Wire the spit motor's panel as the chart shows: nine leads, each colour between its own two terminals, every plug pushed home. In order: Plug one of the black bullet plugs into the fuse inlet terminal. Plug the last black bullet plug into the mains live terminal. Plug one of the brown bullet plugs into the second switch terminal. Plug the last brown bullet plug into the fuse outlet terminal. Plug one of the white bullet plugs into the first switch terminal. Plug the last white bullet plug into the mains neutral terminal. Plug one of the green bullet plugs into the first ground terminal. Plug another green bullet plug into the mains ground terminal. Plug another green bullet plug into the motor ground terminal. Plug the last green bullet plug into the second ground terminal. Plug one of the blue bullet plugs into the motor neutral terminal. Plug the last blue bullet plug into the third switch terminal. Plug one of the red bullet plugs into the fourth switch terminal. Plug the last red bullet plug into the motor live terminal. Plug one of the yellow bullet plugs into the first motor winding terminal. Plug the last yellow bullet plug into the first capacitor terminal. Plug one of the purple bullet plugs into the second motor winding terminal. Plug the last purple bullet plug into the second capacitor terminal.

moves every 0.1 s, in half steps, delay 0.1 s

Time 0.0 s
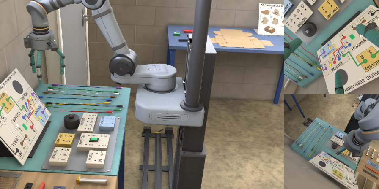C527 R401653577500600500497500400128e457563570

hold
R500504500
R500516500e500516500
R500532500e500534500
R500546500e500544500
R500554500e497544500
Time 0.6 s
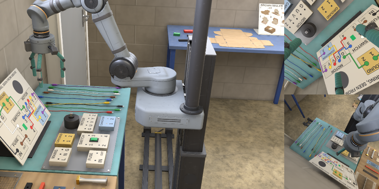C527 R401661578501600500497500400128e457569570

R501550498e498542499
R500544500e500542500
R500540500e500542500
R500540500e500542500
R500540500e500542500
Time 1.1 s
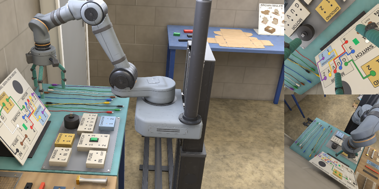C527 R401672577501600500497500400128e456580570

R500538500e502542501
R500528500e504540501
R500514500e503524500
hold
R500500500
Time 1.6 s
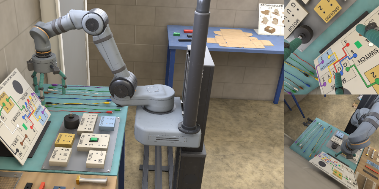C527 R401678577500600500497500400128e457588570

hold
hold
hold
B500496500
B500488500
B500477500
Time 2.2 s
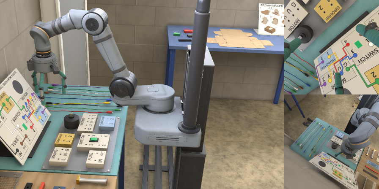C527 R401678580500600500497500400128e457588572

B500468500
B500459500
B500452500
B500445500
B500440500
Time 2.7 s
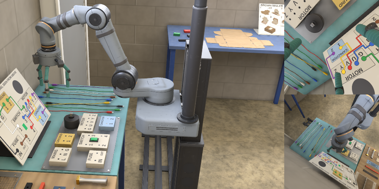C527 R402678602500600500497500400128e458588595

B500436500
B500432499
B500431499
B500431500
B501432500
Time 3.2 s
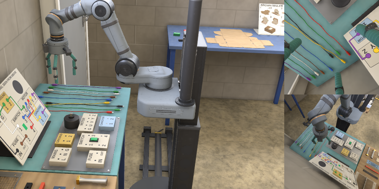C527 R403678643500600500497500400128e459588632

B501434500
B500438500
B500444500
B500450500
B500457500
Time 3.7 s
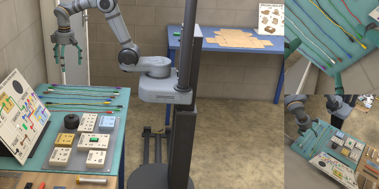C527 R404678671500600500497500400128e460588664

B500465500
B500474500
B500483500
hold
hold
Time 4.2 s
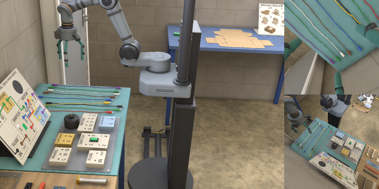C527 R405678684500600500497500400128e460588677

hold
hold
hold
R494506498493514499460
R488512490485528496460
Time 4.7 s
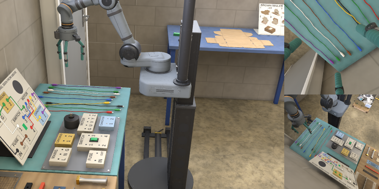C527 R404678683501600498493498400128e460588677

R485516490484534494460
R485514493483536496460
R487514491483536496460
R486514488483534496460
R486514488483534496460
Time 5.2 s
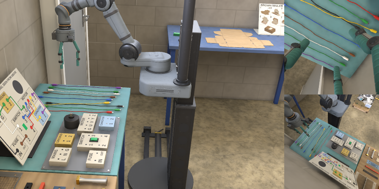C527 R400682680503598482461484409091e453592682

R485514490483534496460
R487514491483534496460
R487514491484534497460
R488514490484534497463
R488514490483534496500
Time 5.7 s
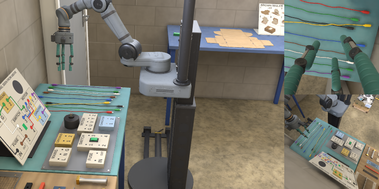C527 R396686677499594465431474432041e450595686

R488514490483536496500
R487514491484536497500
R488514487484534497500
R486514488483534496500
R488516490483534496500
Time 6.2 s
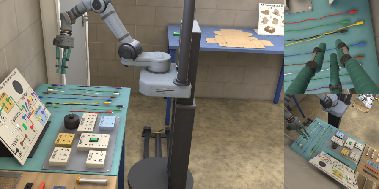C527 R393691674489587452412469463026e448597690

R488516490483534496500
R489514488484534494500
R488514490484534494500
R488514490484536497500
R488514490484536497500
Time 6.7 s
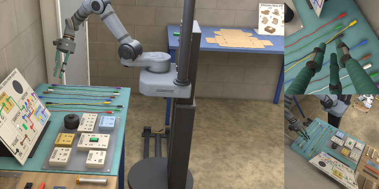C527 R390694671478581445405470495026e448598692

R489514488485534496500
R489514488484534494500
R488516487483534496500
R489516488483534496500
R489514488485534496500
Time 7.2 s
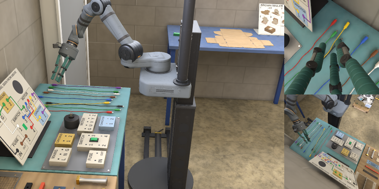C527 R386698668463573443407477529026e448600692

R489514488485534496500
R488516487484534494500
R488516487484536494500
R489514488484536494500
R490514487485534496500
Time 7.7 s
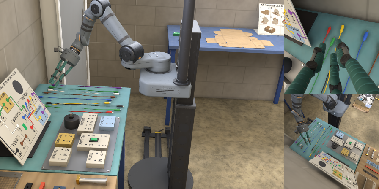C527 R383703664447567447423490563026e448602689

R488514487484534497500
R488516487483534496500
R489516488484534494500
R489516488484534494500
R488516487484536494500
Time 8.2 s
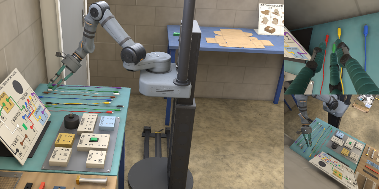C527 R380706661436562455444503583026e447606684

R488516487485536496500
R489516488485534496500
R489516488484534494500
R488516490484534494500
R488518490485536496500
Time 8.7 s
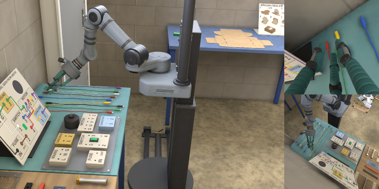C527 R376711658426559469477521595026e445610676

R491520489485536496500
R492520491484534494500
R492520494484534494500
R493522496485534496500
R493524496485534496500
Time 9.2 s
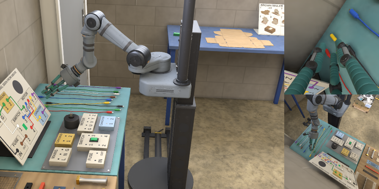C527 R374717656421560485509535593026e443615666

R493524496485530496500
R494516498491518498500
hold
hold
hold
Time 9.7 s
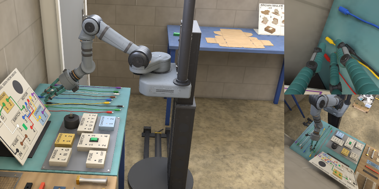C527 R373720656421560491520540589026e441617661

hold
hold
hold
R498500499
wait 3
R484506494
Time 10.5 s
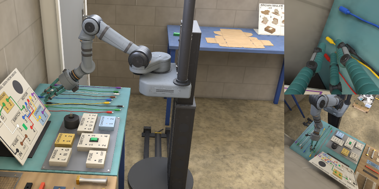C527 R373720655421560491520540589026e441617661

R467512490
R457516489
R457514489
R464516493
R471518497500500500497
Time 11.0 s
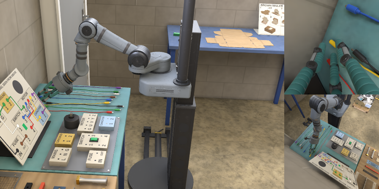C527 R363724653421560491520540589026e437622658

R483518499
R491512498
R497508500
hold
hold
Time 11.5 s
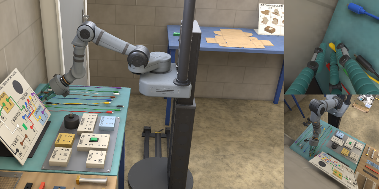C527 R360727652421560490520540589023e435625658

R500504500500500500490
R500504500500500500490
R500504500501500498478
hold
hold
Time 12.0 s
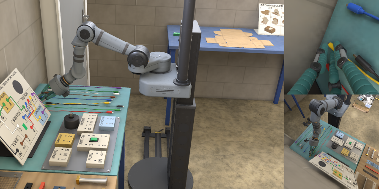C527 R360727652421561491520540590015e435625658

hold
hold
hold
R503478500
R507452501500502500500
R512428505500506500500
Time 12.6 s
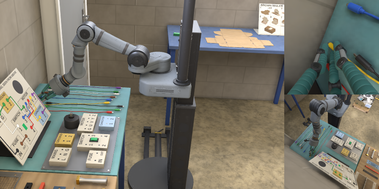C527 R361724652421560491520540590014e437621658

R515418513500508500500
R513426540500508500500
R508448567500510500500
R499498575499510502500
R489544562499510502500
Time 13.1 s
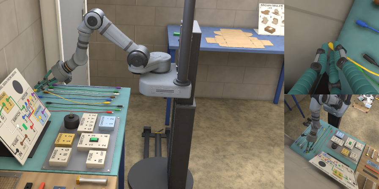C527 R364708664420561498528540587014e444609662

R485566530500508500500e470558514
R487566500501508498500e469560490
R492554488e475554484
R493544489502504501500
R495534493
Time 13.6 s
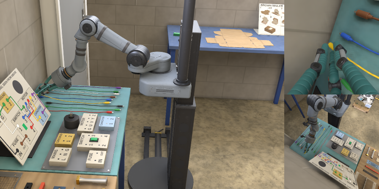C527 R360724667420560502533540586014e437623663

R500526494
R500512497
hold
R500500500
hold
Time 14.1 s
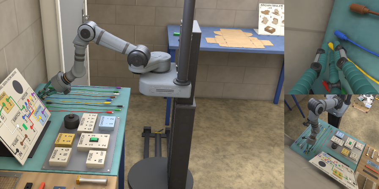C527 R360727666420560503533540586014e435626662

hold
hold
R500498500500500500510
R500498500500500500508
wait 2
R501498498500500500504
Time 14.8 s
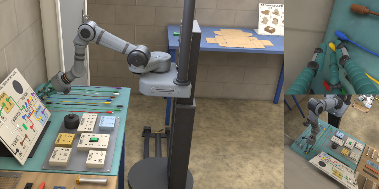C527 R360727666420560503533540586022e435626662

R513484498
R524466499500498500500
R528456501500486500500
R526454504500472500500
R520456507498464499500
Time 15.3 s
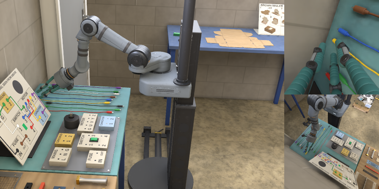C527 R366718666420560495524540589026e440617666

R519458506498462499500
R527466502500460500500
R540474500500458500500
R545484499497460500500
R547492500497460500500
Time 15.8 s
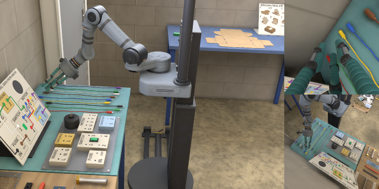C527 R376710667428561465489539591026e444609683

R547498498499458502500
R547500498499458502500
R548500499498460499500
R548500499498460499500
R547502498498460499500
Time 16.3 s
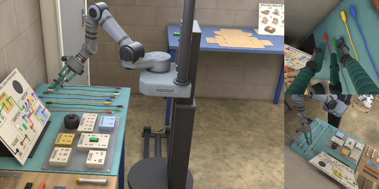C527 R388709666445561442458539582026e445608697

R547502498497460500500
R545502496499460502500
R547502498500460500500
R545502496500460500500
R545502496498460499500
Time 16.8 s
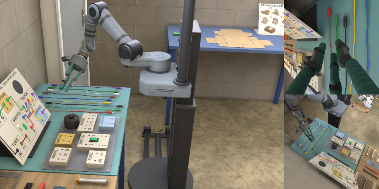C527 R400710665467561428433539563026e443610706

R545504496498460499500
R545502496500460500500
R545502494500462500500
R545502494500462500500
R545502494498462499500
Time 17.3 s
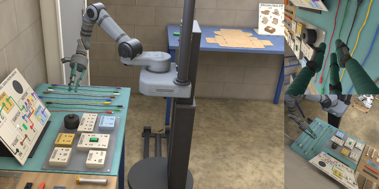C527 R412710664495561421415540536026e439613709

R544502495498462499500
R543502492500460500500
R543502492500462500500
R545502491500462500500
R546502492498462499500
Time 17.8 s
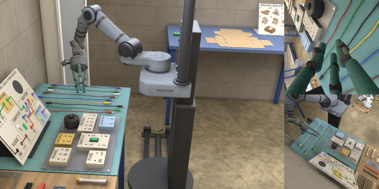C527 R424711663523561424408540504026e434615706

R546502492498460499500
R546502492500460500500
R545502491500462500500
R545502491500462500500
R545502491500462500500
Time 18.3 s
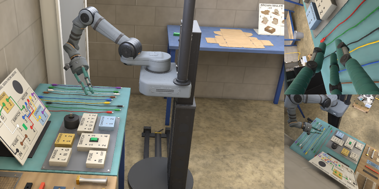C527 R436711661549561437413540471026e430617698

R547502490500462500500
R547502490498460499500
R547502490500460500500
R545504491501462498500
R547506490501462498500
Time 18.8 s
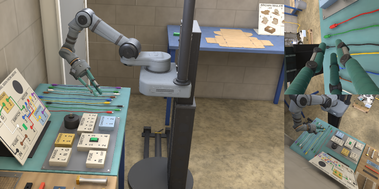C527 R450712659569560461431540439026e428616686

R547508490500460500500
R545510491500462500500
R542516491500462500500
R538522493500464500500
R521516494500478500500
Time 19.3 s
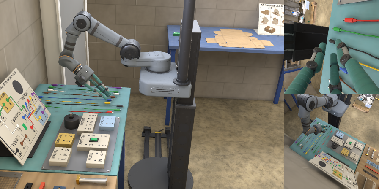C527 R462716656579560486456540420026e427617670

R507506498
hold
R500500500500500500500
R501504498500498500500
R507520498500486500500
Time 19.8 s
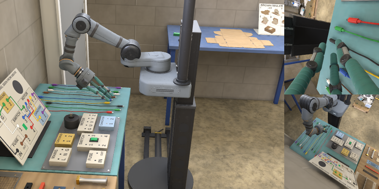C527 R462717656579560488457540419026e426618668

R511534496500476500500
R507528495500482500500
hold
hold
hold
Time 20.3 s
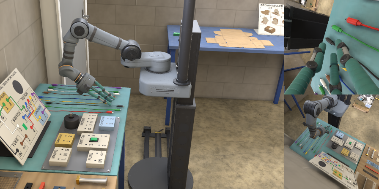C527 R463722656580560497467540414026e425622662

R516504500500498500500
R530508502
R537508503
R535508506
R531512503502498501500
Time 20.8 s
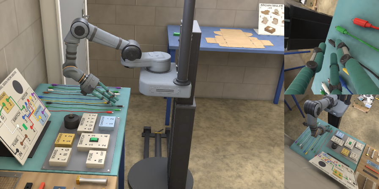C527 R470724657580560497468540414026e425622661

R527516499502498501497
R518516497500500500500
R508514499
R504510501
hold
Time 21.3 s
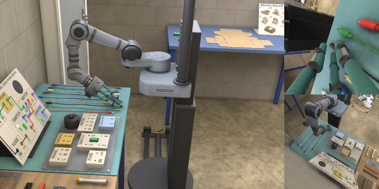C527 R475727657580560498468540414023e424624660

R503508500500500500490
R502508501500500500490
R503508500500500500480
hold
hold
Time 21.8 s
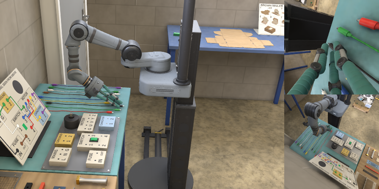C527 R475727657580560498468540414015e424625660

hold
hold
hold
R503482497499498504500
R500458494499498507500
R486440480500500516500
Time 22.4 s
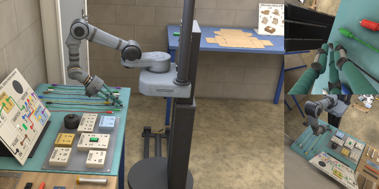C527 R475723656578563498467539414014e427619660

R466434463502500520500
R452436446502500525500
R442442435501500527500
R438446431501502527500
R435448429501502527500
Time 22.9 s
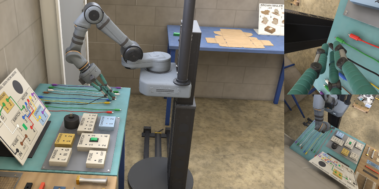C527 R462707642560580499458531414014e447598652

R435448429501500527500
R436448427499500528500
R436450427501500530500
R439450424501500530500
R441454418501502530500
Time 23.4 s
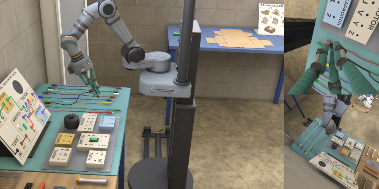C527 R445693623537593500452519415014e461591645

R448460413501502530500
R465472405501500530500
R486486399500500531500
R508500394500500531500
R521510395501500530500
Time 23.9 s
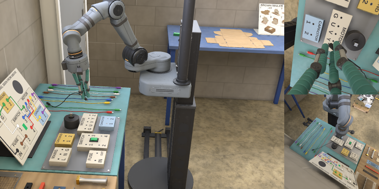C527 R439687597511599500448506415014e472589633

R527516397501500530500
R531520398501500530500
R533520399499500528500
R534520398498500530500
R535522401501500530500
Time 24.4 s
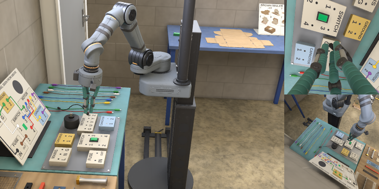C527 R448692570484599501448493415014e486592615

R535522401501500530500
R533522399499498528500
R532524401499498528500
R532526401500500531500
R532528401500500531500
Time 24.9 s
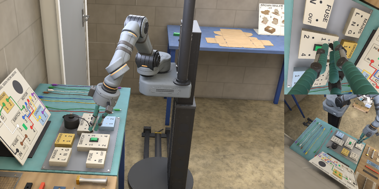C527 R458699541457590502452479415014e500602592

R531536408501498530500
R525544421501498527500
R515554452499500523500
R506556481499500517500
R500536497
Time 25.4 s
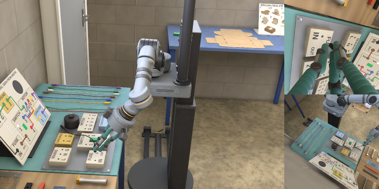C527 R463712528440580503457470415014e511620576

hold
hold
hold
hold
R500476500
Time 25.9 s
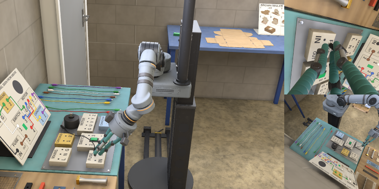C527 R463712528440580502457470415014e512621576

R499448502
R493420505500502500500
R485408511502506501500
R473404522502508501500
R463404531502508501500
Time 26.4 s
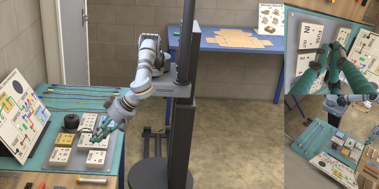C527 R460691530440580503455470416014e511611582

R453406536500508500500
R451408539500510500500
R449412541502510501500
R448412543502508501500
R448412543502508501500
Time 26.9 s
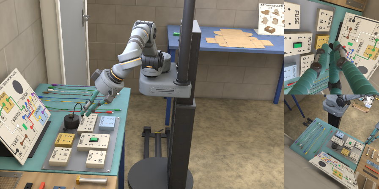C527 R447667540441580507449470420014e504601592

R448410543502508501500
R448410543502510501500
R448412543502510501500
R449416548502508501500
R449420554502508501500
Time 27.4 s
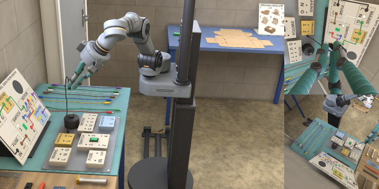C527 R433643552442580512443470424014e496600596

R453430568502508501500e471506507
R457446582502510501500e478486532
R465464594503510503500
R472480604502508501500
R476492608500508500500
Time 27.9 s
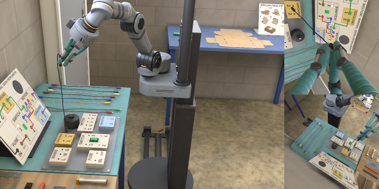C527 R422630574442580517438470428014e493593609

R480496609500508500500
R480500609501508498500
R482500608501508498500
R480500609501510498500
R480500609500510500500
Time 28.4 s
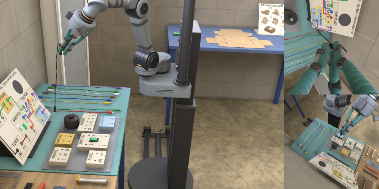C527 R416629604443580521433470433014e497584630

R479500608500508500500
R480500609501508498500
R480500609501508498500
R479500608500508500500
R479500608500508500500
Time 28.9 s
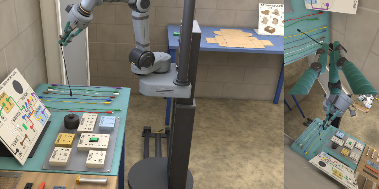C527 R410629633445580525428469438014e500582645

R480500609500508500500
R482502608501508498500
R482510608501510498500
R481528599500508500500
R485548589502508501500
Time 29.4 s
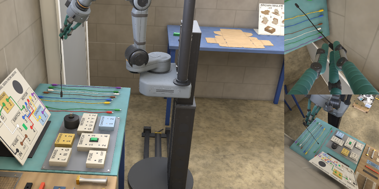C527 R404634664448580529423470444014e499582655

R491572563502508501500
R496594533500508500500
R497604500500506500500
R498604475
R498590443
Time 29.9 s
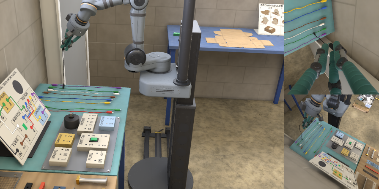C527 R402656669449580532420470448014e496582655

R499574418
R498560401
R497550395
R497542395
R496540397
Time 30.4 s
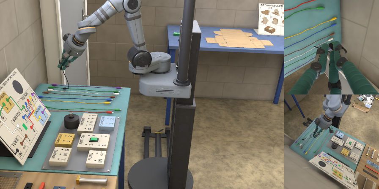C527 R402672645449580533420470448014e486584641

R495538398
R495534407
R497520442
R500508482
hold
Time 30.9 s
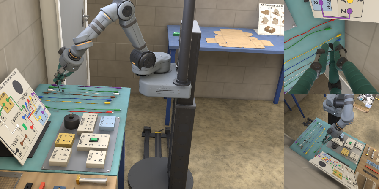C527 R401679626449580533420470448014e480588629

R500498503
hold
hold
R499510476
R499518455
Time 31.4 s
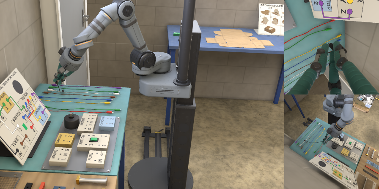C527 R401680625449580532420470448014e480589629

R498514462
hold
hold
hold
hold
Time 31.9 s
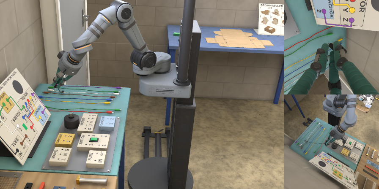C527 R401681620449580532420470447014e479590625

hold
hold
R501476498
R501456490500496500500
R505470457500492500500
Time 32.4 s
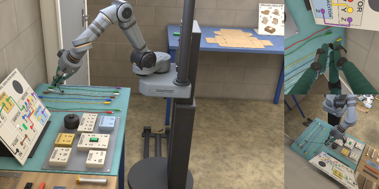C527 R401677619448580531421470447014e481589627

R506496421500490500500
R507522399500488500500
R510536393500486500500
R514540397500486500500
R522538398499486502500
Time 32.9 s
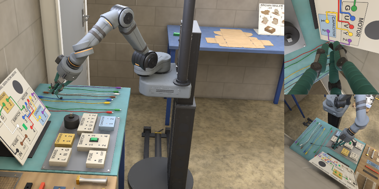C527 R404682594446580526427471438014e480595613

R533536399499486502500
R545534404499486502500
R558528410497486500500
R568524416498486499500
R576522420500486500500
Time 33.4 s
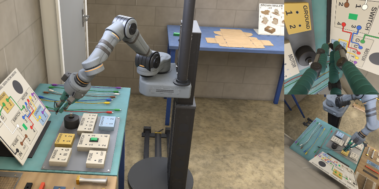C527 R420691567443580518436470429014e486602599

R579522423500486500500
R579520423500486500500
R579520426498486499500
R579520426498486499500
R580520424498486499500
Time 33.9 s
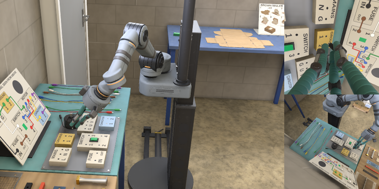C527 R439696549441580511445470422014e499607589

R580522424500486500500
R579524426500486500500
R575532427500488500500
R569540435499488502500
R543552458497488500500
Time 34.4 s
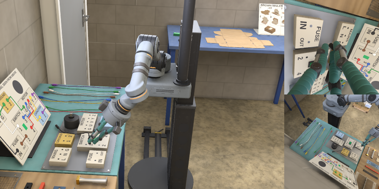C527 R462706529439579504455470416014e512617578

R517556483498492499500
R501538498
R499514502498498499500
hold
hold
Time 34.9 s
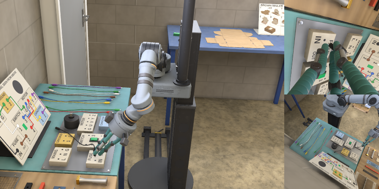C527 R463712528440580501457470415014e513620576

hold
R498512499
R498522499498500499500
R498520499497500500500
R499514502
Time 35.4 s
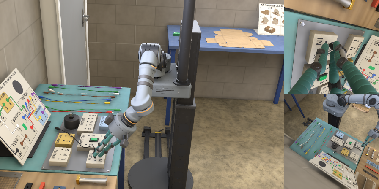C527 R462716528440580501457469415014e512622575

R500514500
R500516500
R500520500500500497500
R500528500500500494500
R500526500501500493500
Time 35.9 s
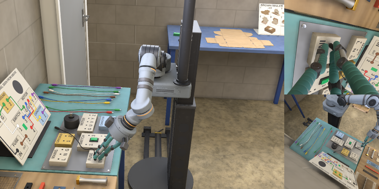C527 R462718528440580500457468415014e512624574

hold
hold
hold
hold
hold
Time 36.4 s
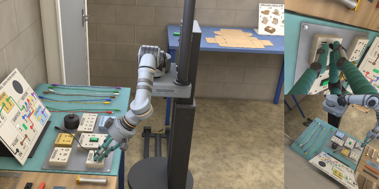C527 R463719528441581500457469415014e511624574

R499514502
R499506502
R499500502500500497510
R499498502501500498508
R499498502501500498500
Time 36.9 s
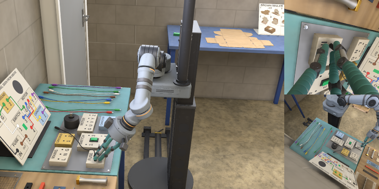C527 R463719528442581501457470415022e511624574

hold
R500498500500500500504
R508482499
R518462500501498498500
R521450500508488496500
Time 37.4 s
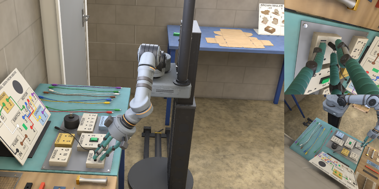C527 R464715528442582501457470415026e512621576

R517450501515478495500
R512450502519472493500
R506452505522470493500
R494460516523470491500
R481472528522470490500
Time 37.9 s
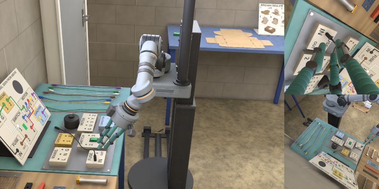C527 R467702529447585501479489403026e512613581

R469484537521470491500
R463494540521470491500
R463500540523470491500
R465504538523470491500
R465504538521470491500
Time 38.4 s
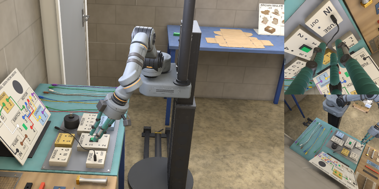C527 R458700539454589505507509401026e503607587

R463504540521470491500
R463506540522468493500
R465506538522468493500
R466506537522470490500
R465504538522470490500
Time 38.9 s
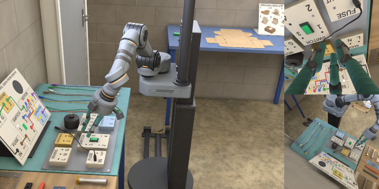C527 R448701550459591510537527411026e494606591

R463506537521470491500
R463506537522470493500
R463506537522470493500
R463506537522468493500
R465506538521468491500
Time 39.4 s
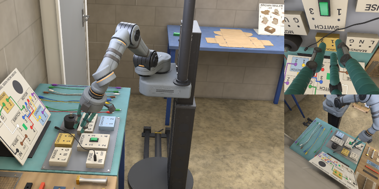C527 R437703561462591518565540435026e486606594

R466506537521470491500
R465506538522470493500
R465506535522470493500
R466506537522470493500
R465506538522470493500
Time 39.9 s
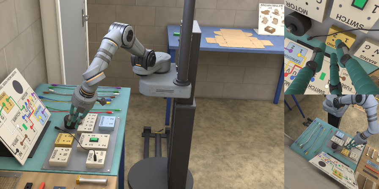C527 R428704570463590524581544462026e479608597

R465508538521470491500
R465508535521468491500
R465508535522468493500
R466510534522470493500
R467512535522470493500
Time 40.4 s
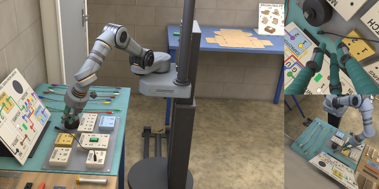C527 R419707579462587531591541496026e473610598

R467516535521470491500
R470522532521470491500
R474532528522470493500
R483542517521470491500
R491546508516474493500
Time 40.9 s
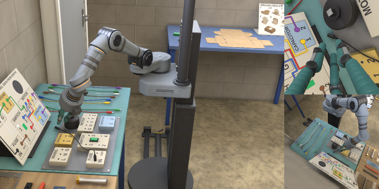C527 R411715587459583537590530532026e467616598

R496530502510484498500
hold
R500500500500500500500
hold
hold
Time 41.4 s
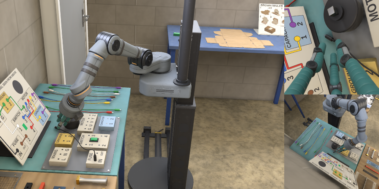C527 R411718587457582538588528537026e466619596

R492510509506500508497
R486518517515498516500
R483522520520498520500
R483522520517498520500
R483524517510498513500
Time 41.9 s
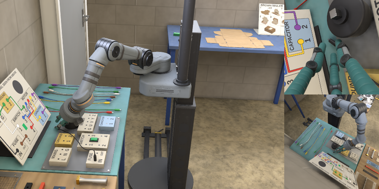C527 R407722591447571547584535542024e467627591

R484522515
R487518512
R494516508
R499510502
R497510500
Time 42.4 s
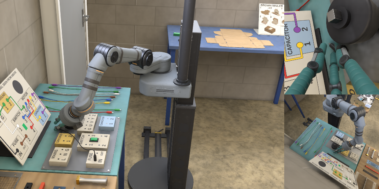C527 R405726594445569548583536542023e465630591

R496510499498500499477
hold
hold
hold
hold
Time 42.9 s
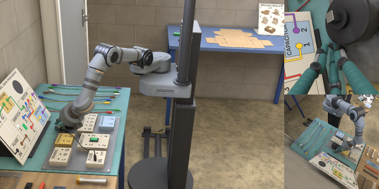C527 R405726594446569548583536542015e465630591

R494508498
hold
hold
R494488498495504503500
R494470498489510504500
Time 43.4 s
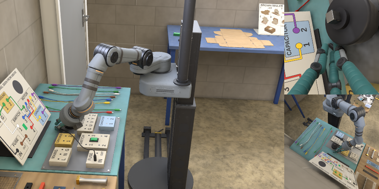C527 R404726594446569547583537541014e465629591

R501460493484518507500
R506462484479526509500
R508472472477528509500
R507480467477528509500
R509484465475528511500
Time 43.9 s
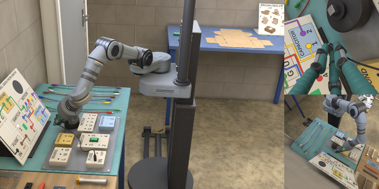C527 R406717588451575544586550510014e466623593

R510486464475528511500
R510488464475528511500
R510490464475528511500
R508490462475528511500e513498490
R508490462477526509500
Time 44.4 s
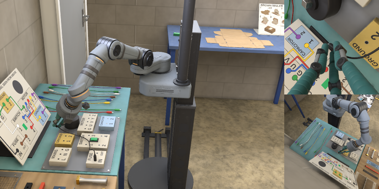C527 R409714578455581539579556475014e468623592

R511490462475526511500
R510492464475528511500
R508490462475528511500
R511492462477528509500
R511492462475526511500
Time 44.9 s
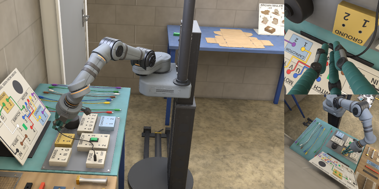C527 R412711569457584532565554447014e471623590

R510492461474526509500
R511492462474528509500
R511492462475528511500
R510492461475526511500
R510492461477526509500
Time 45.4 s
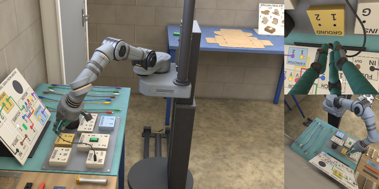C527 R415709558456587522541542419014e474622589

R511492462477528509500
R511492462475528511500
R510492461475526511500
R511492462475526511500
R512494461474528509500
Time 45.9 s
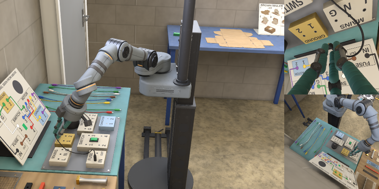C527 R418707548453587515517526405014e478623586

R511492459475528511500
R510492461475528511500
R510494461475526511500
R511496462475526511500
R511496459475528511500
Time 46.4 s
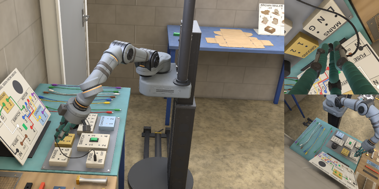C527 R421705538448585508490503401014e482624583

R511498459475528511500
R510502461475528511500
R510514467475526511500
R508524472477526509500
R506536484478524507500
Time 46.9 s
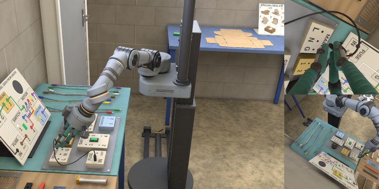C527 R424709528442581503463477410014e487630578

R504538493481520507500
R501526498488512505500
hold
hold
hold
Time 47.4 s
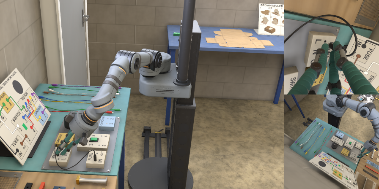C527 R424713528440580502457469415014e488632577

hold
R499506502496500499500
R499512504490500497500
R499514504
R500512503
R500512500
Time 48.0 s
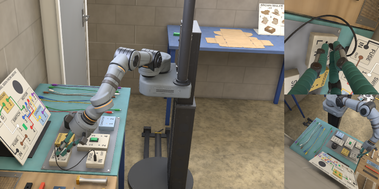C527 R424716528441581498457466416014e487629579

R500516500
R500524500
R500534500
R500534500
hold
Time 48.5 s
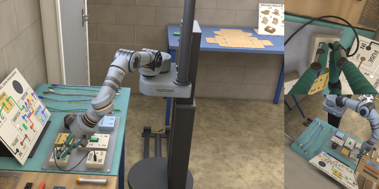C527 R424719528439579497458465416014e487632578

hold
hold
R499510502
R500502503502500494510
R499500502501502496508
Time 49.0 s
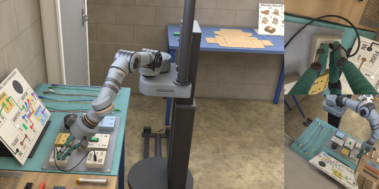C527 R424719528441580498457466416015e487632578

R499498502
hold
R502498501500500500504
R510482501
R518462500500500497500
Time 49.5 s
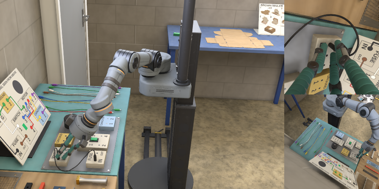C527 R424717528441581498456466417026e487630578

R523438498499500492500
R522426505500500484500
R520430532501500477500
R519446564501500474500
R519470589499502473500
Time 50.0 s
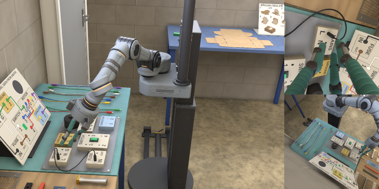C527 R431701535454589498452473416026e487614587

R517490604499502470500
R515504609500502469500e476442571
R513508608501502472500e476454569
R517508606501500472500e470462569
R515508609502500470500
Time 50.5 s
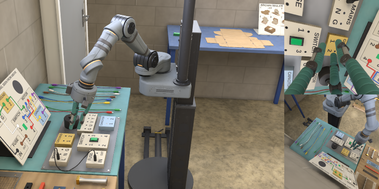C527 R435700562477597497447485417026e481599606

R512510610502502470500
R513510608501502472500
R513510608499500470500
R513510608499500470500
R512510610502500470500
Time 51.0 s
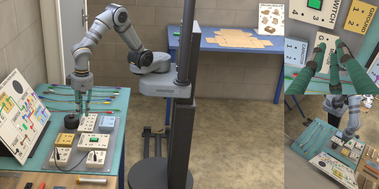C527 R438703591502600497444499417026e471593624

R513510608502500470500
R516510608499500470500
R514512607498500472500
R513512608499500473500
R514510607501500472500
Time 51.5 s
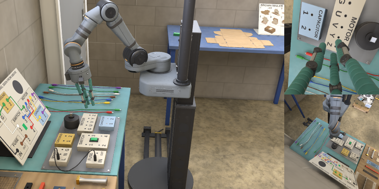C527 R441705620528596496446512417026e459593641

R516510605501500472500
R514512607501500472500
R514512607501500472500
R513512605499500473500
R514512604499500473500
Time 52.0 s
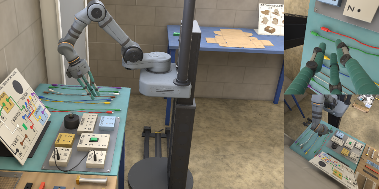C527 R445708649551586495451525417026e444600659

R516512605499500473500
R516514605499500473500
R515516602499500473500
R518522599499498473500
R520532591499498476500
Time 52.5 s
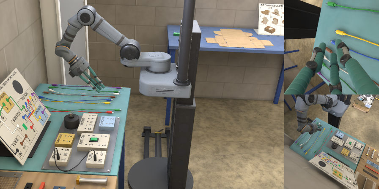C527 R449713679573568494459536416026e430613679

R522548558500498479500
R519558524500498484500
R510540503502498491500
R503514500501500498500
hold
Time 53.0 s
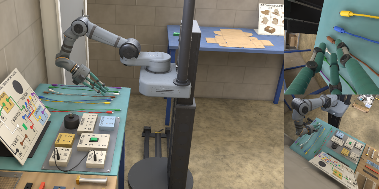C527 R452722685580560494464540416026e422627686

hold
hold
R522504493500498500500
R545510491500496500500
R546516492
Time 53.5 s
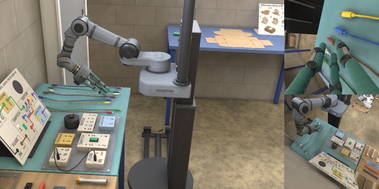C527 R457723684580560495465540415026e423626685

R532518496500500500497
R518518500
R510514501
R503508500
R501506498500500500477
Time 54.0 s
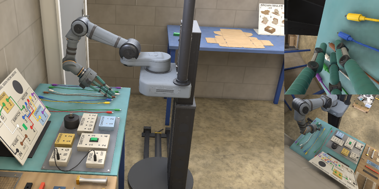C527 R462727683580560495465540416023e422627685

hold
R503506497499500502500
R501502498
hold
hold
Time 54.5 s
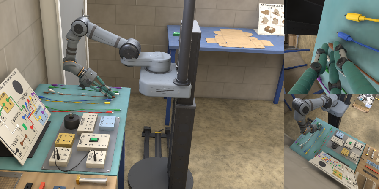C527 R462727683580560495465540415014e422627685

hold
hold
R501478498
R502454491500502503500
R504442464500504506500
R510442432500504506500
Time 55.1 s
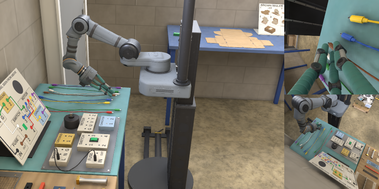C527 R462719680578563494462539416014e427618683

R511452410501504508500
R513460398501504511500
R514464397501506514500
R514464397503506515500
R514466394501506517500
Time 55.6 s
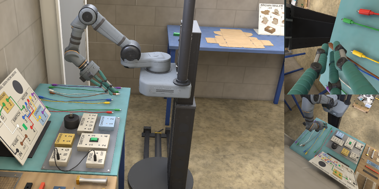C527 R466708654569572493455535418014e441602662

R514468394502506520500
R514466394502508523500
R516466395502506525500
R516466395502506528500e609460443
R516468395504506529500
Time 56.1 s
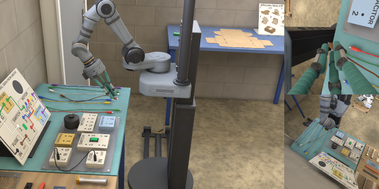C527 R470700628552585492445527421014e467588645

R516468395505506531500
R513470395507504532500
R511474394506504534500
R508480394506506536500
R500488398507506538500
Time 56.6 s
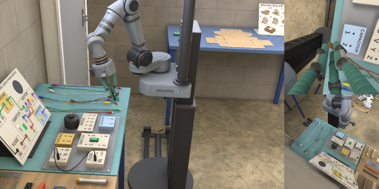C527 R475692597521598496434511426014e493584634

R492498401507504538500
R482510406507504538500
R476518414509504539500
R472524421509504539500
R470530424509504539500
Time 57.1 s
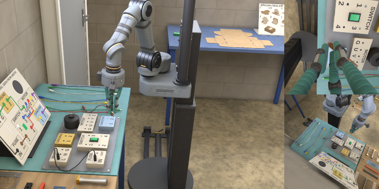C527 R471694575489599504431495428014e502588613

R469532429509504539500
R469536434510504540500
R472542440510502540500
R477548449509502539500
R486556470507502535500
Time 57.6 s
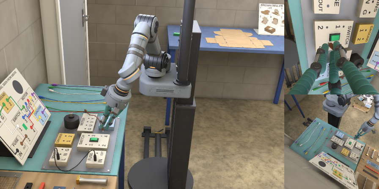C527 R465703557456589514433478429014e510603589

R493558489508502528500
R498538499504500517500
hold
hold
R496500505
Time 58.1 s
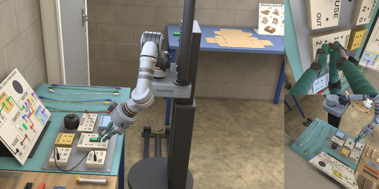C527 R464713554442580517437469429014e514611581

hold
hold
hold
R499502502
R499502502
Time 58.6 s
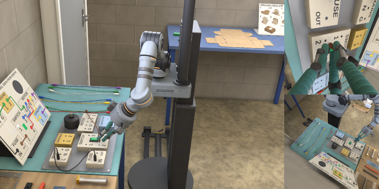C527 R463713554442580517437469429014e513611581

hold
hold
R500504500
R500510500
R500514500
R502514501
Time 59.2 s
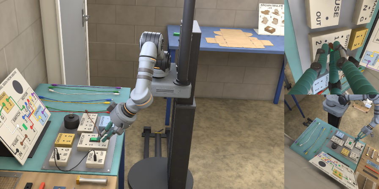C527 R463714554442580517437469429014e513612581

R502512501
R500514500
R500520500
R500526500
R500524500
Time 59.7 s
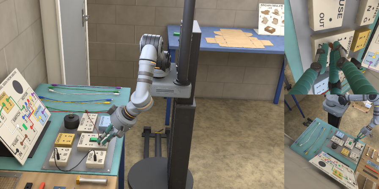C527 R463718554441579517437469429014e513615579

hold
hold
R499506502
R499500502501500496510
R499500502501500496507
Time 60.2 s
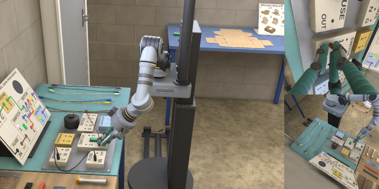C527 R463719554442580518437470429016e513615579

hold
R499500502500500500500
R500498500500500500504
R510482498
R517464496
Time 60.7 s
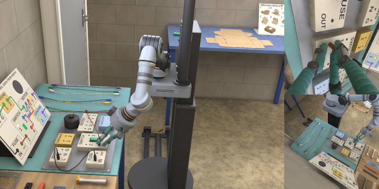C527 R464717554443580517437470429026e513614580

R521452494507490495500
R518446494512478489500
R513446498514472486500
R509448505516472485500
R499460523516472485500
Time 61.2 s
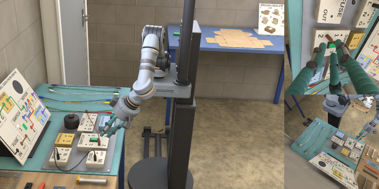C527 R468702554448584515451485414026e515604587

R488474539516470485500
R480488551517470483500
R479496553517472483500
R480500551516472485500
R480502551516470485500
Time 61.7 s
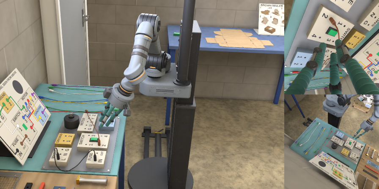C527 R464700566456589514474502403026e508596599

R479504553517470483500
R476504553517472483500
R477504552516472485500
R477504552516472485500
R479504553516470485500
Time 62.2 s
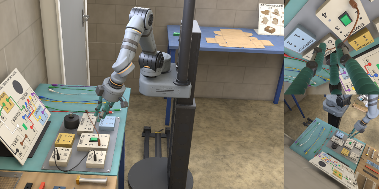C527 R457701581466592517506520402026e500592607

R477506552517470483500
R477506552517472483500
R477504552516472485500
R477504552516470485500
R479506550516470485500
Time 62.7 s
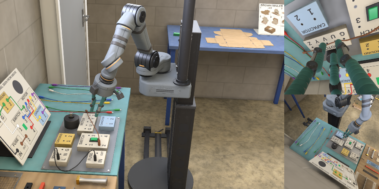C527 R451702594473594522533531411026e492591613

R479506550516470485500
R477506552517470483500
R477504552517470483500
R477506549516472485500
R479506550516472485500
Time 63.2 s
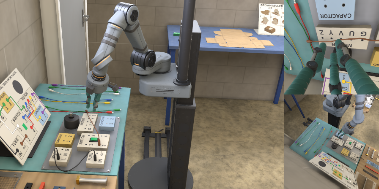C527 R444704609481593531563536431026e484591618

R479506550516470485500
R479508550516470485500
R479510550517470486500
R477512549517470486500
R478514547516470485500
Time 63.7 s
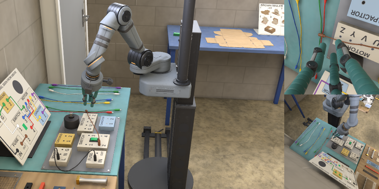C527 R438706622484590540584533458026e475593620

R481522544516470485500
R486532538516472485500
R491542523514472486500
R494548510513476488500
R499532504508486494500
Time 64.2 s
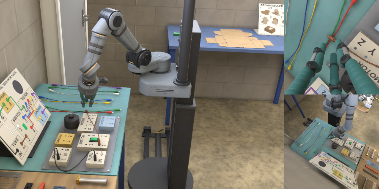C527 R435716629485586548595525484026e466600616

hold
hold
hold
hold
hold
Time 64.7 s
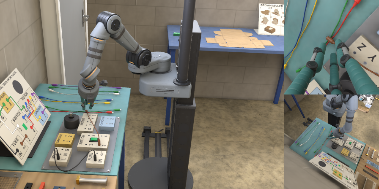C527 R435717629485586548596525485026e466601615

hold
R500498500
hold
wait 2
R494516519504500501494
R489530535509500502500
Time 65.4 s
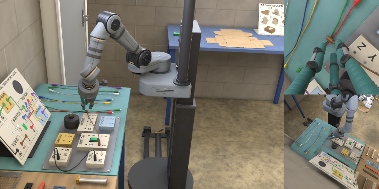C527 R435717629484586548595526485026e465602614

R490534533
R495530522
R498522512500500500500
R499516504
R500510500
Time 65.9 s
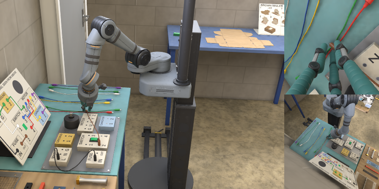C527 R433724636484584551595527485020e459607613

R500504500
hold
R500500500
R500500500500500500480
hold
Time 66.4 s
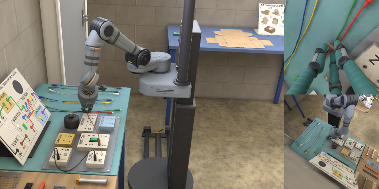C527 R433725636484584551595527486016e459608613

hold
hold
hold
hold
hold
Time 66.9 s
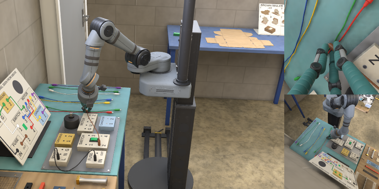C527 R433725636484584551595527486014e459608613

hold
R500478500497500500500
R502458494493498499500
R509450471484494494500
R515454442477490491500
R520464417472488489500
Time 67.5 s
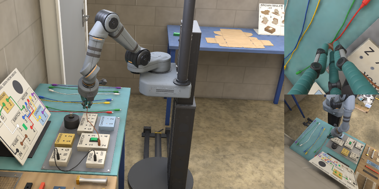C527 R435715628485591538597521488014e466598620

R523476404469488487500
R526482399468488486500e529482509
R524486397466488484500
R524486397468488486500
R523486399468486486500
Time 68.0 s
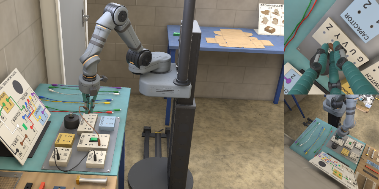C527 R442710604494599513600507494014e474593622

R523488399467486483500
R524488397466486481500
R523488396467488480500
R522488398469488481500
R523488396469486481500
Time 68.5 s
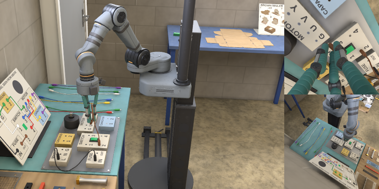C527 R449707577510598486599491506014e471595621

R526490396467488480500
R526492396468488478500
R522494398468488478500
R522504400471488478500
R520518409473488479500
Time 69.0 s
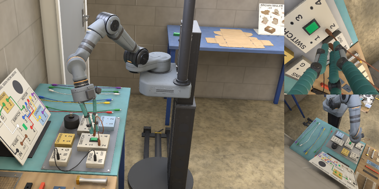C527 R456705550531588464594475522014e463605613

R512540442477492483500
R503550479483496489500
R500536497491498495500
R499514502497500497500
hold
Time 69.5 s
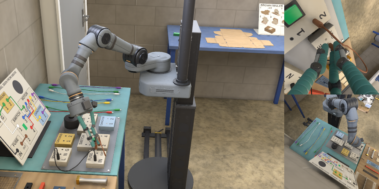C527 R457713542541580456591470530014e456615609

hold
hold
hold
R503500500
hold
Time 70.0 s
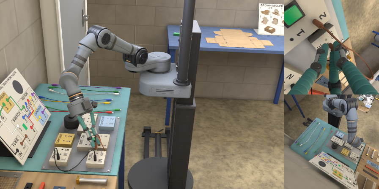C527 R458713542541580456591470530014e456615609

R502502501
hold
hold
hold
hold
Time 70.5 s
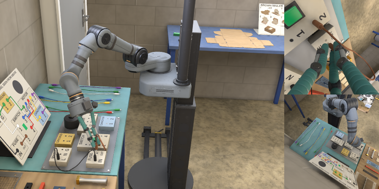C527 R458713542541580456591470530014e456615609

hold
R501504498
R504510498503500500500
R504514498
R501514498
R500512500
R500514500
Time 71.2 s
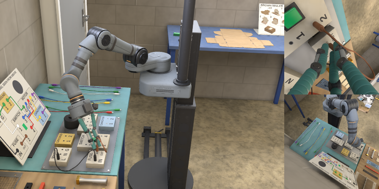C527 R458717542541580457590469529014e455617608

R500520500502500501500
R500526500505500504500
R500524500
hold
hold
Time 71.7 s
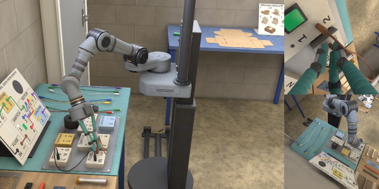C527 R458719542541581457591470529014e455619607

hold
R500506500
R500500500504498501510
R500498500503498500508
R500498500500500500500
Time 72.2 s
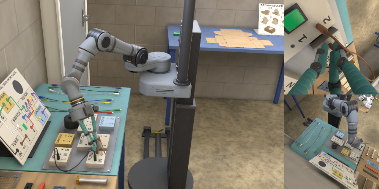C527 R458719542541581459591469529017e455619606

hold
R499498502500500500504
R492482506
R487460512503502500500
R483436517511512496500
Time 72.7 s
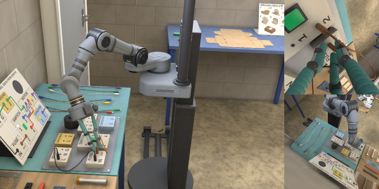C527 R457716543541581459591469529027e456616609

R486426522518520491500
R490434536523524488500
R493450554524526487500
R497474574526526485500
R501492585527526486500
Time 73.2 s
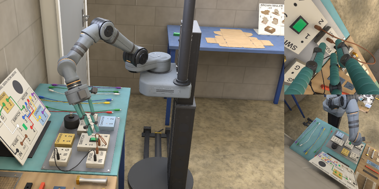C527 R454700553540585465591459504026e459605617

R503502586527526486500
R503506586527526486500e501480527
R503508589527526486500e499484526
R504508588527526486500
R503508586527526486500
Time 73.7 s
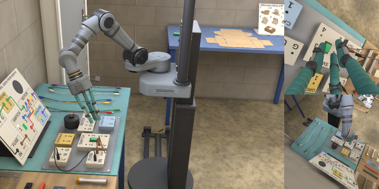C527 R454701579542588477582452468026e458600625

R503510586527526486500
R503510586527528486500
R503508586527526486500
R501508588527526486500
R501508588527526486500
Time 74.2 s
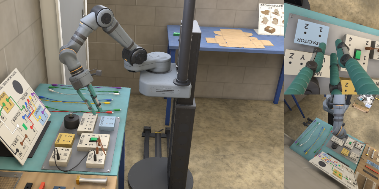C527 R454703600547587486566454440026e455598634

R501510588526526488500
R503510586526526488500
R503508586527526486500
R501508585527526486500
R500510587526526488500
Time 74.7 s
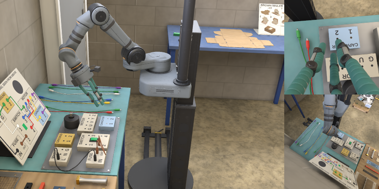C527 R454705625556583494540467415026e449599644

R501510588526526488500
R503508586526526488500
R501508585526526488500
R500510587526526488500
R500510587526526488500
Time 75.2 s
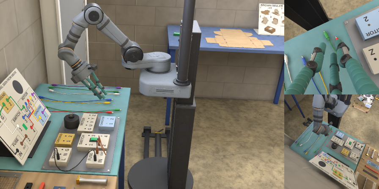C527 R454708649563577498514486402027e441603657

R500508587526526488500
R501508585526526488500
R501510585526526488500
R500512587526524488500
R501512588526526488500
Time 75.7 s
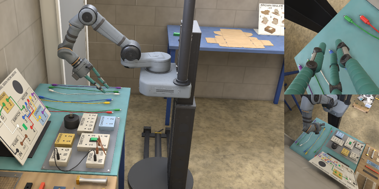C527 R454710672571570499489510401026e433609673

R503512586527526486500
R504518585524526487500
R506528576526526488500
R513546553525522489500
R516558524521518491500
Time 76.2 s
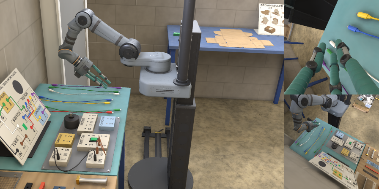C527 R455717693579561496468535412027e426621690

R512540505511510496500
R503514500
hold
hold
hold
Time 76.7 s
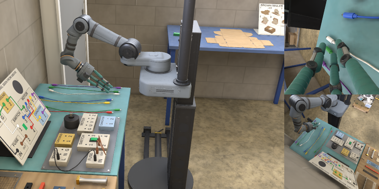C527 R457722694580560495465540415027e424625692

hold
R498498499
hold
hold
hold
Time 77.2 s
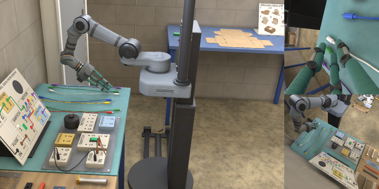C527 R456722693579560495465540415027e424625692

R524504497
R546510495500498500500
R545514496
R531518497500498500497
R517518499
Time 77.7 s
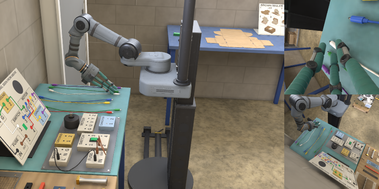C527 R465725693580560496466540415025e425625692

R510514498
R504508498
R503504500
R503506500500500500477
hold
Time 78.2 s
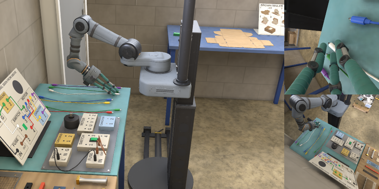C527 R466727693580560497466540415020e424626692

hold
R501502498
hold
hold
hold
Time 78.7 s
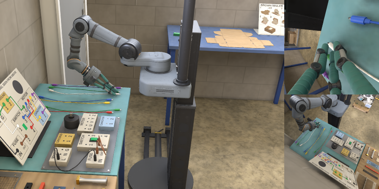C527 R466727693580560497466540415014e424626692

hold
R501478498499502502500
R501456493499504504500
R502446467501504508500
R505452436501506511500
R506464410503508515500
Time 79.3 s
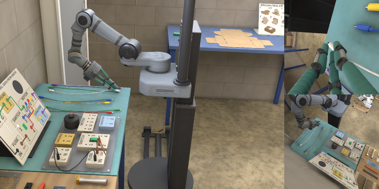C527 R467717686575566494461538416014e431613686

R503474400501508517500
R503478398501508517500
R504480396501510517500
R506482395502510520500
R506482395502510520500
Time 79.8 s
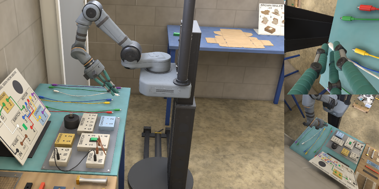C527 R469711655560579491448531421014e444599665

R504482396502510520500e573462423
R504482396502510520500
R506484395503510521500
R507484396505508522500
R504482396505508522500
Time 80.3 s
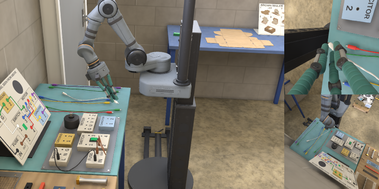C527 R471706627542590490436522426014e466590645

R506482395505510522500
R504484396505510522500
R504484396505508522500
R506484395505508522500
R506484395506508524500
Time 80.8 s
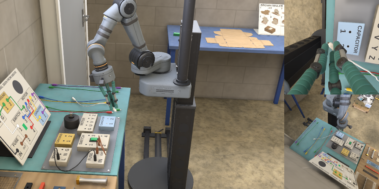C527 R473702599522597493427512433014e486587630

R507484396508508525500
R506484397508508525500
R504482396508508525500
R502482396509508526500
R495478398509508526500
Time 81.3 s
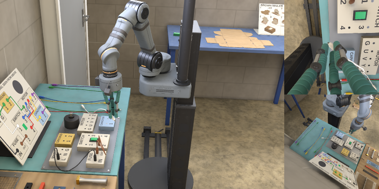C527 R474698574501600501421501438014e499589614

R485470406509508526500
R462454428511508528500
R438444453511508530500
R417458477514508530500
R408486490515508531500
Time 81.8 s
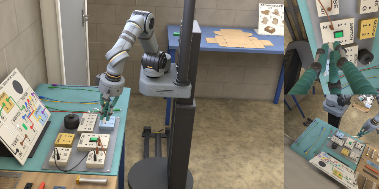C527 R460686556474595514418485444014e502597599

R421534494517508530500
R445574490515508529500
R464594490515508529500
R477594493515506526500
R487582497512504520500
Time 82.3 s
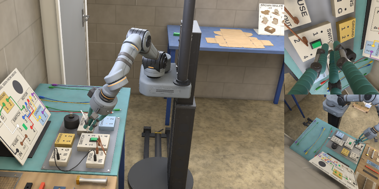C527 R449704554454584528419474448014e500614583

R494566500508502515500
R499538502
hold
R500500503500500500500
R499500504
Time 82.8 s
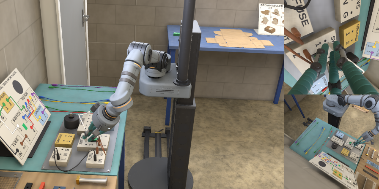C527 R448712553449580531421469448014e501622578

hold
hold
hold
hold
hold
R500508500
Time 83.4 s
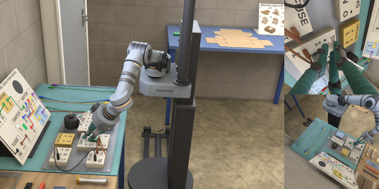C527 R448713554449580532420470448014e501622578

R500514500
R500516500
R500512500
R500512500
R500516500
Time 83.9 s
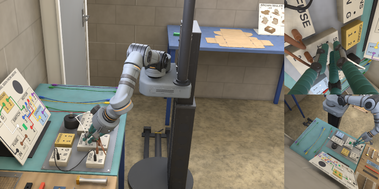C527 R448716554449580532420470448014e501624577

R500522500
R500528500
R500526500
hold
hold
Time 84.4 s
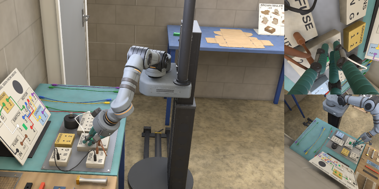C527 R448719554447579532421468448014e501626576

hold
hold
hold
R499506502
R499500502500500494510
R499498502500500497508
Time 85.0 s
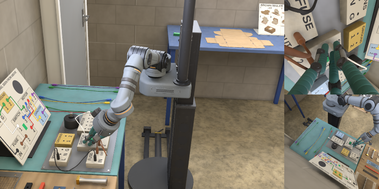C527 R448719554448580532421469448015e501626576

hold
hold
R503498500500500500504
R510482495
R516462490500498497500
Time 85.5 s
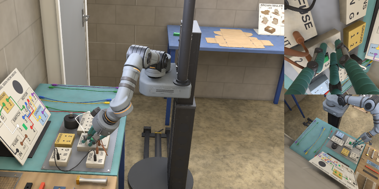C527 R449716553448580532421469447026e501624576

R519448487502488491500
R516444490507478485500
R511444499508472481500
R506446508510470479500
R499460528510470479500
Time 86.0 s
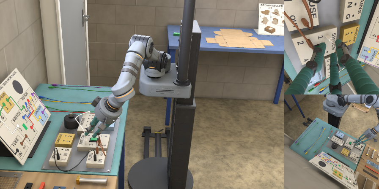C527 R453702552454585526430483431026e502613583

R495478549510470479500
R489492559508470478500
R488496561508472478500
R486500559510472479500
R486504559508470481500e481474541
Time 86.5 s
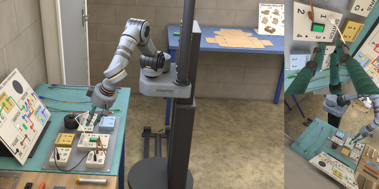C527 R449699568464591521453503412026e497600596

R485504561510470479500e481476541
R486504559510470479500
R485504558508470478500
R485506558508470478500
R485504558510470479500
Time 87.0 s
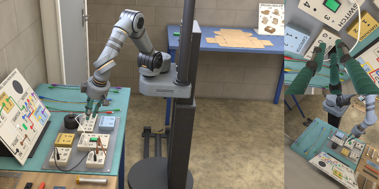C527 R445701584476595520482516403026e490595607

R486504559510470479500
R486506559510470479500
R485506558510470479500
R485506558510470479500
R485506558508470478500
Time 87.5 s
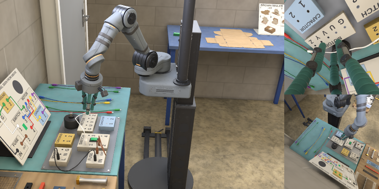C527 R442702598487596523511525404026e481593616

R485506558508470478500
R485506558508468481500
R486508556508468481500
R486510556510470479500
R486512556510470479500
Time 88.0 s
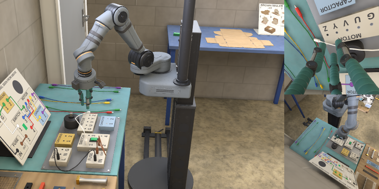C527 R438704614499596529543527414026e472594622

R485514555510468479500
R488522551510468479500
R489532543508470481500
R492546528507472482500
R497550513506476484500
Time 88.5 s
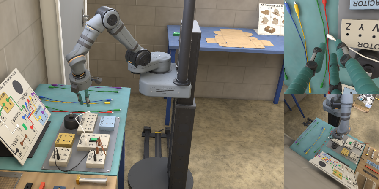C527 R434713626508592538572521434026e461600623

R500534506505486491500
R500512500503494497500
hold
hold
hold
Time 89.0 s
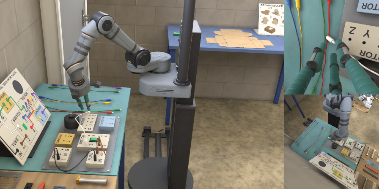C527 R434716627508591540576520438026e458603620

hold
R507516519503502500500
R511532536506502500500
R508536533504502498500
R504530520501500498497
R502524510500500500500
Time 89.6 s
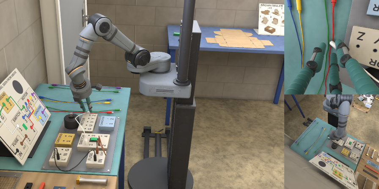C527 R436723633510590542575521437026e454606620

R500518503
R498510499
hold
hold
R501500498500500500477
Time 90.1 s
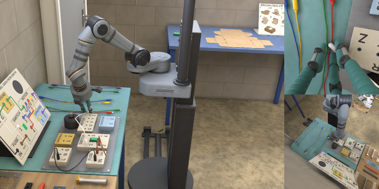C527 R436725633510590542575521437023e453608620

hold
hold
hold
hold
hold
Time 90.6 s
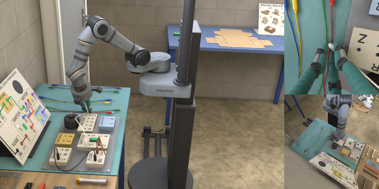C527 R436725633510590542575521437014e453608620

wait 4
R502500501
hold
hold
hold
R500478500497500500500
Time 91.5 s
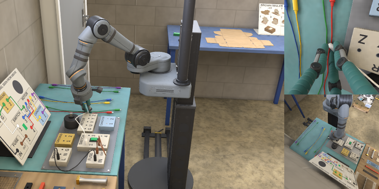C527 R436725633510590542575521437014e453608620

R500454500494498500500
R502430501489496501500
R500418497483494499500
R497416479479492497500
R492422454477492499500
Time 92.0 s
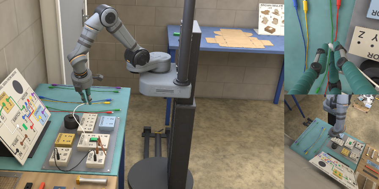C527 R436705630507596528578512439014e464594631

R485442425476492501500
R482462404474490499500
R482476395474490499500
R480482394472490499500
R481486392472490499500
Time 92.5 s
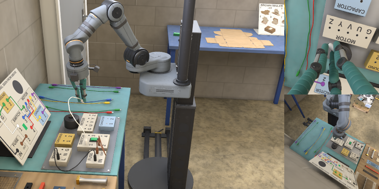C527 R432696607506599508583500444014e468592631

R480486394472490499500
R480486391470490501500
R480486391470490501500
R480488391470492501500
R479488392470492501500
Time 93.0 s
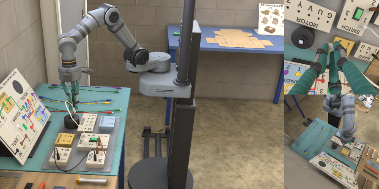C527 R427692579507599484588486454014e463597625

R479488392470490501500
R479490392472490502500
R479494392472492502500
R480500394470492501500
R482524404470490501500
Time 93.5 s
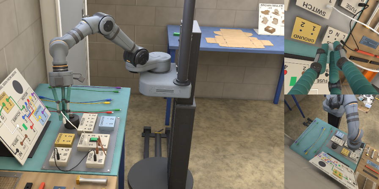C527 R423690550510592462591476466014e457606617

R484550420473492501500e472550471
R487576450473492501500e472544484
R494588479475492502500
R496582499480496502500
R498566506487498500500
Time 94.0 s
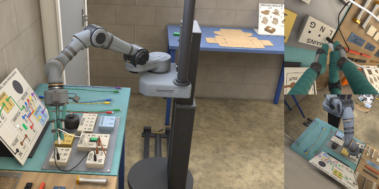C527 R421708539513581444593470479014e449618614

R499540504
hold
hold
hold
hold
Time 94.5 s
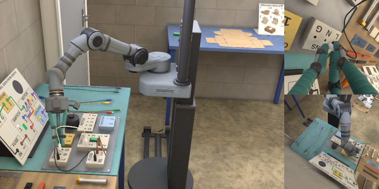C527 R421713539514580442593470480014e447620614

hold
hold
R501508498
R501514496503500497500
R501516496
R500514500
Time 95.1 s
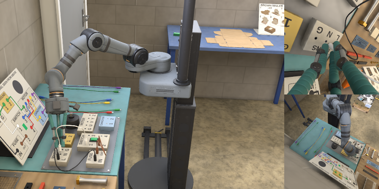C527 R421715539515581443593468480014e446622613

R500512500
R500514500
R500524500
R500532500503500500500
R502530501
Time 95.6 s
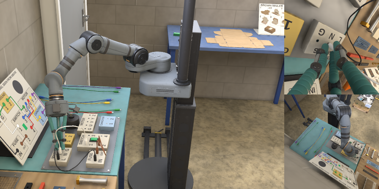C527 R421718538515580442593468480014e445625612

R502528504
hold
hold
R500522503
hold
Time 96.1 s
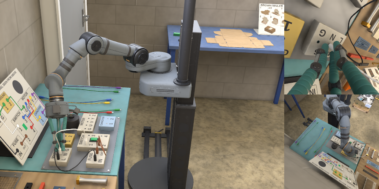C527 R421719538515580441593468480014e445625612

hold
hold
hold
R500526503512500502500
R500528503516500503500
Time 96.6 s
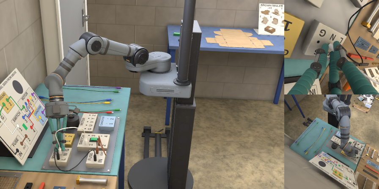C527 R421719539514582444593470479014e445625612

hold
R501522498
hold
hold
hold
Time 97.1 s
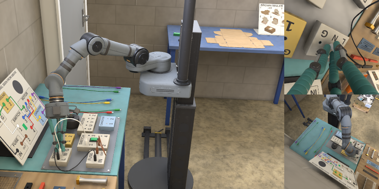C527 R421720539514583446593471479014e446625611

hold
hold
hold
hold
hold
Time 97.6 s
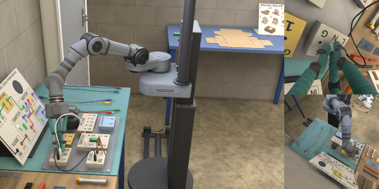C527 R421720539514583446593471479014e446625611

hold
hold
hold
hold
hold
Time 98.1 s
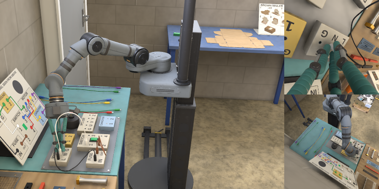C527 R421720539514583446593471479014e446625611

hold
R501510498
R501500498504498501510
R501498498504498501507
hold
hold
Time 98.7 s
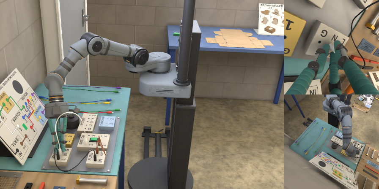C527 R421719538514584448594472479021e447625610

R500498503500500500503
R498482509
R496460515501502498500
R496440520508510494500
R497430521516516487500
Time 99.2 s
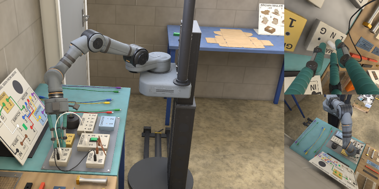C527 R420712541514585449592470475026e448619613

R505434531523522483500
R512448544526524482500
R520468559526524482500
R527490570524524481500
R532502574524524481500
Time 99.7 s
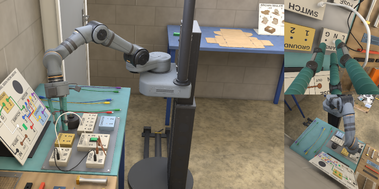C527 R424700557518592466577465447026e452611616

R532508574527522481500
R534510574527522481500
R534510574527524481500
R532510574526524482500
R532510574526524482500
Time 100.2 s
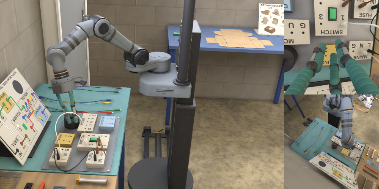C527 R432702576527595483558469424026e454606621

R533510575527524481500
R532510574527524481500
R530512576525524480500
R530512576524524481500
R532512574526522482500
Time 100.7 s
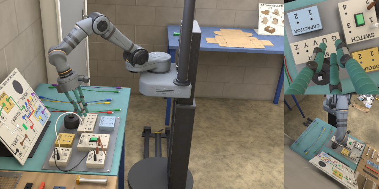C527 R439705595539592495536479409026e452605626

R532510574526522482500
R532512574527524481500
R529512574526524482500
R530512573526522482500
R530510573524522481500
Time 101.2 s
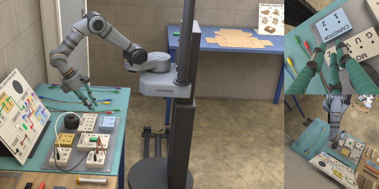C527 R447708615553584506513498401026e447606631

R532510574524524481500
R530512576526524482500
R529514574526524482500
R530516573524522484500
R530522570524522484500
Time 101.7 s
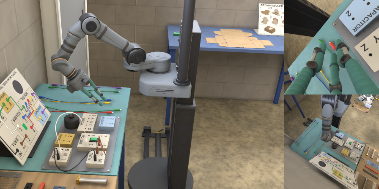C527 R455711635568573510492520402026e439611640

R531530563524522484500
R527546542521522484500
R522556521519518487500
R512540508512510492500
hold
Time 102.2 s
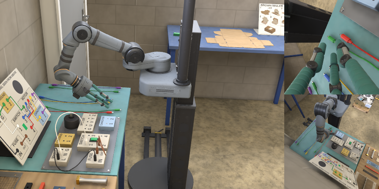C527 R461722645579561509480540410026e429624645

hold
hold
R523506498500498500500
R544512501500498497500
R546516502
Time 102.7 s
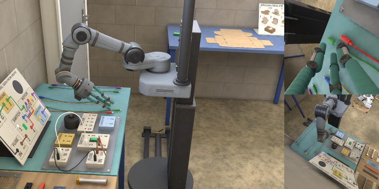C527 R467724645579560510481540410026e429624644

R531518503500500500497
R517516501
R508514499
R504510501
hold
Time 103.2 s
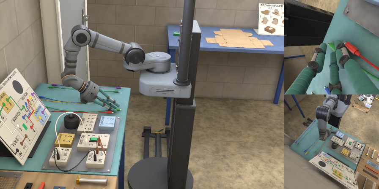C527 R471727645579560510481540410023e429626643

R502506501500500500490
R502506501500500500490
R503504500500500500480
hold
hold
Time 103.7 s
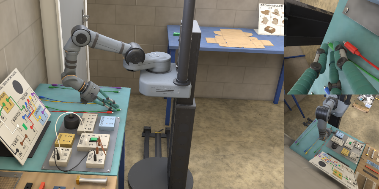C527 R471727645579560511481540410015e429626643

hold
hold
hold
R501478498499500502500
R501456493498502506500
R497444466500508513500
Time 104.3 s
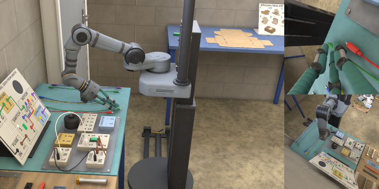C527 R471723645578562509480539410014e431620643

R492448435499512517500e559434474
R487458413499512520500
R486466399499512523500
R484472395501514524500
R484474395499516526500
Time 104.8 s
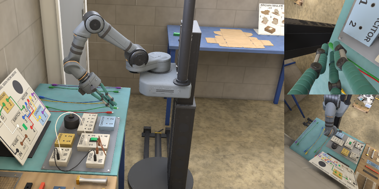C527 R468712622564577501462532413014e449604633

R486476393499514526500
R486476393501514527500
R486474393501514527500
R486468396502514528500
R486458402502514528500
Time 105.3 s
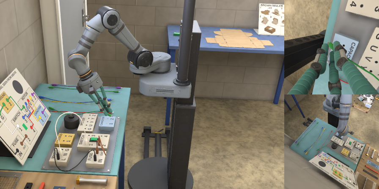C527 R464703591540592496443521420014e468597622

R487446413504514529500
R489426438504514529500
R490408465505514531500
R488396490507512529500
R482402500509512529500
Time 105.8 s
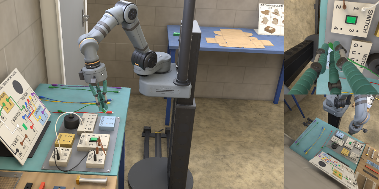C527 R462683579514599496431507428014e488588623

R454440492511514530500
R429486476512514532500
R418530464514514533500
R417556458514514533500
R422568460513512534500
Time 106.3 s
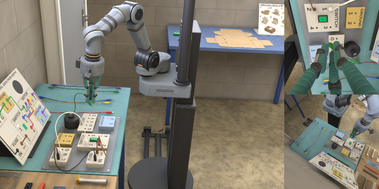C527 R445681572486599507422493438014e489592613

R423570461513512534500
R426572461514512536500
R429574460516512534500
R436578464517510533500
R447580470517510530500
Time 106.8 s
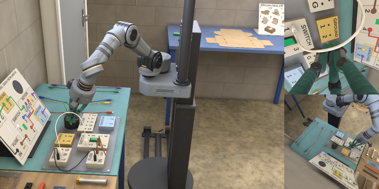C527 R426700562460588524419477446014e484612591

R467576483513508524500
R487566494510504519500
R498538499
R502514501
R500504503500500500500
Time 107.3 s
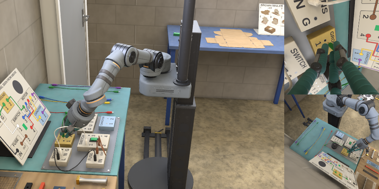C527 R422712559449580531421470447014e484626582

hold
hold
hold
hold
R499506502
R497512503
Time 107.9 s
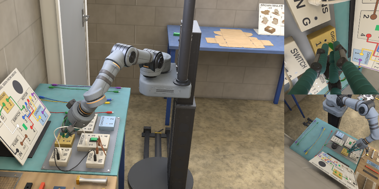C527 R422713559449580532421470447014e484626582

R499514502
R499514502
R500514500
R500516500
R500520500
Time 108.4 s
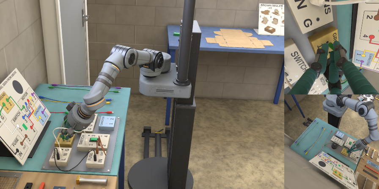C527 R422716559449580532420470448014e483628581

R500528500
R500526500
hold
hold
R500506503
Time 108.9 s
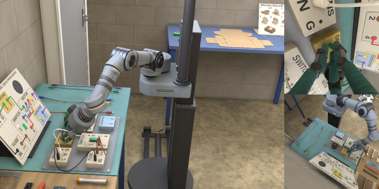C527 R422719559447579532421468447014e483630580

R500500503498500496510
R500498503500502497508
hold
R500500500
R501498498
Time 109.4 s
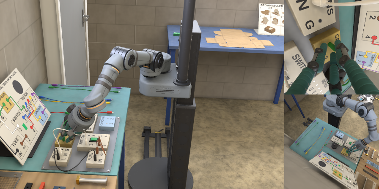C527 R422718560449580532420469448022e483629581

R508482494
R515464489501496498500
R518458489508488494500
R514462493516482490500
R508464494520476486500
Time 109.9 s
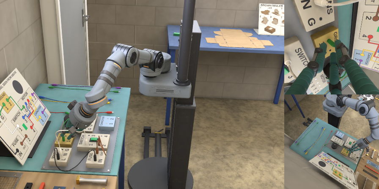C527 R425711558449580532423474442022e485626581

R507466495521474484500
R508466499523474485500
R507466504522472487500
R504472514522472487500
R501480527523474485500
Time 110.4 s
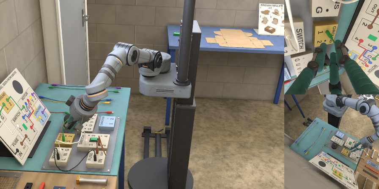C527 R427702557451580535438497422022e486623582

R499490536523474485500
R497496537521474484500
R497498537521474484500
R499500536523474485500
R499500536523474485500
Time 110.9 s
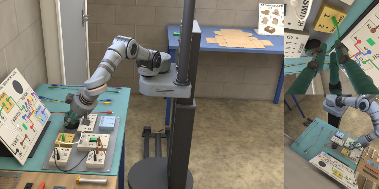C527 R426700567453579540461522411022e485617586

R497502537523474485500
R497502537520474486500
R497504537521474484500
R499502536521472484500
R497504537523474485500
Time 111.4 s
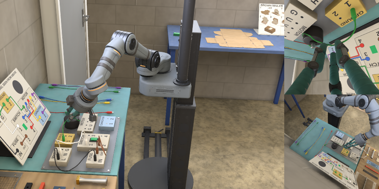C527 R426700577452576544492546412022e483613590

R496502536523474485500
R496502536521474484500
R497504537520474486500
R497504537522474487500
R499504536523472485500
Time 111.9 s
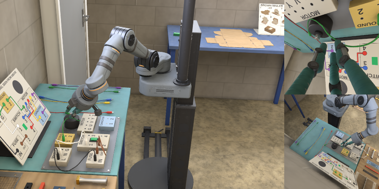C527 R424701587450573547520562424022e482610593

R499504536521474484500
R496502536521474484500
R496502536521474484500
R497504537523474485500
R497504534522474487500
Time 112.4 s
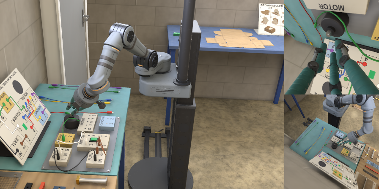C527 R423702596449570549544571444022e481607596

R499504536521474484500e502492507
R497504537521474484500
R499504536523474485500
R496504536522474487500
R496506536520472486500
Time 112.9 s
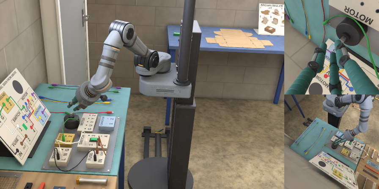C527 R422703606445567550564572473022e480605598

R499504536521472484500
R499504536521474484500
R496506536523474485500
R494508535523474485500
R497510534520474486500
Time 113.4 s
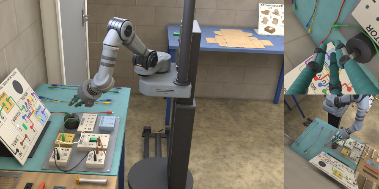C527 R421705616441565549577563509022e478604601

R496512533520474486500
R496516533523474485500
R494522526523474485500
R493524518520476486500
R497516510512484492500
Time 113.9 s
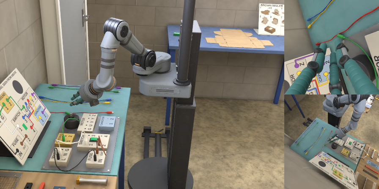C527 R419710624438563547578548540022e474606602

hold
R500500500500500500500
hold
hold
R497516503508490494500
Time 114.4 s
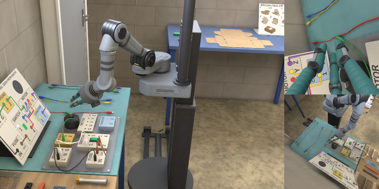C527 R419710624438563546578546543022e473607602

R495530506515482489500
R495524503509486492500
R497508500503496497500
hold
R502500501500500500500
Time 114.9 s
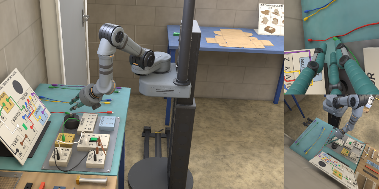C527 R418715625437563545576539552022e470610600

hold
hold
R489516507498500499497
R478532513497500497500
R472542518498500496500
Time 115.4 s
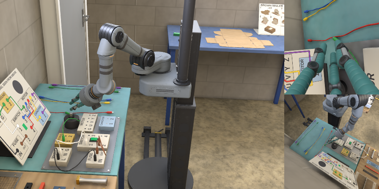C527 R416718626437564545576538552019e467612600

R473540516497500495500
R477530515497500497500
R480522514
R485518511
R492514506
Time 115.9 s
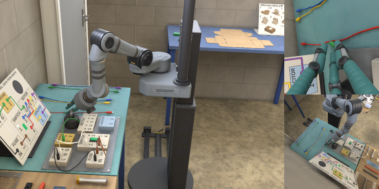C527 R410725629439566544577538551019e459618602

R494514508
R492514509501500498481
hold
hold
R494514510
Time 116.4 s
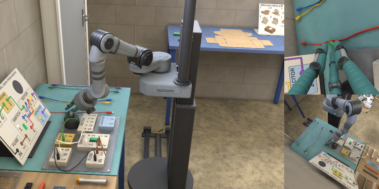C527 R410726629437565543576539552011e459619602

hold
hold
hold
hold
hold
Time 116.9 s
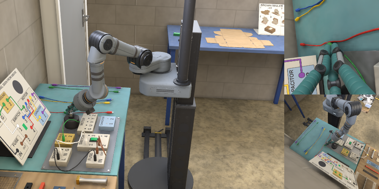C527 R410726630438565544577538552002e458620602

hold
R499506502500502497514
hold
hold
hold
hold
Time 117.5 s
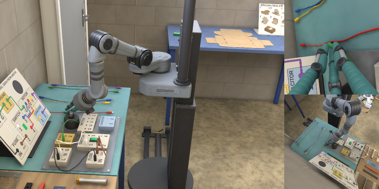C527 R410727630439566544577538551018e458620602

hold
R505496497
R516480490
R529458478500498500506
R543438468
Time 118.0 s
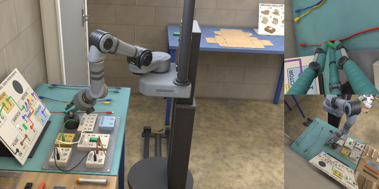C527 R413722628439566544577538551020e462615602

R536446473
R518474489
R501496498
hold
hold
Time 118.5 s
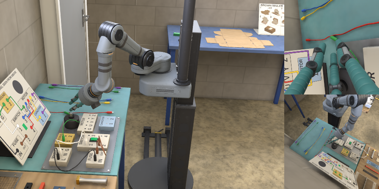C527 R417715625439566544577537551026e469609602

hold
R500500500
hold
hold
R483526514496494515496
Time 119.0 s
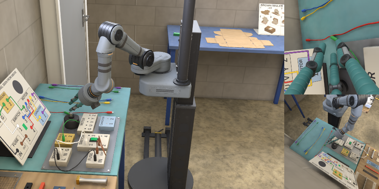C527 R418715625439566544577537551026e469609602

R467552527489488525500
R471554522486490520500
R482536511487494512500
R494518508491496508500
R496510505493498505500
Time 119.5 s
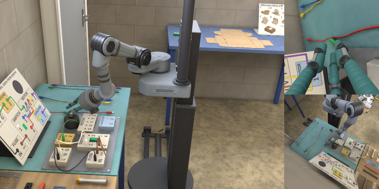C527 R412725629427559534567553552022e460623598

R496506505496500502500
R495504506
R492504509
R488504514
R487504518503502500500
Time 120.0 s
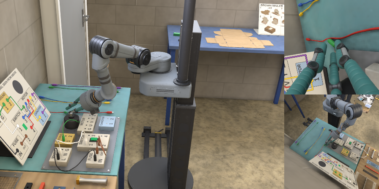C527 R411726629426559531566556551022e459624599

R487504521504502498500
R496502499500500500500
hold
hold
R500502500
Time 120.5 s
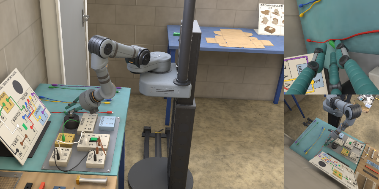C527 R410726630426559531566556551022e458624600

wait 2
R499500502
R498500506
R496500507
R495500509501502498500
R497502510504502498500
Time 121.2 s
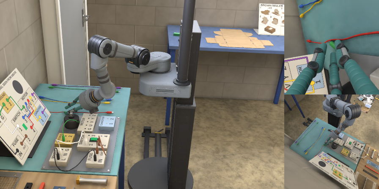C527 R409726632426559532566555551022e457624601

R500502513505500497500
R502502510507500495500
R504502511511500493500
R504502508518500489500
R505504504522500487500
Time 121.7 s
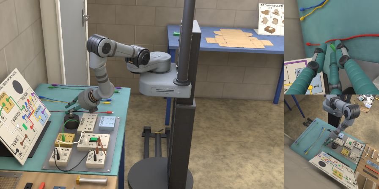C527 R410726635430560538569546555022e456623601

R504502501515500492500
R503500500505500497500
R500500500
hold
hold
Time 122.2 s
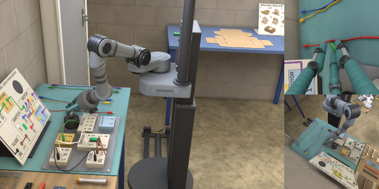C527 R410727635432560542571540558022e457623601

R498500499500510500500
R498500496500522500500
R500500494500522500500
R501500496500516500500
R498502499
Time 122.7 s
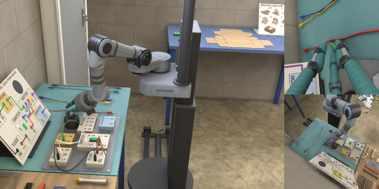C527 R410727634439560551578540548022e458623600

hold
R499504502
R499506502
hold
hold
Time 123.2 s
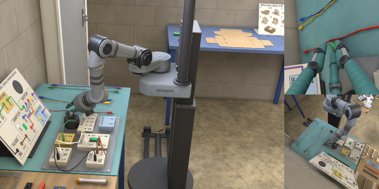C527 R410727634439560552579540547022e458624600

R499506502500500497490
R499506502500500497490
R500506503501500498490
R502504504500500500481
hold
hold
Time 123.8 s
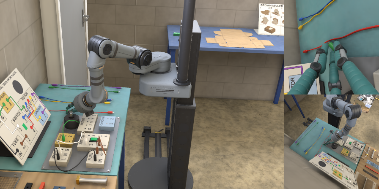C527 R410727634439560551578540547015e458624600

hold
hold
hold
R499502502501500498500
hold
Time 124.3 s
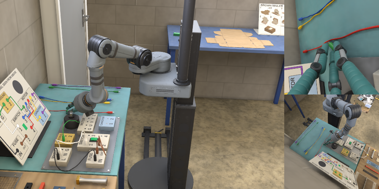C527 R410727634439560551579540547014e458624600

hold
R500480503497502497500
R500456503494502495500
R499430502486504488500
R498416496479506485500
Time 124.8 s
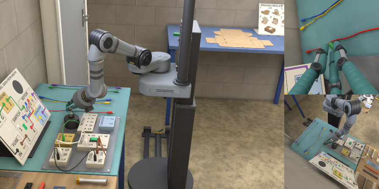C527 R410719634442566549581538544014e460612607

R500412479474508481500
R501418456473508479500
R503436429471506478500
R506456410470506477500
R506472400470506477500
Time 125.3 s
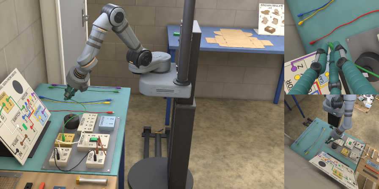C527 R411700621461586533591530529014e471594623

R506480397470506477500
R507482399470506477500
R509482400470506477500
R510484398468506476500
R509486400468506476500
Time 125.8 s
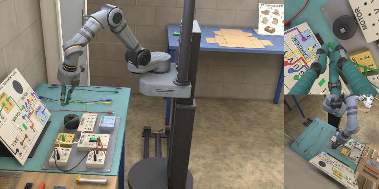C527 R414694594482598511597516517014e466596622

R509486400468506476500
R509486400468506478500
R510488398468506478500
R512488400468508476500
R510492398468508476500
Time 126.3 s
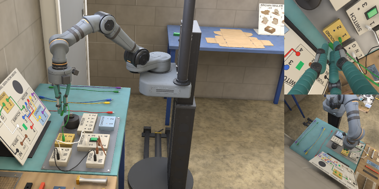C527 R417690568503599485600498509014e457605618

R509500400467506477500
R511522407467506477500
R509546421467508477500
R505574451470508477500
R500590482473508479500
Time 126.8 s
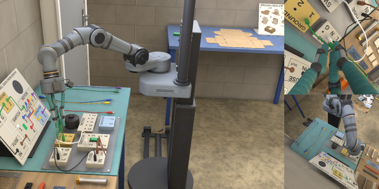C527 R420701547524587456597476506014e447619614

R498584499477506483500
R497566503483506489500
R502538501491504495500
R503516500
R503502500500500500500
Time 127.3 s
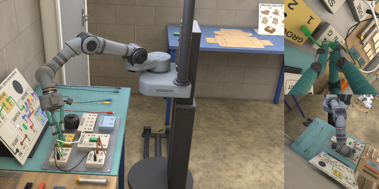C527 R420713547528580447595470506014e441626617

hold
R500502500
hold
R497500500
R487496502500498500500
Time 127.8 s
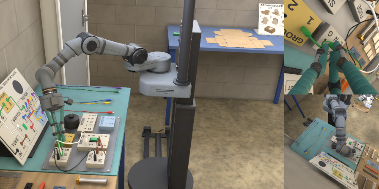C527 R419713547528580447595470506014e440627617

R475494505500496500500
R468494504500496500500
R468496504500496500500
R479496503
R490498502
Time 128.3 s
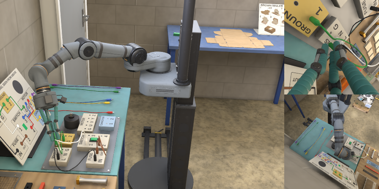C527 R412712548530580448595470509014e436635618

R503500500500498500500
R513504498500496500500
R520508496500494500500
R522506495
R521504497500498500500
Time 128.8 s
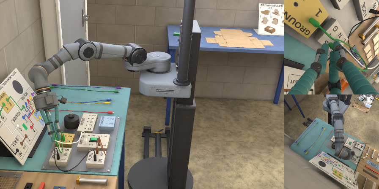C527 R416713547532580449595470512014e437634618

R516504500
R510502501
hold
hold
hold
R506504500499500502500
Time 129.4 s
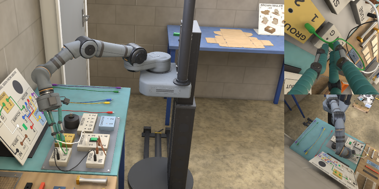C527 R418713547532580449595470512014e438632617

R510510498499500504500
R508512496
R504512498
R500512500
R499516502
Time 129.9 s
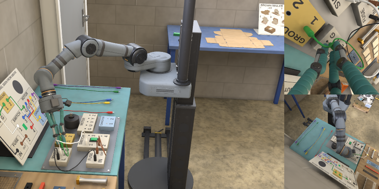C527 R420716547530580449595472512014e439631617

R499522502
R500530500
R500528500
hold
hold
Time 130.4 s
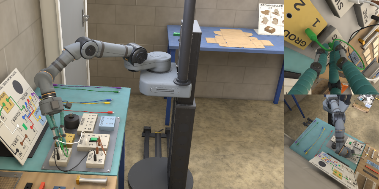C527 R420718547531579447595471513014e438633617

R499526502510498506500
R499528502515500507500
hold
R501522498507500504500
hold
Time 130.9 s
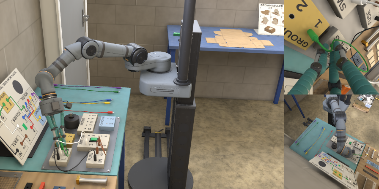C527 R419720548528583451596474511010e439632616

hold
hold
hold
hold
R504508493500498500524
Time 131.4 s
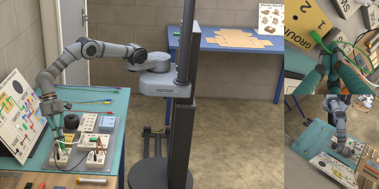C527 R419721548527584452596474511002e440632615

hold
hold
R505510491
hold
hold
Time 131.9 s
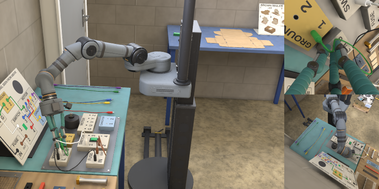C527 R419720548527584453596475511024e440632615

R506496490
R506456490e512476495
R504416493498500499500
R500396500
R500408503
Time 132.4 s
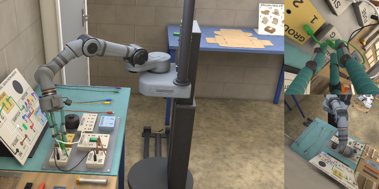C527 R420709546528583452596475511026e443624616

R499448502
hold
hold
hold
R500500500
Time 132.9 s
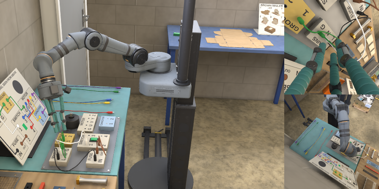C527 R420699547528583452596474511026e444621617

hold
R500518500504500498500
R497542503507500498500
R497558503508500496500
R497562503508500496500
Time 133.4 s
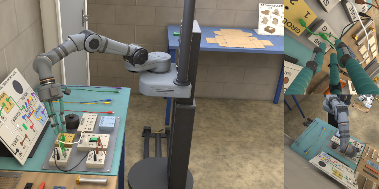C527 R419707547529585456596472510026e442627615

R501554498
R504542493
R506528490
R505520491
hold
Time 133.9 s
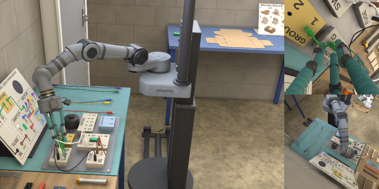C527 R420717546530585458595471510026e441634612

R500504500
hold
hold
hold
R500500500500502500474
hold
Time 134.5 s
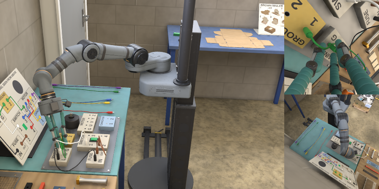C527 R420717546530586457595471509023e441634612

hold
hold
hold
hold
hold
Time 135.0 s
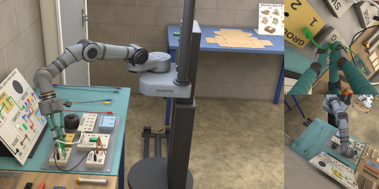C527 R420717546530586457595471509014e441633612

hold
R500502503496498499500
R499504504491498498500
R500508506493500499500
R502512504
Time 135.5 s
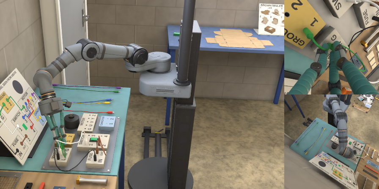C527 R420718546531583453595471511014e440633614

R503518505
R505522504
R505526504
R505526504
R506520502
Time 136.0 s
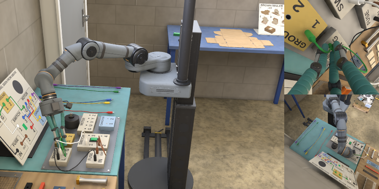C527 R420719546530582452595472511014e440633614

hold
hold
R502510501
R499502502506498500510
R497500500503500500508
hold
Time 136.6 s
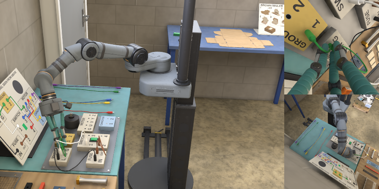C527 R420719547531583453595471511018e440633614

R500500500502500501500
R500498500503500500504
R496482505500500500500
R491460513501500498500
R489438519507508495500
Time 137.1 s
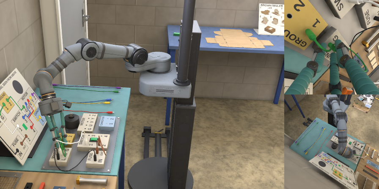C527 R419715548530583454595471510026e440631615

R489428522515516492500
R499434538522522487500
R507448556524524484500
R515470575524526484500
R521490586523526485500
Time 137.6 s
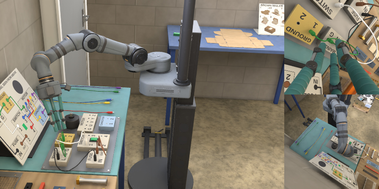C527 R419700560531588463591462485026e443620620

R524502589523526485500
R526506590524526484500
R526508590526524482500
R524510592526524482500e505480522
R524510589524524484500
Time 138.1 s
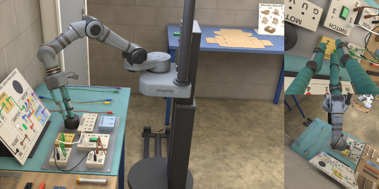C527 R424700582534590473580457458026e445609629

R526510587524526484500
R526510590526526482500
R523510590524524484500
R523510590526524485500
R524508589526526485500
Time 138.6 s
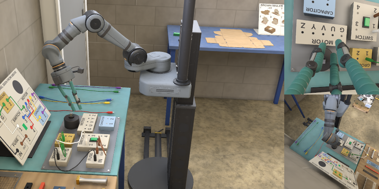C527 R430703608542589484559460430026e445605638

R524510589524526484500
R523510590524524484500
R523510590524524484500
R524508589524526484500
R524508589524526484500
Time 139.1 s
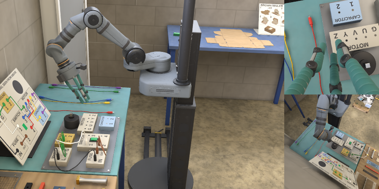C527 R436705629550586492537470412026e442604648

R523510588524524484500
R521510586524524484500
R523510588524524484500
R521508589524524487500
R521508589524526487500
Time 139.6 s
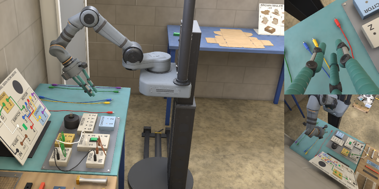C527 R442708656561579497509490401026e437607661

R523510588523526485500
R523510588523524485500
R521510589524524484500
R521510589526524485500
R523512588524524487500
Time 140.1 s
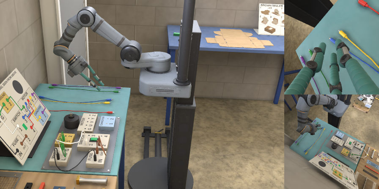C527 R447710678570571497487510401026e431612677

R523514588523524485500
R524520586523524485500
R525530579523524485500
R524546549520522488500
R522554521518516491500
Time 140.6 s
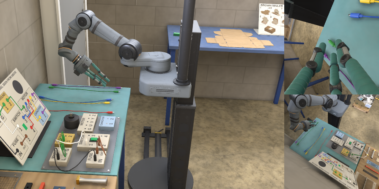C527 R454718701579561494466535413026e427624695

R513538503511508496500
hold
hold
hold
R523504498
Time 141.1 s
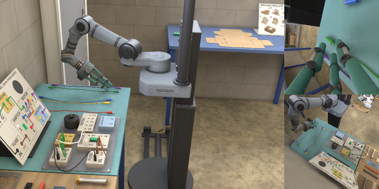C527 R455722701580560494463540416027e426628696

R544508498500498500500e514492496
R545512496
R532516496500498500497
R518518500
R510514501
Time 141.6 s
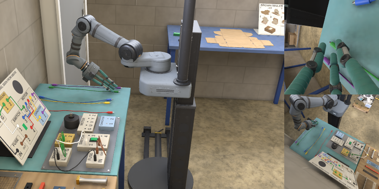C527 R465726701580560495465539415023e427628696

R504508498
R503506497
R503506500500500500477
hold
R503504497
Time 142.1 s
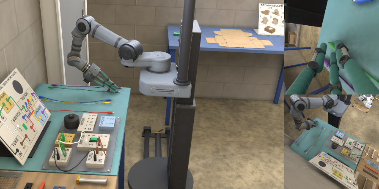C527 R465727701580560495465540415016e427628696

hold
R501502498
hold
hold
hold
R501480498500502503500
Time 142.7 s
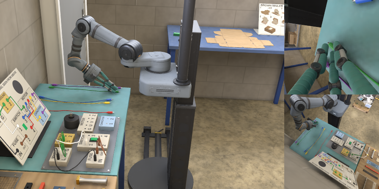C527 R465727701580560495465540415014e427628696

R500456494501502508500
R492444472504504517500
R486444446509506523500
R477450422511508528500
R471458410509510529500
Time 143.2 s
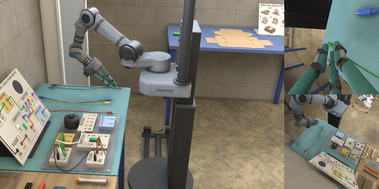C527 R463715693569572496456538419014e439608684

R471464407509510529500
R471466404511510530500
R471466404510508532500
R472468403510508532500
R471468404508510531500
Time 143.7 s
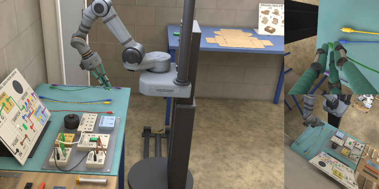C527 R456706667545589499440530426014e460591660

R469468403510510532500
R469470403510508532500
R472470403510508532500
R469470403510508532500
R469470403510508532500
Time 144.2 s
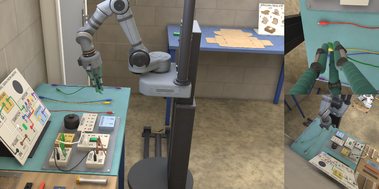C527 R448697641516598506427516434014e481585643

R472470403510508532500
R471472402508508533500
R472474400510508535500
R475480400511508533500
R479492398510508532500
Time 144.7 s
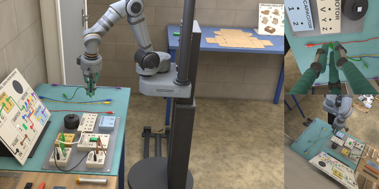C527 R440689612485597517419497441014e493586627

R485508400508508533500
R498534409508508533500
R512558421510508532500
R518574436510506532500
R515580452509506529500e523566412
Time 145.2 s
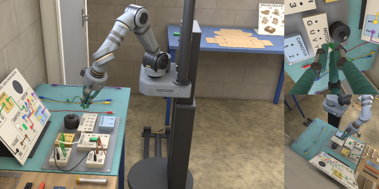C527 R441698590461588526418480446014e498596604

R511574475506506524500
R505562494504504517500
R500536503
R499514504500500503500
R500502503500500500500
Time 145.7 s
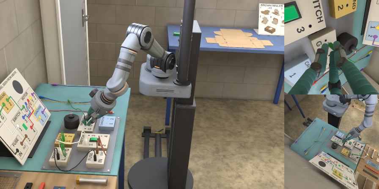C527 R442713585449580531421470447014e500607593

hold
hold
hold
hold
hold
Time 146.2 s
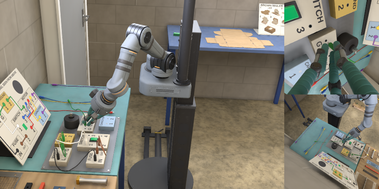C527 R442713585449580531420470447014e500607593

R500500503
hold
hold
hold
hold
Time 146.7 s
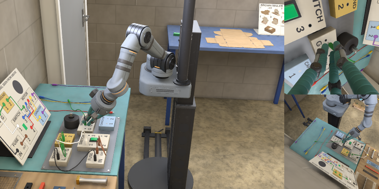C527 R442713586449580531421470447014e500607593

hold
R497506500
R497512500
R497512500
R500512500
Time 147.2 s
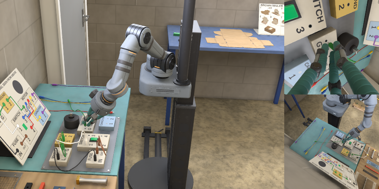C527 R442714586449580532420470447014e499608592

R500512500
R500516500
R500520503
R500526506
R500524506
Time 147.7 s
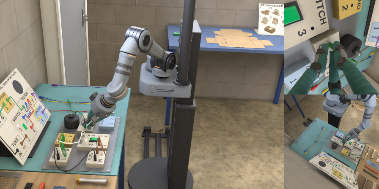C527 R442717586448579531421469447014e498611591

R500520506
hold
hold
R500508503
R500502500501500496510
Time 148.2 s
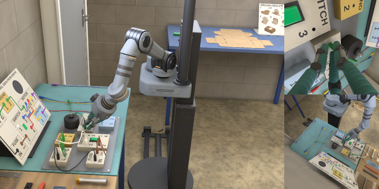C527 R442718586447579531421468447014e498611590

R498500499500500497507
hold
hold
R501498498501502498504
R508482494
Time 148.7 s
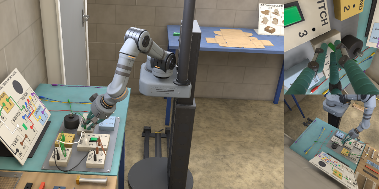C527 R442718586449580531421470447021e498611591

R515464489501498498500
R518454489505488494500
R515452492512480486500
R511452493514476480500
R507456498515474479500
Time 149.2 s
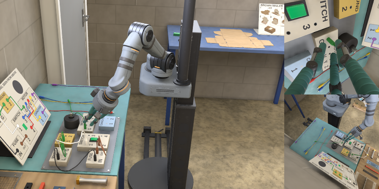C527 R446707583452582531426481436026e502603595

R498462512518474479500
R489470525518474479500
R482484537518474479500
R479494543517474480500
R478500544515472479500
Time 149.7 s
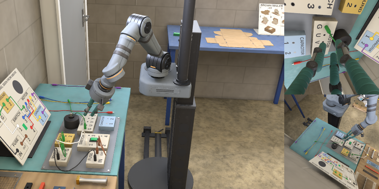C527 R444700589459585534441504420026e497598601

R477504543515472479500
R477506543517474480500
R478506542518474479500
R478506542518474479500
R477508543517474480500
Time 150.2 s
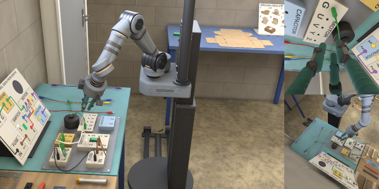C527 R437701601468587538469528409025e489597606

R477508543517474480500
R477508543515472479500
R476506540515472479500
R476506540517474480500
R476508540517474480500
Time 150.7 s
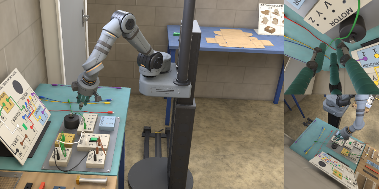C527 R430703613474586544499546411026e480599609

R478508542517474480500
R477508543517472480500
R475508542517472480500
R478508542515474479500
R476508540515474479500
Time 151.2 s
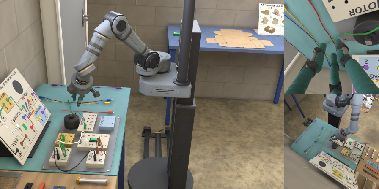C527 R424705623478583551527556422026e471601612

R476508540517474480500
R478508542517474480500
R478508542517472480500
R478508542517472480500
R478508542516474482500
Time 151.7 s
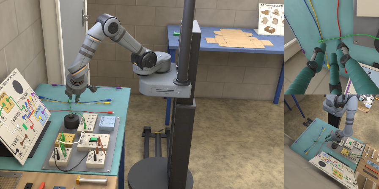C527 R417708635479578559559558444025e463605614

R478510542516474482500
R479512540517472480500
R478512539517472480500
R478514539517474480500
R480516538515474479500
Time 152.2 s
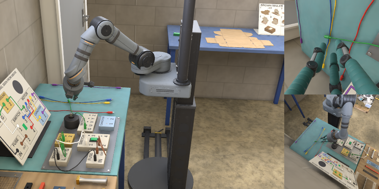C527 R412710645478573565578553467026e455609617

R481524534515472479500
R485530530517472480500
R490540521516474482500
R494542513513478485500
R496528507508488491500
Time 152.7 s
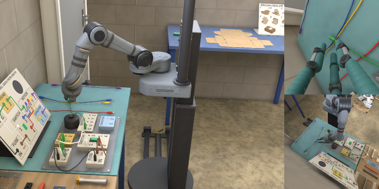C527 R408719653475567570592539495026e448618616

R499510502503496497500
hold
hold
hold
R493504523500500500494
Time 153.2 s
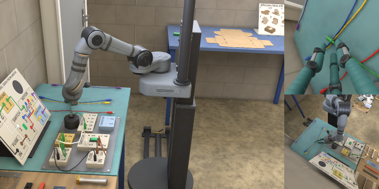C527 R407721653474566570593537500026e448619615

R485510545
R484518547
R490522531
R496518515502500501500
R498514506
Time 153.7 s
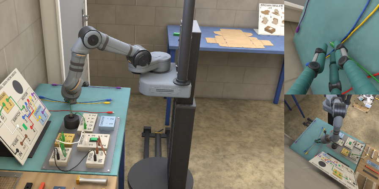C527 R404725662474566570593537500019e442622621

R499510504
hold
R500502500
R500502500500500500481
hold
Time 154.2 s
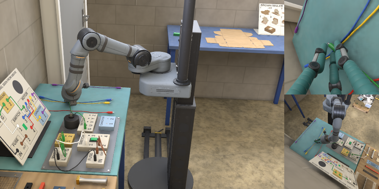C527 R404726662474565571593538500019e442623620

hold
hold
hold
hold
hold
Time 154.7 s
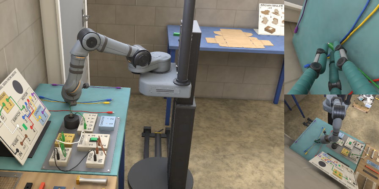C527 R404727663474565571593537500014e442623620

hold
R500476500496500499500
R500450500490500497500
R502424501481502494500
R501412498475502492500
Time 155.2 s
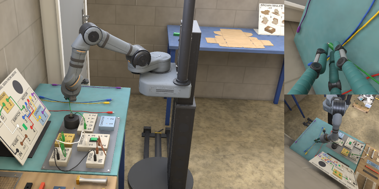C527 R404714662476573564594535496014e446612626

R504410474469504490500e565414550
R507418443467504490500e564432536
R511438413464504490500e550454519
R513462395462502489500
R514476388461502488500
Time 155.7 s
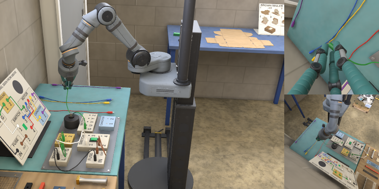C527 R407698646484590541596524485014e461595634

R515480387461502488500
R515482387461504488500
R515482387461504488500
R515484387459502489500
R516484385459502489500
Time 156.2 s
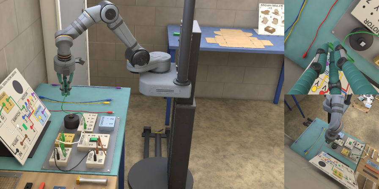C527 R411693616495600508597507477014e462594635

R518484386459502489500
R518486386459502489500
R516490385459504489500
R516496385461504488500
R515516392459502489500
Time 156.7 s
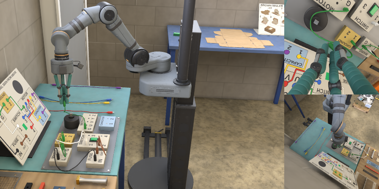C527 R417690583506595471596486476014e460596633

R515540405459502489500
R508570441462502489500
R502590476464504490500
R498588499471504494500
R499572504480504496500
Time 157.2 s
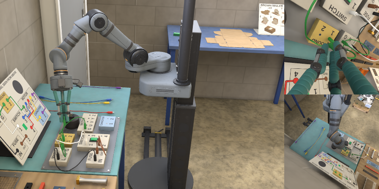C527 R418710573513582444594471481014e447606632

R503540503
R503516500
hold
hold
hold
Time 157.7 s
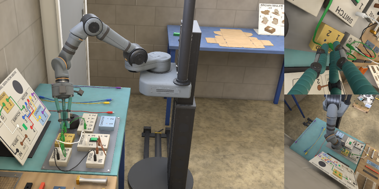C527 R419713573513580442594470481014e444609633

R500500500
R500504500498500499500
R500510500494500498500
R499514502494500498500
R499514502
R500512500
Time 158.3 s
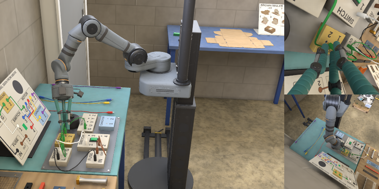C527 R419716573515578439593468482014e441612633

R501512498
R503518500
R504524501504500501500
R507526501507500501500
hold
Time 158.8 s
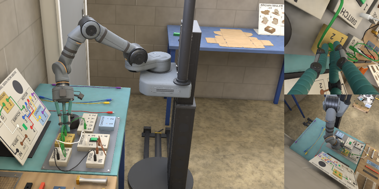C527 R419719573514579440593469481014e441613632

hold
hold
R501508498
R498502499503498500510
R498500499503498500507
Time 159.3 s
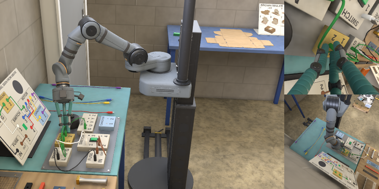C527 R419719573514579441593469481016e441613632

hold
hold
R499498502500500500504
R498482509
R496462517503502500500e517476511
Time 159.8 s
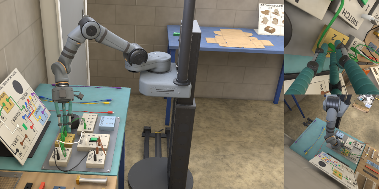C527 R418716574514580441593469481026e441612632

R495444522510508495500e531464510
R497434521518514489500
R499436528523520485500
R504446538526522482500
R513466553527522481500
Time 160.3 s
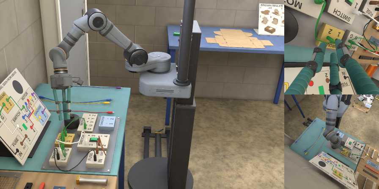C527 R418702581515587453586465463026e450602635

R519486564527522481500
R523500569526522482500
R523506569526522482500
R523508569527522481500
R524510570527522481500
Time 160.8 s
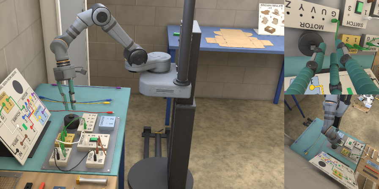C527 R424701601522594472568465436026e453598639

R523510569528522482500
R523510569528522482500
R523512569528522482500
R523512569526522482500
R521510568526522482500
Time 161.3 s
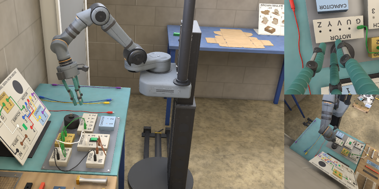C527 R429703618531594488550473418026e451599642

R523510569527522481500
R523512569528522482500
R521512568527522484500
R521512568526522482500
R521510568526522482500
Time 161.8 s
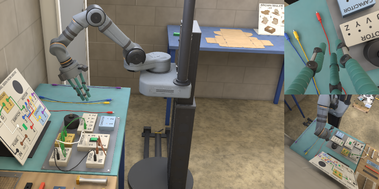C527 R435706637545589502527489405026e445602646

R521512568526520482500
R521512568527520484500
R521512568527522484500
R521514568526522482500
R520516569526522482500
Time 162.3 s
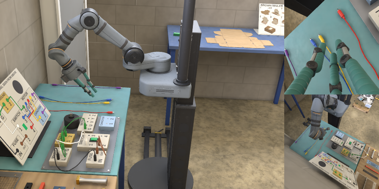C527 R440710655560579512507510401026e437609653

R521518568527522484500
R524522565527520484500
R525530558526520482500
R522546539523520485500
R517556520520518488500
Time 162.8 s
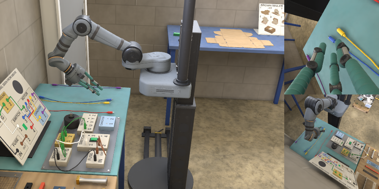C527 R446719671575564516489535407026e426622662

R512538505512510492500
R504514501504502498500
R500500500
hold
hold
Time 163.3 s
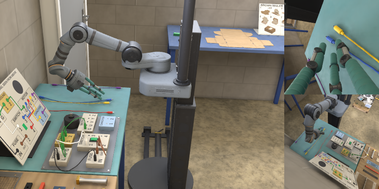C527 R447722672577562516488539409026e424628662

hold
hold
R498500499
hold
hold
hold
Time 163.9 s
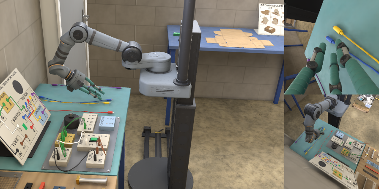C527 R447722671577562516488539409026e424628662

R526504504500498497500
R549510507501496496500
R546516508
R530518505501500498497
R517516504
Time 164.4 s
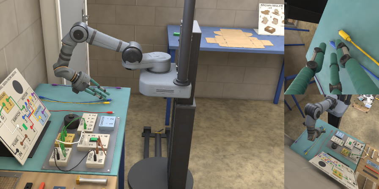C527 R456725673578560518490540409025e424628661

R510514503
R504508501
hold
R501506498499500502478
hold
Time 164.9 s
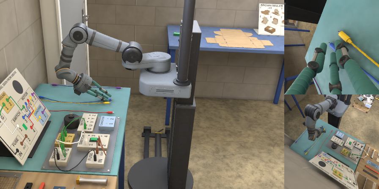C527 R457727674578560518490540409019e424629662

R503504497
hold
hold
hold
hold
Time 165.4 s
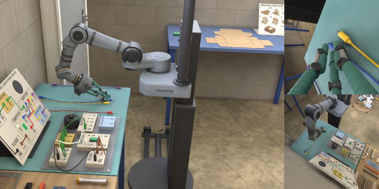C527 R457727673578560518490540409014e424629662

hold
R501480498494496500500
R504458495489492504500
R510450482482486509500
R517458465478480510500
R520468452475476511500
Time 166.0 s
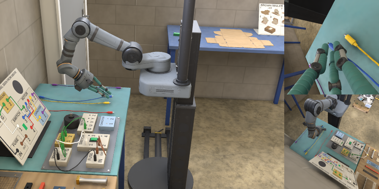C527 R459719671573566517496530405014e431616659

R524478444475476511500
R524484444475478511500
R524486444472478511500e555458463
R524486444472478511500
R525486443474478512500
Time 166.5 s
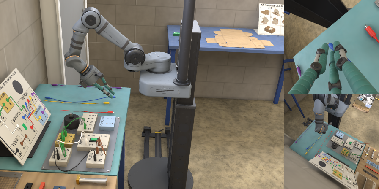C527 R466714655560578514518504402014e446602648

R524488444474478512500
R524488444472478511500
R524488444472478511500
R520490443474478512500
R517490443474478512500
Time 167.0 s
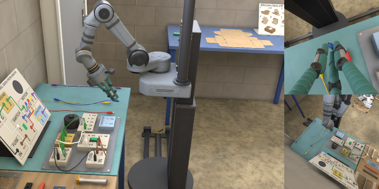C527 R472711641550586507537486408014e461593642

R512488442474476512500
R505488441472476511500
R497490442472478511500
R480490446471478512500
R469490450471478512500
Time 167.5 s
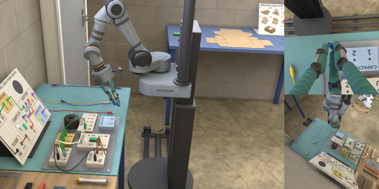C527 R473708624539592493560469426014e472589639

R461490456474478512500
R454492461474478512500
R452492464473478514500
R450494466471478512500
R449494467473478514500
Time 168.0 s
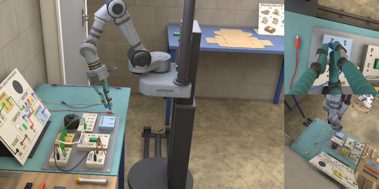C527 R462706614532592479576462448014e470589640

R449494467474478512500
R449494467474478512500
R446496467473478514500
R446498467473478514500
R448500469473476514500
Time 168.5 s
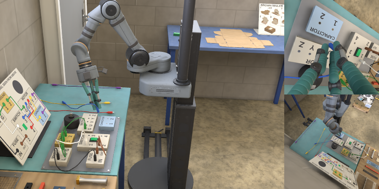C527 R447704604528588462590462478014e461593642

R451508469473476514500
R454520471473478514500
R470538483475482511500
R488548495479486509500
R499534502489492507500
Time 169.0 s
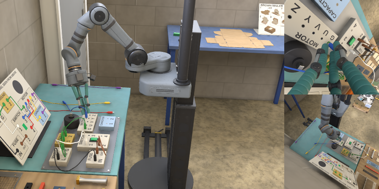C527 R438710597529581449595468503014e447602644

hold
hold
hold
hold
hold
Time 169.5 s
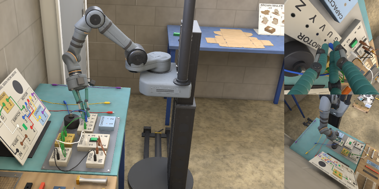C527 R438713598528580447595470506014e446603644

R500508500500500497500
R500514500502500494500
R500514500
R500512500
R500512500
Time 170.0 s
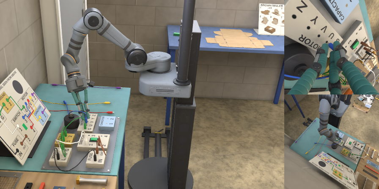C527 R438716598531580448594467505014e444606643

R500514500
R503522500
R506528500
R506524500
R504516498
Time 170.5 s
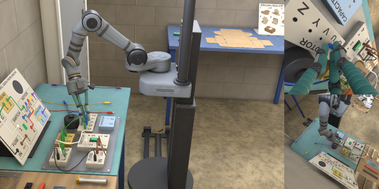C527 R438719598530579447594467505014e442608643

hold
hold
hold
hold
hold
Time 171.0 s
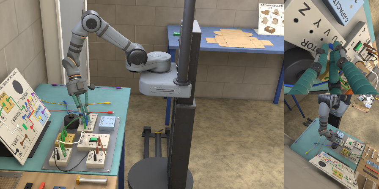C527 R438719598530579446594467505014e442608643

hold
R500508500
R497502500503498500510
R497500500503498500508
hold
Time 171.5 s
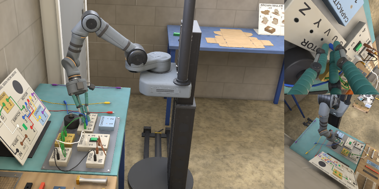C527 R438719598531579448594467506021e442608643

R500502500502500501500
R500498500502500501504
R496482507
R491462516502500501500
R489444519512500508500
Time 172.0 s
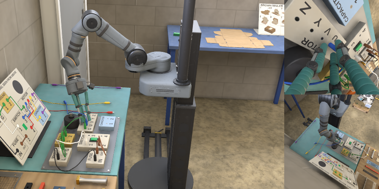C527 R437716599530580448594468505026e444605645

R490436518524500512500
R491438516531500516500
R483448523535498517500
R473468538535498517500
R467490548535500517500
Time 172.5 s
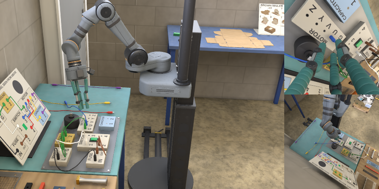C527 R434701605518593470598480499026e462592642

R466504550536500520500
R466508550536498520500
R467512551537498518500
R466516552537500518500
R464516551536500520500
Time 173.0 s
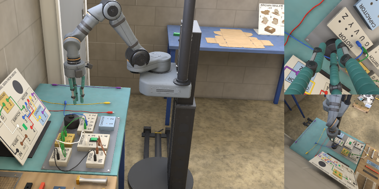C527 R425702619502600501600498496026e465592636

R466516550536498520500
R469518549537498518500
R469518549537498518500
R467518551536498520500e492532457
R467520551537500521500
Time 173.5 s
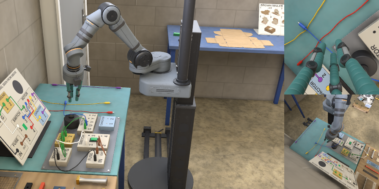C527 R414707634483592534598518500026e464597627

R469522549537500521500
R467524548536498520500
R469530549537498518500
R472538545537498518500
R480550530534498519500
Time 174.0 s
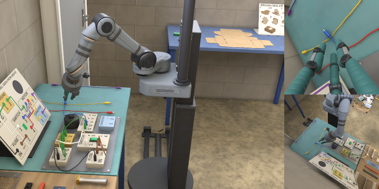C527 R407713646470575559594532508026e456611617

R486556520530498517500
R495540509519498511500
hold
hold
hold
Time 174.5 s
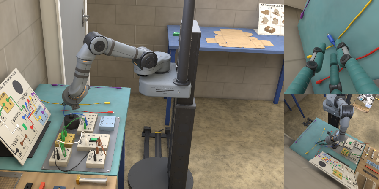C527 R404722650462560571591540515026e451624610

hold
hold
hold
R502502501
hold
hold
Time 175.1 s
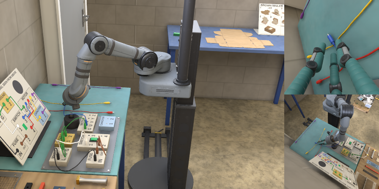C527 R404723650462560570591539515026e451624610

hold
R494500508500512500494
R487502512500526500500
R484504515500530500500
R486504517500530500500
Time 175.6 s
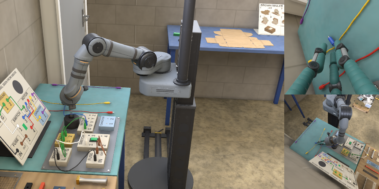C527 R402723652475560576592539499020e447628612

R487502515500530500500
R487504515500528500500
R490512521500516500500
R495518525
R497516519499500502500
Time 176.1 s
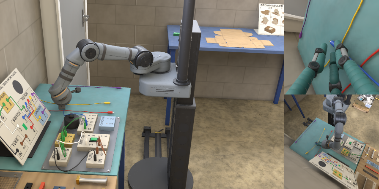C527 R400726658488560579591539484020e440635616

R499512510
R499508502
R500508503
hold
R503506503501500498480
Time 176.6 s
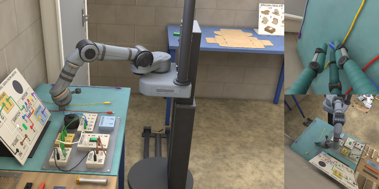C527 R399727658487560579590540484020e440635617

hold
hold
hold
hold
hold
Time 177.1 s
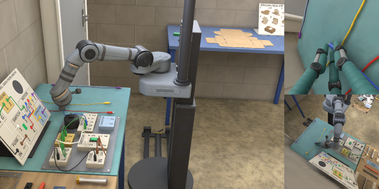C527 R399727658487560579590541484014e440636616

hold
hold
R503482503495498496500
R505456504490496497500
R502430504481492497500
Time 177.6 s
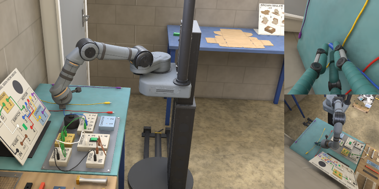C527 R399721658486564575591538484014e441629618

R506416500475488495500
R513412482472484492500
R521418463471484491500
R532440443469484490500
R538460427468484488500
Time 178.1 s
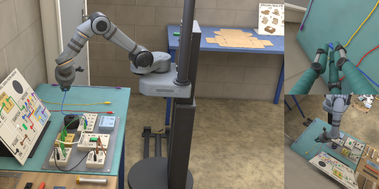C527 R405701650481583553596528490014e457602628

R542474420469482487500
R543480416469482487500
R543484416468482486500e545472509
R543484416469482484500
R543484416470482483500
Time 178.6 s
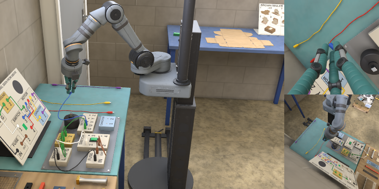C527 R417695627486596525599514501014e470592631

R542486417469482481500
R540488416470482480500
R541488414470482480500
R541488412471482478500
R543488413471482478500
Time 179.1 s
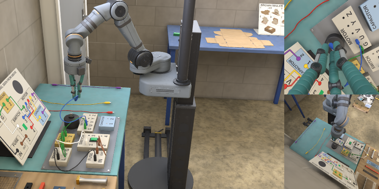C527 R429692605502600498599498516014e473590632

R541490414473482477500
R540490413473482477500
R541494412474482475500
R541502412474482475500
R537524419475482474500
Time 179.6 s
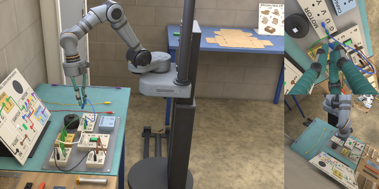C527 R440690583525594479592483534014e466594629

R531548432475482474500
R518574457476482472500
R504588483480484475500
R498584496483488480500
R498568499488492487500
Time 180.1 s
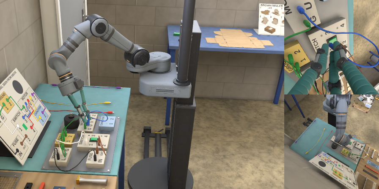C527 R443710575549582469581471551014e447611623

R503540500494496492500
hold
R500502500
hold
hold
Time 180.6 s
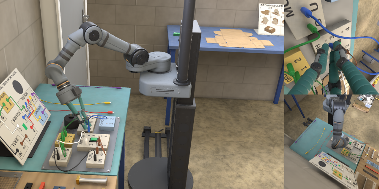C527 R443713575551580468580470552014e444616623

R500506500506500500500
R500510500508500499500
R501512498
R500512497
R500514500
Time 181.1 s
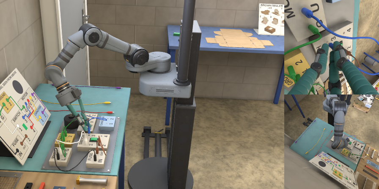C527 R443715575551581471580468551014e443618621

R500516500
R502520501502500501500
R506526502
R506526502
hold
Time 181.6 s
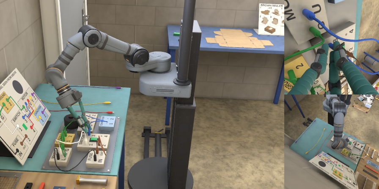C527 R443718575551580470580468551014e442620621

hold
hold
hold
hold
hold
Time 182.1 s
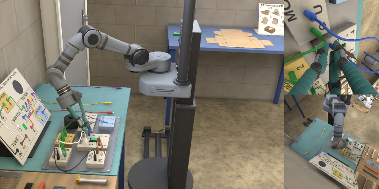C527 R443719575551580470580468551014e442620621

R500508500
R497504500503498500510
R497502500502498501508
hold
hold
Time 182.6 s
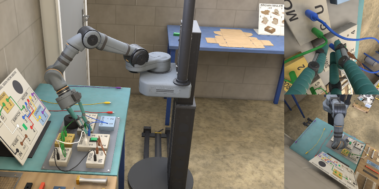C527 R443719575552581472579468552021e442620620

R498498499500500500504
R492482504
R484464510503502500500
R484456510510512498500
R486456507520520496500
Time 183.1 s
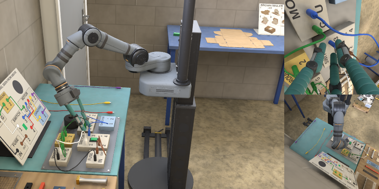C527 R440711577550582473582464545026e443617622

R490460505525524492500
R492462504526526491500
R494464510526526491500
R496468517526526491500
R501478527526526491500
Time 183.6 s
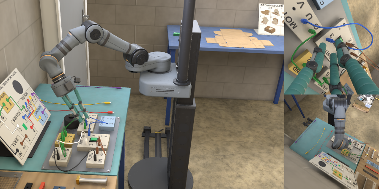C527 R438701580551584481586451514026e445614623

R504490535526526491500
R506498539526526491500e507494504
R509502539526526494500
R510504537528526492500
R508506541528526492500
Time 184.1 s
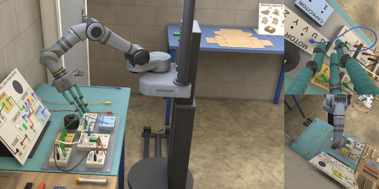C527 R440701589552584488583446482026e447612624

R505510541526526491500
R507510538525526492500
R509508536528526492500
R509508536528526492500
R507510538528526492500
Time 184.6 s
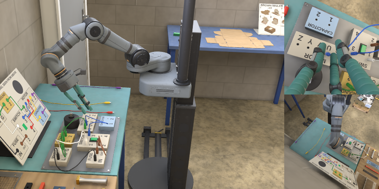C527 R442703601557582496568450447026e445612626

R506510539525528492500
R506508539525526492500
R507508538528526492500
R509508536528526492500
R507510538526526494500
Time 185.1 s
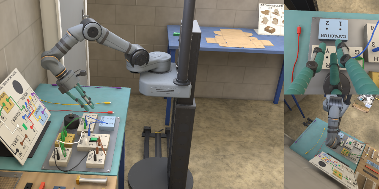C527 R444706611562579501548463421026e442614629

R506510539526526494500
R507510538526526491500
R507510538526526491500
R507510538526526494500
R507510538526528494500
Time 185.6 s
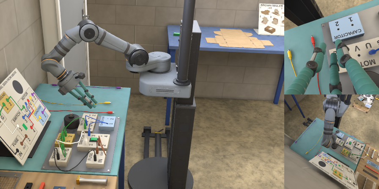C527 R445709621568574504524483404026e439617633

R507510538526528491500
R507512538526526491500
R506512536526526494500
R507512538526526494500
R507514538526526494500
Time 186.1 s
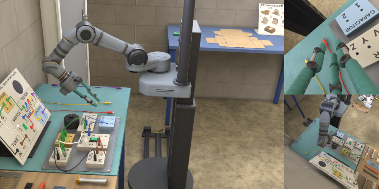C527 R447711630573568504501504400026e434621639

R509516536525526492500
R510520532526526491500
R511526528528526492500
R510532519526526494500
R511536509524524494500
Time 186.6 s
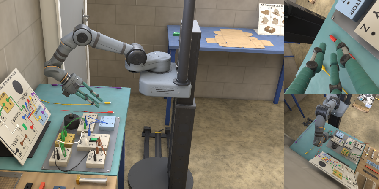C527 R450719639579562500476532408026e430627645

R512538502521522494500
R507524501513514498500
R503508500504504501500
R500500500502500501500
hold
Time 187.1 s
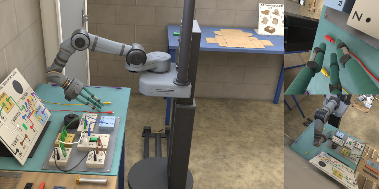C527 R451723639580560499469540414026e428632645

R498500499
R504500498
R528502495500494500500
R552506492500488500500
R551512493e526494472
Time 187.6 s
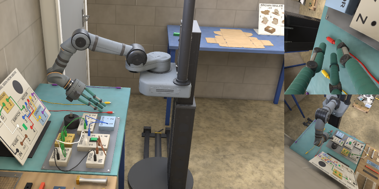C527 R457724638580560502473540412026e430630642

R535518499500498500497e515502489
R519518503
R509514502
R503508500
R504506498499498502478
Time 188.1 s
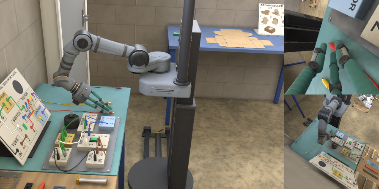C527 R462727638580560503474540412022e431632641

hold
hold
hold
hold
hold
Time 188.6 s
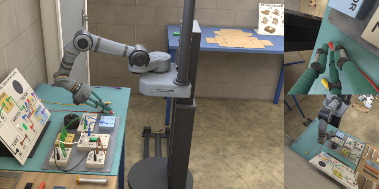C527 R462727638580560504474540412014e432632641

hold
hold
R501478498503504503500
R502452501505506507500
R502430513511512515500
R502416525516516519500
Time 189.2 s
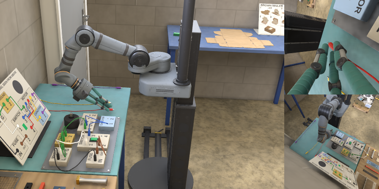C527 R462716640574567502464542416014e437620642

R503410537519520521500
R503408542520520522500
R506406539522520521500
R510406532522520521500
R519408508523520522500
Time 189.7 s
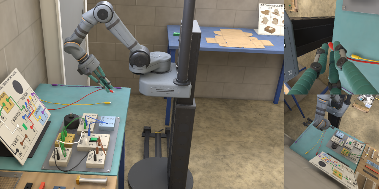C527 R464691649556583502439543433014e463593648

R528410482523520522500
R539422454522520521500
R543436434522520521500
R542448423520522522500
R542454417520522522500e601492465
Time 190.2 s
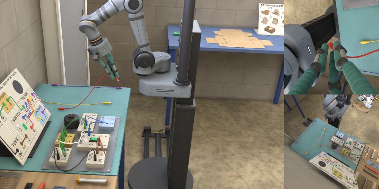C527 R473674636538592509420538453014e497583641

R537464410519522524500
R529476404519520524500
R511500404519520524500
R494524405519522524500
R480544409518522526500
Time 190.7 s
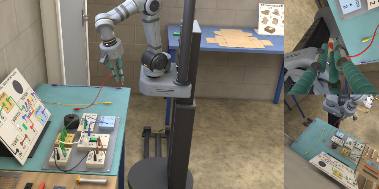C527 R479672609518595524405523479014e509583629

R472554416516520527500
R468558420516520527500
R464560422516522527500
R463562424516520527500
R461564425518520528500
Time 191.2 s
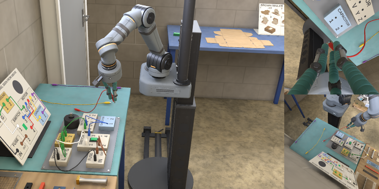C527 R470688588501592539400501500014e502595606

R463564426518520528500
R464566428516520527500
R464572435518520526500
R469576444518518526500
R479574466513516522500
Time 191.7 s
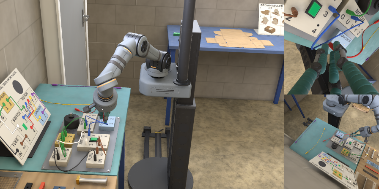C527 R463706570488582556404475516014e495622581

R490564487508510515500
R496538499504506508500
R496514502
hold
hold
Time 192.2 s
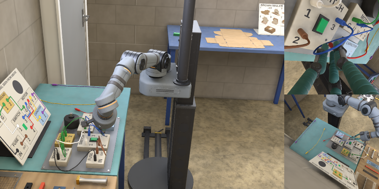C527 R462713570486580558407470519014e494632576

hold
hold
hold
hold
hold
R512500508
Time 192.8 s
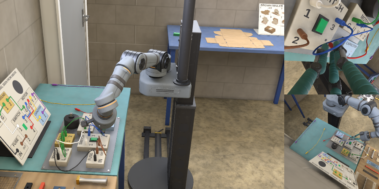C527 R462713570486580558407470519014e494632576

R524498515
R531496519
R533496520
R524500515
R512504508
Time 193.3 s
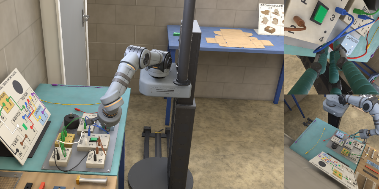C527 R468713574486580558407470519014e500625578

R498506499
R487504491
R476502485
R472502484
R475500484
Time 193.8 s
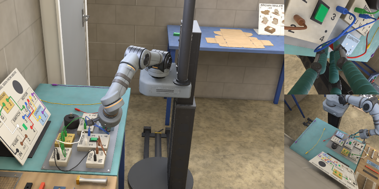C527 R466713572486580559407470519014e496629577

R478498486
R487498491
hold
hold
hold
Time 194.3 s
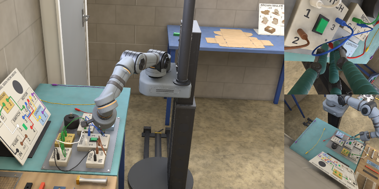C527 R462713570486580559407470519014e494632576

hold
R497504500500500497500
R497508500498500496500
R497512500
R500512500
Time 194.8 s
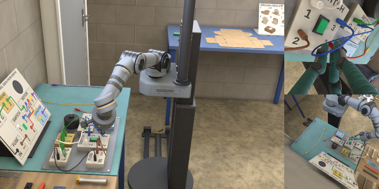C527 R462714570487580558406472519014e493632576

R500512500
R500514500498500499500
R502520504493500496500
R502526507485500496500
R503522505487500497500e508480515
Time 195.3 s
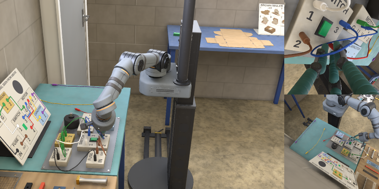C527 R462718571488583554406473520015e493630578

hold
hold
hold
R503520503494502495500
R503522503491502495500
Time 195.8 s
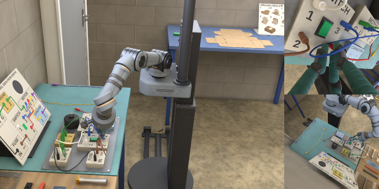C527 R462718571488585552406474521015e494629579

R503518503493500496500
R503518503
hold
hold
hold
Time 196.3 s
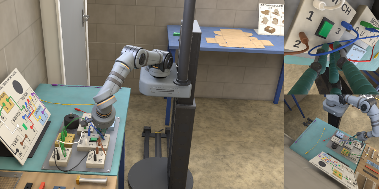C527 R462719571489586549406475522014e494627580

hold
R502510501498500499500
R500504500500500500510
R500502500500500500505
hold
hold
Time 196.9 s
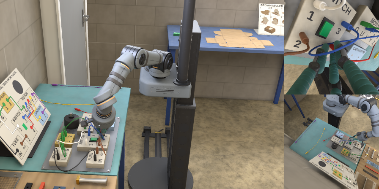C527 R462719571488586549406475522019e495627580

R499500502498500499500
R500496503490500499500
R500492506482500500500
R503492505486500501500
hold
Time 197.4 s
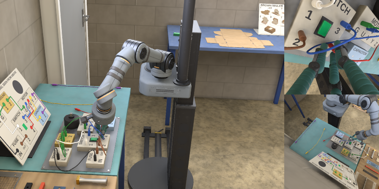C527 R462717572488590541406477524020e496620584

R500500497
R498500499500500500480
R500500500
hold
hold
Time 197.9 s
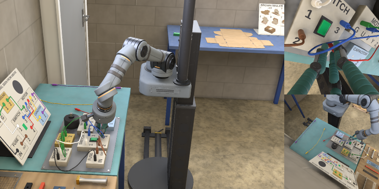C527 R462717572488591541406477524015e496620585

hold
hold
hold
hold
R497502497506500492500
R495504496513500488500
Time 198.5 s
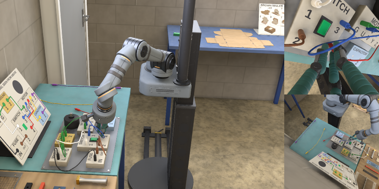C527 R462717571488590541406477524014e495622584

R497508497
R500512503
hold
hold
hold
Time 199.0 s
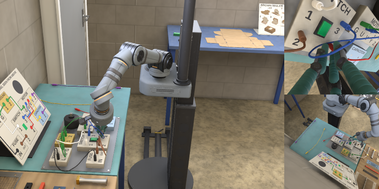C527 R461717571492588546405480522014e493625582

R502514501
R504516501500500497500
R503520503
R503518503
R503516503
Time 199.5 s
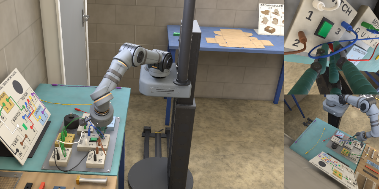C527 R461718571492588547405480522014e492626581

hold
hold
R502508501
R500502500500500497510
R500502500498500499508
hold
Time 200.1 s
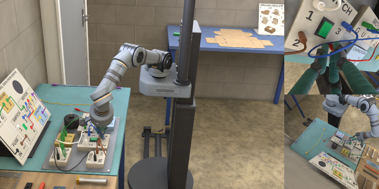C527 R461719571493588547404481522016e492626582

hold
R500498500500502500504
R501482493
R502464486501498498500
R502458486505488491500
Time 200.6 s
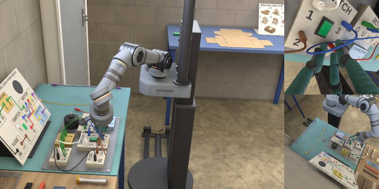C527 R462715570493588547404481522026e492624582

R500462487510480485500
R501468490514476480500
R501472493514472478500
R500470494514470478500
R500470497515472479500
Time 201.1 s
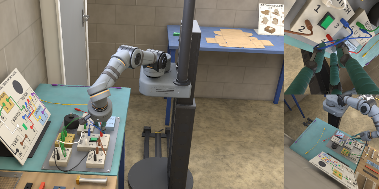C527 R462706567496584554400495501026e488629579

R498474506517472477500
R493480515515472476500
R489488522514472478500
R488494529515472479500
R488500532517472477500
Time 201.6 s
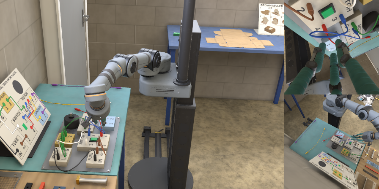C527 R460700570497577563404516476026e484637577

R488502532517472477500
R487504531515472479500
R487504531513472479500
R488506529513472479500
R488506529514472478500
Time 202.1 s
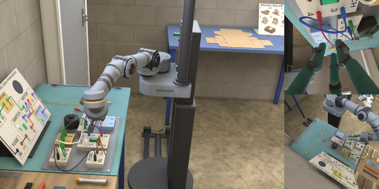C527 R456701579493568573421541454026e483637578

R488506529515472479500
R488506529514472480500
R488506529513472479500
R488506529513474479500
R488506529513474479500
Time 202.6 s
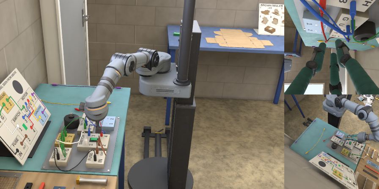C527 R453703587486560579445561443026e483635579

R488506529514472478500
R488506529514472478500
R488506529513472479500
R488506529513472479500
R490506531514472478500
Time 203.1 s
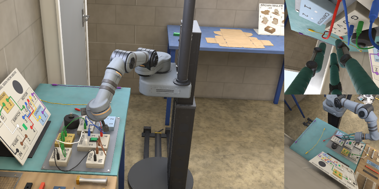C527 R450704594477554581472576441026e483631580

R489506528513474479500
R488506529513474479500
R488504529514472478500
R490504531514472478500
R490506531513472479500
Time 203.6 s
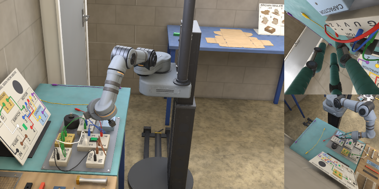C527 R446706602466549580503586449026e484627581

R488506529513474479500
R488506529513474479500
R488506529514472478500
R490504531514472478500
R488504532513472479500
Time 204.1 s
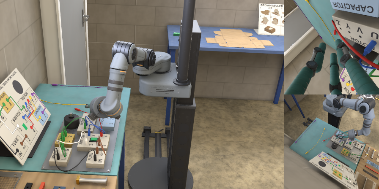C527 R443708611454546576535588467026e485622584

R487506531513472479500
R488506529514474478500
R488506529514474478500
R487506531513472479500
R488506532513472479500
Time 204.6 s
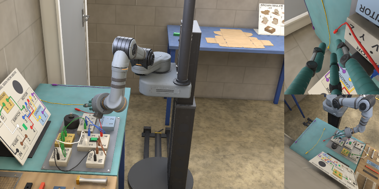C527 R439709619445547569556582488026e485618587

R488504529513476479500
R493502518509486487500
hold
R501500498500500500500
hold
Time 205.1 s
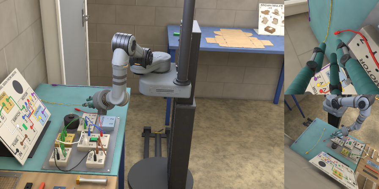C527 R437710623441549564565576503026e484616588

R499500502501498498500
R494504513505488491500
R489506525510478482500
R487508531513474479500
R487510531514472478500
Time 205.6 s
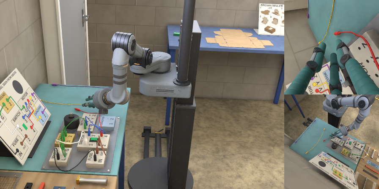C527 R435711628438551559572568517026e483615591

R485514527514472478500
R486516525513472479500
R487522521513472479500
R490526515514474478500
R491530511513474479500e479516500
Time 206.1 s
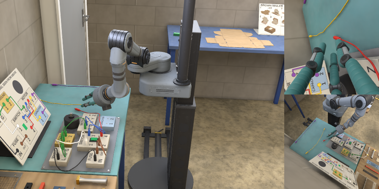C527 R432716634434556550575551542026e478615594

R494530508510478482500e478518495
R496520505508486488500e486512498
hold
hold
hold
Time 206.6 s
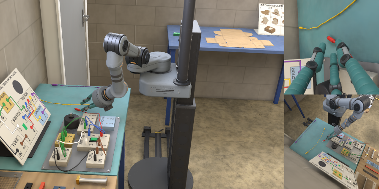C527 R430721635434560545573539555026e475618593

hold
hold
hold
R500498500
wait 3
R488506508500496500500
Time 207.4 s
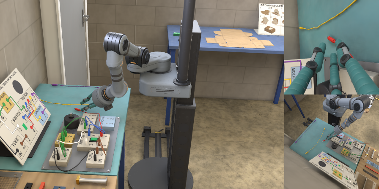C527 R430720635434560545574539555026e475618594

R477512517500492500500
R472516524500492500500e476518519
R472514521500492500500e479516524
R474516518e479516524
R477518515500498500497e481518523
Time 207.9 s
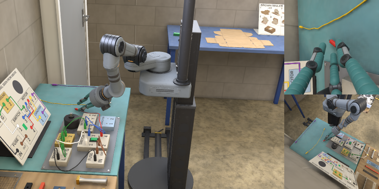C527 R423724640431560541570539560026e469622598

R485518508
R490514505
R497508500
R497506500e502504510
R499506502498500499500e502504507
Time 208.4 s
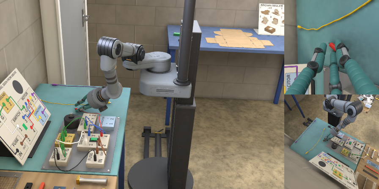C527 R421727641431560541570540560023e468625600

R499506502498498499490e499502502
R499506502498500499490e496502502
R499506502501500498490
R499504504501500498484
hold
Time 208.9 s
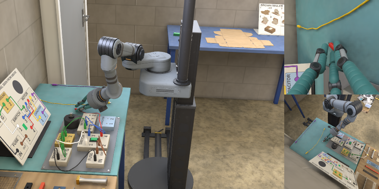C527 R421727641431560540569540560015e468625601

hold
hold
hold
R500478503501502498500
R501454498501506498500e511442530
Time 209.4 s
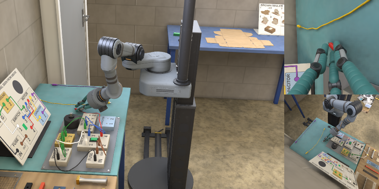C527 R421727641431560540569540560014e468623602

R514436478497510497500e529424537
R528432455495514496500e541418535
R537432435494516492500e544420532
R542436426492518485500
R546436424486518480500
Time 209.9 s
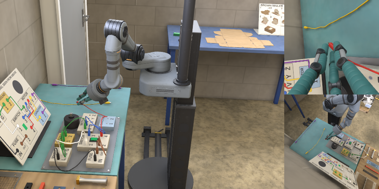C527 R429708629441567545579537549014e477602612

R546438424481518479500
R542442428478516476500
R537448435477516475500
R534452442474514475500
R533456446474514475500
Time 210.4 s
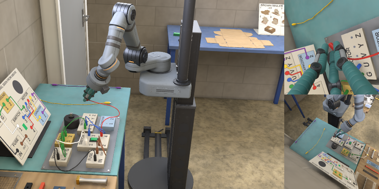C527 R440693611465586536592525530014e483590625

R529460451473512477500
R526464454473512477500
R525468455471510475500
R521478457471510475500
R505506475470510477500
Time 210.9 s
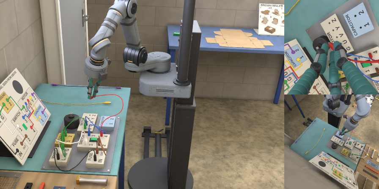C527 R447684600486597518598511517014e482586634

R488534495468510476500
R477546512467510477500
R472546521466510479500
R475544523467508480500
R478544523467508480500
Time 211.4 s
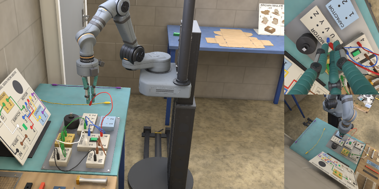C527 R443695601509599487599492507014e470588645

R479544522467510480500
R480546520466510481500
R486546517466508481500
R488546514467506483500
R494548510469506484500
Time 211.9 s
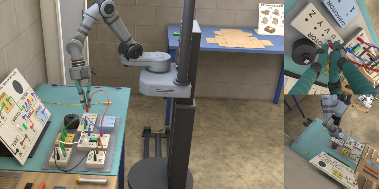C527 R439705605523589461597477505014e452596655

R498546506475506486500
R499530504485506493500
hold
hold
hold
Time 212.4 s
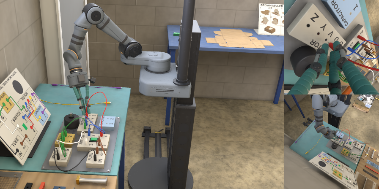C527 R438713606528580447595470505014e443602658

hold
hold
hold
hold
R501506498
R501512498
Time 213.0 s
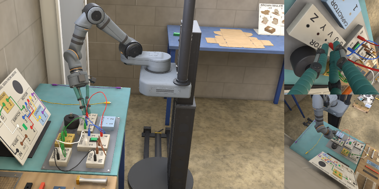C527 R438713606528580447595470505014e443603658

R501514498
R500514500
R500514500
R500514500
R503520500
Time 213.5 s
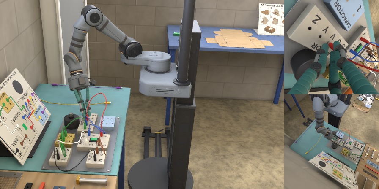C527 R438717606528580447595470505014e441605657

R504528501
R504524501
hold
R502516501504498501500
R502516501
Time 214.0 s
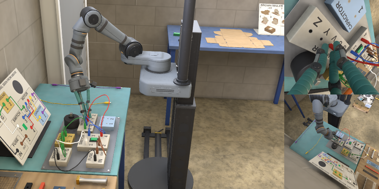C527 R439718605529579445595470506014e439607657

hold
hold
R502518501507498504500
R502520501512498505500
hold
hold
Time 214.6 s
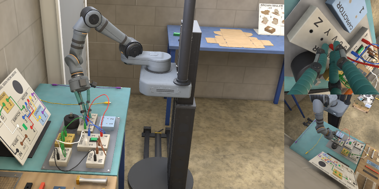C527 R439719606527581448596471505015e440606656

hold
R502510501502500501500
R500502500502500501510
R500500500501498498505
R501498498503498500500
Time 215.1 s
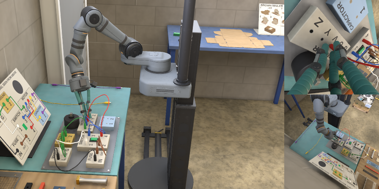C527 R439719606527581447596471505019e441606656

R501494498510500506500
R500490497516502509500
R500492497513500506500
hold
R499500502
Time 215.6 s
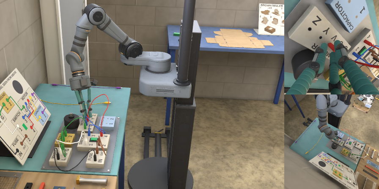C527 R439717605524586455597475503020e445602653

R500500503500500500480
hold
hold
hold
hold
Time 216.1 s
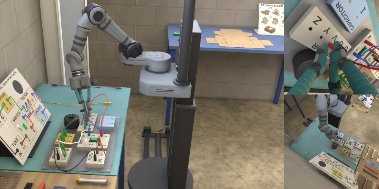C527 R439717605524586455597475503015e445602653

hold
hold
hold
R498502499500500497500
R497504500500500494500
R500508500
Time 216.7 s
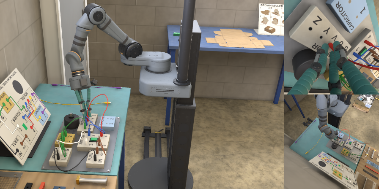C527 R439717605525586455596473503014e444603654

R500510500
hold
hold
R501516498
R503520500
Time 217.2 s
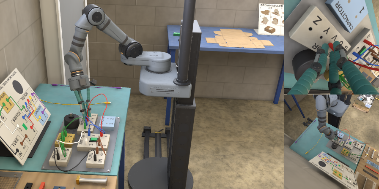C527 R439717606526585454596472503014e443603654

R503520500
hold
hold
hold
hold
R500506500
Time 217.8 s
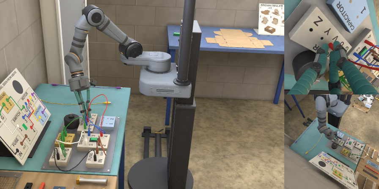C527 R439718605526585453596472503014e443604654

R500502500503500500510
R500500500503500500507
hold
hold
R499496502500500500504
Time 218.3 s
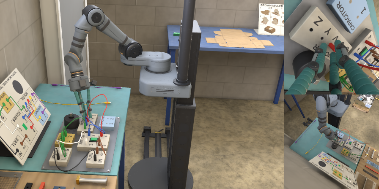C527 R439718606526585455596472503022e443603653

R496480507
R492464512501502498500
R491454513510510495500
R494454510518518491500
R496456507523522488500
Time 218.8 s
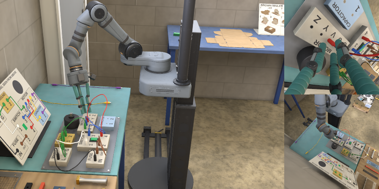C527 R437709608526587458595469494026e449597656

R496456507524524487500
R496460515526526485500
R499468523526526485500
R503482531526526485500
R504494538526526485500
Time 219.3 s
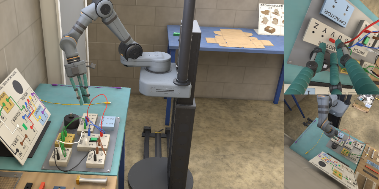C527 R436699615529592475584463461026e454593655

R506504542526526485500
R506508542524524487500
R508508541524524487500
R508508541527526486500
R506510539527526486500
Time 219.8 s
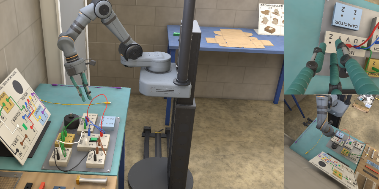C527 R438701625535593488569465437026e452594654

R506512539524524487500
R505512541524524487500
R506512542524526487500
R505512541526526488500
R506512539527524486500
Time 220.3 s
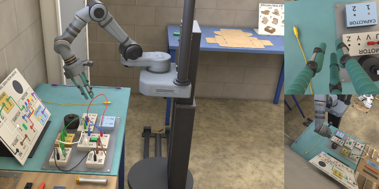C527 R439704637546589501545477414026e446599654

R506512539526524485500
R505514541524524487500
R505514541524526487500
R508514541524526487500
R506514539526524488500
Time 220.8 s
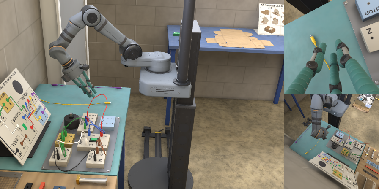C527 R441708647557582507523493403026e438606655

R505514541526524488500
R505516541524526487500
R506518542524526487500
R508520541524524487500
R509522536524524487500
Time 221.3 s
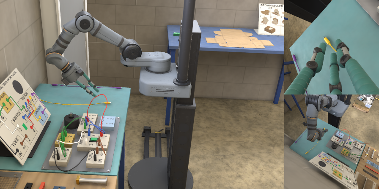C527 R442713659570571511498517402026e429615660

R508528531526526488500
R508534525526526488500
R511540515523522488500
R512542505519520490500
R508526499512512495500
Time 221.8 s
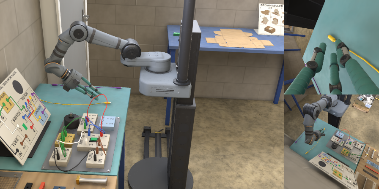C527 R445722663580560509481539410026e422630663

hold
R500500500
hold
R503502500
R526504501500498500500
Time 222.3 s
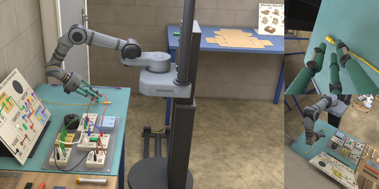C527 R445723663579560509480540410026e421631663

R547506503500496500500
R547512503
R533516502500498500497
R517516501
R509514502
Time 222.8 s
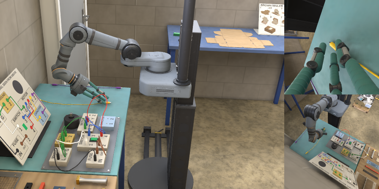C527 R455726664579560511483540410023e422629661

R504510501
hold
hold
R503504500500500500490
R503504500500500500490
R501504498498502499481
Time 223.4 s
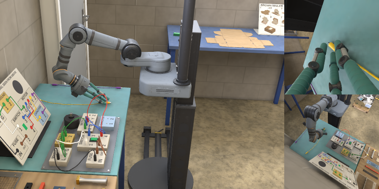C527 R455727664579560511483540410016e422630661

hold
R500502500499500502500
hold
hold
hold
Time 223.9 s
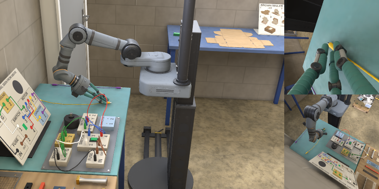C527 R455727664579560511482540410014e422630662

R500482500496496502500
R501464498490490505500
R499458492482484509500
R497464485477478512500
R493470478476476513500
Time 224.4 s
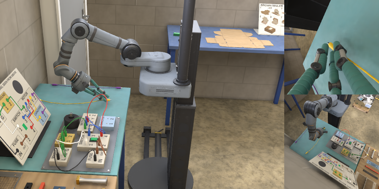C527 R455720663575566512489530405014e427618660

R491476474474476512500
R491482471474476512500
R490484468474476512500
R489484467474478512500
R489486467474478512500
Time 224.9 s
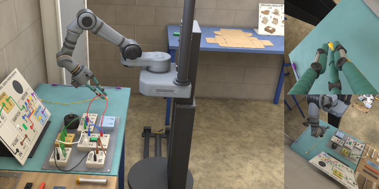C527 R453714654562578509511503401014e436607657

R489488467476476513500
R489488467476476513500
R489488467473476514500
R489488467473478514500
R488490468474478512500
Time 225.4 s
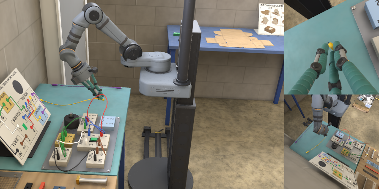C527 R450711646552586503532484407014e444599656

R490490468474476512500
R489490467474476515500
R489490467474478515500
R488490468474478512500
R488490468474476512500
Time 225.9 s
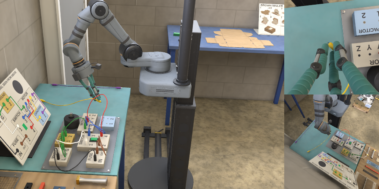C527 R447709637541591492554468422014e450595657

R488490468474476515500
R489490467474476515500
R488490468473476514500
R488492468474476512500
R488494468474478512500
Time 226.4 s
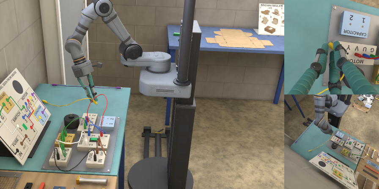C527 R444706629533592478574460446014e454592659

R486494467473478514500
R486494467473476514500
R486494467474476515500
R486498467474476515500
R488502468473478514500
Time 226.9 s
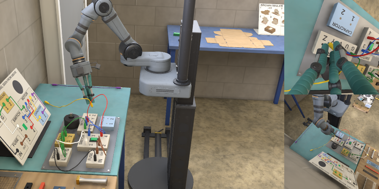C527 R440705619529588462589461477014e452593661

R489512472473476514500
R491524479474476515500
R493534489477480512500
R498538499481484510500
R500524503488490508500
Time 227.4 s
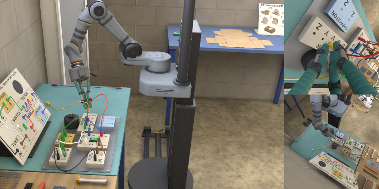C527 R438710614529581449595468502014e443600662

R500508503
R502500501500500500500
hold
hold
hold
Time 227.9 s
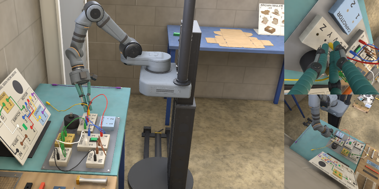C527 R438713614528580447595470505014e442601663

hold
R501506498
R500512497
R500514497
R500512500
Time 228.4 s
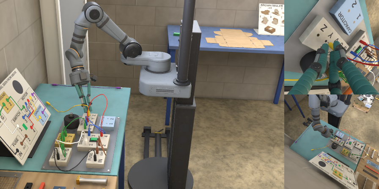C527 R439715614529580447595470506014e441602662

R502512501
R502514501
R500514500
R500514500
hold
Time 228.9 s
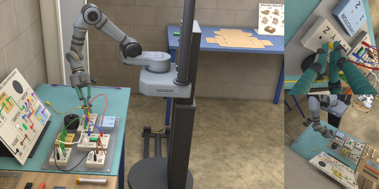C527 R439717614528579446595470506014e439604662

hold
hold
R500512500500498500500
R500514500497498497500
R500518500
R500518500
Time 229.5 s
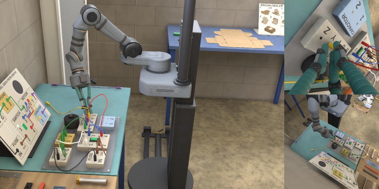C527 R439718614530577444595468507014e437606663

R501514498
R503512500
hold
hold
R500506500
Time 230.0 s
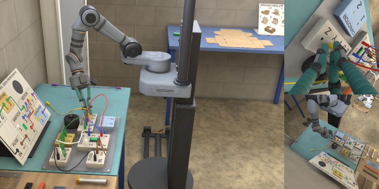C527 R439719614530577444595468507014e437607663

R499502502504500501510
R500500500503500500507
hold
hold
R499498502502500501504
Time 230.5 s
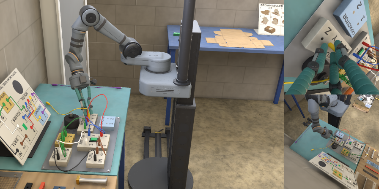C527 R438718614530578445595468507021e437606663

R495482509
R491464516502500501500
R489448519510498506500
R490440518522496511500
R488440514530492515500
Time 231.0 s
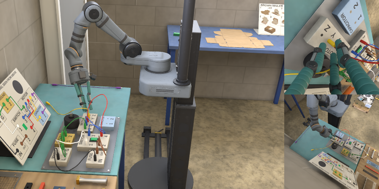C527 R436710618527582450596471506026e447597665

R481446513531492516500
R468466520533492517500
R454486526533492517500
R447500528531494519500
R447508528531494519500
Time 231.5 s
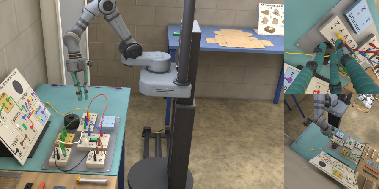C527 R427700624514597479599487506026e457591659

R447510528533492520500
R447512528532492522500
R448514527532492522500
R448516527532494522500
R448516527532494524500
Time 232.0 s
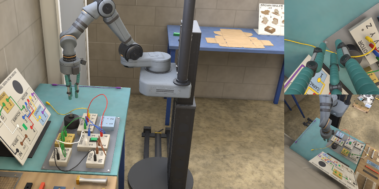C527 R414703631498600505599502511026e456593650

R448516527532492524500
R450516525530492523500
R451518527530492523500
R450518528530492523500
R450518528530492526500
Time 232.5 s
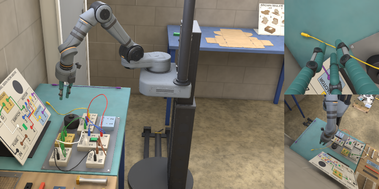C527 R401707639476592530596518520026e452599639

R450520525530492526500
R452524525529492525500
R454530526528492526500
R460538526528492526500
R470550519526492525500
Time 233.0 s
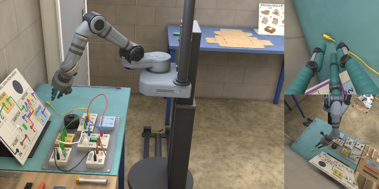C527 R387715647453572551588534534026e445612629

R482554511523492522500
R493536505514496514500
hold
R500502500
R502502501500498500500
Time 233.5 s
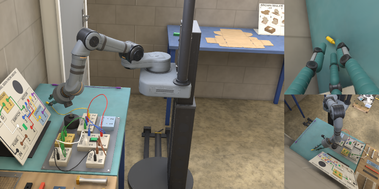C527 R384722648444560557583540540026e442623622

R500502500
hold
R497500503
R484504518
R470510532
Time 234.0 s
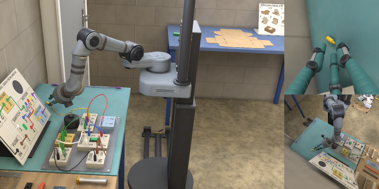C527 R384722648443560556582540541026e441623623

R469516534
R476518525500498500497
R487516512
R494514508
R496508502
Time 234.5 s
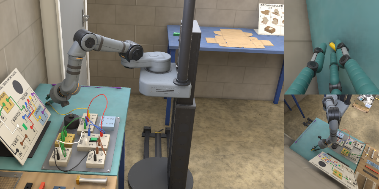C527 R377727655443560556582539541022e436627628

hold
R499506502500500500490
R499506502500500500490
R500504503500502500481
hold
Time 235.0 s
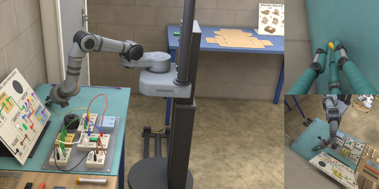C527 R377727655443560556582540541015e436628627

hold
hold
hold
hold
R502480501498500496500
R506458500494498492500
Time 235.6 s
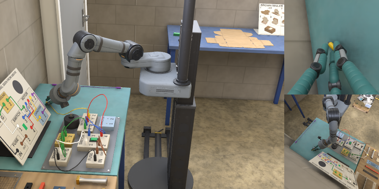C527 R377727655443560556582540541014e436626628

R523444485489498485500
R544446469484498479500
R561456452480496475500
R572466446478496471500
R578470445476498469500
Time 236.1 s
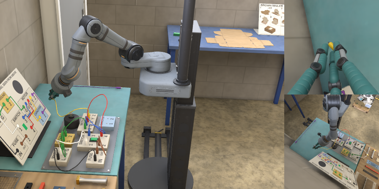C527 R388714648453576545587531539014e448605634

R578474445476498469500
R578476443476496469500
R576478441476496469500
R578476443476496469500
R576478444476496469500
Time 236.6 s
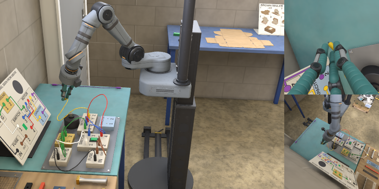C527 R409707634475593526592514537014e459594640

R578478443476496469500
R578478443475496468500
R578478443475496468500
R579480444475496468500
R579480444476496469500
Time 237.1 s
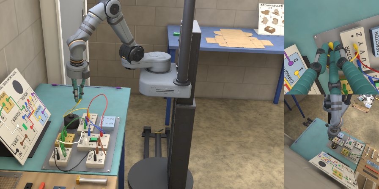C527 R432700618504600503592496540014e465590645

R579480444476496469500
R578480443476496469500
R579484444475496468500
R582492447475496468500e494504492
R579508454476496469500
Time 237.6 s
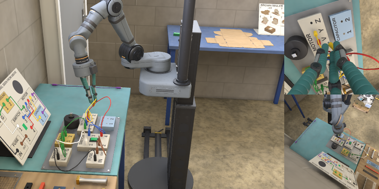C527 R453696604531594483587480546014e465589646

R556542477476498472500
R530572502478498473500
R508576512481498476500
R501564508487498484500
R502536501494500495500
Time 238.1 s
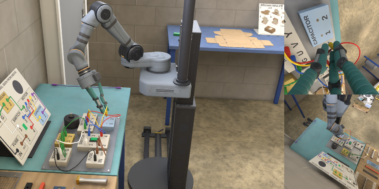C527 R461710602550581470580470552014e448601642

R501512498
hold
hold
hold
R500508503497500500500
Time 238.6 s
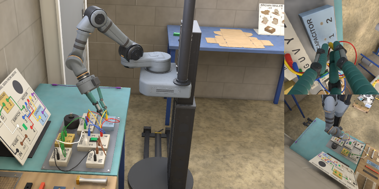C527 R461713602551580468580470553014e448602642

R502514504
R500514503497500500500
R500512500
R500514500
R500514500
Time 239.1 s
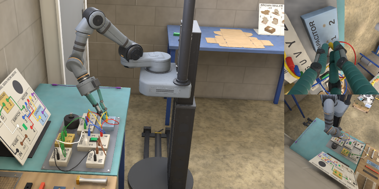C527 R461716602551579467580471553014e445604641

R500512500
R500514500
hold
hold
hold
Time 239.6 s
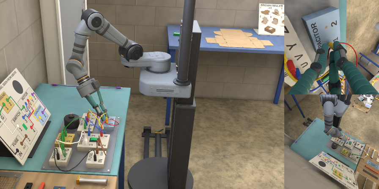C527 R461717602551579466580471553014e444606641

hold
R502510501500500503500
R502514501499500504500
R502516501
R502514501
R500510500
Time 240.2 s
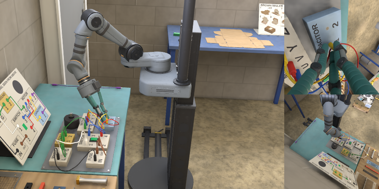C527 R461718602550579465580473553014e444606642

hold
hold
R500506500
R500502500502498501510
R500500500502498501507
hold
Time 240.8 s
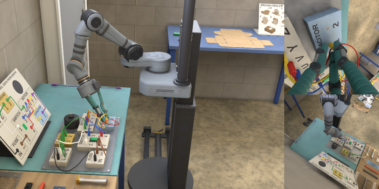C527 R461718602550579466580473554021e444606641

hold
R497498500499500502505
R490482505
R485464511501502498500
R483450514510510495500
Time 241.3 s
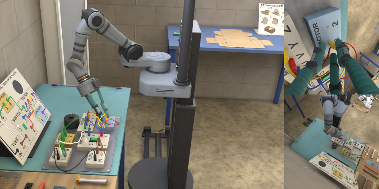C527 R460714603550579465580473553026e445603644

R484444513518520494500
R488444514523524491500
R492448519526526491500
R493464533526526491500
R495480549525526489500
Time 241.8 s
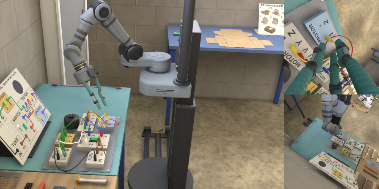C527 R456700610548583472587458525027e454595650

R499492560526526488500
R501500561526526488500
R502504559526526491500
R502506557526524491500
R500506558526524491500
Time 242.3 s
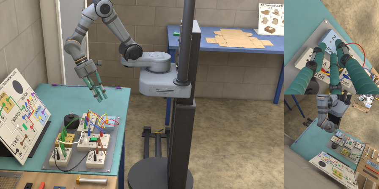C527 R456701626550585481585448492026e454593656

R500508558526526491500
R502508559526526491500
R502506559526526491500
R502506559526526491500
R500508558526526491500
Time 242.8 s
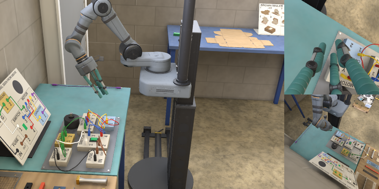C527 R456702643553584488575448459026e452593662

R500508558526524491500
R500508558526524491500
R500508558526526491500
R500508558526526491500
R500508558526526491500
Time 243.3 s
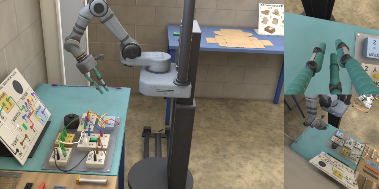C527 R456705659558582495557456431026e447596668

R500508558526524491500
R500508558526524491500
R500508558526526491500
R500508558526526491500
R500508558525524492500
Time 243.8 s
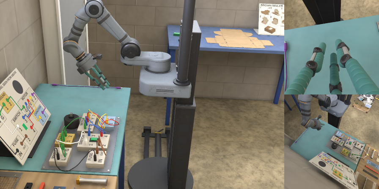C527 R456706673563577499536469412026e441600676

R500510558525524492500
R502510559526526491500
R499508560528526492500
R499508560528524492500
R500508558526524491500
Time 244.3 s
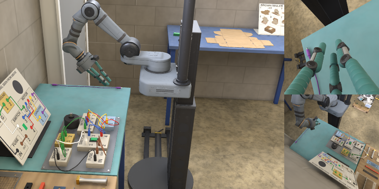C527 R455709689569572501512491401026e436605686

R500510558526526491500
R499510560525526492500
R502510559525524492500
R502512559526524491500
R502516557526524491500
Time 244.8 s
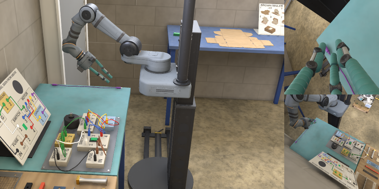C527 R455711705575566500488515402026e431613698

R504522554526526491500
R507530548525526492500
R511544530525524492500
R512550510521520494500
R508534499513510498500
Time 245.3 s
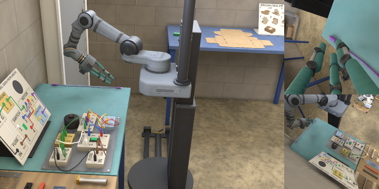C527 R457721715580560496468537413027e427626709

hold
R500500500502500501500
hold
R500500500
R504500498
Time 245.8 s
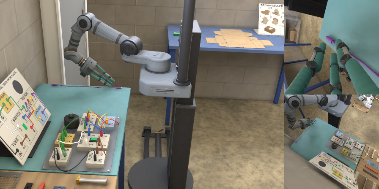C527 R458722715580560497467540414027e426627709

R525504498500498500500
R545508496
R545514496500498500500
R533518499500498500497
R518518500500500500500
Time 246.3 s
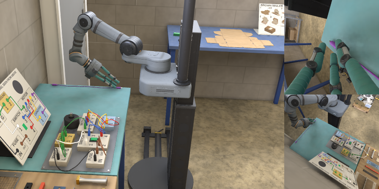C527 R467725714580560498468540414025e427626709

R508514499
R504508498
R503506500499500502477
hold
hold
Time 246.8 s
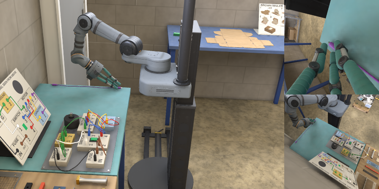C527 R468727714580560498468540414016e427627710

R501504496500500500500
hold
R501502498
hold
hold
R501480498495496503500
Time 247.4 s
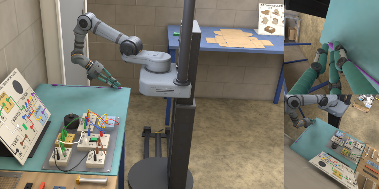C527 R468727714580560498468540414014e427627710

R500460494489490507500
R496452480484484510500
R490458465480478512500
R485470453477476512500
R483480449476476513500
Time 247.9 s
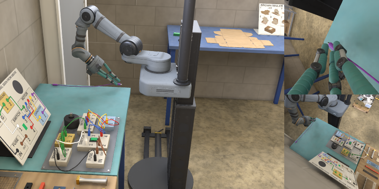C527 R467718709574567500478525406014e433612702

R484486447476476513500
R483488446477476515500
R483488446477478515500
R483488446476478513500
R483490446474476515500
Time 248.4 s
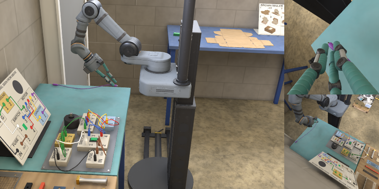C527 R462714694564576501498502400014e439603690

R483490446474476515500
R483490446476476513500
R482490448477476515500
R482490448476478516500
R483492446474478515500
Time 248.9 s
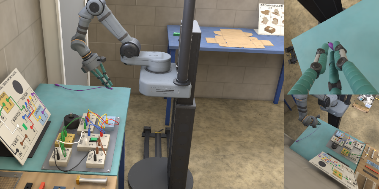C527 R458711680554584496523481405014e446596681

R483492446474476515500
R482492448477476515500
R482490448477476515500
R482490448474476515500
R482492448474476515500
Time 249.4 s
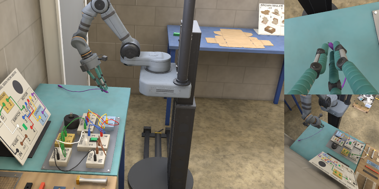C527 R453709664543589486550464421014e451592676

R482492448474478515500
R481492445476478516500
R483492446476476516500
R482492448477476515500
R479492448474476515500
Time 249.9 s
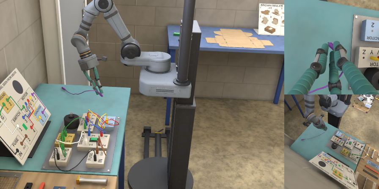C527 R449707650536590476569457441014e454590672

R480492446474476515500
R482492448474476515500
R482492448476476516500
R480494446476476516500
R480496446476476516500
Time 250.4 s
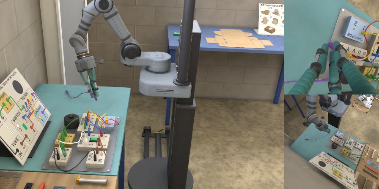C527 R444705636530588463585458469014e454591669

R480500446476478513500
R480508449474476515500
R484518455476476516500
R489536472478480513500
R495546490482484511500
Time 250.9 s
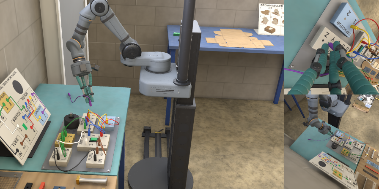C527 R439707622529582451594466498014e445597666

R499532502489492507500
R500512503497498503500
hold
hold
R499500502500500500500
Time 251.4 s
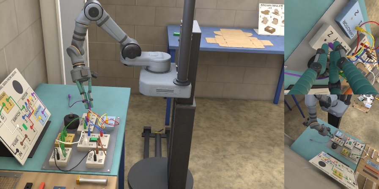C527 R439713622528580447595470506014e442600666

hold
R502500501
R502506501
R500512500
R500514500
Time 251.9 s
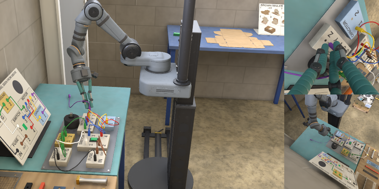C527 R439714622528580447595470506014e441601667

R500512500
R500512500
R500514500
R500512500
R502512501
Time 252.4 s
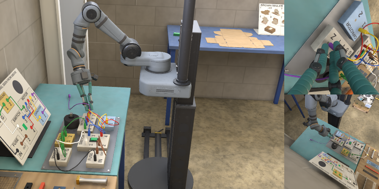C527 R439717622528580447595470506014e438603666

hold
R500508500
R500508500
hold
hold
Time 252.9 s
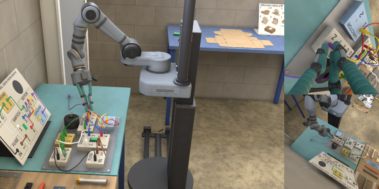C527 R439717622528579446595470506014e438603666

R500510500
R500514500503500500500
R500516500
R500516500
R500510500503498500500
hold
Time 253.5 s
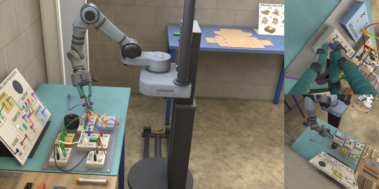C527 R439718622529579446595469506014e437605666

hold
R500504500
R500502500503500500510
R500500500503500500507
hold
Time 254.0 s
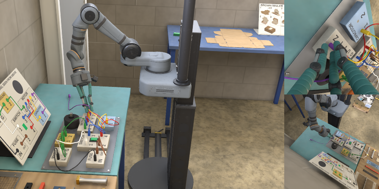C527 R439719622529580447595469506021e437604666

hold
R499498502500500500504
R495482509
R491462516
R490440521506504505500
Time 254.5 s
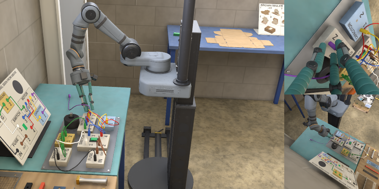C527 R437713624529580448595469505026e440601668

R488428524512506508500
R476436537521508510500
R461456556529508512500
R453482562534508513500
R454504560534508513500
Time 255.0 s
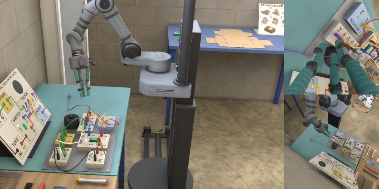C527 R430701636516592464598480493026e456590670

R456514555534508513500
R459516552535508514500
R461516546538506514500
R465514541538506514500
R468514538536506513500
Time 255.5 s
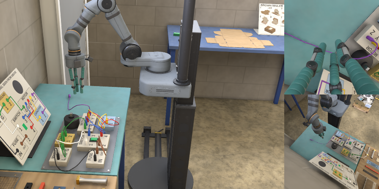C527 R418705650502600497598498482026e457589664

R469514537536506513500
R470516535539504512500
R471516534539504512500
R473516529538504511500
R475516529538504511500
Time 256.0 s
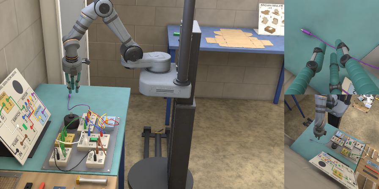C527 R410709659492595530597514479026e453593653

R475518529538504511500
R477518527539504512500
R479520524539504510500
R480524520539502510500
R484530518539502510500
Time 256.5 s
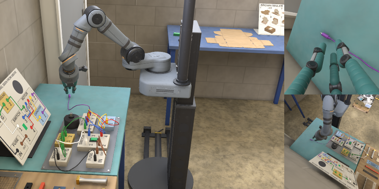C527 R405714666486579560594530483026e444605638

R490534515538502511500
R495540512536502510500
R499540507532502509500
R500526503519500506500
hold
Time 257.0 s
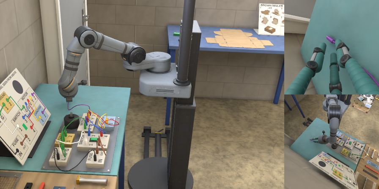C527 R403722668482560578591540490026e437624625

hold
R500500500500500500500
hold
R500502500
R500502506
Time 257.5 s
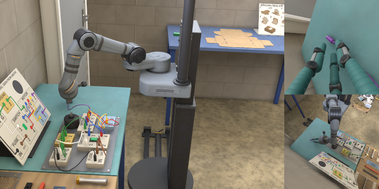C527 R403722668482560578591540490026e437625625

R496504526500502500500
R490510546498504499500
R491516548498504499500
R493520533500502500497
R497516519
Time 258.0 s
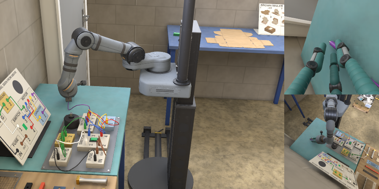C527 R401726678484560578591540488023e433627631

R498514509
R499508504
R500506503
R500506503498500499490
R500506503498500499490
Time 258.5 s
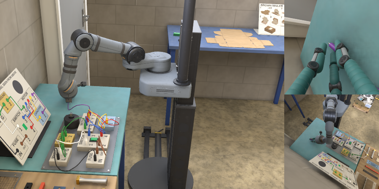C527 R401727678484560578591540488019e432628631

R502506504501500498481
R503504503
hold
hold
hold
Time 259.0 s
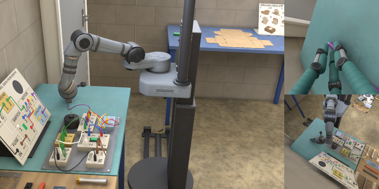C527 R401727678484560579591540489014e432628631

hold
R503480503495498496500
R506458500491494492500
R516450485483490486500
R533454468478486479500
R540466456477484478500
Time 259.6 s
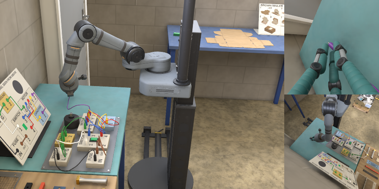C527 R405718675484570570595530492014e439613636

R546476449475484476500
R545482447475484476500
R547484448475484476500
R547486448474484475500
R547488448474484475500
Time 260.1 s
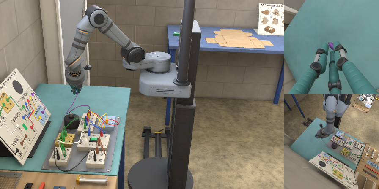C527 R417713662491586550600508503014e451599640

R545488447473484477500
R547488445473484477500
R545488447474484475500e528480511
R545490447475482476500e522484508
R547490445475482476500
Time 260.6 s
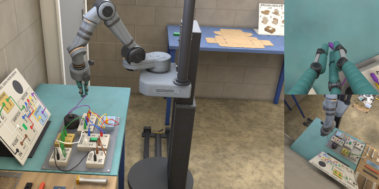C527 R431709646505596527597489521014e459592643

R547490448474484475500
R546490449474484475500
R545490447473484477500
R547490445473484477500
R547490445474482475500
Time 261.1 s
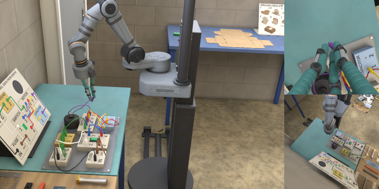C527 R442706634522597508589477538014e461590646

R545490447474482475500
R547492445474484475500
R547494445473484477500
R545496444473484477500
R547504445474484475500
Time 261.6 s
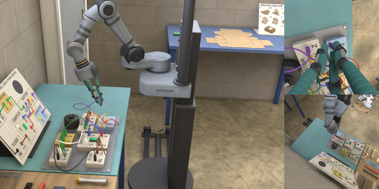C527 R456704618544589490574470560014e457593645

R543518450475484476500
R527538468477486481500
R510548488482488484500
R501534498489494491500
R500514500
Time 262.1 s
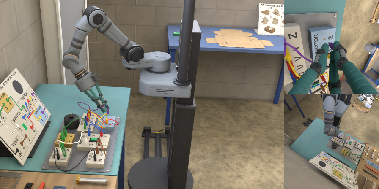C527 R461712613558579483563469572014e445603641

hold
hold
hold
hold
R499506502
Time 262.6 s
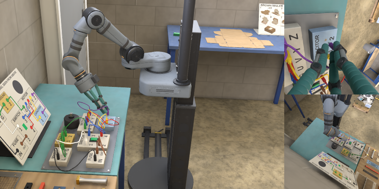C527 R461713613558580483563470571014e445603641

R499512502
R499514502
R500514500
R500514500
R500514500
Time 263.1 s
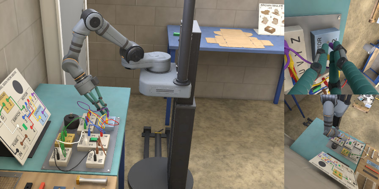C527 R461716613558580483563470571014e443606640

R500512500
R500512500
R500510500
hold
R500508500
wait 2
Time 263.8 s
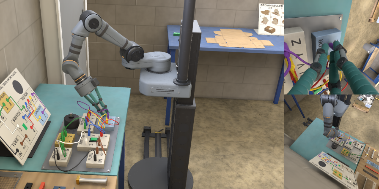C527 R461717613558579482563469571014e442607640

R500510500
R500512500
R500514500
R500516500
R500512500
hold
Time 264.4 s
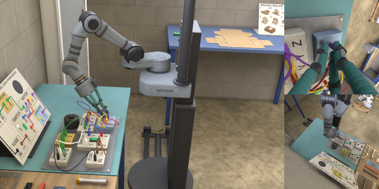C527 R461719613559579482563470571014e441608639

hold
R500504500
R500500500502500501510
R500500500502500501508
hold
hold
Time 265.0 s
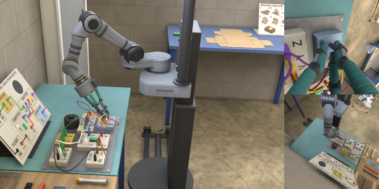C527 R461718613558580483563470571022e442607639

R500498500502500501503
R492484504
R483466504
R478446507499500502500
R475432511500500503500
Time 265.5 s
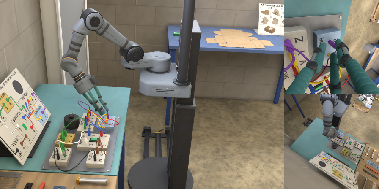C527 R457710614557581483564470571025e445603642

R471422515504500508500
R465418523504498511500
R457432545504498514500
R450450568505500512512
R445466580505500512500
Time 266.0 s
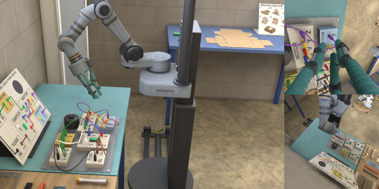C527 R446692626546587486567476570029e455592653

R444474584505500512522
R445480587504500514500
R446482585505500515520
R450484581507500514500
R457484569505500510500
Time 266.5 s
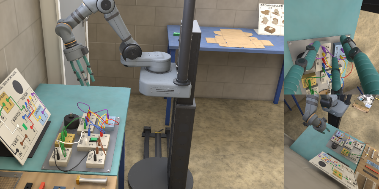C527 R432687646535593489570482569060e456590666

R475492539503500505500
R491498513
R500500500502498501500
hold
hold
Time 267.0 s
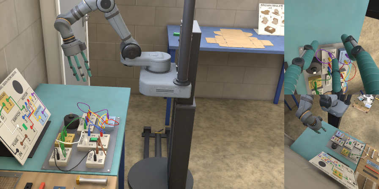C527 R429686651533594490570483570060e456590669

hold
hold
hold
hold
hold
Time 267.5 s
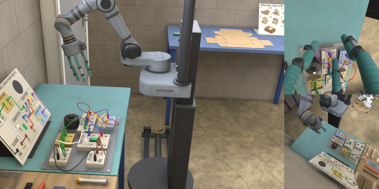C527 R429686651533594490570483570060e456590669

hold
hold
hold
hold
hold
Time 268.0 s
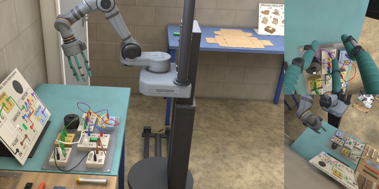C527 R429686651533594490570483570060e456590669

done
